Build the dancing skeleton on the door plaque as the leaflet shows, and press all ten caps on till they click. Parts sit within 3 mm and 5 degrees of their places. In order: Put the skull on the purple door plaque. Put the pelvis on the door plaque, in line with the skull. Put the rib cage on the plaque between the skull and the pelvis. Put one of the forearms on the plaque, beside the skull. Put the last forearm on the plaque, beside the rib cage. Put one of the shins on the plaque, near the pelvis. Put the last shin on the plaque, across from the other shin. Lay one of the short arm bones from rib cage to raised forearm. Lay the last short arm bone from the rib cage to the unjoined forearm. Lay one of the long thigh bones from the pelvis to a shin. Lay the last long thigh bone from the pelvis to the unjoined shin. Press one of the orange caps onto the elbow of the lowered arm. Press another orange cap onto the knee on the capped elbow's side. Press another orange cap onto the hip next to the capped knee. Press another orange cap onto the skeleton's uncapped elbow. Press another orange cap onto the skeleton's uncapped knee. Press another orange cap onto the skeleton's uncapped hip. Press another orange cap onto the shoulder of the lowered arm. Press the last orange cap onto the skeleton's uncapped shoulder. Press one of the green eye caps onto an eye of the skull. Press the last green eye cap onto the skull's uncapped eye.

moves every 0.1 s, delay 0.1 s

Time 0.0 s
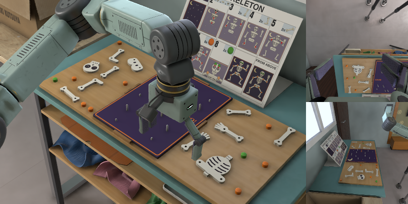C539 R510670423500600500425500566120e457633492

hold
B504499500
B515495500
B530490500
B543486501
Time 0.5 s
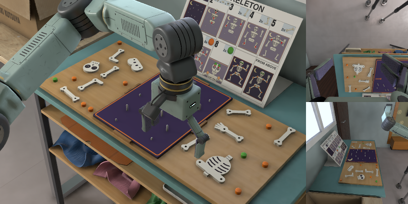C539 R514670426500600500425500566120e462632495

B552484501
B557482501
B556482500
B549484500
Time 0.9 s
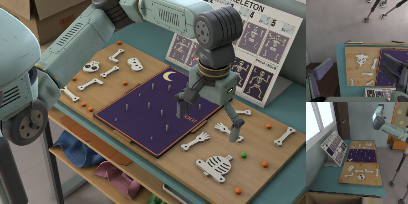C539 R533670437500600500425500566120e477632505

B539487500
B527491501
B512496500
hold
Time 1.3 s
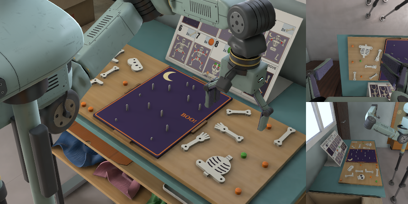C539 R547671446500600500425500566120e493633514

hold
hold
hold
hold
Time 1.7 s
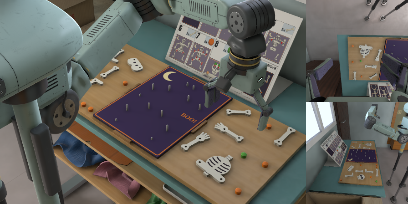C539 R547670445500600500425500566120e494633514

hold
hold
R497501504500500500460
R492503510500499500460
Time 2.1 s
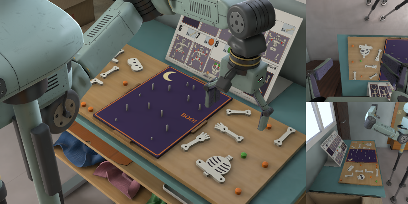C539 R547670445500600500425500566120e494633514

R482508524500497500460
R473512538500495500460
R466514547500494500460
R462516552500494501500
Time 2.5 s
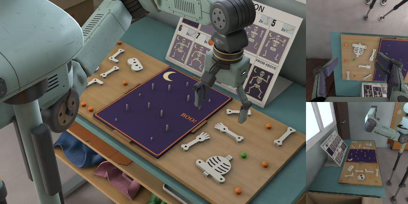C539 R538674457501600500422501562095e485635523

R460516553500494501500e434507530
R460516553500493501500e429504524
R460516553500493501500e427506518
R461516552500494501500e427505510
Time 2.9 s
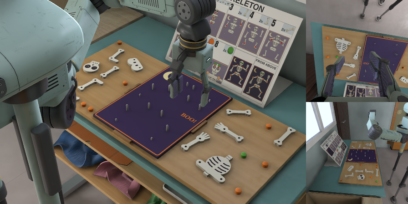C539 R519682482501600499415501553068e449641538

R462516552501494501500e429508504
R462516552501493501500e429503496
R462516552500493501500e431507492
R460516553500494501500e435511488
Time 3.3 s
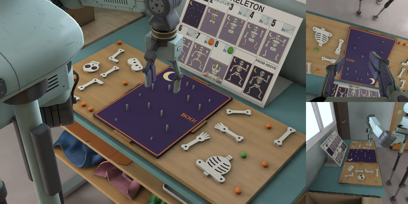C539 R504688502500600500411500546068e426643538

R460517553501494500500e439505481
R461517553501493500500e445506479
R461515553501493501500
R461516553500494501500
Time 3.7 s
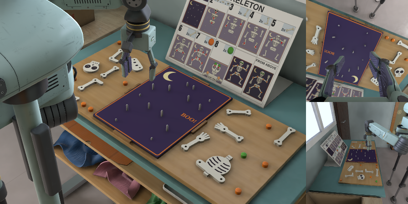C539 R485696527500600500407501536068e395649528

R462517553501494501500
R461517553501493500500
R462516553501493500500
R461516554501493501500
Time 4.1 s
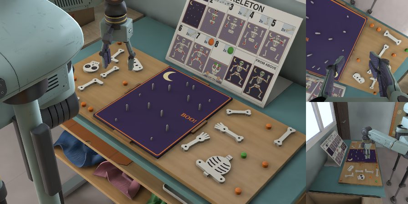C539 R470702546501600499404501528068e385655523

R462516553501494501500
R462517553501494500500
R464517550501494500500
R467517546501494501500
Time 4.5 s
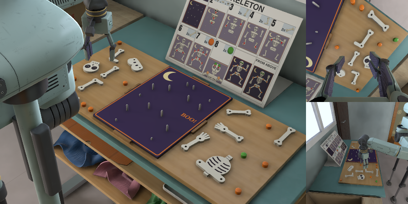C539 R451710571501600499402501519068e378662519

R477519533501496501500
R488520519501498501500
R496518509501499500500
R500514503
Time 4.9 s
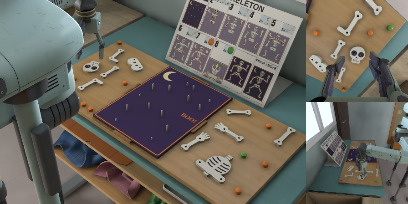C539 R444718580500600499401500514068e379666519

R501510500
R501506500
hold
R500501500
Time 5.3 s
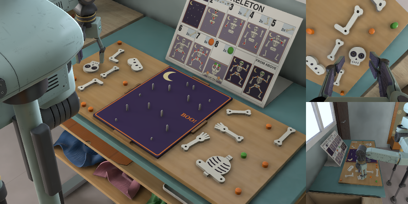C539 R444721580500600500401500514068e378667519

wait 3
R500503500
R499506499
R499512499
R499516499500500500491
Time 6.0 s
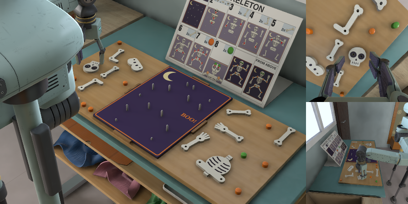C539 R444723580500600500401500514068e378668519

R500514500
R500509500
R500504500
hold
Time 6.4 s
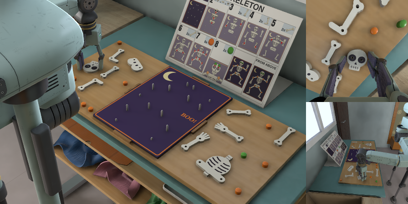C539 R444728580500600500401500514059e378670518

hold
R500500500500500500484
hold
hold
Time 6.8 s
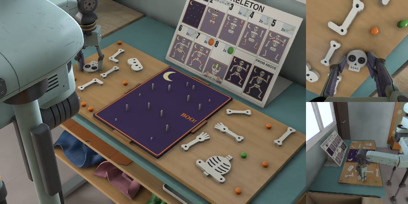C539 R444728580500600500401500514055e378671518

hold
hold
hold
hold
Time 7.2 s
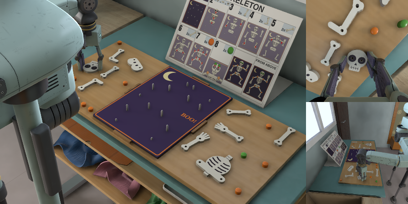C539 R444728580500600500401500514054e378671518

hold
R500495500
R501489500
R501478499500499500500
R504469498500496500500
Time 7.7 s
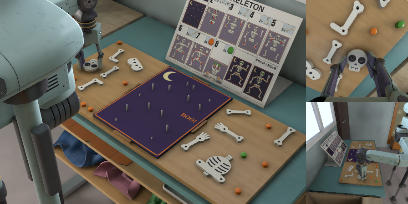C539 R444724580500600500401500514054e378668518

R514470495500486500500
R527479491500475500500
R540489487499464500500
R546496484499457500500
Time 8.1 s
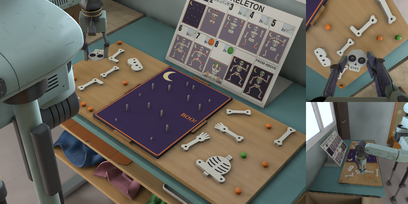C539 R452714577500600500401500488054e380663520

R550500482500453500500
R549501482500453500500
R550500482500452500500
R549500483500453499500e532496517
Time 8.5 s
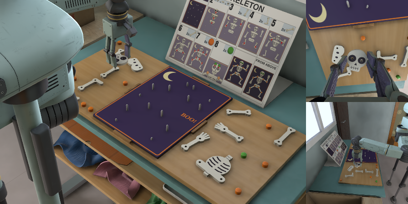C539 R473714570499600500430499428054e391660528

R550500483500453499500e533497516
R550500483500452500500e536494515
R550500483500453500500e540493514
R550500482501453500500e540494512
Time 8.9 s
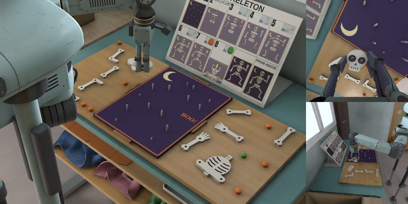C539 R494714563499600500493500400054e406657535

R549500482501453499500
R549500483500453499500
R549500483500453499500
R547501484500456500500
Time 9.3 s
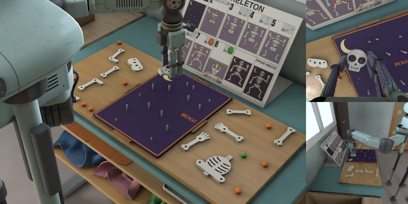C539 R518714555500600500565500424054e429654541

R535505487500466500500
R523509491500477499500
R512512496500487499500
R504513499
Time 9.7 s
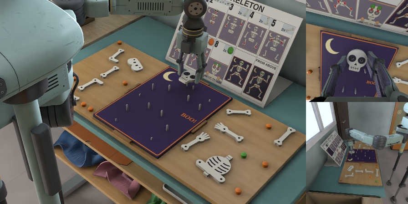C539 R530718551500600500588500453054e440654541

R500510500
R499508500
hold
hold
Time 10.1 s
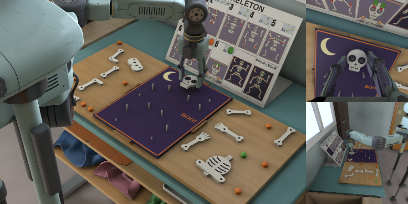C539 R530721551500600500588500453054e440655541

R500500500
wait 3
R500502500
R500503500
R500505500
R500506500
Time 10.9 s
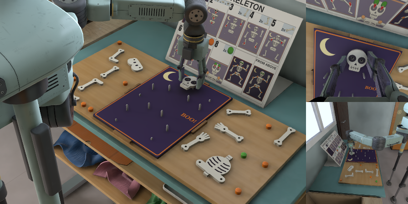C539 R530722551500600500588500453054e440656541

R500506500
R500505500
R500505500
R500506500501500500500
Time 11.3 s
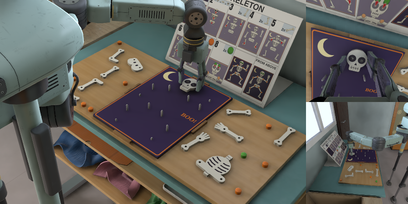C539 R530724551500600499588500453054e440657542

R500506500
R500505500
hold
hold
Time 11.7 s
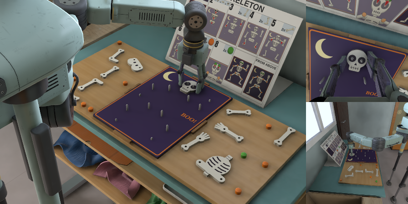C539 R530726551500600500588500453054e440658542

R500502500500500500510
R500502500500500500509
hold
hold
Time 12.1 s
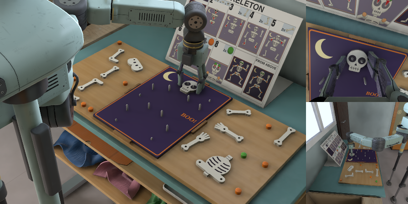C539 R530727551500600500588500453064e440658542

hold
hold
R500495500
R500489500
R499477501
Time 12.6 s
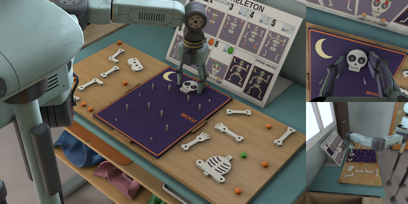C539 R530724551500600500588500453064e440657542

R497469502500499500485
R488472509500493500500
R476483518499486500500
R462491529499479500500
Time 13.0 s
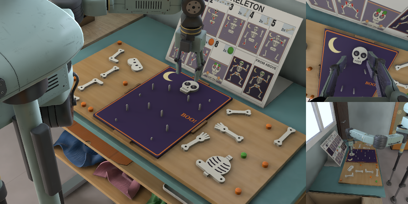C539 R524714555500600500593500463049e435651541

R451497537500474500500
R444500542500470500500e458500494
R444500542500469501500e462502493
R446500541500470501500e467500492
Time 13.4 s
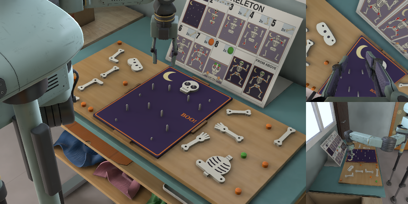C539 R505713569501600500600499498049e422651539

R449502538500472500500
R459507531500477500500
R471512522500484501500
R486515511501492501500
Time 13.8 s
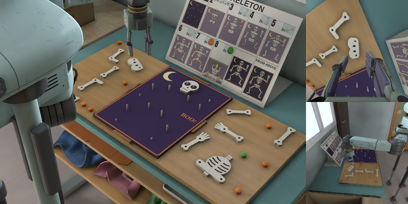C539 R484715584500600499593500537049e408652535

R495516504
R500512500
R500507500500500500500
R500503500
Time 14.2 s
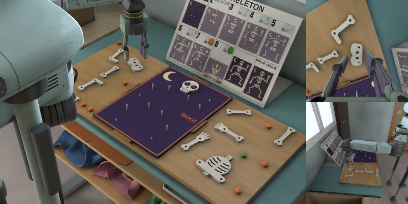C539 R483720585500600500592500539049e407654535

hold
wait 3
R500503499
R500507499
R500513500
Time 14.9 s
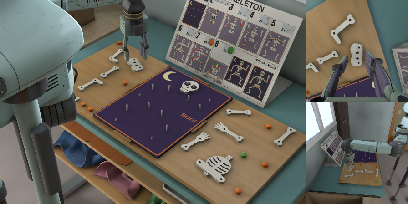C539 R483722585500600500592500539049e407655535

R500516500500500500491
R500514500
R500509500
hold
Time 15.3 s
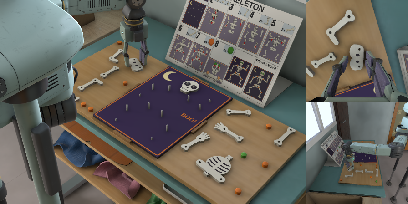C539 R483727585500600500592500539045e407657536

hold
R500500500500500500484
hold
hold
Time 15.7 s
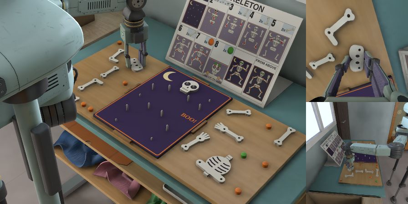C539 R483728585500600500592500539037e407658536

hold
hold
hold
hold
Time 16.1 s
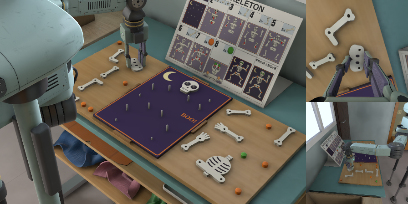C539 R483728585500600500592500539036e408658536

hold
R500496500
R500490500
R500479499500501500500
R501471497500503500500
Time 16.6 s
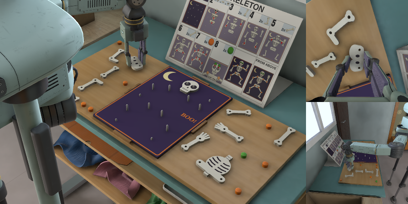C539 R483725585500600500592500539036e407657536

R503471490500511500500
R505477482500521500500
R508487473499532500500
R510496467499540500500
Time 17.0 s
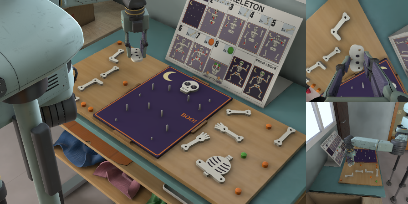C539 R484714579500600501598500517036e406651534

R511500464500544500500
R510500463500544500500
R510500462499545501500e497506500
R511500463499544501500e499507501
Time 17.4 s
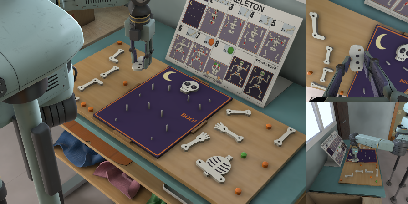C539 R489713564500600501589500454036e404651533

R511501463499544500500e502507502
R511500463499544500500
R510500464499544500500
R511500463499544500500
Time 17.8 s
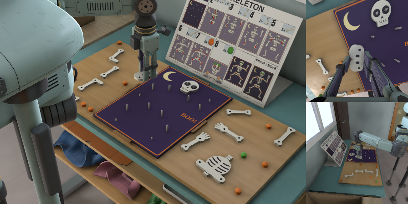C539 R494714546500600500534500406036e405654534

R511500463499544500500
R511500463500544500500
R511500463500545500500
R510501464499543500500
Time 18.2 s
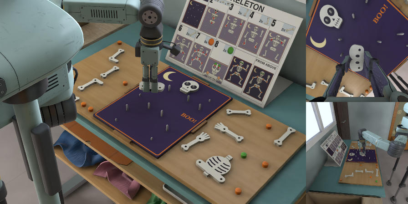C539 R498714532500600501477501403036e408655536

R508503470499535500500
R506506477499527500500
R504508488499516500500
R502510495
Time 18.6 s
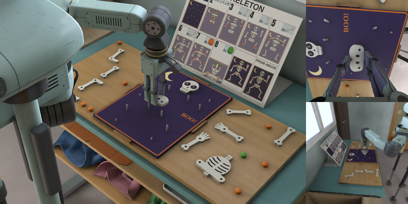C539 R502716520500600500434500425036e413658538

R500509499500501500500
R500506500
R500503500
hold
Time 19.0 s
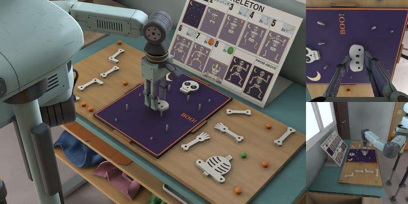C539 R502719520500600500433500426036e413659538

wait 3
R500501501
R500502501
R500503500
R500504500
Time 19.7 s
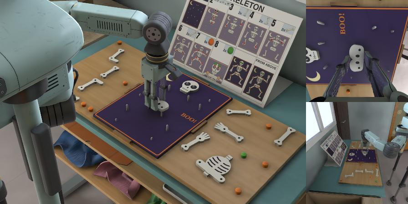C539 R502719520500600500433500426036e413659538

R500506500
R500506500
R500506500
R500505500e500506501
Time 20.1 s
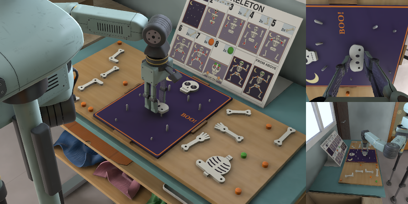C539 R502721520500600500433500426036e413661538

R500505500
R500506500
R500507500
R500506500
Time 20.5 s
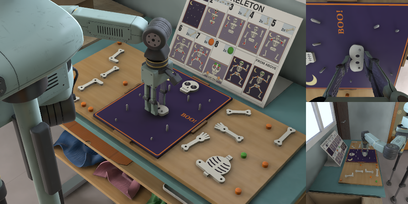C539 R502724520500600500433500426036e413663538

R500505500
R500504500
hold
R500502500
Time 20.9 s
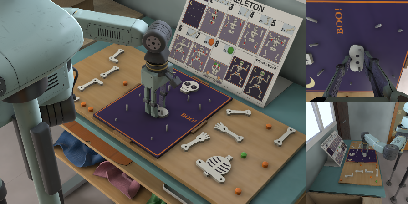C539 R502726520500600500433500426036e413664538

hold
hold
R500500500
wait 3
R500500500500500500510
R500500500500500500509
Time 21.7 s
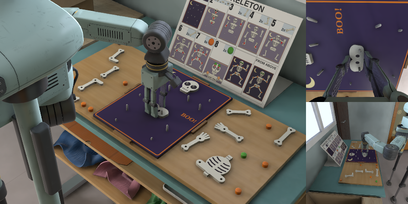C539 R502726520500600500433500426037e413664538

hold
hold
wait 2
R500496500
R500490500
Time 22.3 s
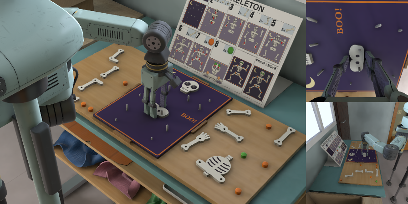C539 R502726520500600500433500426045e413664538

R500479499
R501471498500498500540
R506473489500492500540
R513481478500485500540
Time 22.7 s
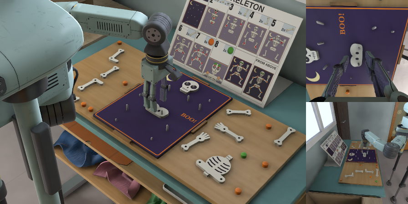C539 R502718520500600500434500425045e414659538

R522490463500476500540
R528497451500467500540
R532500445500463500540
R532500444499462500537
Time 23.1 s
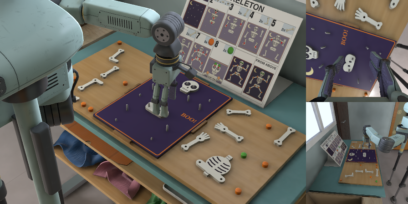C539 R512712502500600501469501405079e434650540

R533500443499461500500
R533500444500461500500e566485488
R534500443500461499500
R531501446499463499500
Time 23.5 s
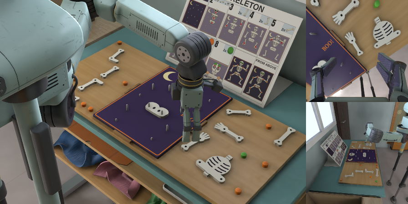C539 R525712481499600501519501402110e456644537

R527503453499468499500
R520508465499476500500
R513514479499485499500
R505518492500494499500
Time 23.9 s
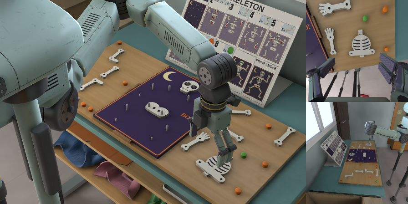C539 R537715460499600500563501422112e480640527

R501517499
R500515500
R500511500
R500506501
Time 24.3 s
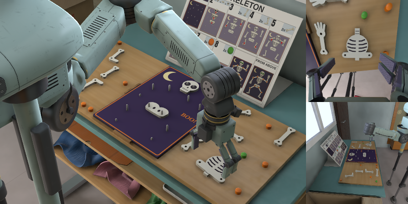C539 R538721459500600500565501424112e482642527

R500503501
hold
hold
hold
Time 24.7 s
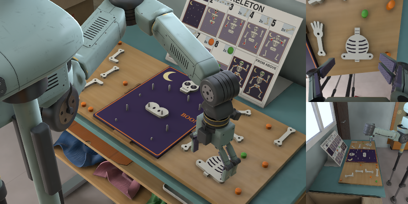C539 R538723459500600500565500424112e482643527

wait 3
R500502500
hold
hold
R500500500
hold
hold
R500502500
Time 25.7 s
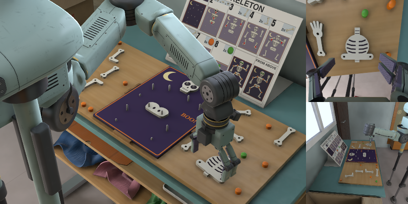C539 R538724459500600500565500424112e482643527

R500505500
R500511500
R500516500500500500490
R500515500
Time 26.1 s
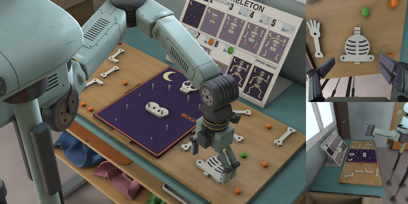C539 R538728459500600500565500424112e483645527

R500510500
hold
R500501499
R500500500500500500484
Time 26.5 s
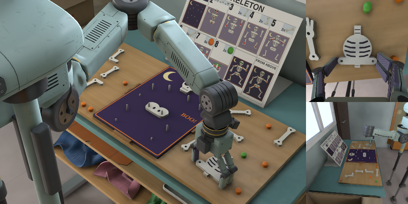C539 R538731459500600500565500424102e484646527

hold
hold
hold
hold
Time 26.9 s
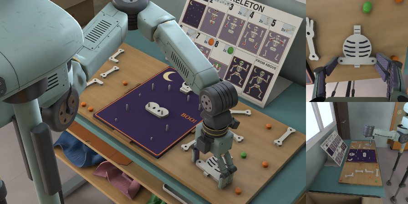C539 R538731459500600500565500424098e484646527

hold
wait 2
R500496500
R500491500
R500480500
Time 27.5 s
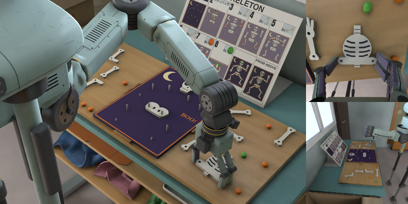C539 R538729459500600500565500424098e483645527

R499471503500503500500
R498470511500511500500
R496477520500521500500
R494488529500532501500
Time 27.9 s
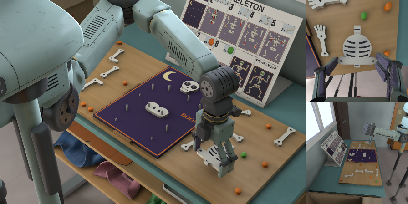C539 R537718462501600500556500417098e477641529

R492496537500539501500
R491500542500543500500e466518519
R491500542500545500500
R491500541500545500500
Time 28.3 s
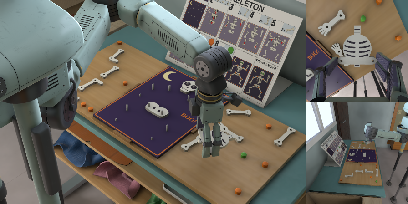C539 R534716478500600499502499400098e463647537

R491500541501545500500
R491500541501545500500
R491500541501544500500
R491501541500544500500
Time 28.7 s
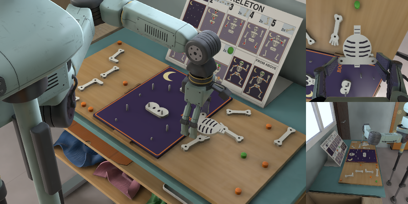C539 R530716493500600500446500416098e452651540

R491501541500544500500
R491500541501545500500
R492499540501544500500
R491500540500544500500
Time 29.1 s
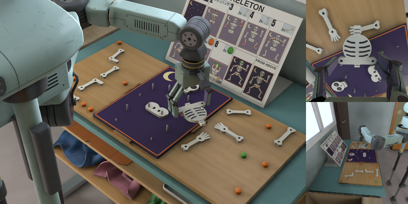C539 R525716513500600500403500475098e438657542

R491500540500544500500
R491500542501545500500
R492501540501543500500
R493503533501537500500
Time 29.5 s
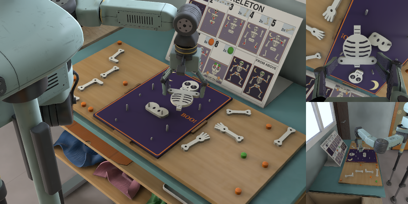C539 R522716531500600500407500538098e431660542

R494505525500528500500
R497508513500515500500
R499510505501506500500
R500509500
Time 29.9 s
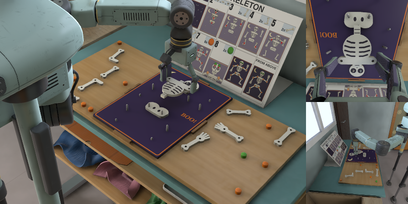C539 R519718539500600499425501566098e429662542

R500506500
R500503500
hold
hold
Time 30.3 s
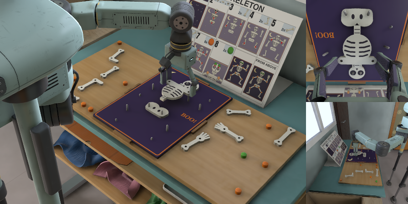C539 R520721540500600500426500567098e429663542

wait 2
R500501500
R500502500
R501503500
R501504500
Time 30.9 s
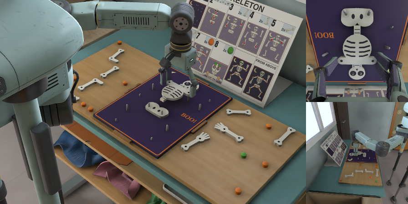C539 R520722539500600500426500567098e429663542

R500505500
R500506500
R500506500
R500506500
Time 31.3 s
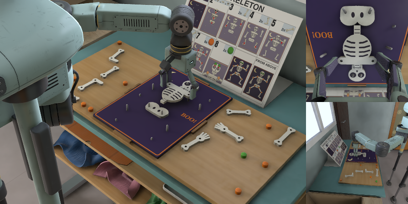C539 R520724540500600500426500567098e429664542

R500506500
R500506500
R500506500
R500505500
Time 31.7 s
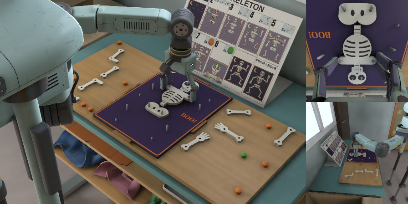C539 R520727540500600500426500567098e429666542

R500505500
R500504500
R500503500
hold
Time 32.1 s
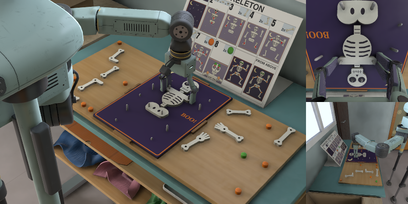C539 R520728540500600500426500567098e429667542

hold
R500500500500500500500
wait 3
R500500500500500500510
R500500500500500500509
hold
hold
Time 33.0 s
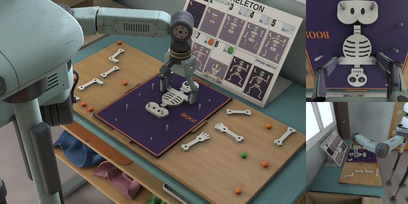C539 R520728540500600500426500567105e429667542

hold
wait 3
R500498500
R500496500
R500496500
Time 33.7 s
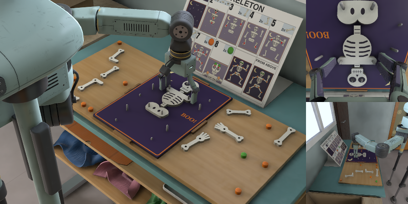C539 R520728540500600500426500567107e429667542

hold
hold
hold
R500498500500500501500
R500494500
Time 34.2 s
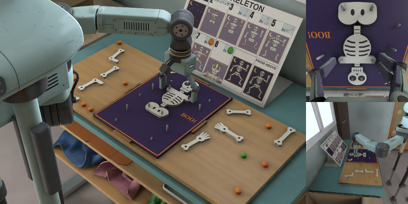C539 R520727540500600500426500567107e429666542

R500481500
R500471497500500500460
R501472487500501500460
R504480474500503500460
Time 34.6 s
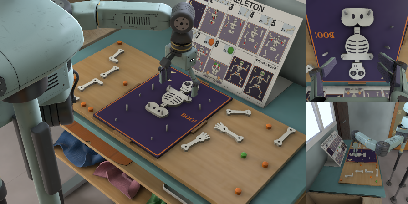C539 R520718539500600500426500567106e430661542

R507489456500504500460
R508496442499505500460
R508500435499506500460
R509501434500506501460
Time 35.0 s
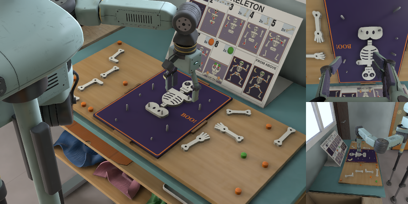C539 R522714522500600500430500571079e434658542

R509501434500506500460
R508502436499506500463
R506507452499504500500
R504513470499503500500
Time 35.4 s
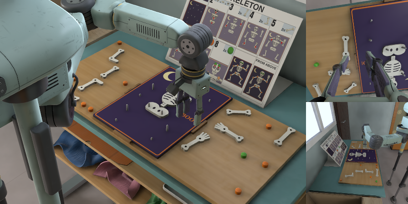C539 R526714494500600501436499577042e449656541

R502516486
R501514496
R500510500
R500507500
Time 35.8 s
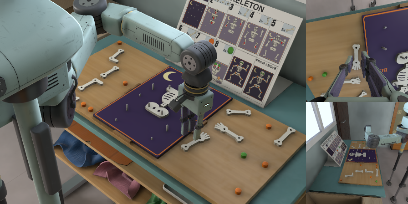C539 R527721486500600500438500579023e455659540

R500504500
hold
R500500500
hold
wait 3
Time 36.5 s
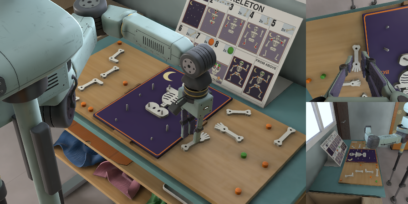C539 R527722486500600500438500579023e455660540

R500502500
R500503500
hold
hold
R500502500
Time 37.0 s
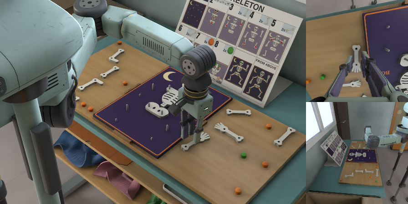C539 R527723486500600500438500579023e455660541

R500505500
R501509500
R501512500500500500494
R500511500
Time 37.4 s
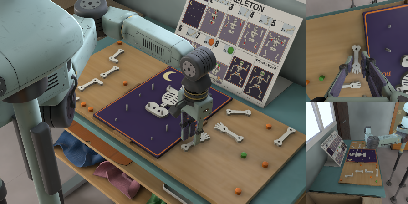C539 R527725486500600500438500579023e456661541

R500507500
hold
R500501500
R500500500500500500483
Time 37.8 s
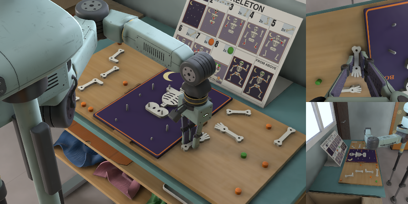C539 R527728486500600500438500579017e456662541

hold
hold
hold
hold
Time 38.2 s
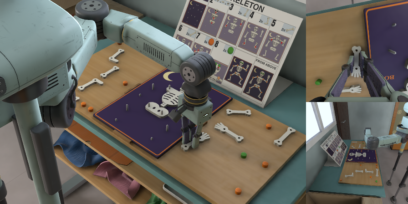C539 R527728486500600500438500579015e456662541

hold
hold
hold
R500496500
R500491500
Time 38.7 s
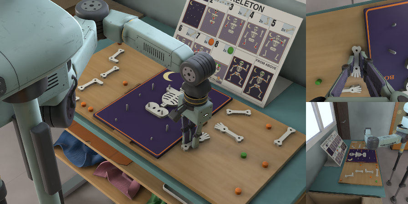C539 R527728486500600500438500579014e456662541

R500480500e499493500
R501471503e499490499
R504469515500498500500
R508476529500496500500
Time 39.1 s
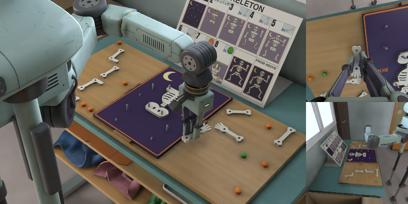C539 R528719487500600500438500579014e455659540

R513486545500493500500
R517495556500492500500
R518499562501491500500
R517501560501491500500
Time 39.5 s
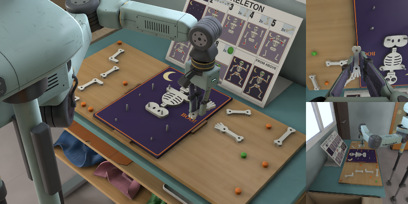C539 R533713507500600499431501572014e450657541

R515503552501493500500
R511506537501495500500
R506509520
R503510508501499499500
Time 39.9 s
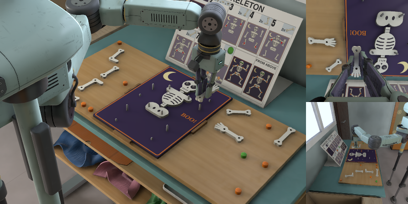C539 R539716527499600499424500565014e450659541

R501509501
R500506499
R500503500
R500501500
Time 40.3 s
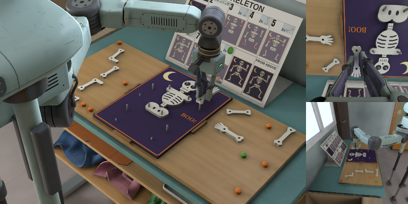C539 R539718527500600500424500565014e450660541

hold
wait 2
R500501500
R500502500
R500504500
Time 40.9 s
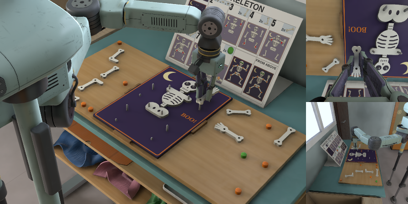C539 R539719527500600500424500565014e450660541

R500505500
R500505500
R500505500
R500506500
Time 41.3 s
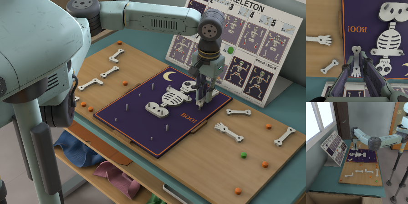C539 R539721527500600500424500565014e450661541

R500506500
R500506500
R499506500
R499506500
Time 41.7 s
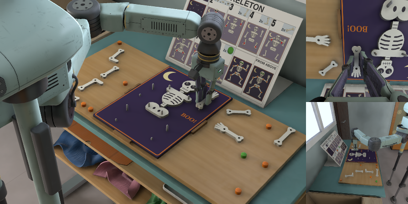C539 R539723527500600500424500565014e450662541

R500506500
R500506500
R500505500
R500504500
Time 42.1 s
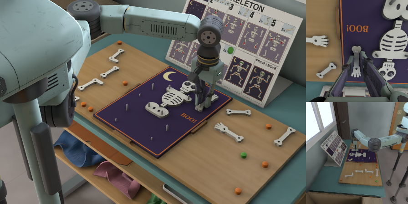C539 R539726527500600500424500565014e450664542

hold
R500502500
hold
hold
R500500500
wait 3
R500500500500500500510
R500500500500500500509
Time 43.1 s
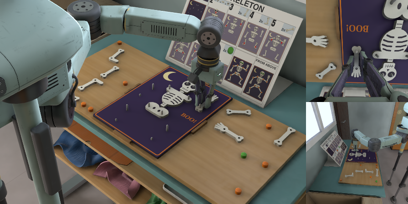C539 R539726527500600500424500565014e450664542

hold
hold
hold
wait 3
R500498500
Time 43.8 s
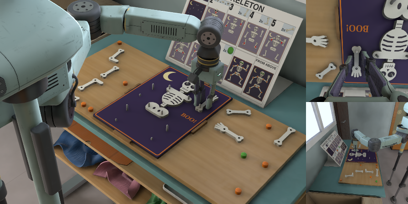C539 R539726527500600500424500565023e450664542

R500496500
hold
hold
hold
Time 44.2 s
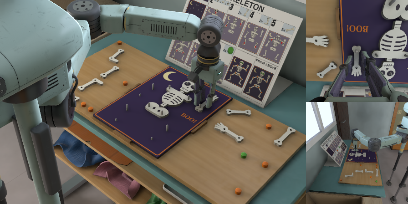C539 R539725527500600500424500565023e450663542

R500498500
R500494500
R500483500
R501473499500498500504
R503472494500492500500
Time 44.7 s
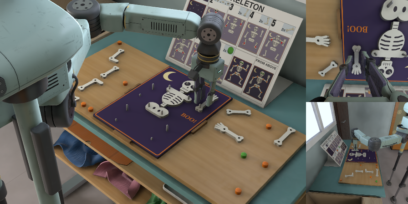C539 R539722527500600500424500565023e450662541

R506479488500485500500
R511490480500474501500
R516496473500463500500
R518500468500458500500
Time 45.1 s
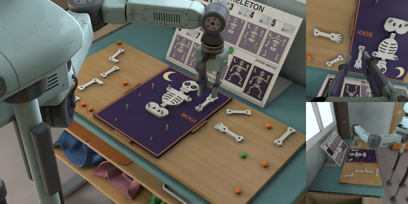C539 R542713522500600500411500545027e453656540

R517500467500457500500
R518500467500456500500
R518501466500455500500
R518501468500457500500
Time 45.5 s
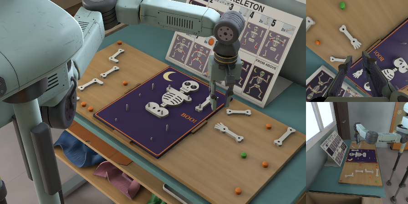C539 R550713507499600500403500476027e467651536

R516503471500461499500
R512508478500471499500
R506513487500483500500
R503515495499492500500
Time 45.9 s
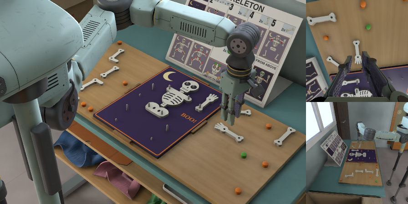C539 R556715496499600501426500432027e475650533

R501513499
R500510500
R499506500
R500503500
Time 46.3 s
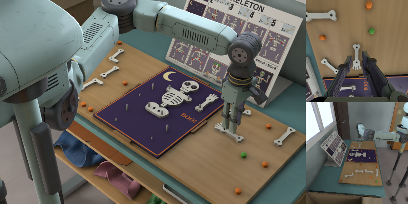C539 R557720495499600500429499429027e476653533

hold
hold
R500500500
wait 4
R500502500
hold
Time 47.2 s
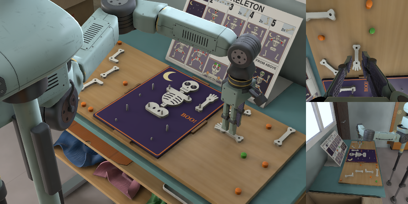C539 R557721495500600500429500429027e475653533

hold
hold
R500502500
R500506500
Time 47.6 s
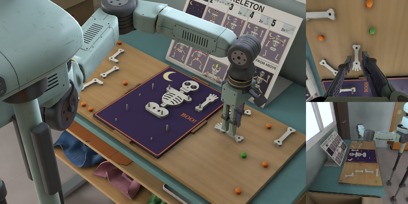C539 R557721495500600500429500429027e475653533

R500513500
R500517500500500500491
R499515500
R500509500
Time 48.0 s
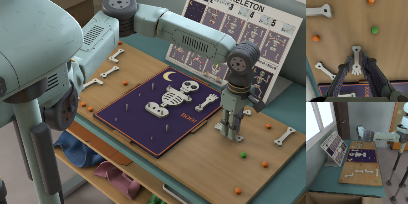C539 R557727495499600500429499429025e476656534

hold
hold
R500500500500500500482
hold
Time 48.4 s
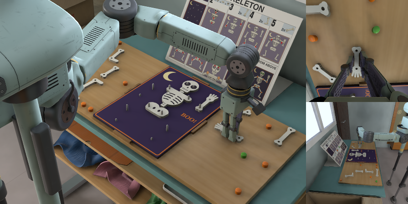C539 R557728495500600500429500429017e476657534

hold
hold
hold
hold
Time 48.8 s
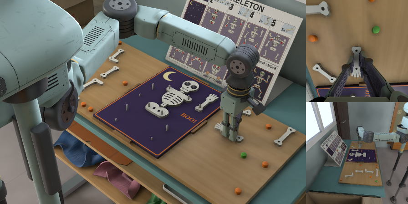C539 R557728495500600500429500429014e476657534

hold
hold
R500495500
R499489500
R499478501500499500500
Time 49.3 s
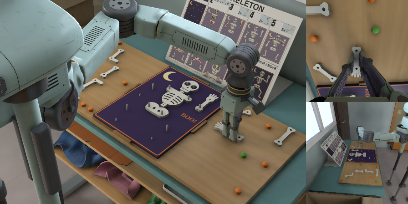C539 R557727495500600500429499429014e476656534

R496469503500497500500
R485471512500490500500
R472477522500481500500e466488511
R458488533500472500500
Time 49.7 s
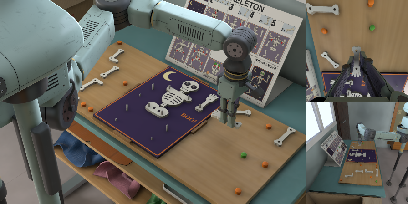C539 R553716498500600500437500422014e472650534

R450496540500466501500
R447500542500464501500
R445501544500462501500
R446500543500463500500
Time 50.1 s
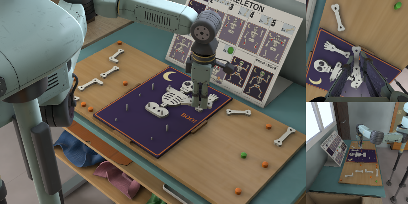C539 R531714515500600500482500402014e448647539

R446500543500463501500
R446500542500463501500
R448501541500464501500
R454502536500469500500
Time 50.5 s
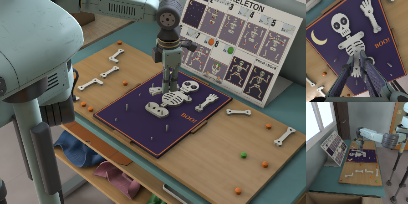C539 R505714535500600500543500410014e415643535

R463505529500475500500
R478508518500485501500
R491511508500494501500
R499510502
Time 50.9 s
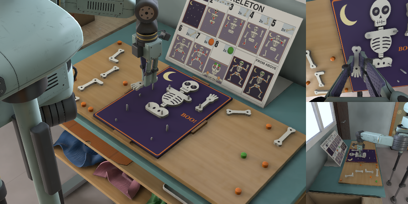C539 R494717544500600500564500423014e405644532

R500506500
R500503500
hold
R500501500500499500500
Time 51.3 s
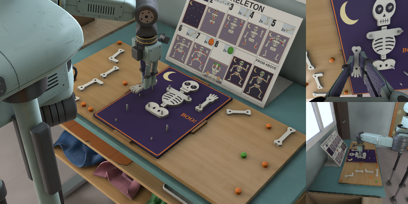C539 R494719544500600500564500423014e405645532

hold
R500500500
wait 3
R500502500
R500504500
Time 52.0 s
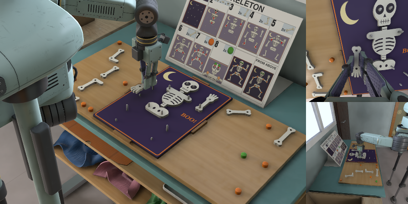C539 R494719544500600500564500424014e405645532

R500505500
R500505500e499505501
R500505499e499505501
R500506499e500505501
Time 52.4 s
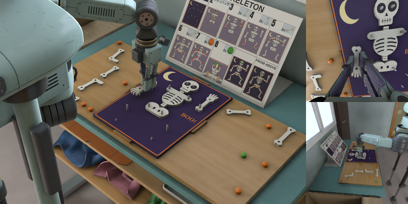C539 R494721544500600500564500423014e405647533

R500506500
R500506500
R500506500
R500506500
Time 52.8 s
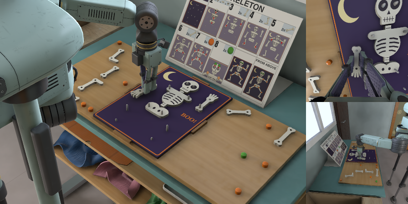C539 R494724544500600500564500424014e405648533

R500506500
R500506500
R500505500
R500503500
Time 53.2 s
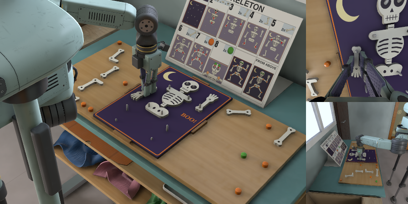C539 R494726544500600500564500423014e406649534

hold
hold
R500500500500500500500
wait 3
R500500500500500500510
R500500500500500500509
hold
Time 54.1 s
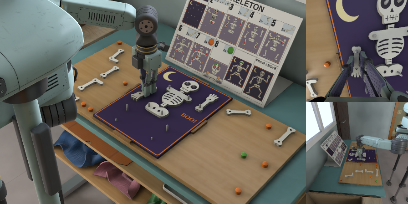C539 R494726544500600500564500423015e405649534

hold
hold
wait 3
R500498500
R500497500
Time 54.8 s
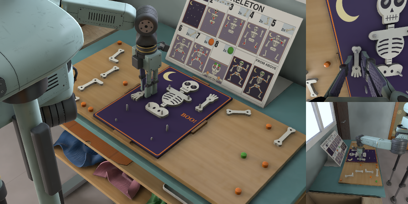C539 R494726544500600500564500423023e405649534

hold
hold
hold
R500498500
R500493500
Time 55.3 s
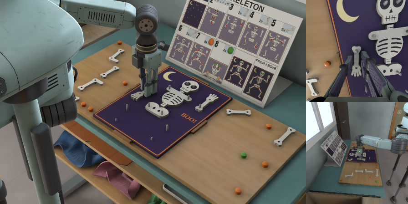C539 R494725544500600500564500423023e405649533

R500482500
R499472502500500500503
R494472511500498500500
R489480522500496501500
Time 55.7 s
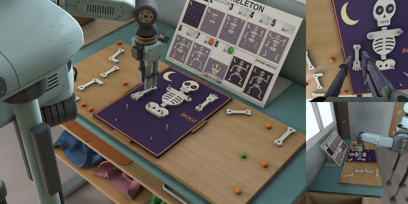C539 R493715545500600500565500424026e404644532

R482489537500494501500
R475496550500492500500
R471500557500490500500
R470501559500490500500
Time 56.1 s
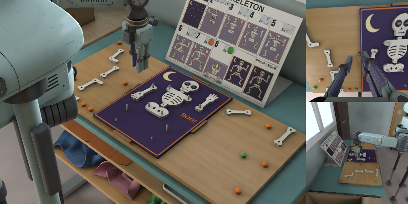C539 R483712565500600500573500432026e400645530

R470501559500490500500
R471501558501491500500
R471501557501491500500
R474503552501491501500
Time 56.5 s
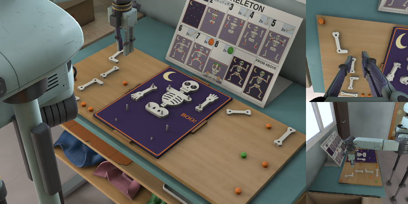C539 R472713586501600499581499442026e400647531

R481508538501494501500
R489514523501497500500
R496516510502498500500
R499514503
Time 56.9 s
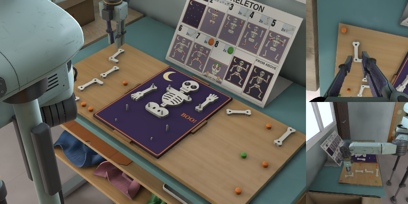C539 R465717600500600499586499448026e404651533

R500510500
R500506500
R501503500
hold
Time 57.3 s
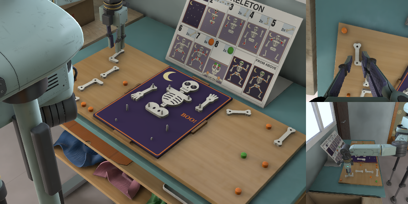C539 R465720601500600500586500449026e404653534

hold
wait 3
R500501500
hold
R500501500
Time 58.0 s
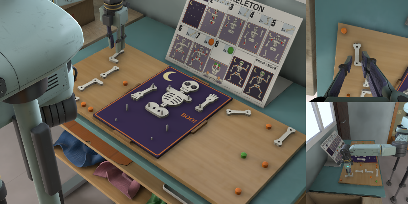C539 R465721601500600501586500449026e404653534

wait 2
R500503500
R500507500499500500500
R500513500
R500517500500500500490
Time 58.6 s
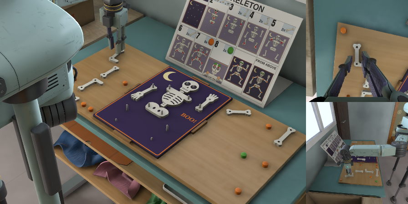C539 R465722601500600500586500449026e404654534

R500515500
R500509500
hold
hold
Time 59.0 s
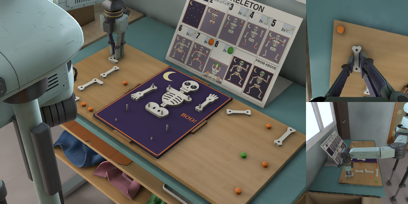C539 R465728601500600500586500449016e404657534

R500500500500500500484
hold
hold
hold
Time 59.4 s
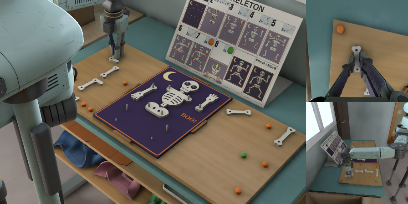C539 R465728601500600500586500449013e404657534

hold
hold
hold
hold
R500496500
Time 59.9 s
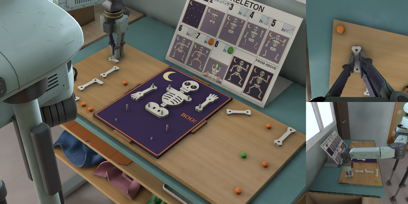C539 R465728601500600500586500449012e404657534

R500490500
R500479499
R501471496500501500500
R505471484500502500500
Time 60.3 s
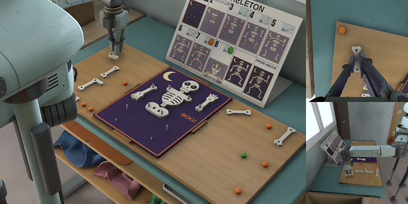C539 R465720600500600500586500448012e404653534

R511477470500503500500
R516487456500504500500
R520496445499505500500
R522499439499505500500
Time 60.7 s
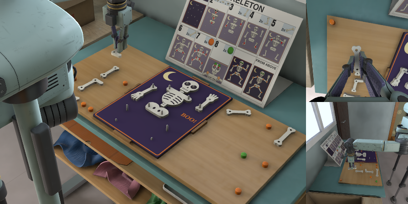C539 R470714586500600501583501444012e400648530

R522500437498505500500e492495494
R522500437498506500500e495496496
R523501437499506500500e499495498
R523500438499505500500
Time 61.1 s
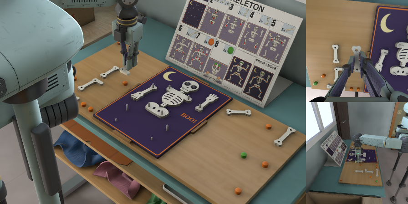C539 R480714559500600501578501438012e396644527

R523500438499505500500
R523500437499506500500
R523500438499506500500
R523501437499506500500
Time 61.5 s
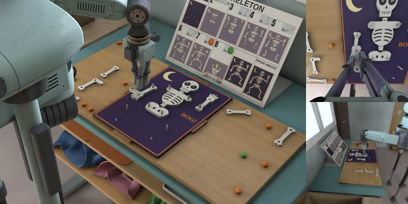C539 R489714533499600501573501432012e399640528

R523501437499506499500e530498512
R523500437499505499500e535512517
R522500440499505500500e542510517
R518503451499505500500e540504512
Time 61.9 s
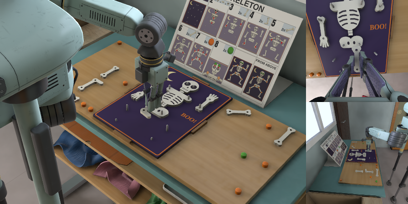C539 R500714503500600501567501425012e417641535

R514505463499504500500e534499507
R508509478
R503510491
R501509498
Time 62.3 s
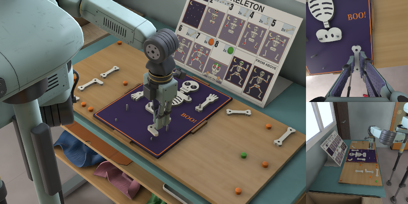C539 R504717493499600500564501423012e427641537

R500505500
R500503501
hold
hold
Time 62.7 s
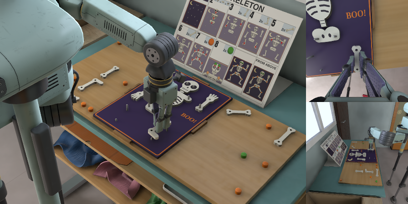C539 R504719493500600500564500423012e427642537

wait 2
R500501500500501500500
R501502501500503500500
R501503502500504500500
R501504501
R500505500
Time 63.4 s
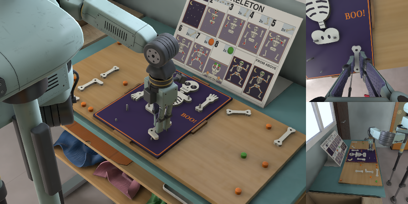C539 R504720494500600500561500421012e427642538

R500506500
R500506500
R500506500
R500506500
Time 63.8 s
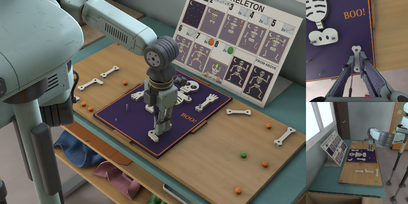C539 R504722493500600500561500421012e428643538

R500506500
R500506500
R500506500
R500506500
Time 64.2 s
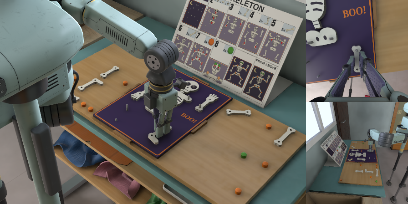C539 R505725493500600500561500421012e429645539

R500505500
R500503500
hold
hold
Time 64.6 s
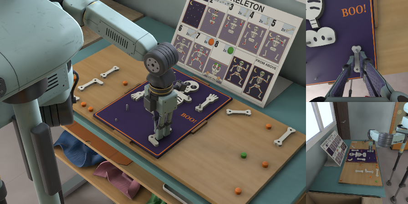C539 R505726493500600500561500421012e429645539

R500500500500500500500
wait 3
R500500500500500500510
R500500500500500500509
hold
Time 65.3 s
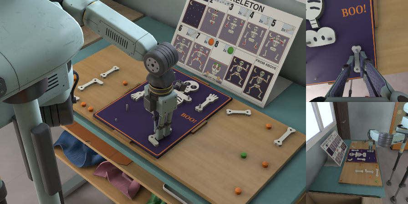C539 R505726493500600500561500421016e429645539

hold
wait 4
R500499500
R500498500
hold
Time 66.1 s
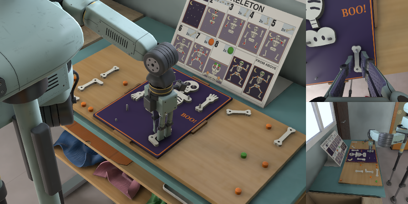C539 R505726493500600500561500421021e429645539

hold
R500497500
R500492500
R499481501
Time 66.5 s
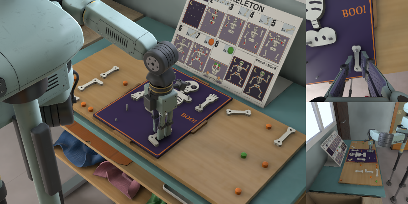C539 R505725493500600500561500421021e429644538

R498471503500500500504
R490473510
R480482521499499500500
R467491535499497500500
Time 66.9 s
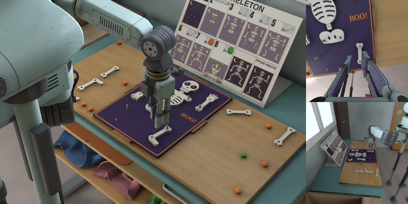C539 R500714498501600500561500421025e418640535

R458497545500497501500
R453500549500497501500
R452501550500497500500e440516471
R452500551501497500500
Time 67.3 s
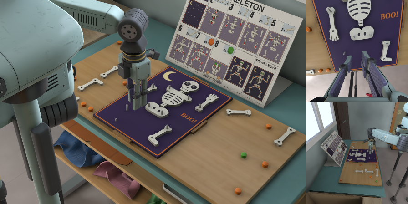C539 R484713515500600499564499424025e397643528

R452500550501497501500
R453500550501497501500
R453501550501497501500
R454501549500497501500
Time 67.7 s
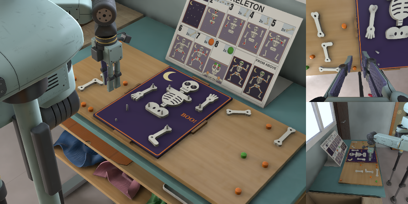C539 R460713539501600500568499427025e374650512

R456502547500497501500
R466507536
R479513523501499500500
R489516513
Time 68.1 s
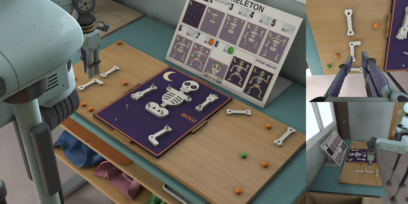C539 R446715553500600499570499429025e369652507

R497514505501499501500
R500511501
R501507500
R500504500
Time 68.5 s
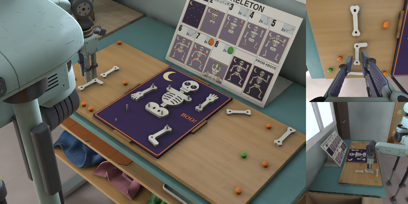C539 R444720556500600500571500430025e369655507

R500502500
hold
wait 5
R500501500
hold
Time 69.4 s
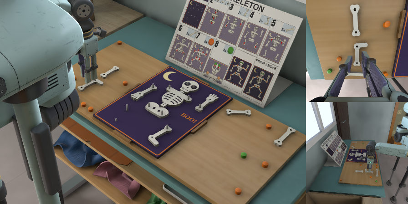C539 R445721556500600500571500430025e369655507

hold
hold
R500502499
R500506499
R500512500
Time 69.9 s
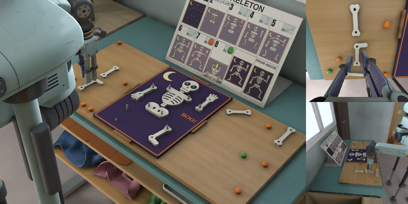C539 R445722555500600500571500430025e369656507

R500516500500501500491
R500515500
R500509500e500509501
R500504500
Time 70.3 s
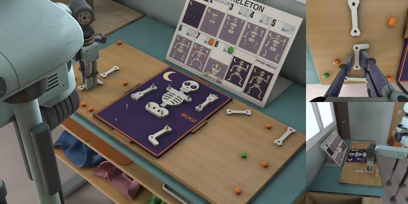C539 R445727555500600500570500429022e369658507

hold
hold
R500500500500499500484
hold
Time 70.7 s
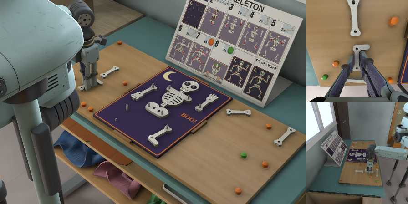C539 R445728555500600500570500429016e368660507

hold
hold
hold
hold
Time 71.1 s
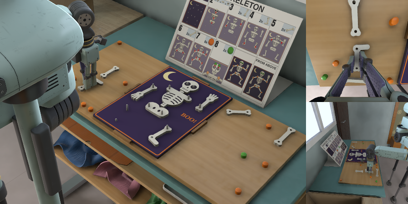C539 R445728555500600500571500430012e368660507

hold
hold
R500495500
R500489500500501500500
R501478499
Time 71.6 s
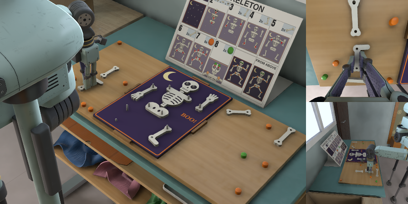C539 R445727555500600500571500429012e368659507

R502469498500504500500
R505470493500514500500
R509479488500525500500
R513490483500536500500
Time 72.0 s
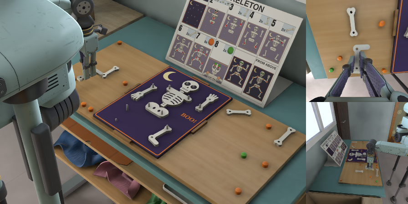C539 R446716554500600500564500423012e369654507

R516497479499543500500
R516500478499545500500
R517500477500547500500
R517500478500546500500
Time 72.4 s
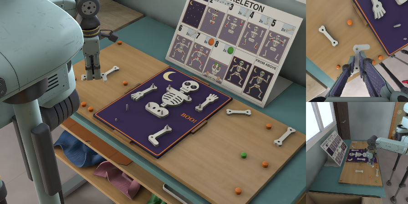C539 R453714545500600500501500400012e370656509

R517500478499547500500
R516500477499547500500
R516500478500546500500
R517500478500547500500
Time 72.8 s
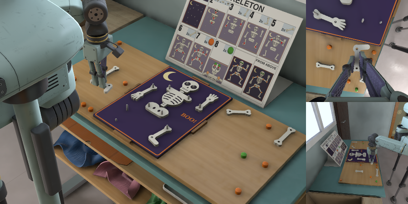C539 R459714536500600500444500417012e372658512

R517500478499546500500
R517500477499547500500
R517500477500547500500
R517500478500547500500e514511515
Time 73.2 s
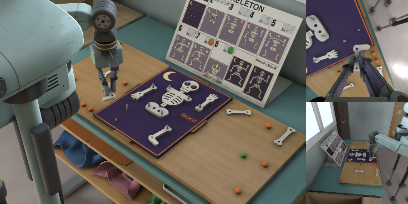C539 R467714525500600500402500481012e379661519

R516501479499545500500
R514503481499539500500
R511505484500532500500
R507508491500519500500
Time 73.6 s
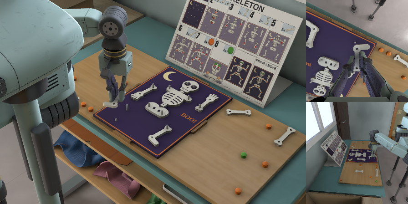C539 R473714518500600500407500537012e384664523

R503510496499508500500
R501509499
R500506500
R500503500
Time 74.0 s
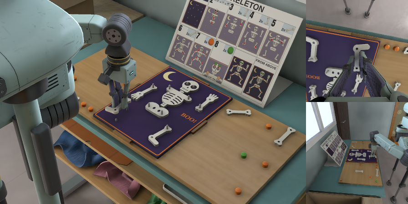C539 R475718515500600499415500553012e386667525

hold
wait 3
R500501500
R500502500
R500504500501499500500
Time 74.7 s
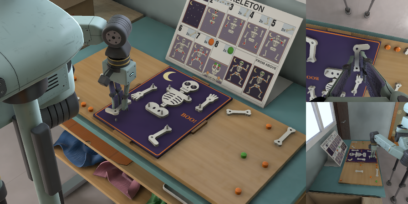C539 R475719515500600499415500553012e386667525

R500505500
R500505500
R500506500
R500506500
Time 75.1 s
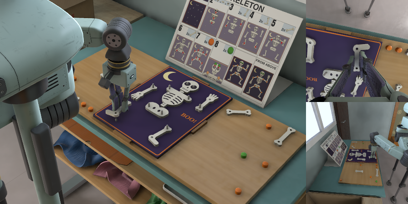C539 R475721515500600500415500552012e386668525

R500506500
R500505500
R500505500
R500506500
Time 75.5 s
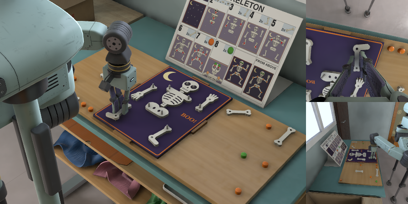C539 R475723515500600500415500552012e386669525

R500506500
R500506500
R500505500
hold
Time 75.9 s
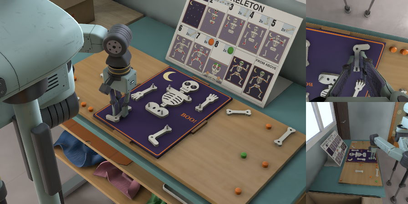C539 R475726515500600500415500552012e386670525

hold
R500500500
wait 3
R500500500500500500510
R500500500500500500509
hold
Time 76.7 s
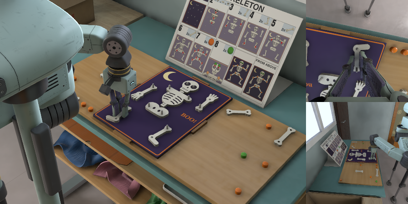C539 R475726515500600500415500552013e386671525

hold
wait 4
R500499500
hold
R500499500
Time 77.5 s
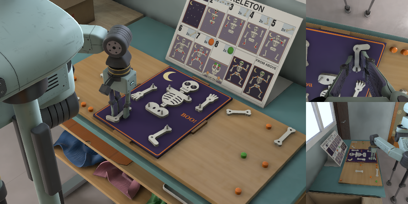C539 R475726515500600500415500552021e386671525

hold
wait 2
R500497500
R500493500
R500482500
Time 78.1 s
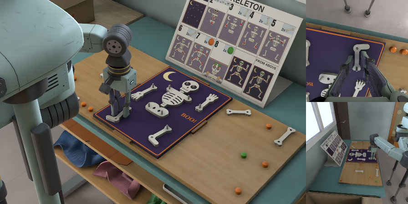C539 R475725515500600500415500552021e386670525

R502473500500499500505
R512474501500493500500
R524480502499484500500
R541489502499473500500
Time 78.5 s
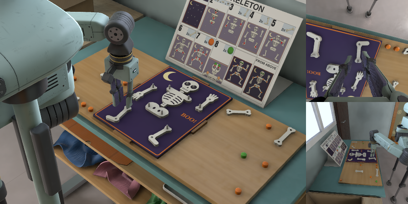C539 R478715515500600501411500546026e388665526

R555496502500464500500
R563500503500459500500
R565500503500457499500
R565500503501456499500
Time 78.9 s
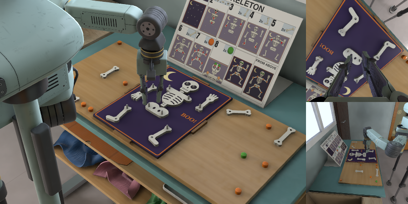C539 R505713517499600499401499486026e418655539

R564500503501457499500
R564500503500458499500
R564500503500458499500
R564501503501457499500
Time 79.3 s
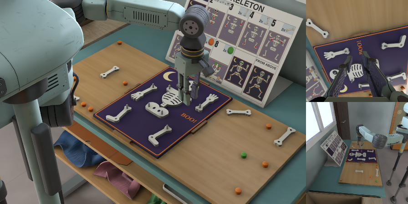C539 R533713518499600499428499431026e445651540

R565501503501456499500
R561502504501459499500
R557503504501463499500
R540509503501473499500
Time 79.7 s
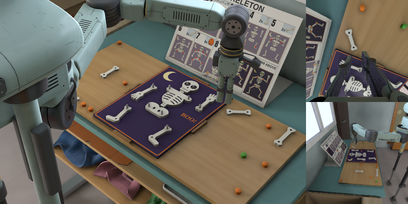C539 R556713519499600499474499403026e465650537

R524514502501484499500
R510516502501492499500
R503514501
R500510500
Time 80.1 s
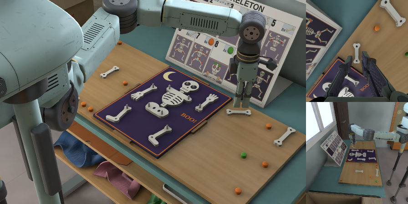C539 R565719520499600500496500400026e476653533

R499506500
R499503501
hold
hold
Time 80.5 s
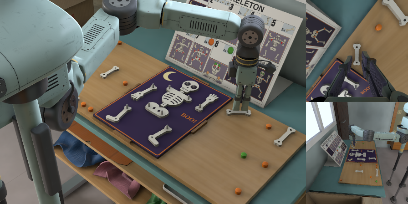C539 R565721520500600500496500400026e476654533

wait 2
R500503500
R500506500
R500513500
R500517500500500500491
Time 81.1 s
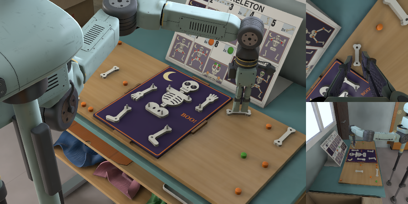C539 R565723520500600500496500400026e476654533

R500515500
R501508500
R500503499
hold
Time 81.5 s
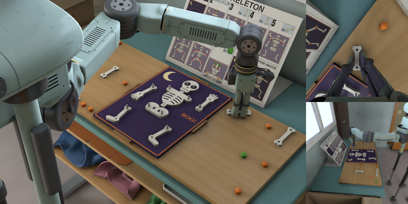C539 R565728520500600500496500400017e477657533

R500500500
R500500501500500500483
R500500500
hold
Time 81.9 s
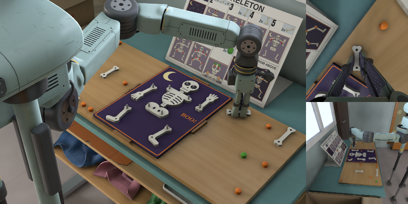C539 R565728520500600500496500400014e476657533

hold
hold
hold
hold
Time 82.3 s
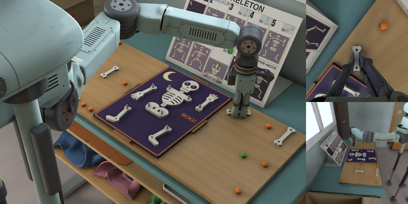C539 R565728520500600500496500400013e476657533

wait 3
R500501500
hold
hold
R500496500
R500490500
R499477501500501500500
R495468501500504500500
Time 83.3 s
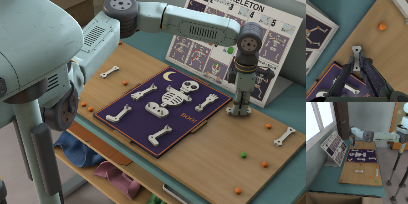C539 R565723520500600500495500400013e476655533

R481471504500514500500e479491507
R465478508500526500500e464495513
R449489513499536501500e450498516
R440497514499542501500
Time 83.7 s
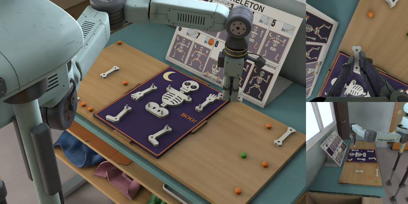C539 R555714522501600501469501405013e468652536

R443503513499541501500
R451505511500536501500
R470508506500522501500
R487511502500510501500
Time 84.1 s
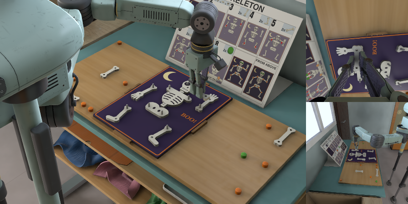C539 R532715527501600500423501436013e442653541

R496511501
R499508500
R500504500
hold
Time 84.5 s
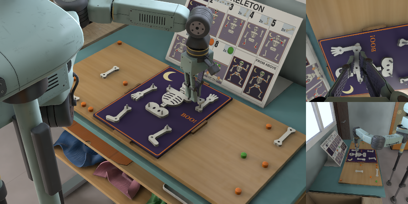C539 R531719527500600500421500439013e442655541

hold
hold
R500500500
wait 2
R500501500
R500502500
R500503500
R500505499
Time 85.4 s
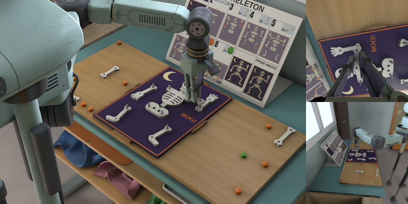C539 R531719527500600500421500439013e442655541

R500506499
R500506500
R500506500
R500506500
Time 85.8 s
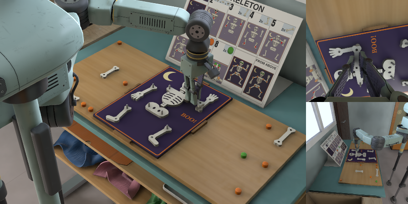C539 R531722527500600500421500439013e442657542

R500506500
R500505500
R500504500
hold
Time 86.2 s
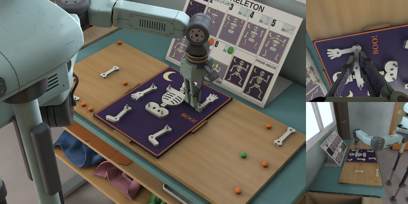C539 R531724527500600500421500439013e442657542

hold
R500500500
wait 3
R500500500500500500510
R500500500500500500509
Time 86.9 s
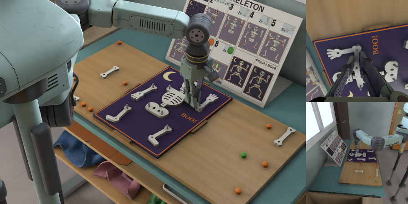C539 R531724527500600500421500439013e442657542

hold
hold
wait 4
R500499500
R500498500
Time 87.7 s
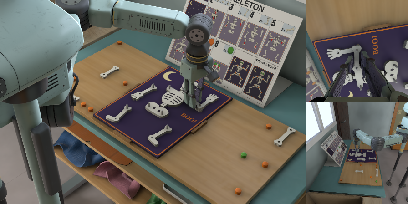C539 R531724527500600500421500439022e442657542

hold
hold
hold
R500497500
R500493500
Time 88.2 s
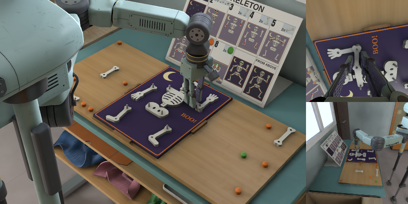C539 R531723527500600500421500439022e442657542

R499483501500499500500
R495475504500496500504
R484477512500488500500
R470486520499479500500
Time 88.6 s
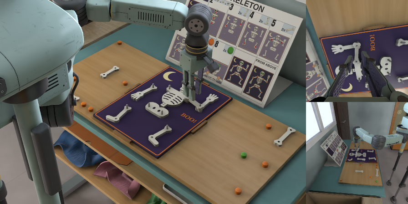C539 R529715528500600501424500435026e441654541

R458494528499470500500
R450498534500464500500
R445500537500460501500
R444501537500460501500
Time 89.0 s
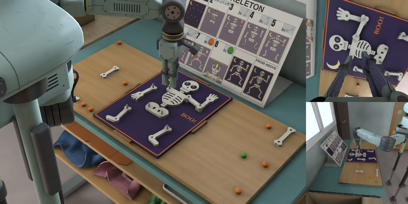C539 R510713541501600500461500408026e423651539

R446501536500461500500
R445500538500460500500
R447499536500461501500
R445500537500460501500
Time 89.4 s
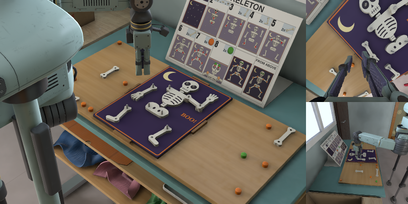C539 R487713557501600500519500402026e402649532

R447501536500462500500
R452503533500465500500
R465508524500474501500
R477513515500484501500
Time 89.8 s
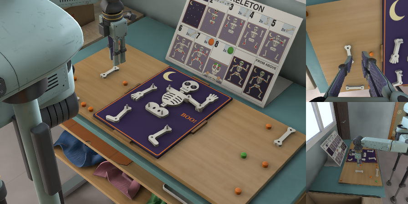C539 R464714572501600499570499429026e388648523

R490515507501493501500e495509499
R497514502
R500511500
R501507500
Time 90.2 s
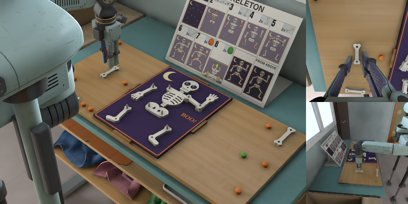C539 R461720574500600500575500434026e386651523

hold
hold
hold
R500500500
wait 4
R500501500
hold
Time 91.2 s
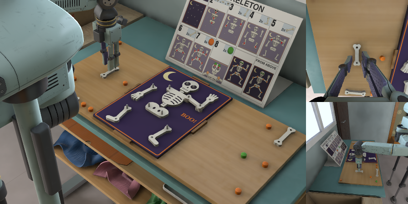C539 R461721574500600500575500433026e386652523

hold
hold
R500503500
R500507499
R500512499
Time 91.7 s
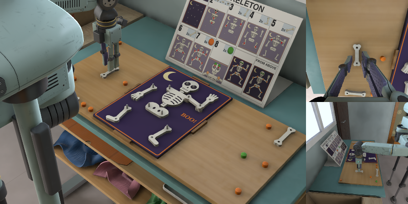C539 R461722574500600500575500433026e386652524

R500516500500500500491
R500514500
R500509500
hold
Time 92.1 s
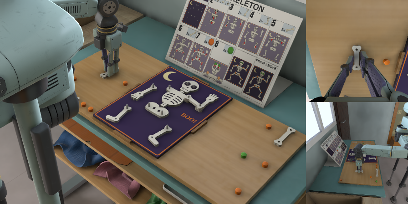C539 R461728573500600500575500433017e386655524

hold
R500500500500500500483
hold
hold
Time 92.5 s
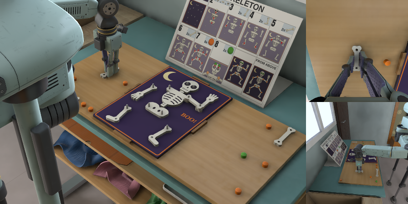C539 R461728573500600500575500433014e386655524

hold
hold
hold
hold
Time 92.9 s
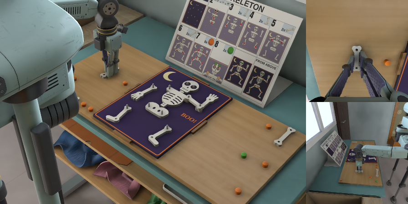C539 R461728573500600500575500433013e386655524

hold
R500495500
R500489500
R501478499500501500500
R505469497500503500500
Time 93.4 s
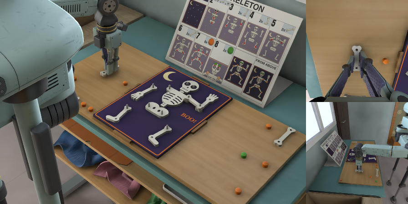C539 R461725573500600500574500433013e386654524

R519470489500511500500
R534480480499521500500
R547490472500529500500
R555497467500534500500
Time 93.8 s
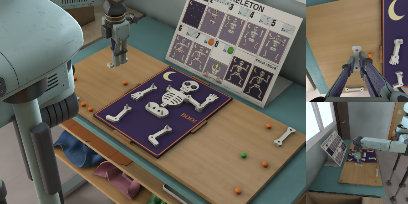C539 R472714567500600500558500418013e390648525

R558500464500537500500
R557501464499537500500
R552502468499533499500
R541504475500526499500
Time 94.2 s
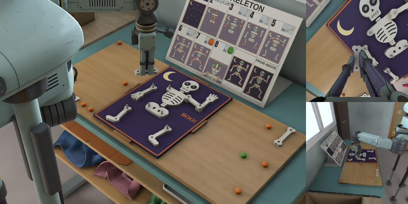C539 R499714551499600500502500400013e410649535

R525508485500516499500
R511511493500507500500
R503509499
R500506500
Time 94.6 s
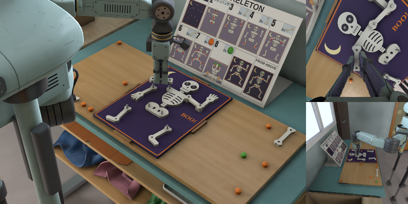C539 R506718547499600500487500401013e416651538

R500504500
hold
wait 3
R500501500
R500502500
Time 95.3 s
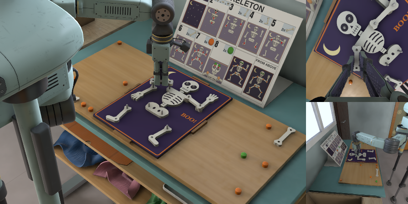C539 R506719547500600500487500401013e416652538

R500503500
R500505500
R500506500
R500506500
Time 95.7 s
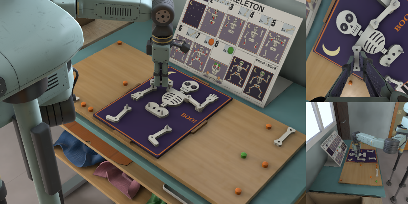C539 R506721547500600500487500401013e416653538

R500505500
R500505500
R500506500
R500506500
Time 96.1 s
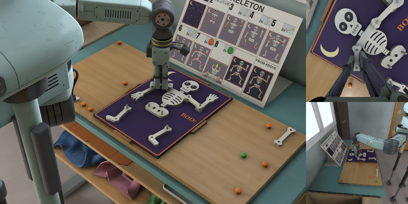C539 R506723547500600500487500401013e416653538

R500505500
hold
hold
R500500500
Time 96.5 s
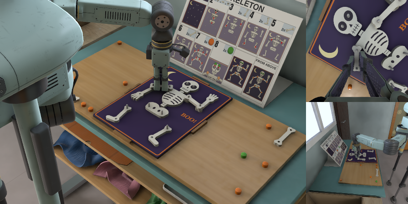C539 R506724547500600500487500401013e416654538

hold
hold
hold
R500501500500500500510
R500501500500500500509
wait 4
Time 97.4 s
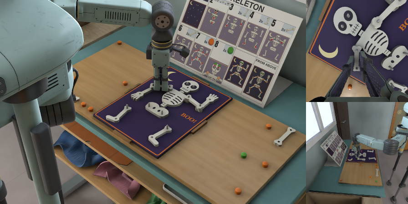C539 R505724547500600500487500401015e416654538

hold
hold
hold
hold
hold
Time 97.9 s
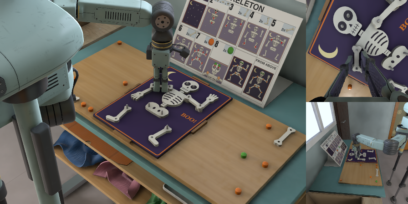C539 R506724547500600500487500401022e416654538

hold
R500498500
R500496500
hold
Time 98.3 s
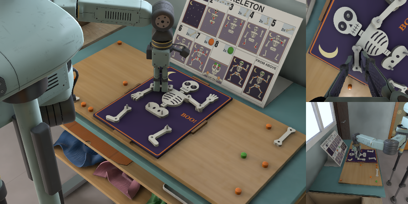C539 R506724547500600500487500401022e416654538

hold
hold
R500497500
R500492500
R498482500
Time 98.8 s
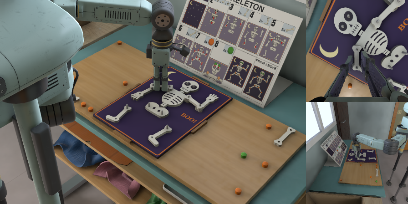C539 R506723547500600500487500401022e416654538

R493474500500501500503
R478477499500506500500
R460486498500511500500
R445495497499516500500
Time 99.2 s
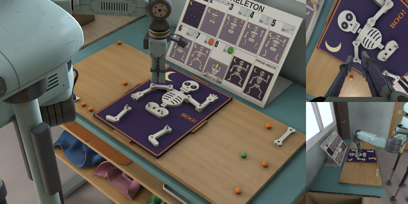C539 R502714547500600500484500401025e412649536

R436499497499518500500
R431500496499519500500
R431500496500519500500
R431501496500520501500
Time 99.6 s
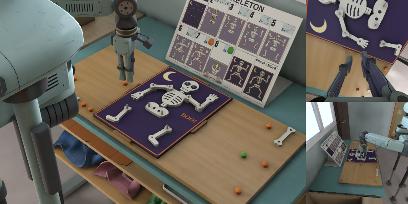C539 R472712545501600500457501410025e381652519

R432500497499520501500
R433501497499519501500
R436502497500517501500
R449507497500514501500
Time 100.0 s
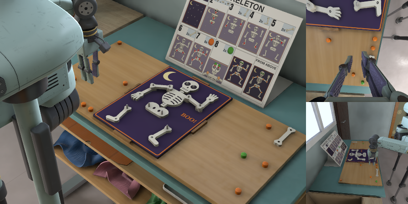C539 R447713543501600500436501424025e366655503

R468513498499509501500
R485516499499505501500
R495515500
R500511500
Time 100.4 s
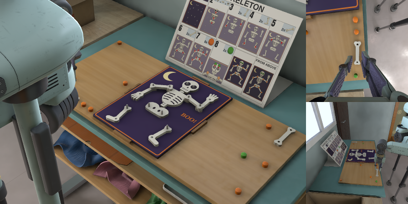C539 R431718542500600500424500434025e357661490

R500507501
R500504500
hold
hold
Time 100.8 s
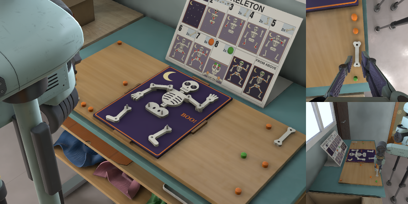C539 R431721542500600500425500434025e357662490

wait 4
R500501500
R500502500
hold
hold
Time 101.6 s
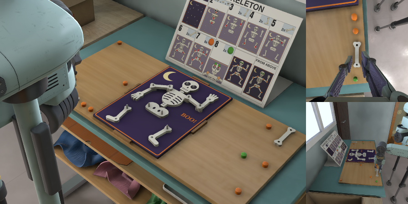C539 R431721542500600500425500434025e357662490

hold
R500502500
R500506500
R500513500
R500517500500500500490
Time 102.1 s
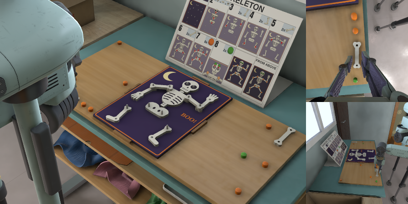C539 R431724542500600500425500434025e357663490

R500514500
R500508500
R500504500
hold
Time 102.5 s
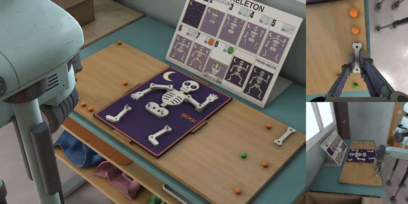C539 R431728542500600500425500434015e357665490

hold
R500500500500500500485
hold
hold
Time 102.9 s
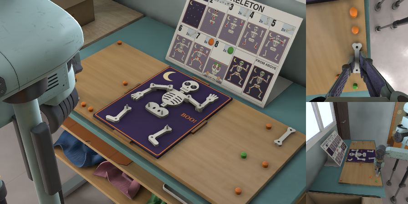C539 R431728542500600500425500434012e357665490

hold
hold
hold
hold
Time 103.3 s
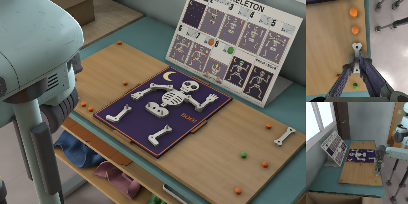C539 R431728542500600500425500434011e357665490

hold
R500495500
R500490500e499499499
R501479499
R504470498500498500500
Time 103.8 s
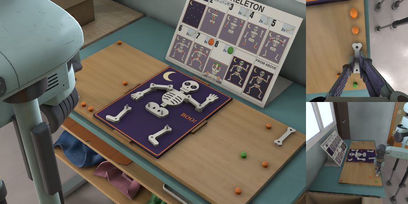C539 R431725542500600500425500434011e357664490

R517470494500491500500
R531478489500484500500
R546489484500477500500
R556496480500472500500
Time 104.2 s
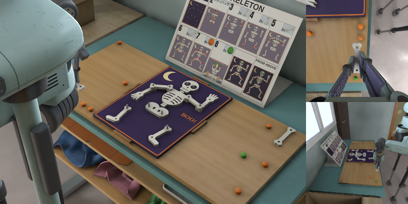C539 R438715540500600500434500425011e360658494

R562500477499469500500
R563500477500468499500
R562500477500469499500
R560501478500470499500
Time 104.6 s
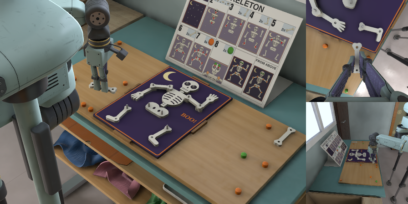C539 R463714531499600500472500404011e375650513

R551503482500474499500
R540505485500480499500
R523508491500488499500
R508510497500495499500
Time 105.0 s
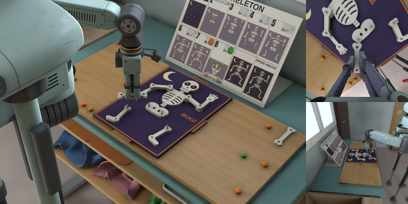C539 R486715522499600500511500401011e398644529

R502509500
R500507501
hold
R500501500
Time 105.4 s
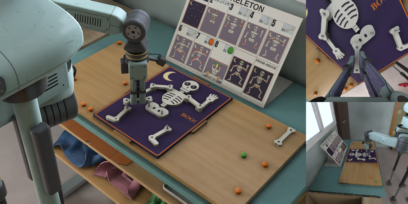C539 R487719522500600500514500401011e398646529

hold
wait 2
R500501500
R500502500
R500503500
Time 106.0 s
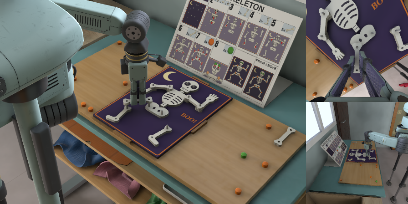C539 R487719522500600500514500401011e398646529

R500505500
R500506500
R500505500
R500505500
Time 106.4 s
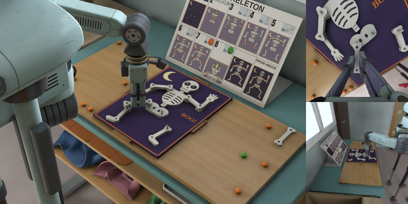C539 R487721522500600500514500401011e398647530

R500506500
R500506500
R500506500
R500505499
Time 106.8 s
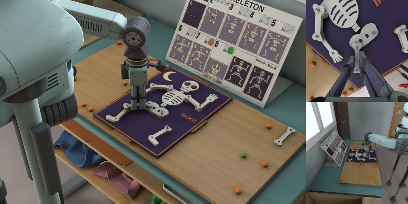C539 R487724522500600500514500401011e399648530

hold
hold
R500500500
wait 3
R500500500500500500510
R500500500500500500509
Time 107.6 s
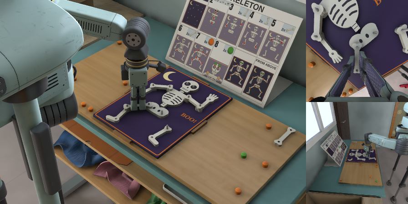C539 R487724522500600500514500401011e399648530

hold
hold
hold
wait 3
R500497500
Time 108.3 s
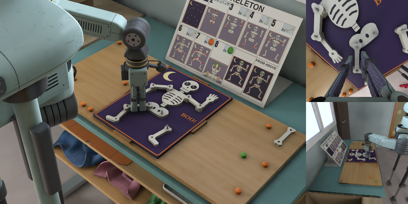C539 R487724522500600500514500401020e399648530

R500496500
hold
hold
hold
R500497500
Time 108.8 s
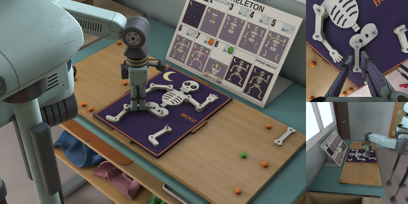C539 R487723522500600500514500401020e399647530

R500493500
R501483499
R505475498500499500504
R518477495500497500500
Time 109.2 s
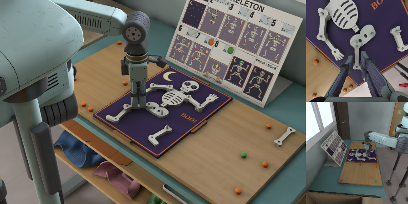C539 R488716522500600500514500401022e399644529

R534485491500494500500
R550493487500491500500
R559498484500489500500
R563500482500488500500
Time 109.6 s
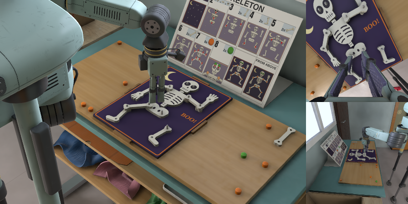C539 R504712518500600500524500403024e412641534

R563500482500488499500
R565500482500489499500
R564500483500489499500
R563500483500488499500
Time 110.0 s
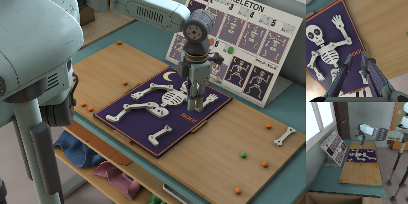C539 R535712509499600500542500409024e450639537

R564500483500488499500
R563501483500488499500
R564501483501488499500
R565500483501489499500
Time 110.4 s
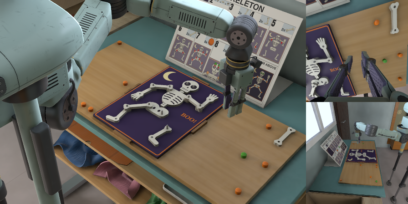C539 R559712503499600499556500417024e471640532

R563500483501489499500
R562502484500488498500
R558503485500489498500
R541509490501493499500
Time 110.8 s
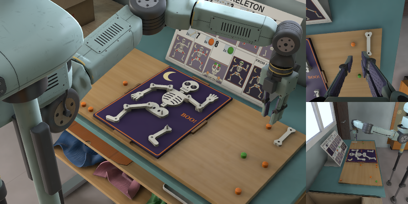C539 R588713495499600499570500429024e501646515

R526514494501496499500
R512516499501498499500
R504514501
R500511501
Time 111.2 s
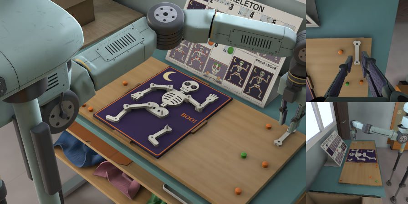C539 R595718493499600500573501432024e507650509

R499508500
hold
R500501501
hold
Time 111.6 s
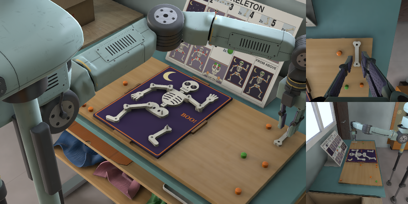C539 R595721493500600500573500431024e507652510

hold
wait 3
R500502500
hold
hold
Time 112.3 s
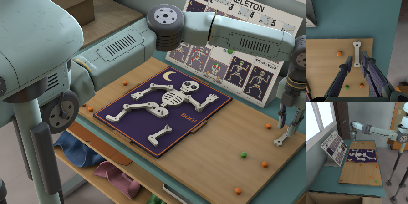C539 R595721493500600500573500432024e507652510

hold
R500503500
R500507500
R500513500
R500517500500500500491
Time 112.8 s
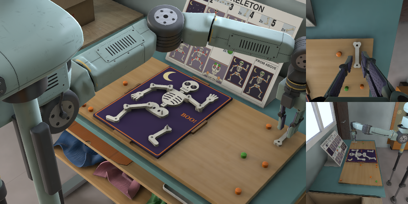C539 R595722493500600500573500432025e507653510

R500514500
R500509499
hold
hold
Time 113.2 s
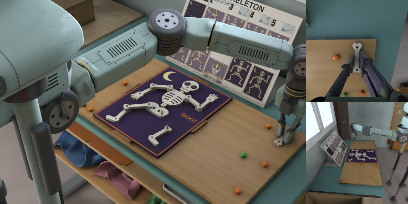C539 R595728493500600500573500432015e507655510

hold
R500500501500500500485
hold
R500500500
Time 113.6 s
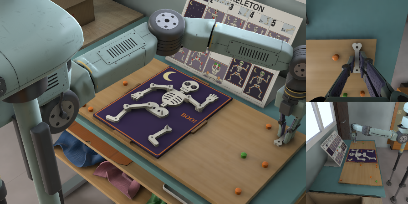C539 R595728493500600500573500432012e507655510

hold
hold
hold
hold
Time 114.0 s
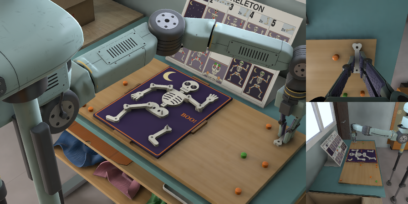C539 R595728493500600500573500432011e507655510

hold
R500496500
R500490500
R499479500
R496470501500498500500
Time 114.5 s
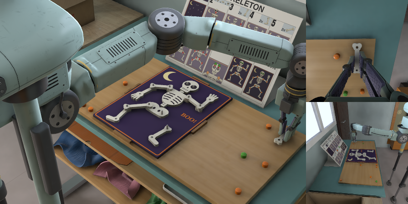C539 R595724493500600500573500432011e507653510

R483470503500494500500
R468476505500490500500
R452487507499485500500
R441495509499481501500
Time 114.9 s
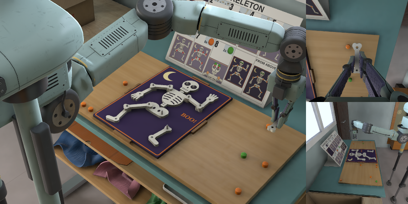C539 R586714495501600501580500440011e500646515

R435500511499479501500
R432501510499479501500e443492531
R432500510499478501500e442501529
R434500510499479502500e442501523
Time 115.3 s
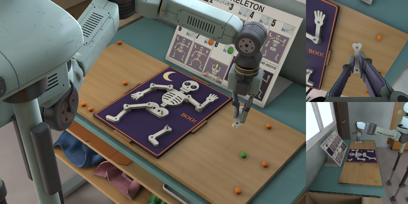C539 R555714499502600501595499470011e471639532

R433501510499479502500e440506520
R434501510499478501500e437504515
R434501511499478501500e435497507
R437500510500480501500e437492500
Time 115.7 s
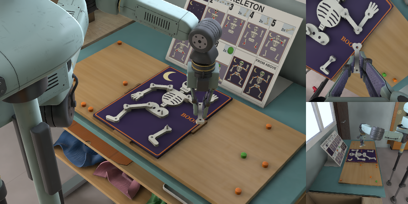C539 R530714503501600500600499498011e450640537

R445503508500483501500e445500498
R458506506499487501500e457515501
R475509504499492502500e475518503
R490510502500496501500
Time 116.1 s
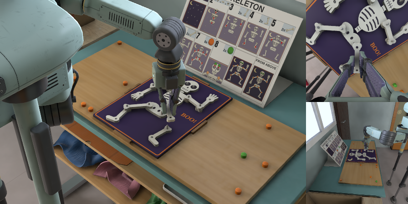C539 R508716506501600500598499521011e424643537

R498509500
R500507500
hold
R500501500
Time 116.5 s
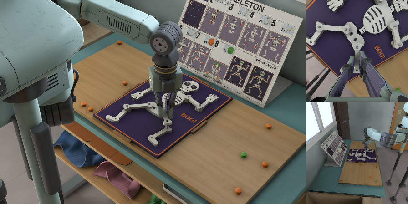C539 R508719506500600500598500522011e424644538

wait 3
R500501500
R500502500
R500503500
R500505500
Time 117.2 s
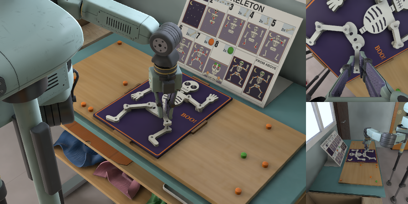C539 R508719506500600500597500522011e424644538

R500506500
R501506500
R500505500
R500505500
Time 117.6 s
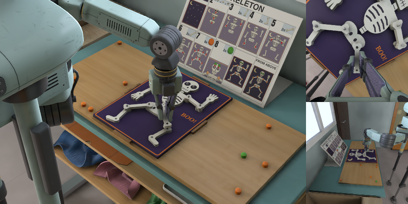C539 R508721506500600500598500522011e425645538

R500506499
R500506500
R500505500
R500503500
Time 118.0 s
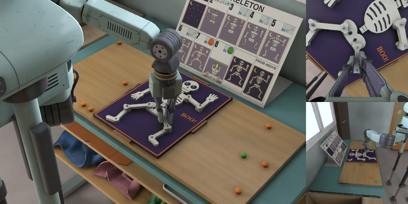C539 R508724506500600500597500522011e425646539

hold
hold
R500500500
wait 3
R500500500500500500510
R500500500500500500509
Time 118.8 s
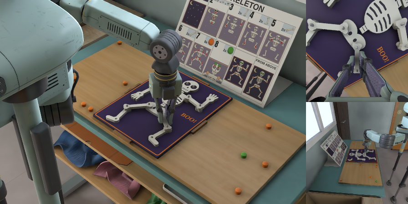C539 R508724506500600500597500522011e425646538

hold
hold
hold
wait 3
R500497500
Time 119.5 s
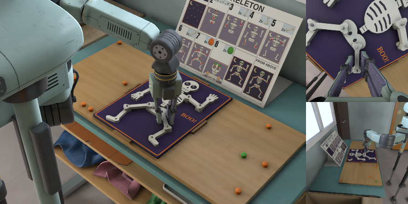C539 R508724506500600500597500522021e425646538

R500495500
hold
hold
hold
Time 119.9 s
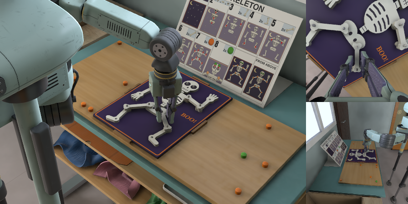C539 R508723506500600500597500522020e425646538

R500497500
R500493500
R499483501
R496474505500503500507
R489477519500509500500
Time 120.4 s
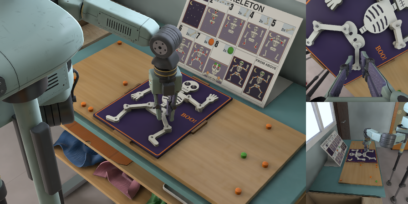C539 R507718506500600500598500522020e423642537

R480486534500516500500
R471495547499522500500
R465499555500527500500
R464501558500528500500e459519488
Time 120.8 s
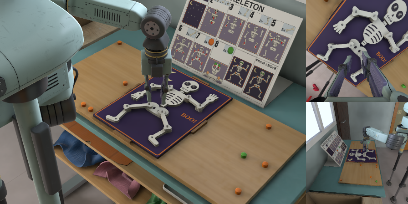C539 R498712522501600499600499496027e405646533

R464501559501529501500e465518488
R464501558501529501500
R467501555501527501500
R473507544501521500500
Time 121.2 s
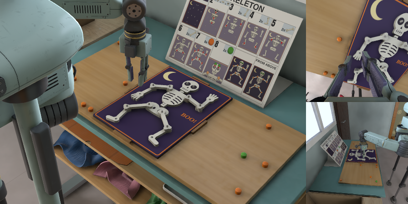C539 R482713547500600499589499455027e392653528

R482513529501514500500
R491516515501508501500
R498515505
R501511500
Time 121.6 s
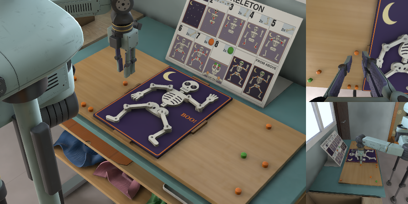C539 R475717557500600500580500440027e390656527

R500507500
hold
hold
R501500500
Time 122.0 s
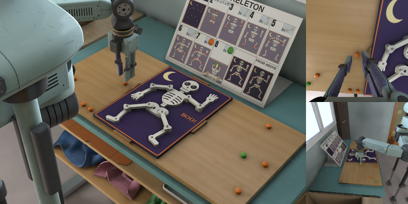C539 R475720557500600500580500440027e390658527

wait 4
R500501500
R500502500
R500502500
hold
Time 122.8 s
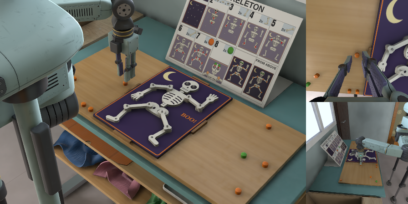C539 R475721557500600500580500440027e390658527

hold
R500503499
R500507499
R500513500
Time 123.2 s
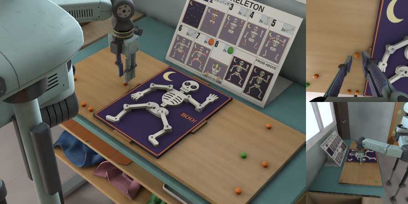C539 R475722557500600500580500440028e390659527

R500516500500500500491
R500514500
R500508500
R500503500
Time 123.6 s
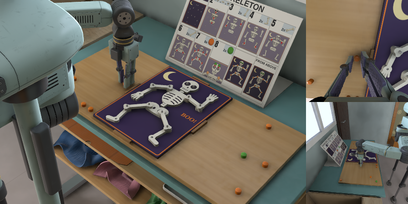C539 R475728557500600500580500440019e390661528

hold
hold
R500500500500500500482
hold
hold
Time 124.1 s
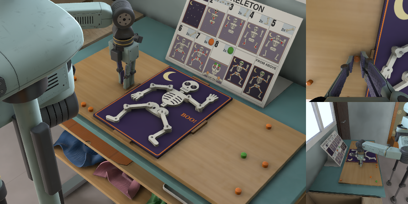C539 R475728557500600500580500440015e390661528

hold
hold
hold
hold
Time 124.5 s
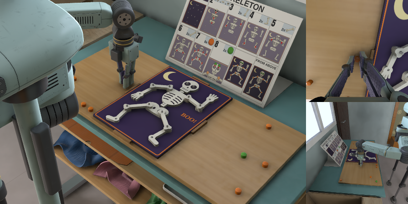C539 R475728557500600500580500440014e390661528

hold
R500497500
R500491500
R500481500
R503472499
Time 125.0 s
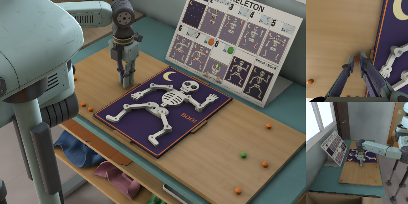C539 R475727557500600500580500440014e390661528

R512472495
R524476490
R539485485e530495516
R547494481e537499519
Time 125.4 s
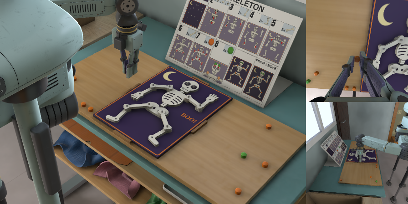C539 R482715554500600500580500440014e398654531

R542503483e534501516
R529507488500500499500e524501510
R515509494
R505510498
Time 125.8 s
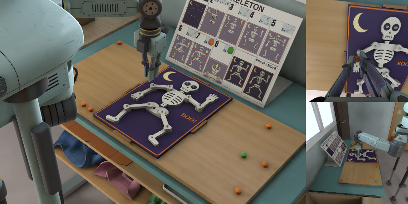C539 R497715549499600500580501440014e408654536

R501508500
R500505500
hold
R500501500
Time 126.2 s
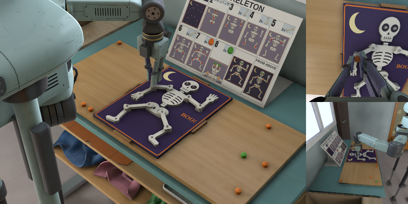C539 R499719548500600500580500440014e409656536

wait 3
R500501500
R500502500
R500504500
R500505500
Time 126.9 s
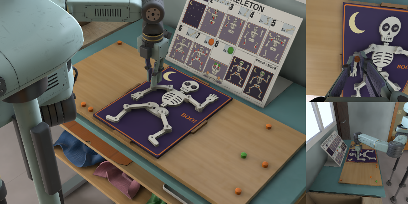C539 R499719548500600500580500440014e409656536

R500505500
R500506500
R500506500
R500505500
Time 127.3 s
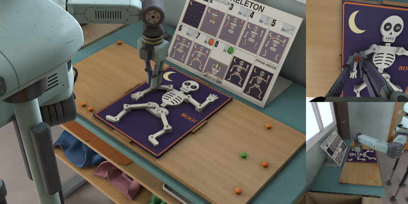C539 R499722548500600500580500440014e409658536

R500507500
R500510500
hold
R500500500
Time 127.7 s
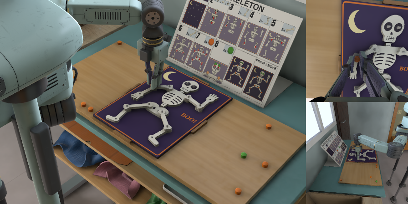C539 R499722548500600500580500440014e409658537

R500499500
hold
hold
hold
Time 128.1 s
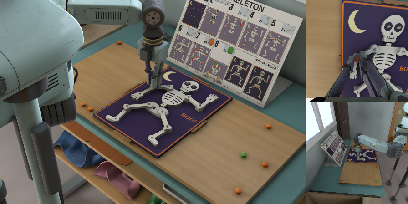C539 R499722548500600500580500440014e409658536

hold
R500498500500500500510
R500498500500500500509
hold
hold
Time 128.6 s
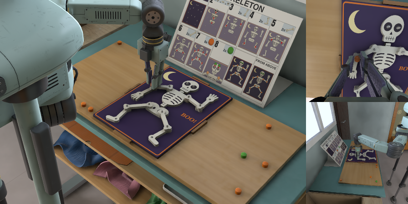C539 R499721548500600500580500440021e409657536

hold
hold
R500495500
R499489500500501500504
R493481498500505500500
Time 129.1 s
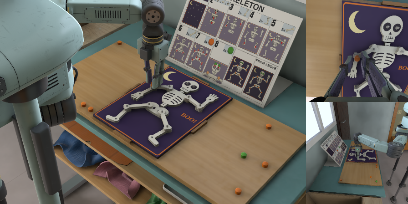C539 R499719548500600500579500439023e409656536

R485478495500512500500
R470484490500524500500
R456493486500536500500
R448499482500542500500
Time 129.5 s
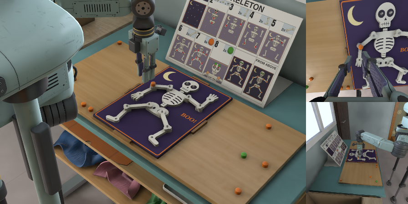C539 R489713545500600500562500421027e402654533

R444500481500546501500
R442500480499547501500e449516464
R444500481499546501500
R444501482499546501500
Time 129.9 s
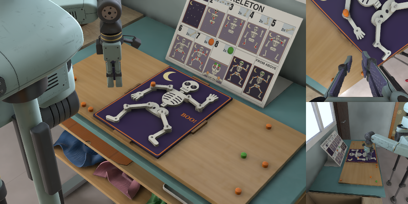C539 R463712536501600501491501400027e375661515

R447502482499544501500
R459507486499534501500
R473513491500523501500
R485517495500513501500
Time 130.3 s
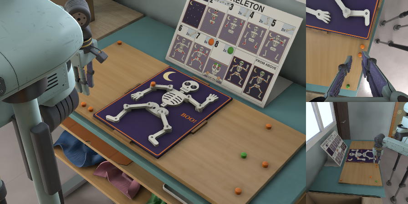C539 R445715530500600501443501418027e361668498

R494516498
R499511500
R500507500
hold
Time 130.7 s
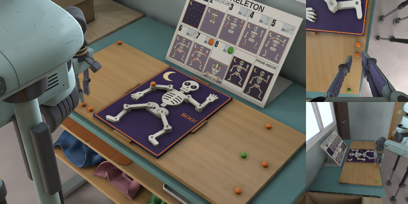C539 R444720529500600500440500420027e360670496

R500501500
hold
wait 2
R500503500
R500507500
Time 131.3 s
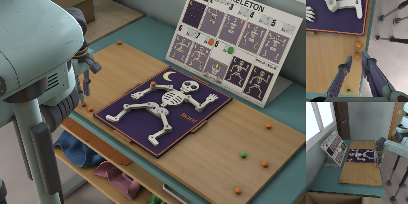C539 R444721529500600500440500420027e360671496

R500513500
R500517500500500500491
R501515500
R500510500
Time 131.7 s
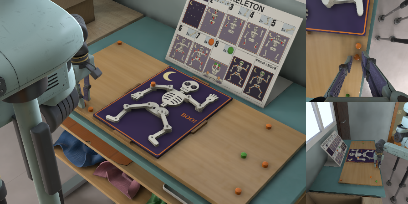C539 R444726529500600500440500420023e360673496

hold
R500501500
hold
R500500500500500500482
hold
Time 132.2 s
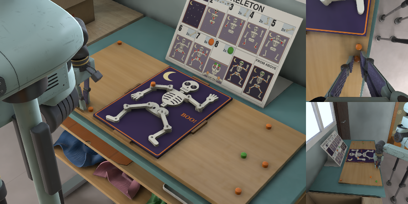C539 R444728529500600500440500420018e360674496

hold
hold
hold
hold
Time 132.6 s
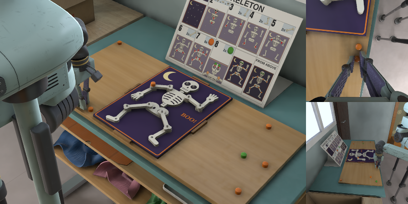C539 R444728529500600500440500420014e360674496

hold
hold
R500495500
R501489500
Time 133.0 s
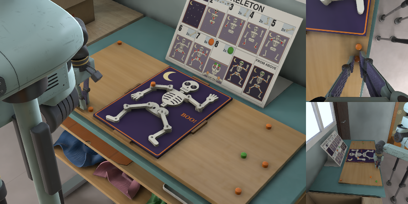C539 R444728529500600500440500420014e360674496

R502478499e502493503
R506470498
R520472495
R537479492
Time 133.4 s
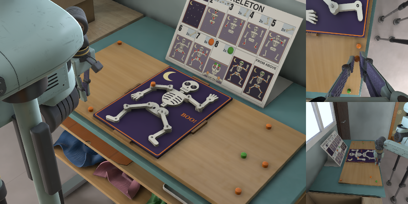C539 R448716528500600501440500420014e363669500

R553489488
R561497486
R559502486
R548505489
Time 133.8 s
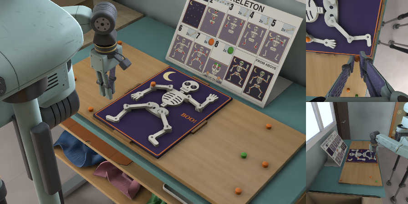C539 R468714524499600500440499420014e376663517

R529508493
R512510497
R503509500
R500507500
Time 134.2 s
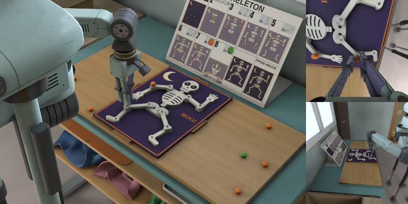C539 R479717521499600500440500420014e389662527

R500504500
hold
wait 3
R500501500
R500502500
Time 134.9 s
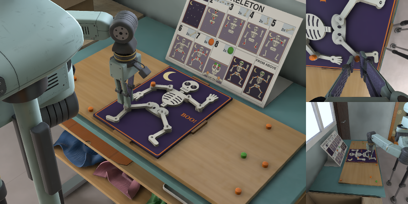C539 R479719521500600500440500420014e389663527

R500504500
R500505500
R500506500
R500506500
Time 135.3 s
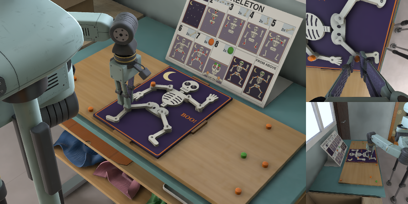C539 R479720521500600500440500420014e389664527

R500505500
R500505500
R500507500
R500509500
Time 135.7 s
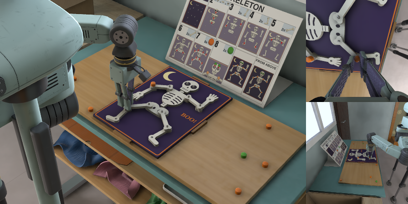C539 R479722521500600500440500420014e389665527

R500500500
R500499500
hold
hold
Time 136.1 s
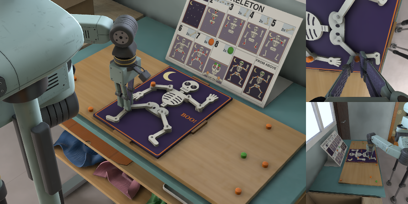C539 R479722521500600500440500420014e389665527

hold
hold
R500499500500500500510
R500498500500500500509
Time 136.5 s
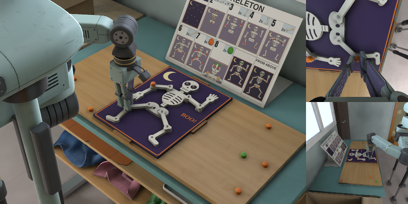C539 R479722521500600500440500420014e389665527

R500498500
hold
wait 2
R500496500
R499491500500500500504
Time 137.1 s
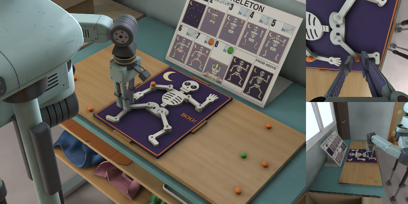C539 R479721521500600500440500420023e389664527

R495483501500501500500
R487479501500502500500
R471483502500505500500
R456492503500508500500
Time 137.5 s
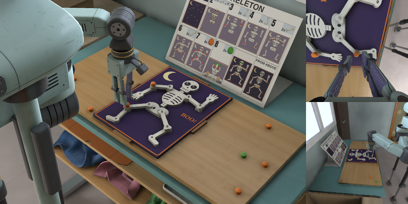C539 R475714522500600501438501422027e383661522

R447498504499509500500
R448503504499509500500e455507451
R462509503500507500500e468496459
R478514501500504501500e482496476
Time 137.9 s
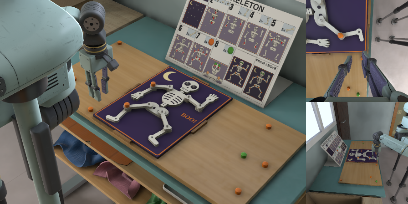C539 R454714523501600500429501430027e365664503

R491515501
R497514501
R500509500
R500506500
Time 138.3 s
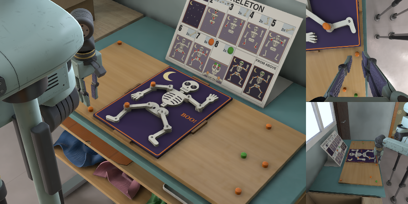C539 R450719523500600500427500432027e363665500

hold
R500501500
hold
hold
hold
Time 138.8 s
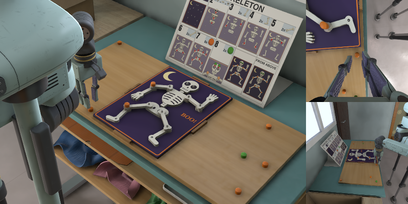C539 R450721523500600500427500432027e363666500

R500503500
R500506500
R500512499
R500517500500500500491
R500515500
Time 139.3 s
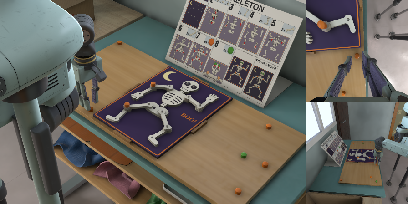C539 R450724523500600500427500432027e363668500

R500510500
hold
hold
hold
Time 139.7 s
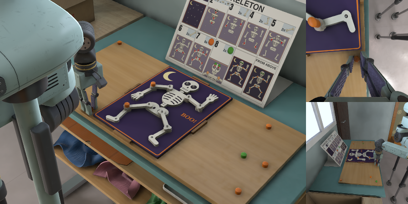C539 R450728523500600500427500432018e363669500

R500500500500500500482
hold
hold
hold
hold
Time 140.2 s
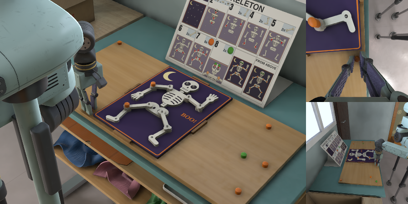C539 R450728523500600500427500432014e363669500

hold
hold
hold
R500496500
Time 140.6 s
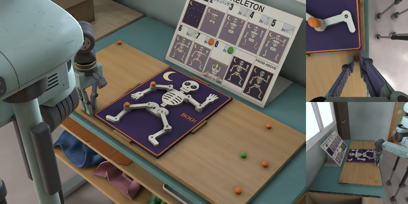C539 R450728523500600500427500432014e363669500

R500490500
R501479500
R504470500
R517471500
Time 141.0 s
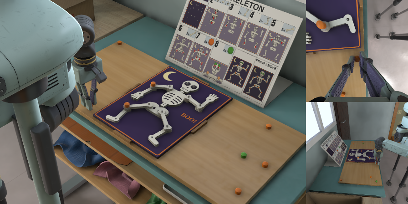C539 R451721523500600500427500432014e363666500

R532478500
R549488501
R560496500
R566499500
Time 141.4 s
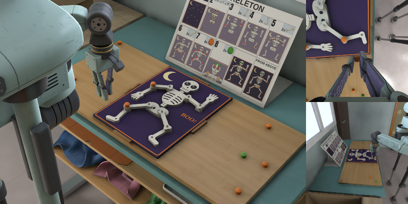C539 R470713523499600499427499432014e380658520

R565500500
R556503500
R542506500
R524508500
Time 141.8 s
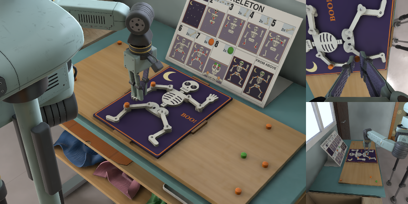C539 R493714523499600499427499432014e404655534

R510510500
R502509500
R500507500
hold
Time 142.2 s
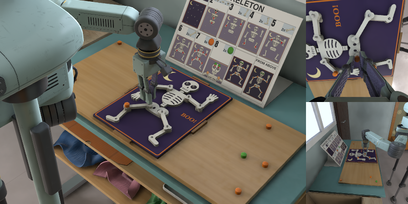C539 R496718523500600500427500432014e407656535

hold
R499500500
hold
hold
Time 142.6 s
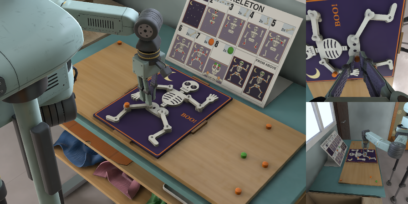C539 R496718523500600500427500432014e406657535

hold
R500501500
R500502501
R499503501
R499505500
R500506500
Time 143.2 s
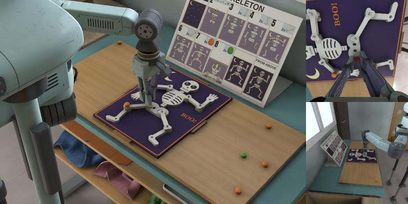C539 R496719524500600500427500432014e406657535

R501506500
R500505500
R499506500
R499507500
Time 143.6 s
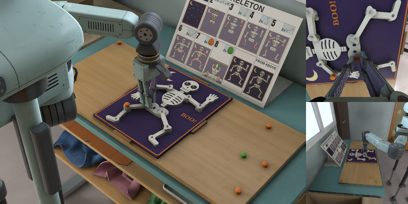C539 R496721523500600500427500432014e406658535

R499509500
R500501500500500500500
R500499500
hold
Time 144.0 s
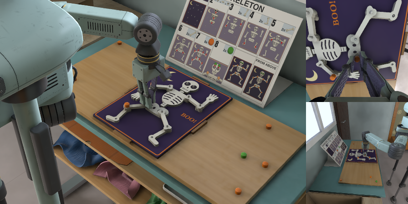C539 R496722523500600500427500432014e406658535

hold
hold
hold
R499499500500500500510
R499498500
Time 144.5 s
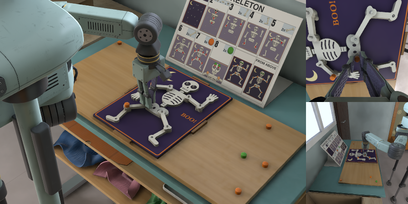C539 R496722523500600500427500432014e406658535

hold
hold
hold
hold
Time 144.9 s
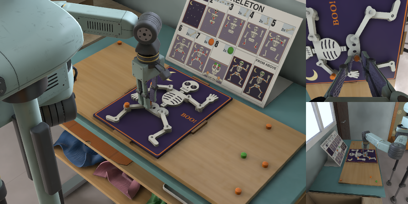C539 R496721523500600500427500432024e406658535

R500495500
R501489500500500500503
R507482499
R517479497
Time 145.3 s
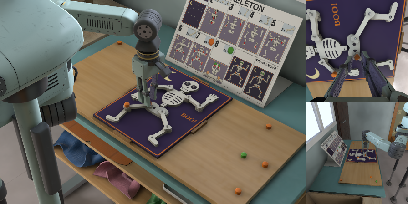C539 R497717523501600500427500432027e407656535

R535485492
R551493489
R560499487
R563500485
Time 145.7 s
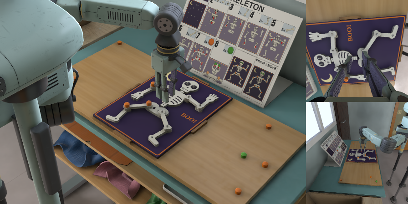C539 R513712520500600499427500432027e421653539

R564500485
R565500486
R566500486
R566500485
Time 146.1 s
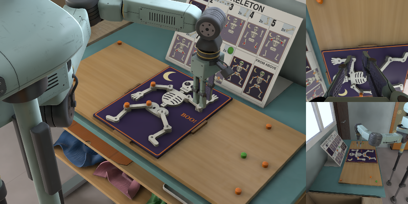C539 R540712514499600499427499432027e450652540

R566500485501500499500
R565501486
R564501486
R560503487
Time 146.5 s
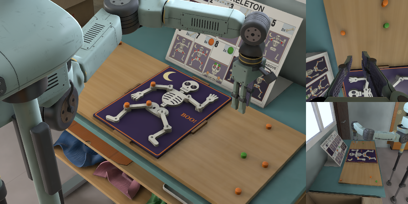C539 R568712508499600499427499432027e478652532

R545508491
R529514494
R514516498
R505515501
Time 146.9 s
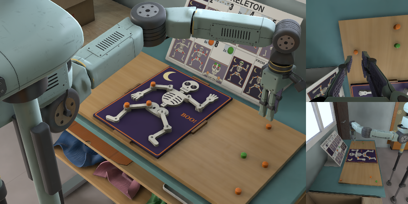C539 R586717504499600500427499432027e497656520

R500511502
R499507501
R500503500
hold
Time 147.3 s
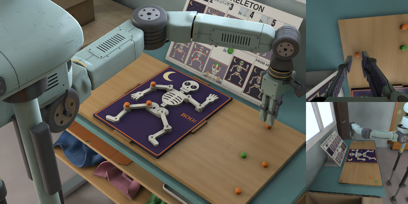C539 R586720504500600500427500432027e497658521

hold
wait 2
R500503500
R500507500
R500514500
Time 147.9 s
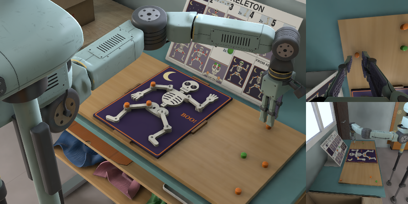C539 R586722504500600500427500432027e497659521

R500518500500500500491
R500515500
R500509500
R500504500
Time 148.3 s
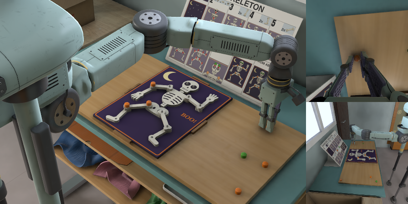C539 R586728504500600500427500432018e497662521

hold
hold
R500500500500500500482
hold
hold
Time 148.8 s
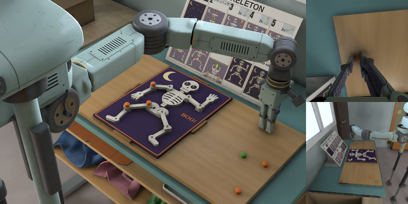C539 R586728504500600500427500432017e497662521

hold
hold
hold
hold
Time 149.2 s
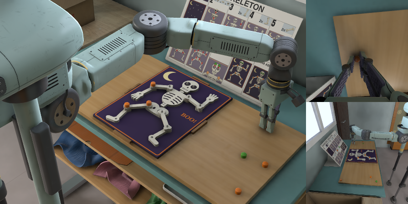C539 R586728504500600500427500432014e497662521

hold
R500496500
R500491500
R499480500
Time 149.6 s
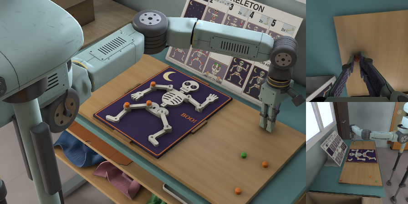C539 R586727504500600500427500432014e497662521

R497472501
R487471505
R474476510
R459487515
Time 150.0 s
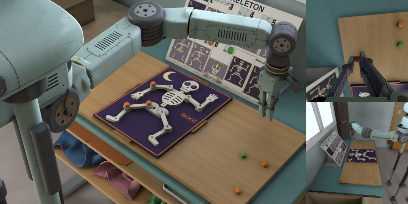C539 R580715506501600500427501432013e491655525

R447495520e452497529
R442499522
R440500523
R442500522
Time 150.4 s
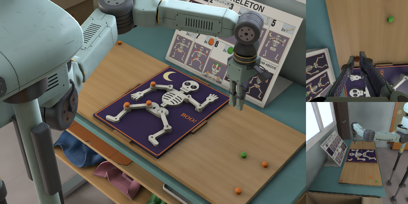C539 R559714514501600500427501432013e474653534

R445501520
R455504516
R469507512
R484510507
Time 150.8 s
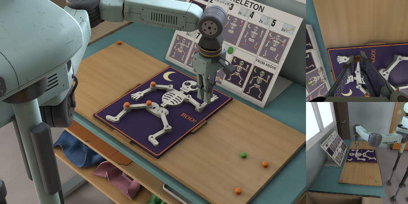C539 R538715521501600500427501432013e451653540

R494511503
R499509500
R500506500
hold
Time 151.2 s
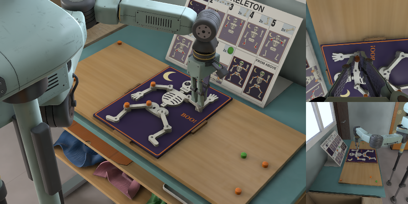C539 R535719522500600500427500432013e447655541

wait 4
R500501500
R500502500
R500503500
R500505500
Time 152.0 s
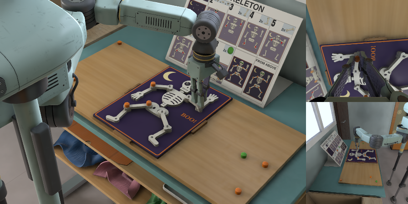C539 R535719522500600500427500432013e447655541

R500506500
R500506500
R500506500
R500506500
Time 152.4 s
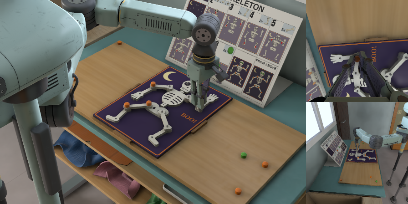C539 R535721522500600500427500432013e447656541

R500507500
R500510500
hold
R500500500
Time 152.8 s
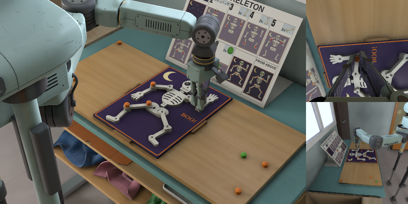C539 R535722522501600500427501432013e447657541

hold
hold
hold
hold
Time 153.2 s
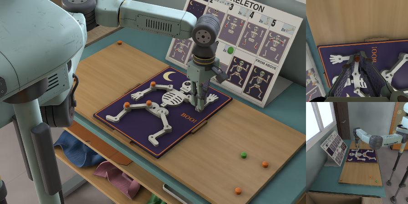C539 R535722522500600500427500432013e447656541

hold
R500499500500500500510
hold
hold
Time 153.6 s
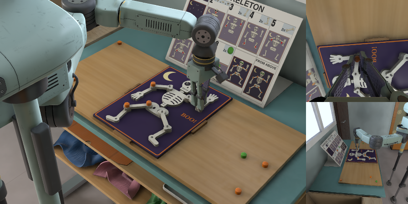C539 R535722522500600500427500432016e447656541

hold
hold
hold
R500496500
R500490500500500500504
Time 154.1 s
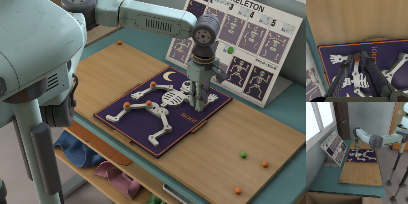C539 R535722522500600500427500432024e447656541

R503483496
R508478490
R517483476
R526492463
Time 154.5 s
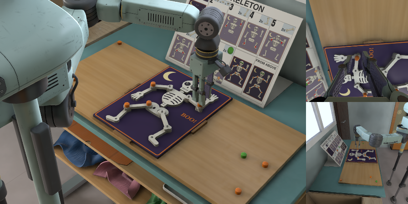C539 R539713517500600500427500432028e451652540

R533497453
R535499449
R536500449
R537500447
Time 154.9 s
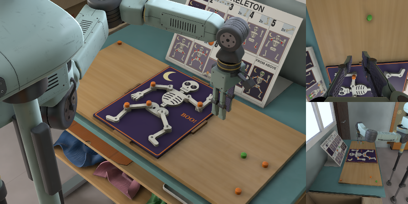C539 R554713496500600500427500432028e472650534

R536500448
R536500449
R534501451
R531504456
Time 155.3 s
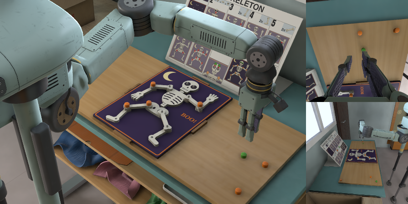C539 R570713474500600500427500432028e493650522

R521509470
R513514482
R505515493
R501513498
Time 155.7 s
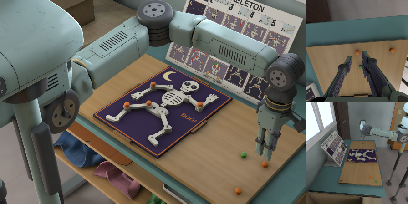C539 R576718465500600500427500432028e501653516

R500509501
R500506501
hold
R500501500
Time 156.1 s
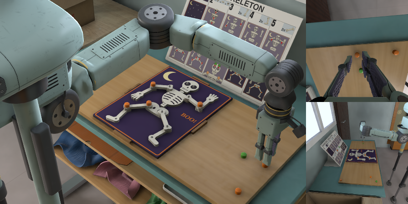C539 R576721465500600500427500432028e501654516

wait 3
R500503500
R500507500
R500513500
R500517500500500500491
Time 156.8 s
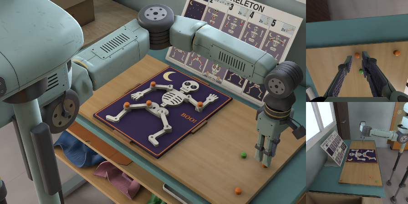C539 R576722465500600500427500432028e501655516

R500515500
R500509500
hold
hold
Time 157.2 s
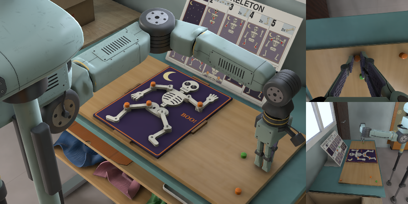C539 R576728465500600500427500432019e502658516

R500500500500500500482
hold
hold
hold
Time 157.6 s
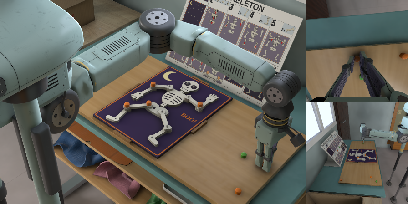C539 R576728465500600500427500432014e502658516

hold
hold
hold
hold
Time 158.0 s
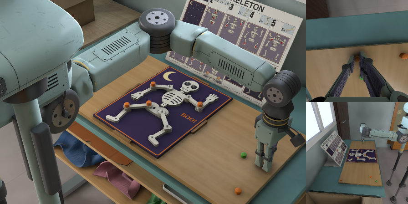C539 R576728465500600500427500432014e502658516

R500496500
R500490500
R499479501
R496470502
R484470508
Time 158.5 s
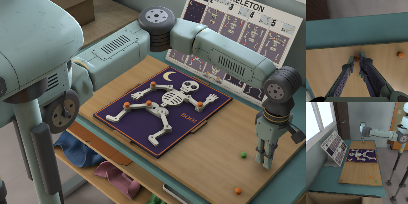C539 R576722466501600500427501432014e501654517

R470477515
R456487522
R447495527e453497532
R442500529
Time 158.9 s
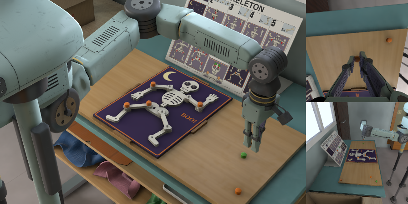C539 R561713473501600500427501432014e485649528

R440501530
R439501530
R441500529
R440501530
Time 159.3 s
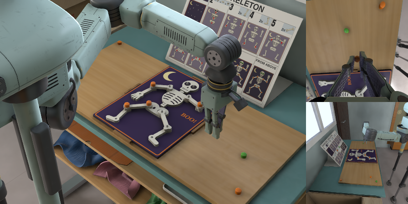C539 R539714483502600500427501432014e465649536

R443501529
R451503524
R464506517
R479509510
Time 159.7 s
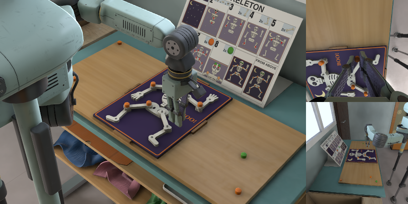C539 R515714495501600500427501432014e436650540

R492510504
R499509501500500501500
R500507501e502506501
Re500506501
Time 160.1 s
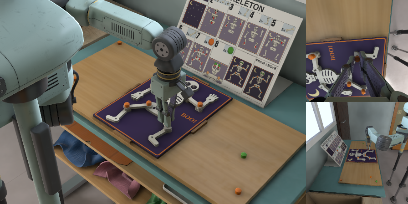C539 R510718498500600500427500432014e430652540

R500501500
hold
hold
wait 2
R500502500
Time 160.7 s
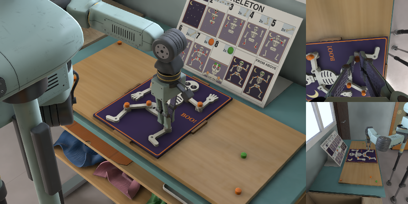C539 R510719498500600500427500432014e430653541

R500504500
R500505500
R500505500
R500506499
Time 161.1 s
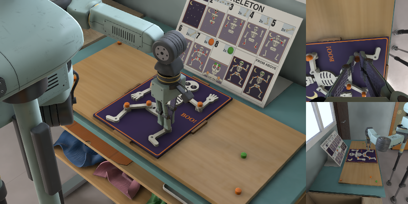C539 R510721498500600500427500432014e430654541

R500506499
R500506500
R500506500
R500508500
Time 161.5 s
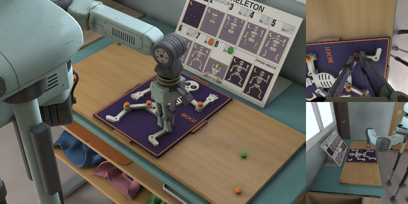C539 R510722498500600500427500432013e431654541

R500509500
R500500500
hold
hold
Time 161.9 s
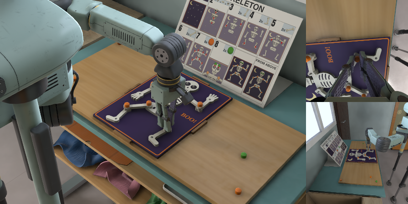C539 R510722498500600500427500432013e430654541

hold
hold
hold
R500499500500500500510
hold
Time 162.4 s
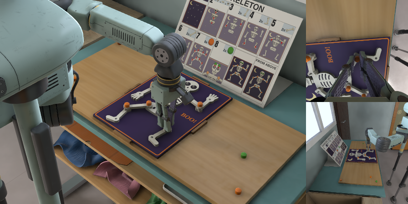C539 R510722498500600500427500432013e430654541

hold
hold
hold
hold
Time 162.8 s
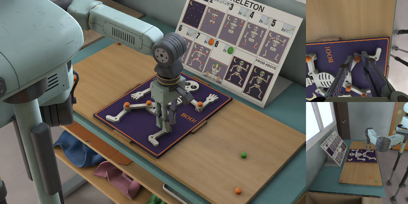C539 R510722498500600500427500432024e430654541

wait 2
R500496500
R501490499500500500504
R504483496
R508478490
R518484476
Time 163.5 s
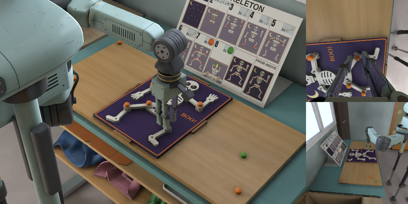C539 R510717497500600500427500432028e431652541

R529492463
R537498454
R539499451
R540500449
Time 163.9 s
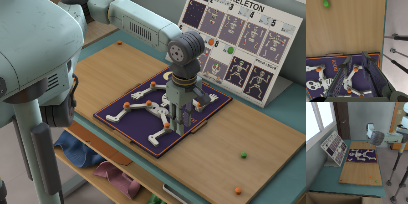C539 R522713483500600500427500432028e451647539

R540500449
R540500449
R539500450
R537502453
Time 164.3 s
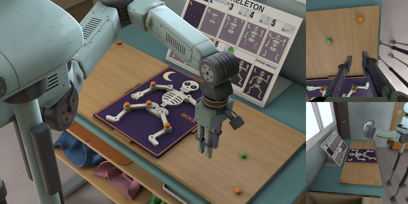C539 R541713459499600500427500432028e486645526

R535504457
R525509469
R514513482
R506515493
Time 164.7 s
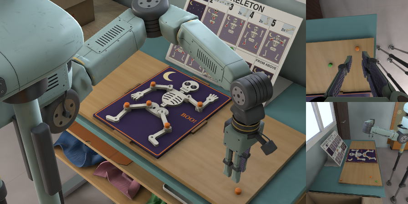C539 R553715444499600501427500432028e499646516

R502513499
R501510501
R500506501
R500503500
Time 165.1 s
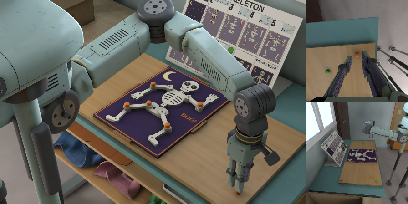C539 R554720442500600500427500432028e502649514

hold
hold
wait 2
R500503500
R500507500
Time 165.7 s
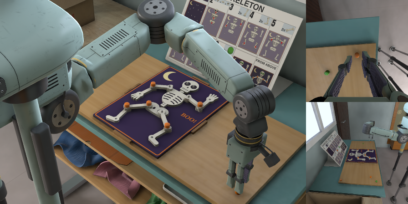C539 R555721442500600500427500432028e502649514

R500513500
R500517500500500500491e502512502
R500514500
R500509500
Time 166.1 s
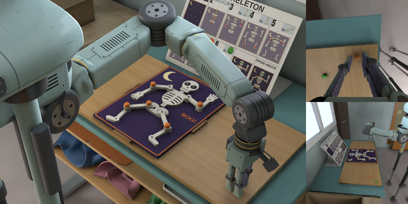C539 R555727442500600500427500432025e503653515

hold
R500501500
R500500500500500500482
hold
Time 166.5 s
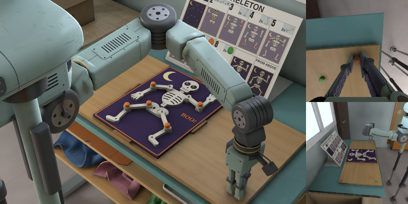C539 R555728442500600500427500432018e503654515

hold
hold
hold
hold
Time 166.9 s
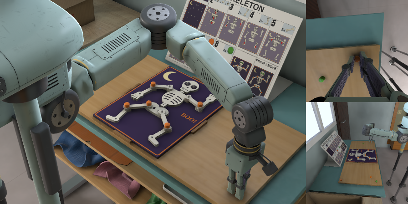C539 R555728442500600500427500432014e503654515

hold
hold
R500496500
R499490500
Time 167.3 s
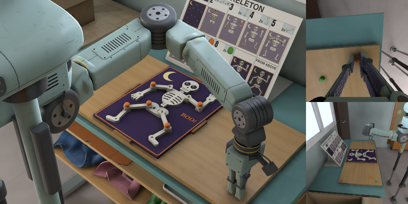C539 R555728442500600500427500432014e503654515

R499479501
R498471504
R491471514
R482477527
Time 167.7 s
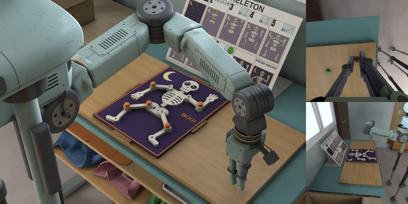C539 R554718443500600500427500432014e501649515

R474487540
R467495550
R464500554
R464501555
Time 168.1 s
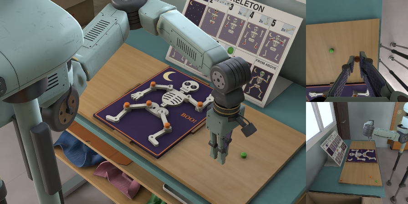C539 R539713464501600500427500432014e478646531

R464501555
R464500555
R464500555
R463500556e433510510
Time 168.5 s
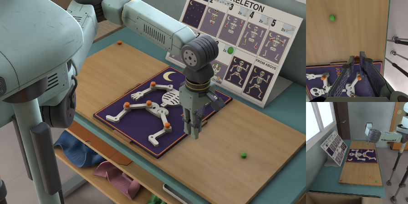C539 R526713485501600500427500432014e457647538

R465501554
R465501554
R471503545
R478506533
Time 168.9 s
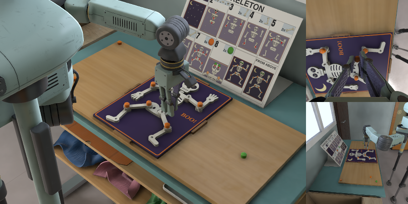C539 R509714509501600499427500432014e423652539

R488509518
R496510508
R500509502
R500506500
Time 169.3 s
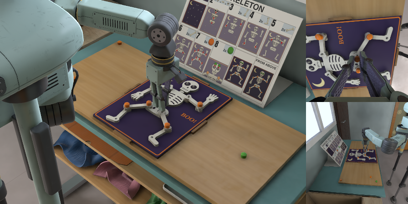C539 R506717514500600500427500432014e419653539

R500503500
hold
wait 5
R500501499
R500503499
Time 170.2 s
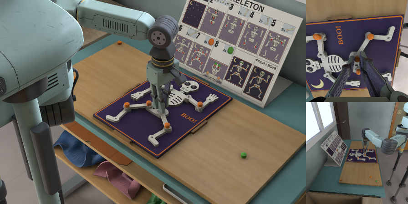C539 R506719514500600500427500432014e419654539

R501504500
R500505500
R500506500
R500506500
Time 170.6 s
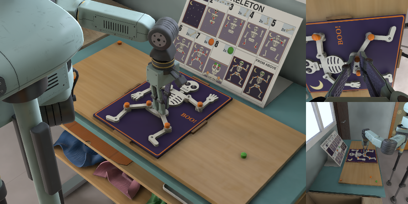C539 R506720514500600500427500432014e419655539

R500505500
R500506500
R500508500
R500508500
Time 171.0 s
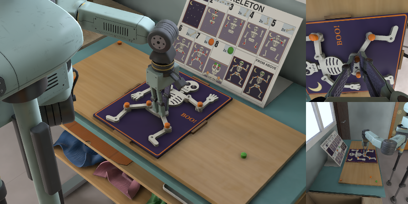C539 R506722514500600500427500432014e419656539

R500500500
R500499500
hold
hold
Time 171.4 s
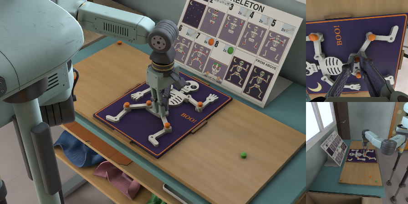C539 R506722514500600500427500432014e419656539

hold
hold
R500498500500500500510
hold
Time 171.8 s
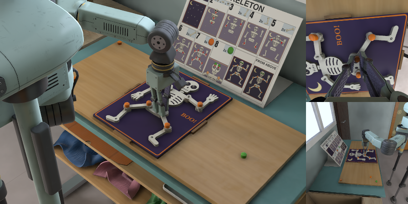C539 R506722514500600500427500432014e419656539

hold
hold
hold
hold
hold
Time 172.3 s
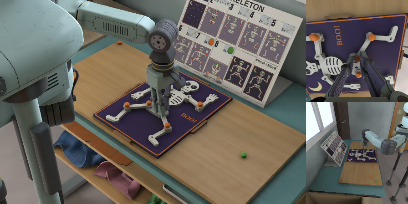C539 R506721514500600500427500432024e419655539

hold
hold
hold
R500495500
R499490501500500500503
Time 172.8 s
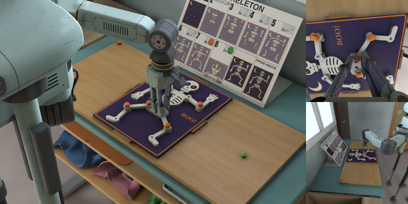C539 R506721514500600500427500432024e419655539

R495483504
R488479508
R473484518
R458492527
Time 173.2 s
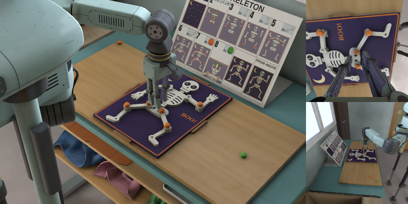C539 R502714517500600500427500432027e416652538

R449498534
R448499536
R445500537
R445500537
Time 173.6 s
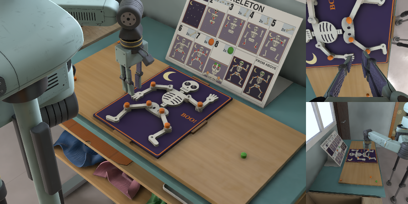C539 R481712531501600500427500432027e393654528

R445500537
R446501536
R445501537
R447500536
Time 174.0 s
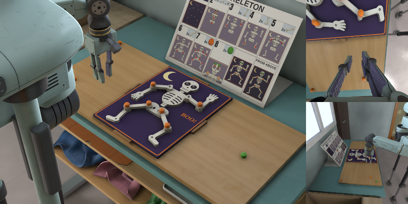C539 R454713549501600500427500432027e372658511

R449501535
R451503533
R463508525
R478513516
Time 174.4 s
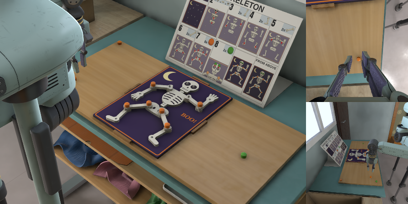C539 R434714562501600499427500432027e365661503

R491515507
R497514502e499510500
R500510500
R501506500
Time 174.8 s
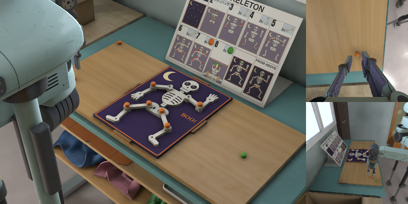C539 R431719564500600500427500432027e365663503

R501503500
hold
hold
R500500500
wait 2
R500503500
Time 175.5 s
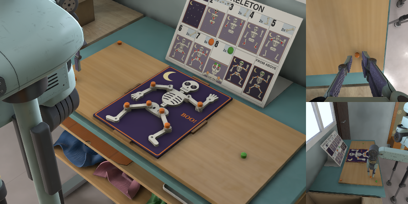C539 R432721563500600500427500432027e365665503

R500507500
R500513500
R500517500500500500491
R500515500
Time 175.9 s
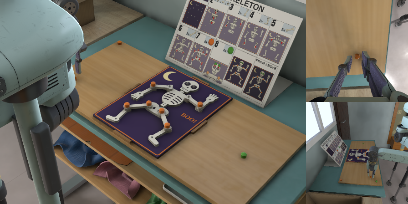C539 R432726563500600500427500432027e365667503

R500509500
R500504500
hold
hold
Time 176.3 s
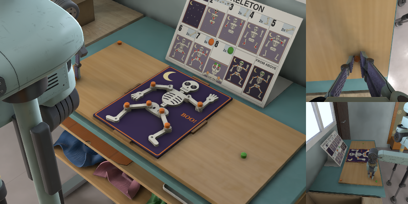C539 R432728564500600500427500432018e365668503

R500500500500500500482
hold
hold
hold
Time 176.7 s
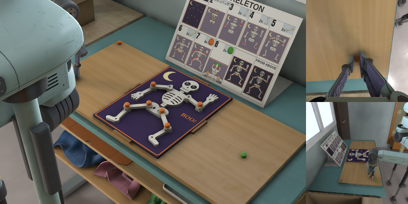C539 R432728564500600500427500432014e364668503

hold
hold
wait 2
R500496500
R500491500
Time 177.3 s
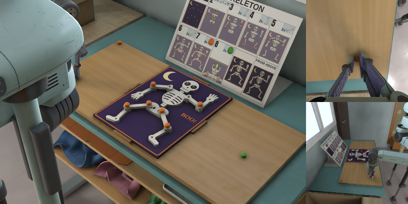C539 R432728564500600500427500432014e364668503

R501480500
R503472499
R514471497
R528477494
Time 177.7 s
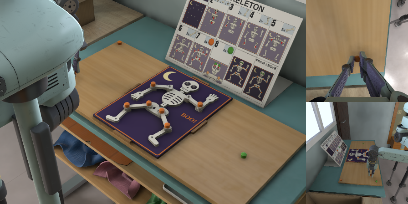C539 R432720563500600500427500432014e365664503

R544486490
R556495488
R562499486
R564500486
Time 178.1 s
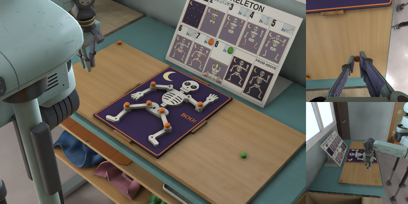C539 R449714560500600500427500432014e373659513

R563500486
R563501486
R563500486e548501530
R562500487
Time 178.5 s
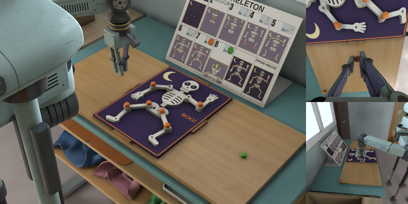C539 R477714554499600500427499432014e391657527

R561500487
R558500487
R548503489
R533506493
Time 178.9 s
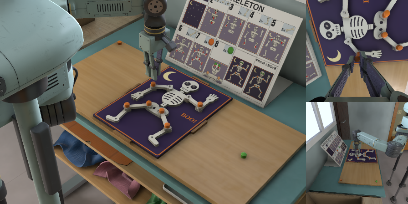C539 R506714548499600500427499432014e418656539

R518509496
R506510499
R500508500
R499505500
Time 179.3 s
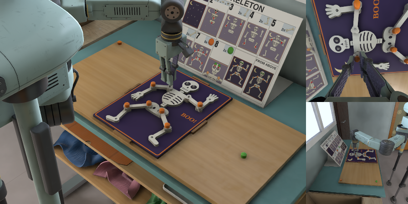C539 R512718546500600500427500432014e422658540

R500503500
hold
hold
hold
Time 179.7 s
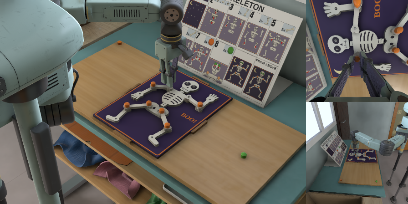C539 R512719546500600500427500432014e422659540

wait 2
R500502500
R500504500
R500505500
R500505500
R500506500
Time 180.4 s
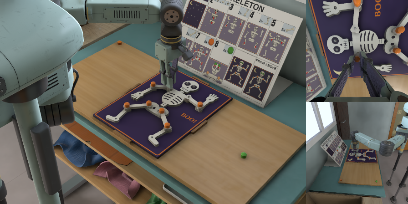C539 R512720546500600500427500432014e422659540

R500506500
R500506500
R500507500
R500509500
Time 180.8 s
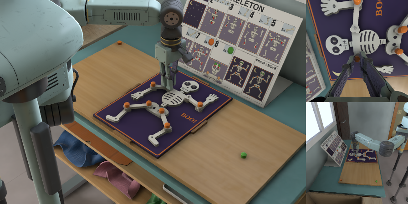C539 R512722546500600500427500432014e422660540

R500509500
R500500500
hold
hold
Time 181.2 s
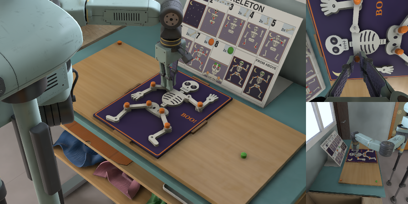C539 R512722546500600500427500432014e422660540

hold
hold
hold
R500499500500500500510
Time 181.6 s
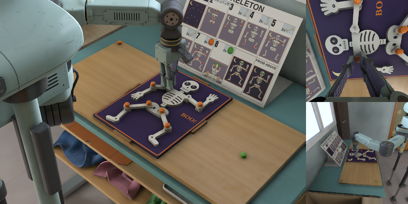C539 R512722546500600500427500432014e422660540

R500498500
hold
hold
hold
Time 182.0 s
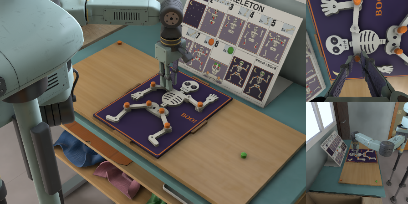C539 R512721546500600500427500432024e422660540

hold
R500496500
R500490501500500500503
R497482506
R492478513
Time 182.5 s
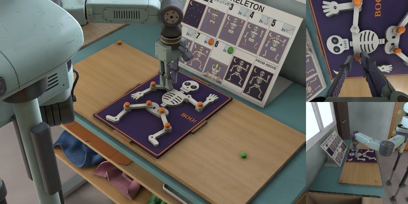C539 R512718547500600500427500432027e422658540

R483483528
R475492542
R470498551
R467500556
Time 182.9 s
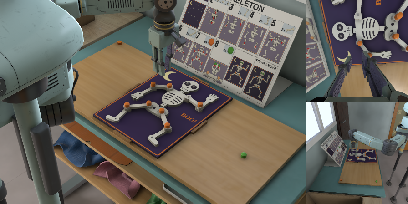C539 R506713557500600500427500432027e417656539

R466501556
R467500555
R467500555
R466501556
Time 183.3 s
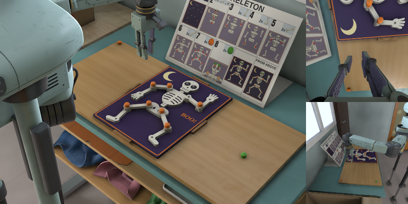C539 R491712581500600499427500432027e412657538

R465501557
R467500556
R469501555
R471503550
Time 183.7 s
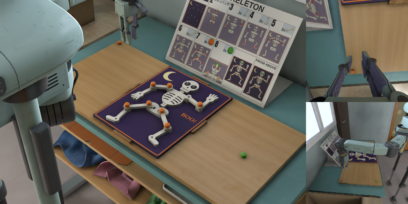C539 R476713605501600499427500432027e416658539

R478508537
R487514522
R495516511
R500514504
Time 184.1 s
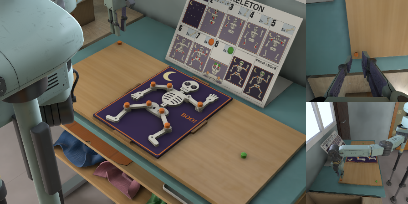C539 R466716621501600499427500432027e425660541

R500509501
R500506500
hold
R500502500
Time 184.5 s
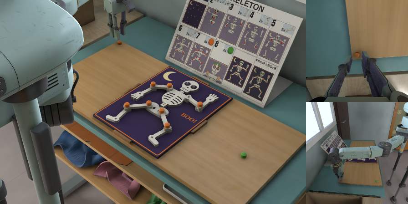C539 R466720622500600500427500432027e426663541

hold
hold
hold
R501502500
R501506500
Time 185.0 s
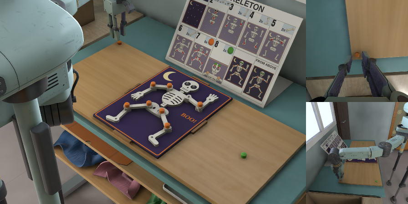C539 R466721622500600500427500432027e425663541

R500513499
R500517499500500500491
R500515500
R500509500
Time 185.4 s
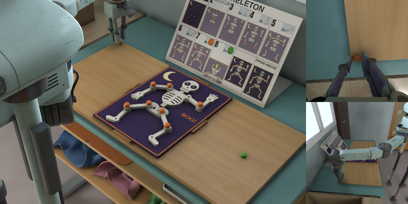C539 R466726622500600500427500432027e425665541

R500504500
hold
hold
R500500500500500500482
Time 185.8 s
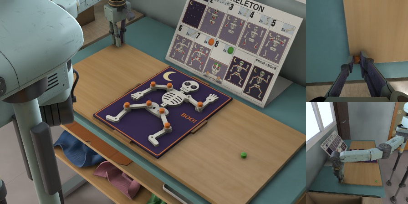C539 R466728622500600500427500432018e425666541

hold
hold
hold
hold
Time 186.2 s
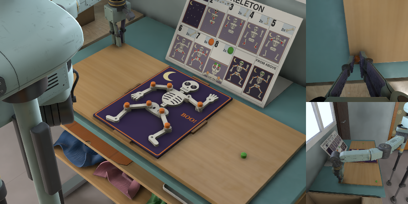C539 R466728622500600500427500432014e425666541

hold
hold
hold
R500495500
R500489500
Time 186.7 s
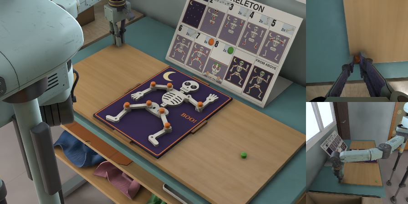C539 R466728622500600500427500432014e425666541

R501478499
R503469495
R511470483
R520479470
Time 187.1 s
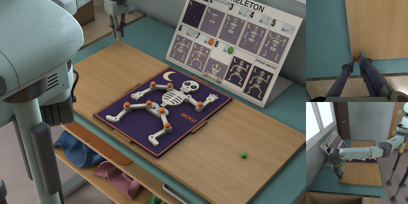C539 R467718620500600501427500432014e423660540

R529489458
R536496448
R538500443e487501497
R538500443e494502499
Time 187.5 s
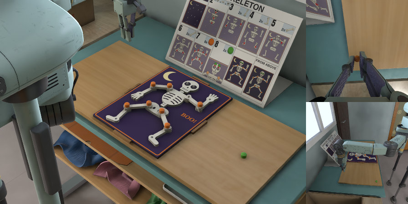C539 R480713601500600501427501432014e415658538

R539501441
R539500442
R539501443
R538501444
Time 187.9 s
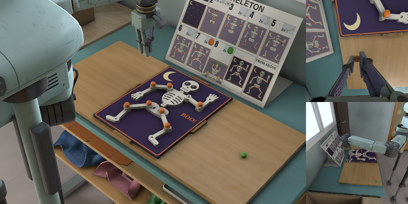C539 R495713580500600501427501432014e415658538

R539500443
R539500442
R539500443
R538501444
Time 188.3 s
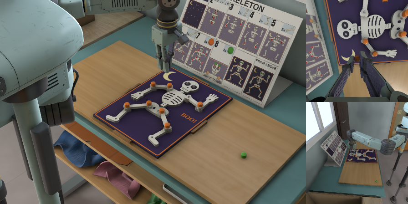C539 R511713556500600501427500432014e422656540

R532502453499500500500
R526505462
R516508477
R506511490
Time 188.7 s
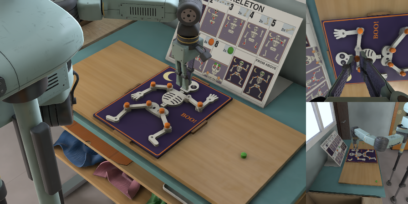C539 R526715534499600500427500432014e437655541

R501509498
R500506500
R500504501
hold
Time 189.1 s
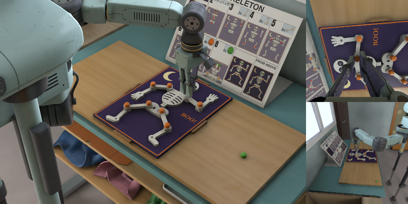C539 R527718533500600500427500432014e437657542

hold
hold
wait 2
R500502500
R500504501
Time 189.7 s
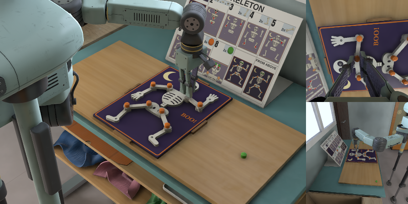C539 R527719533500600500427500432014e437657542

R500505500
R500505500
R500505500
R500506500
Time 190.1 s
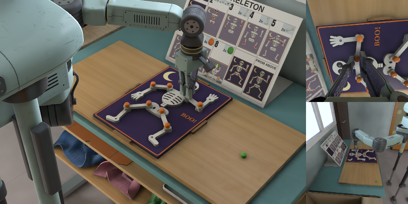C539 R527721533500600500427500432014e437658542

R500506500
R500506500
R500509500e500508501
R500509501
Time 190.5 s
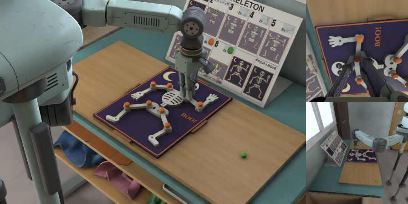C539 R527722533500600500427500432014e437659542

R500500500
R500499501
hold
hold
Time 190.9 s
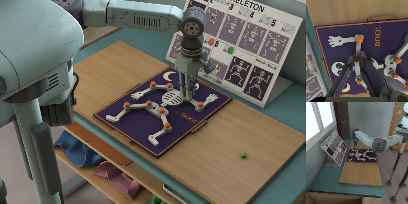C539 R527722533500600500427500432014e437659542

hold
hold
R500499501500500500510
R500498501
hold
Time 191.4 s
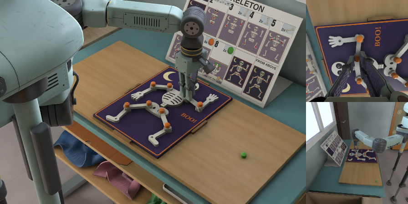C539 R527722533500600500427500432016e437659542

hold
hold
hold
R500495499
R501489498500500500503
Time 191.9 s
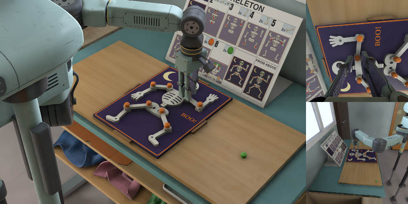C539 R527721533500600500427500432024e437659542

R504482493
R509478484
R519484468
R529493452
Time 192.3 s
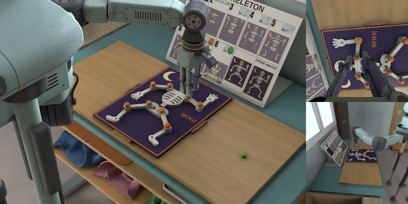C539 R530713529500600500427500431027e442655541

R534498443
R535500441
R535500440
R535500441
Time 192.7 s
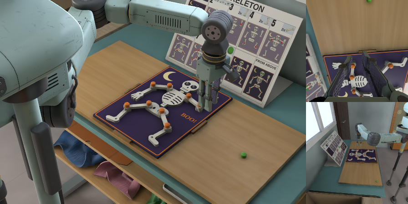C539 R545713504500600500427500432027e464652537

R535500441
R533501444
R526506455
R518512469
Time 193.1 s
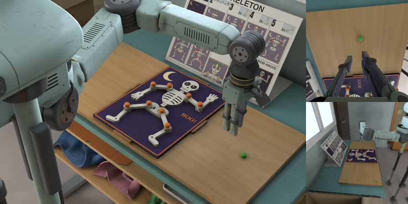C539 R559713480499600500427500432027e485652528

R510516485
R503515495
R500512500
R500507501
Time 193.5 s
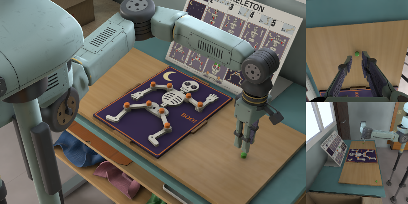C539 R563718474499600500427500432027e489654526

R500504500
hold
hold
hold
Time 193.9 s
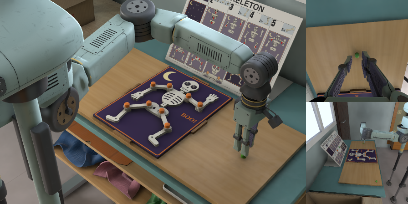C539 R563721474500600500427500432027e489655526

hold
R500503500
R500506500
R499513499
R499517499500500500491
R500515500
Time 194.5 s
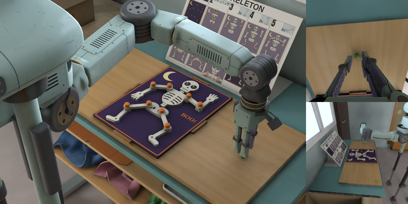C539 R563723474500600500427500432027e489656526

R501509500
R500504500
hold
hold
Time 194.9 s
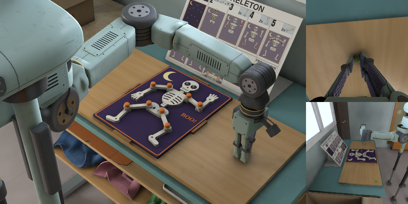C539 R563728474500600500427500432018e490659526

R500500501500500500482
hold
hold
hold
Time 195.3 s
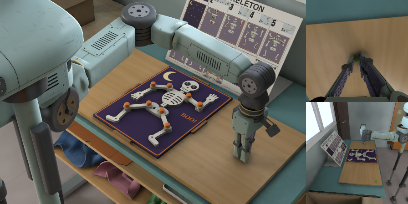C539 R562728474500600500427500432015e489659527

hold
hold
hold
hold
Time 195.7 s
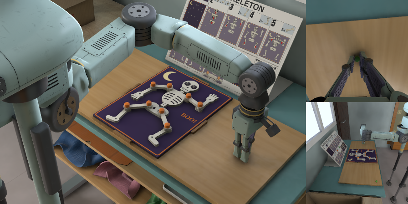C539 R563728474500600500427500432014e489659527

R500496500
R500490500
R500479500
R499471503
R494471514
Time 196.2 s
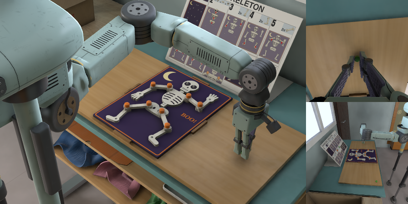C539 R562723474500600500427500432014e489656526

R489477528
R483487544
R479495555
R476500560
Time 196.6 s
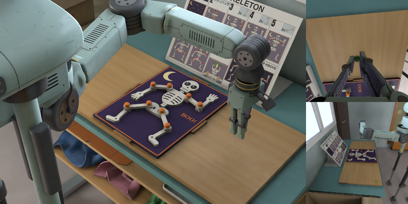C539 R558713485500600500427500432014e480652531

R476500560
R476500560
R476500561
R476500561
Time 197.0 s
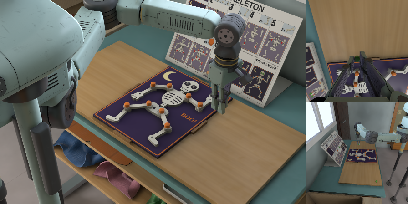C539 R548713511500600499427500432014e461653538

R476500561
R476501559
R479502553
R485506540
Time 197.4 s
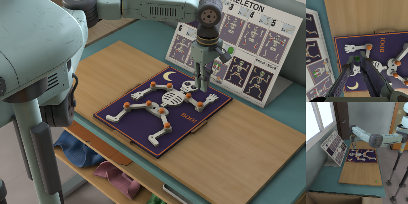C539 R536714540500600499427499432014e444654541

R491511523
R496514510e496510502
R499513503
R500509500
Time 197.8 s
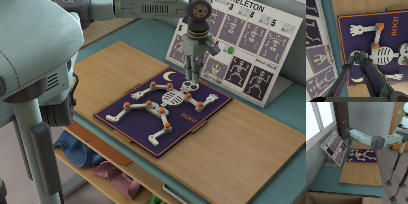C539 R532717549500600499427499432014e442657542

R500506500
hold
hold
hold
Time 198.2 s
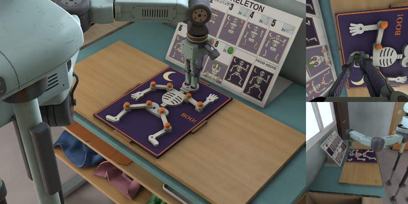C539 R532720549500600500427500432014e442659542

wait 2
R500501500
R500502500
R500504500
R500505500
R500506500
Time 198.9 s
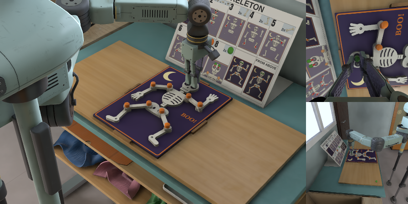C539 R532721549500600500427500432014e442659542

R500506500
R500506500
R500506500
R500507500
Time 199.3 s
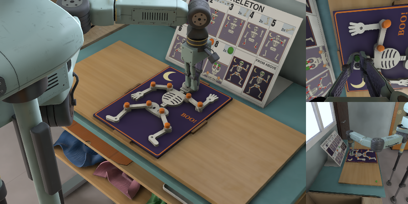C539 R532723549500600500427500432014e442660542

R500509500
R500509500500500500500
R500501500
R500499500
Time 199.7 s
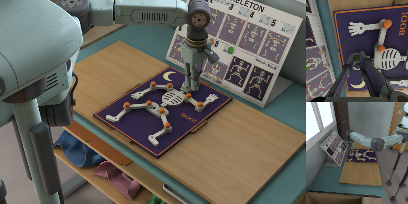C539 R532724549500600500427500432014e442660542

hold
hold
hold
hold
R500499500500500500510
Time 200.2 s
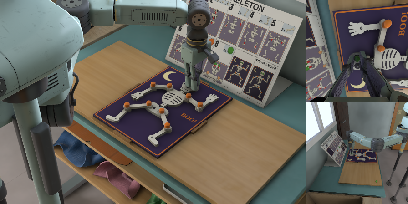C539 R532724549500600500427500432014e442660542

R500498500500500500509
hold
hold
hold
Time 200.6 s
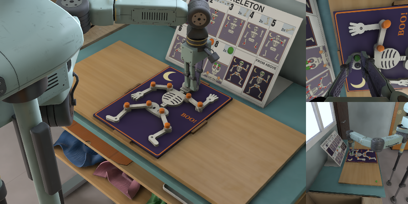C539 R532723549500600500427500432023e442660542

hold
R500496500
R500490500
R497480501
R491475501500500500504
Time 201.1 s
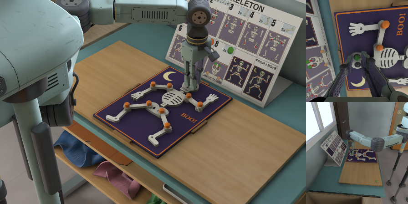C539 R532720549500600500427500432023e441658542

R476479503
R458488505
R444495507
R437498508
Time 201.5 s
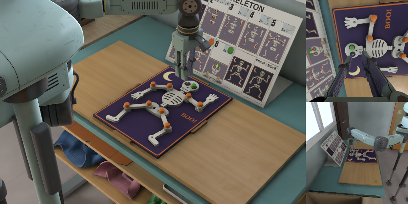C539 R519713550500600500427500432027e426654540

R433500509
R434501508
R433501508
R432500509
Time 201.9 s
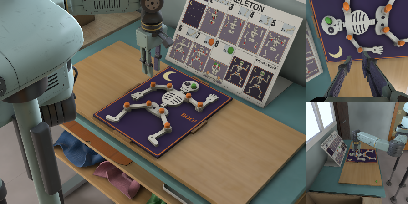C539 R495713553501600500427501432027e406655535

R433500509
R434501508
R433501508
R434500508
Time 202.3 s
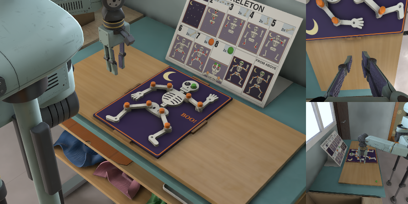C539 R462713557501600500427501432027e377657517

R434500509
R434500509e469506462
R435501508e472508463
R439502507
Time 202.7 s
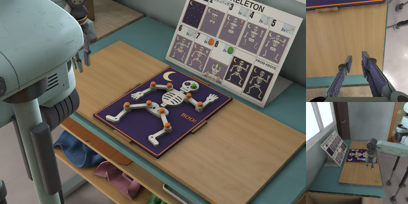C539 R434713560501600500427500432027e363660500

R453507506
R470514504
R486516502
R496514501
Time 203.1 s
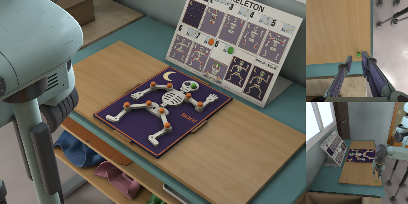C539 R417716562501600500427500432027e359662493

R500510500
R501507500
hold
R500501500
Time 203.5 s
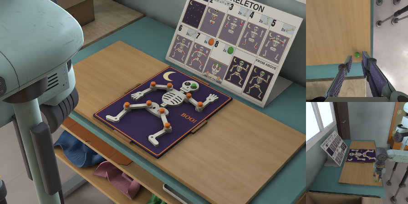C539 R416720562500600500427500432027e358664492

hold
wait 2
R500503500
R500507500
R500513500
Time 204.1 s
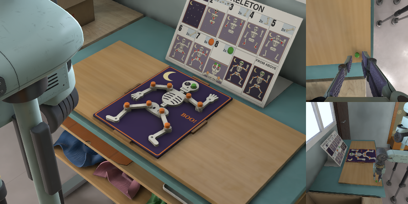C539 R415722562500600500427500432027e358665492

R500517499500500500491
R500515499
R500509500
hold
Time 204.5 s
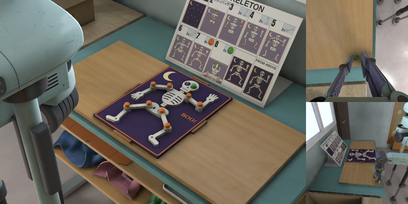C539 R416727562500600500427500432021e358667492

R500501500
R500500500500500500482
hold
hold
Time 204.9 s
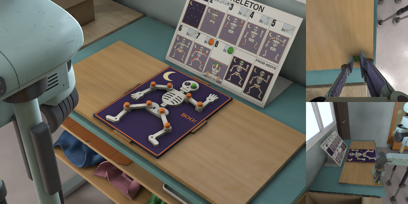C539 R416728562500600500427500432015e358668492

hold
hold
hold
hold
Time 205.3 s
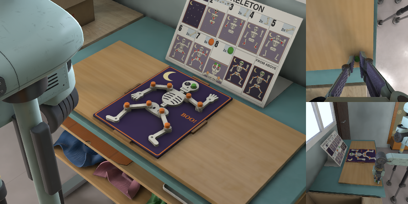C539 R416728562500600500427500432014e358668492

hold
R500496500
R500490500
R501479500
R504470500
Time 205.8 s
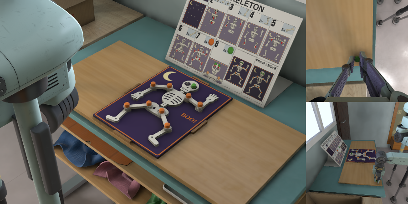C539 R416725562500600500427500432014e358667492

R518471498500501500500
R533478497500502500500
R549488496500502500500
R561496495500502500500
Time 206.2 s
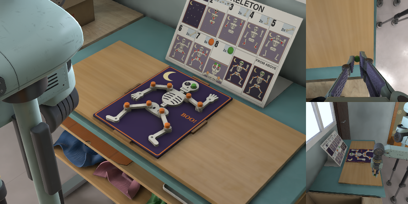C539 R429714561500600500426500433014e363659499

R566500494500503500500
R566500494500503500500
R566500494500503499500
R566500494500503499500e541502538
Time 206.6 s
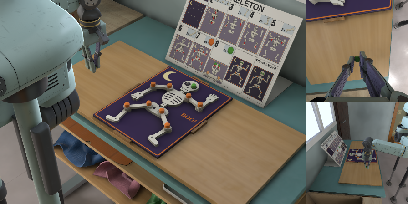C539 R454714559499600500423499436014e373658513

R566500495500503499500e545501536
R567500495500503499500e550498534
R567500494500503499500e554497531
R566500494501503499500e556497526
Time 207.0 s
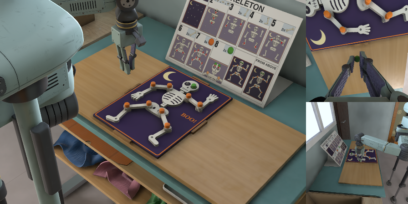C539 R486714556500600499420499440014e399657532

R565500494501503499500e557499522
R567500494500503499500
R565500494500503500500
R559501495501503499500
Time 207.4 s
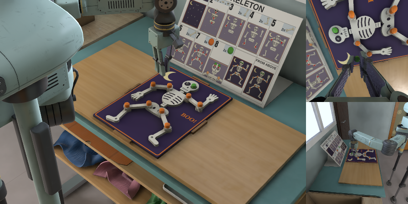C539 R511714554499600499418499443014e418656539

R544506497501502499500
R528511498
R512514500500501499500
R503513501
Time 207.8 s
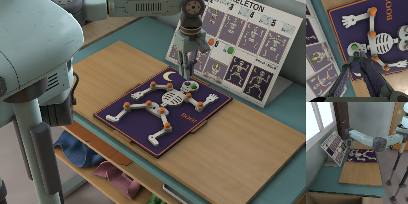C539 R528717553499600500416499445014e438657542

R500510501
R499506500
R499503500
hold
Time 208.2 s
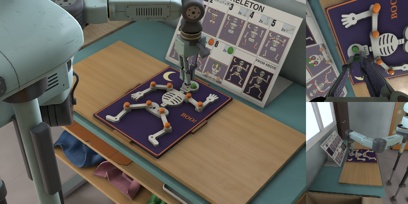C539 R528720553500600500416500446014e438659542

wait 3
R500501501
R500502501
R500503500
R500505500
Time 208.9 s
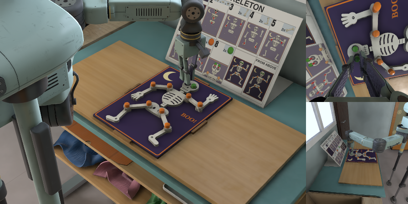C539 R528721553500600500416500445014e438660542

R500506500
R500506500
R500506500
R500506500
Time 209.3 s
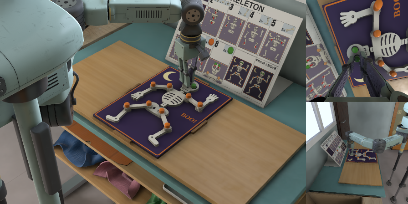C539 R527723553500600500416500446014e438661542

R500507500
R500509500
R500509501
R501501501
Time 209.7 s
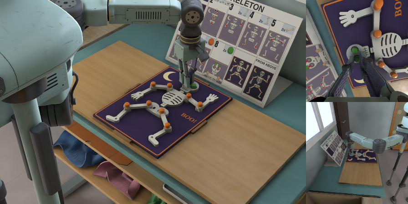C539 R527724553500600500416500446014e438661542

R500500501
hold
hold
hold
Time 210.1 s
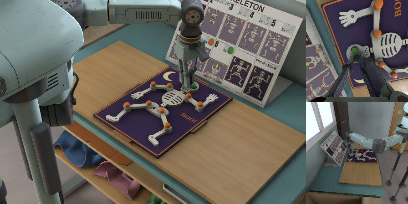C539 R527724553500600500416500446014e438661542

hold
R500499501500500500510
R500498501501500500509
hold
hold
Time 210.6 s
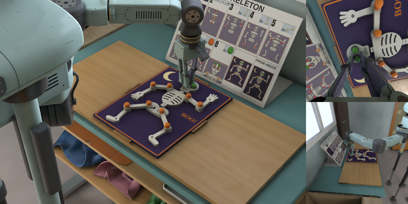C539 R527723553500600500416500445022e438661542

hold
hold
R500497500
R500493500500500500540
R500484499500500500540
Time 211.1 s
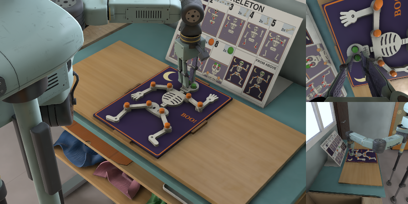C539 R527722553500600500416500446023e438660542

R498475496500500500540
R491469486500500500540
R484466474499500500540
R480466467499500500536
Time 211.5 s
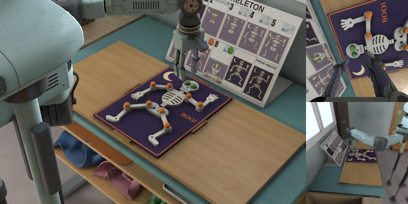C539 R524710547501600500416501446053e434653541

R479466467
R486468479500500501500
R494471491
R499480497
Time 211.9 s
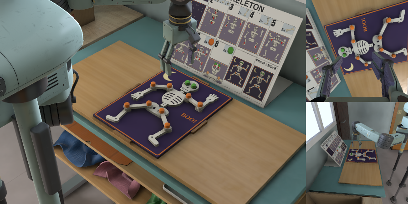C539 R518697538500600501416501446080e428647539

R500490499
R501496500
hold
hold
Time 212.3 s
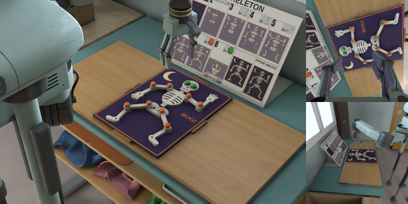C539 R518693538500600500416500445080e429644539

hold
hold
hold
hold
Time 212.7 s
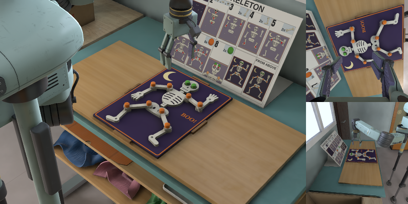C539 R518693538500600500416500445080e429644539

hold
hold
hold
hold
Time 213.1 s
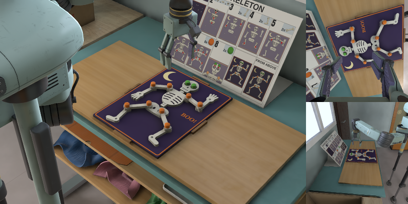C539 R518693538500600500416500445080e429644539

done
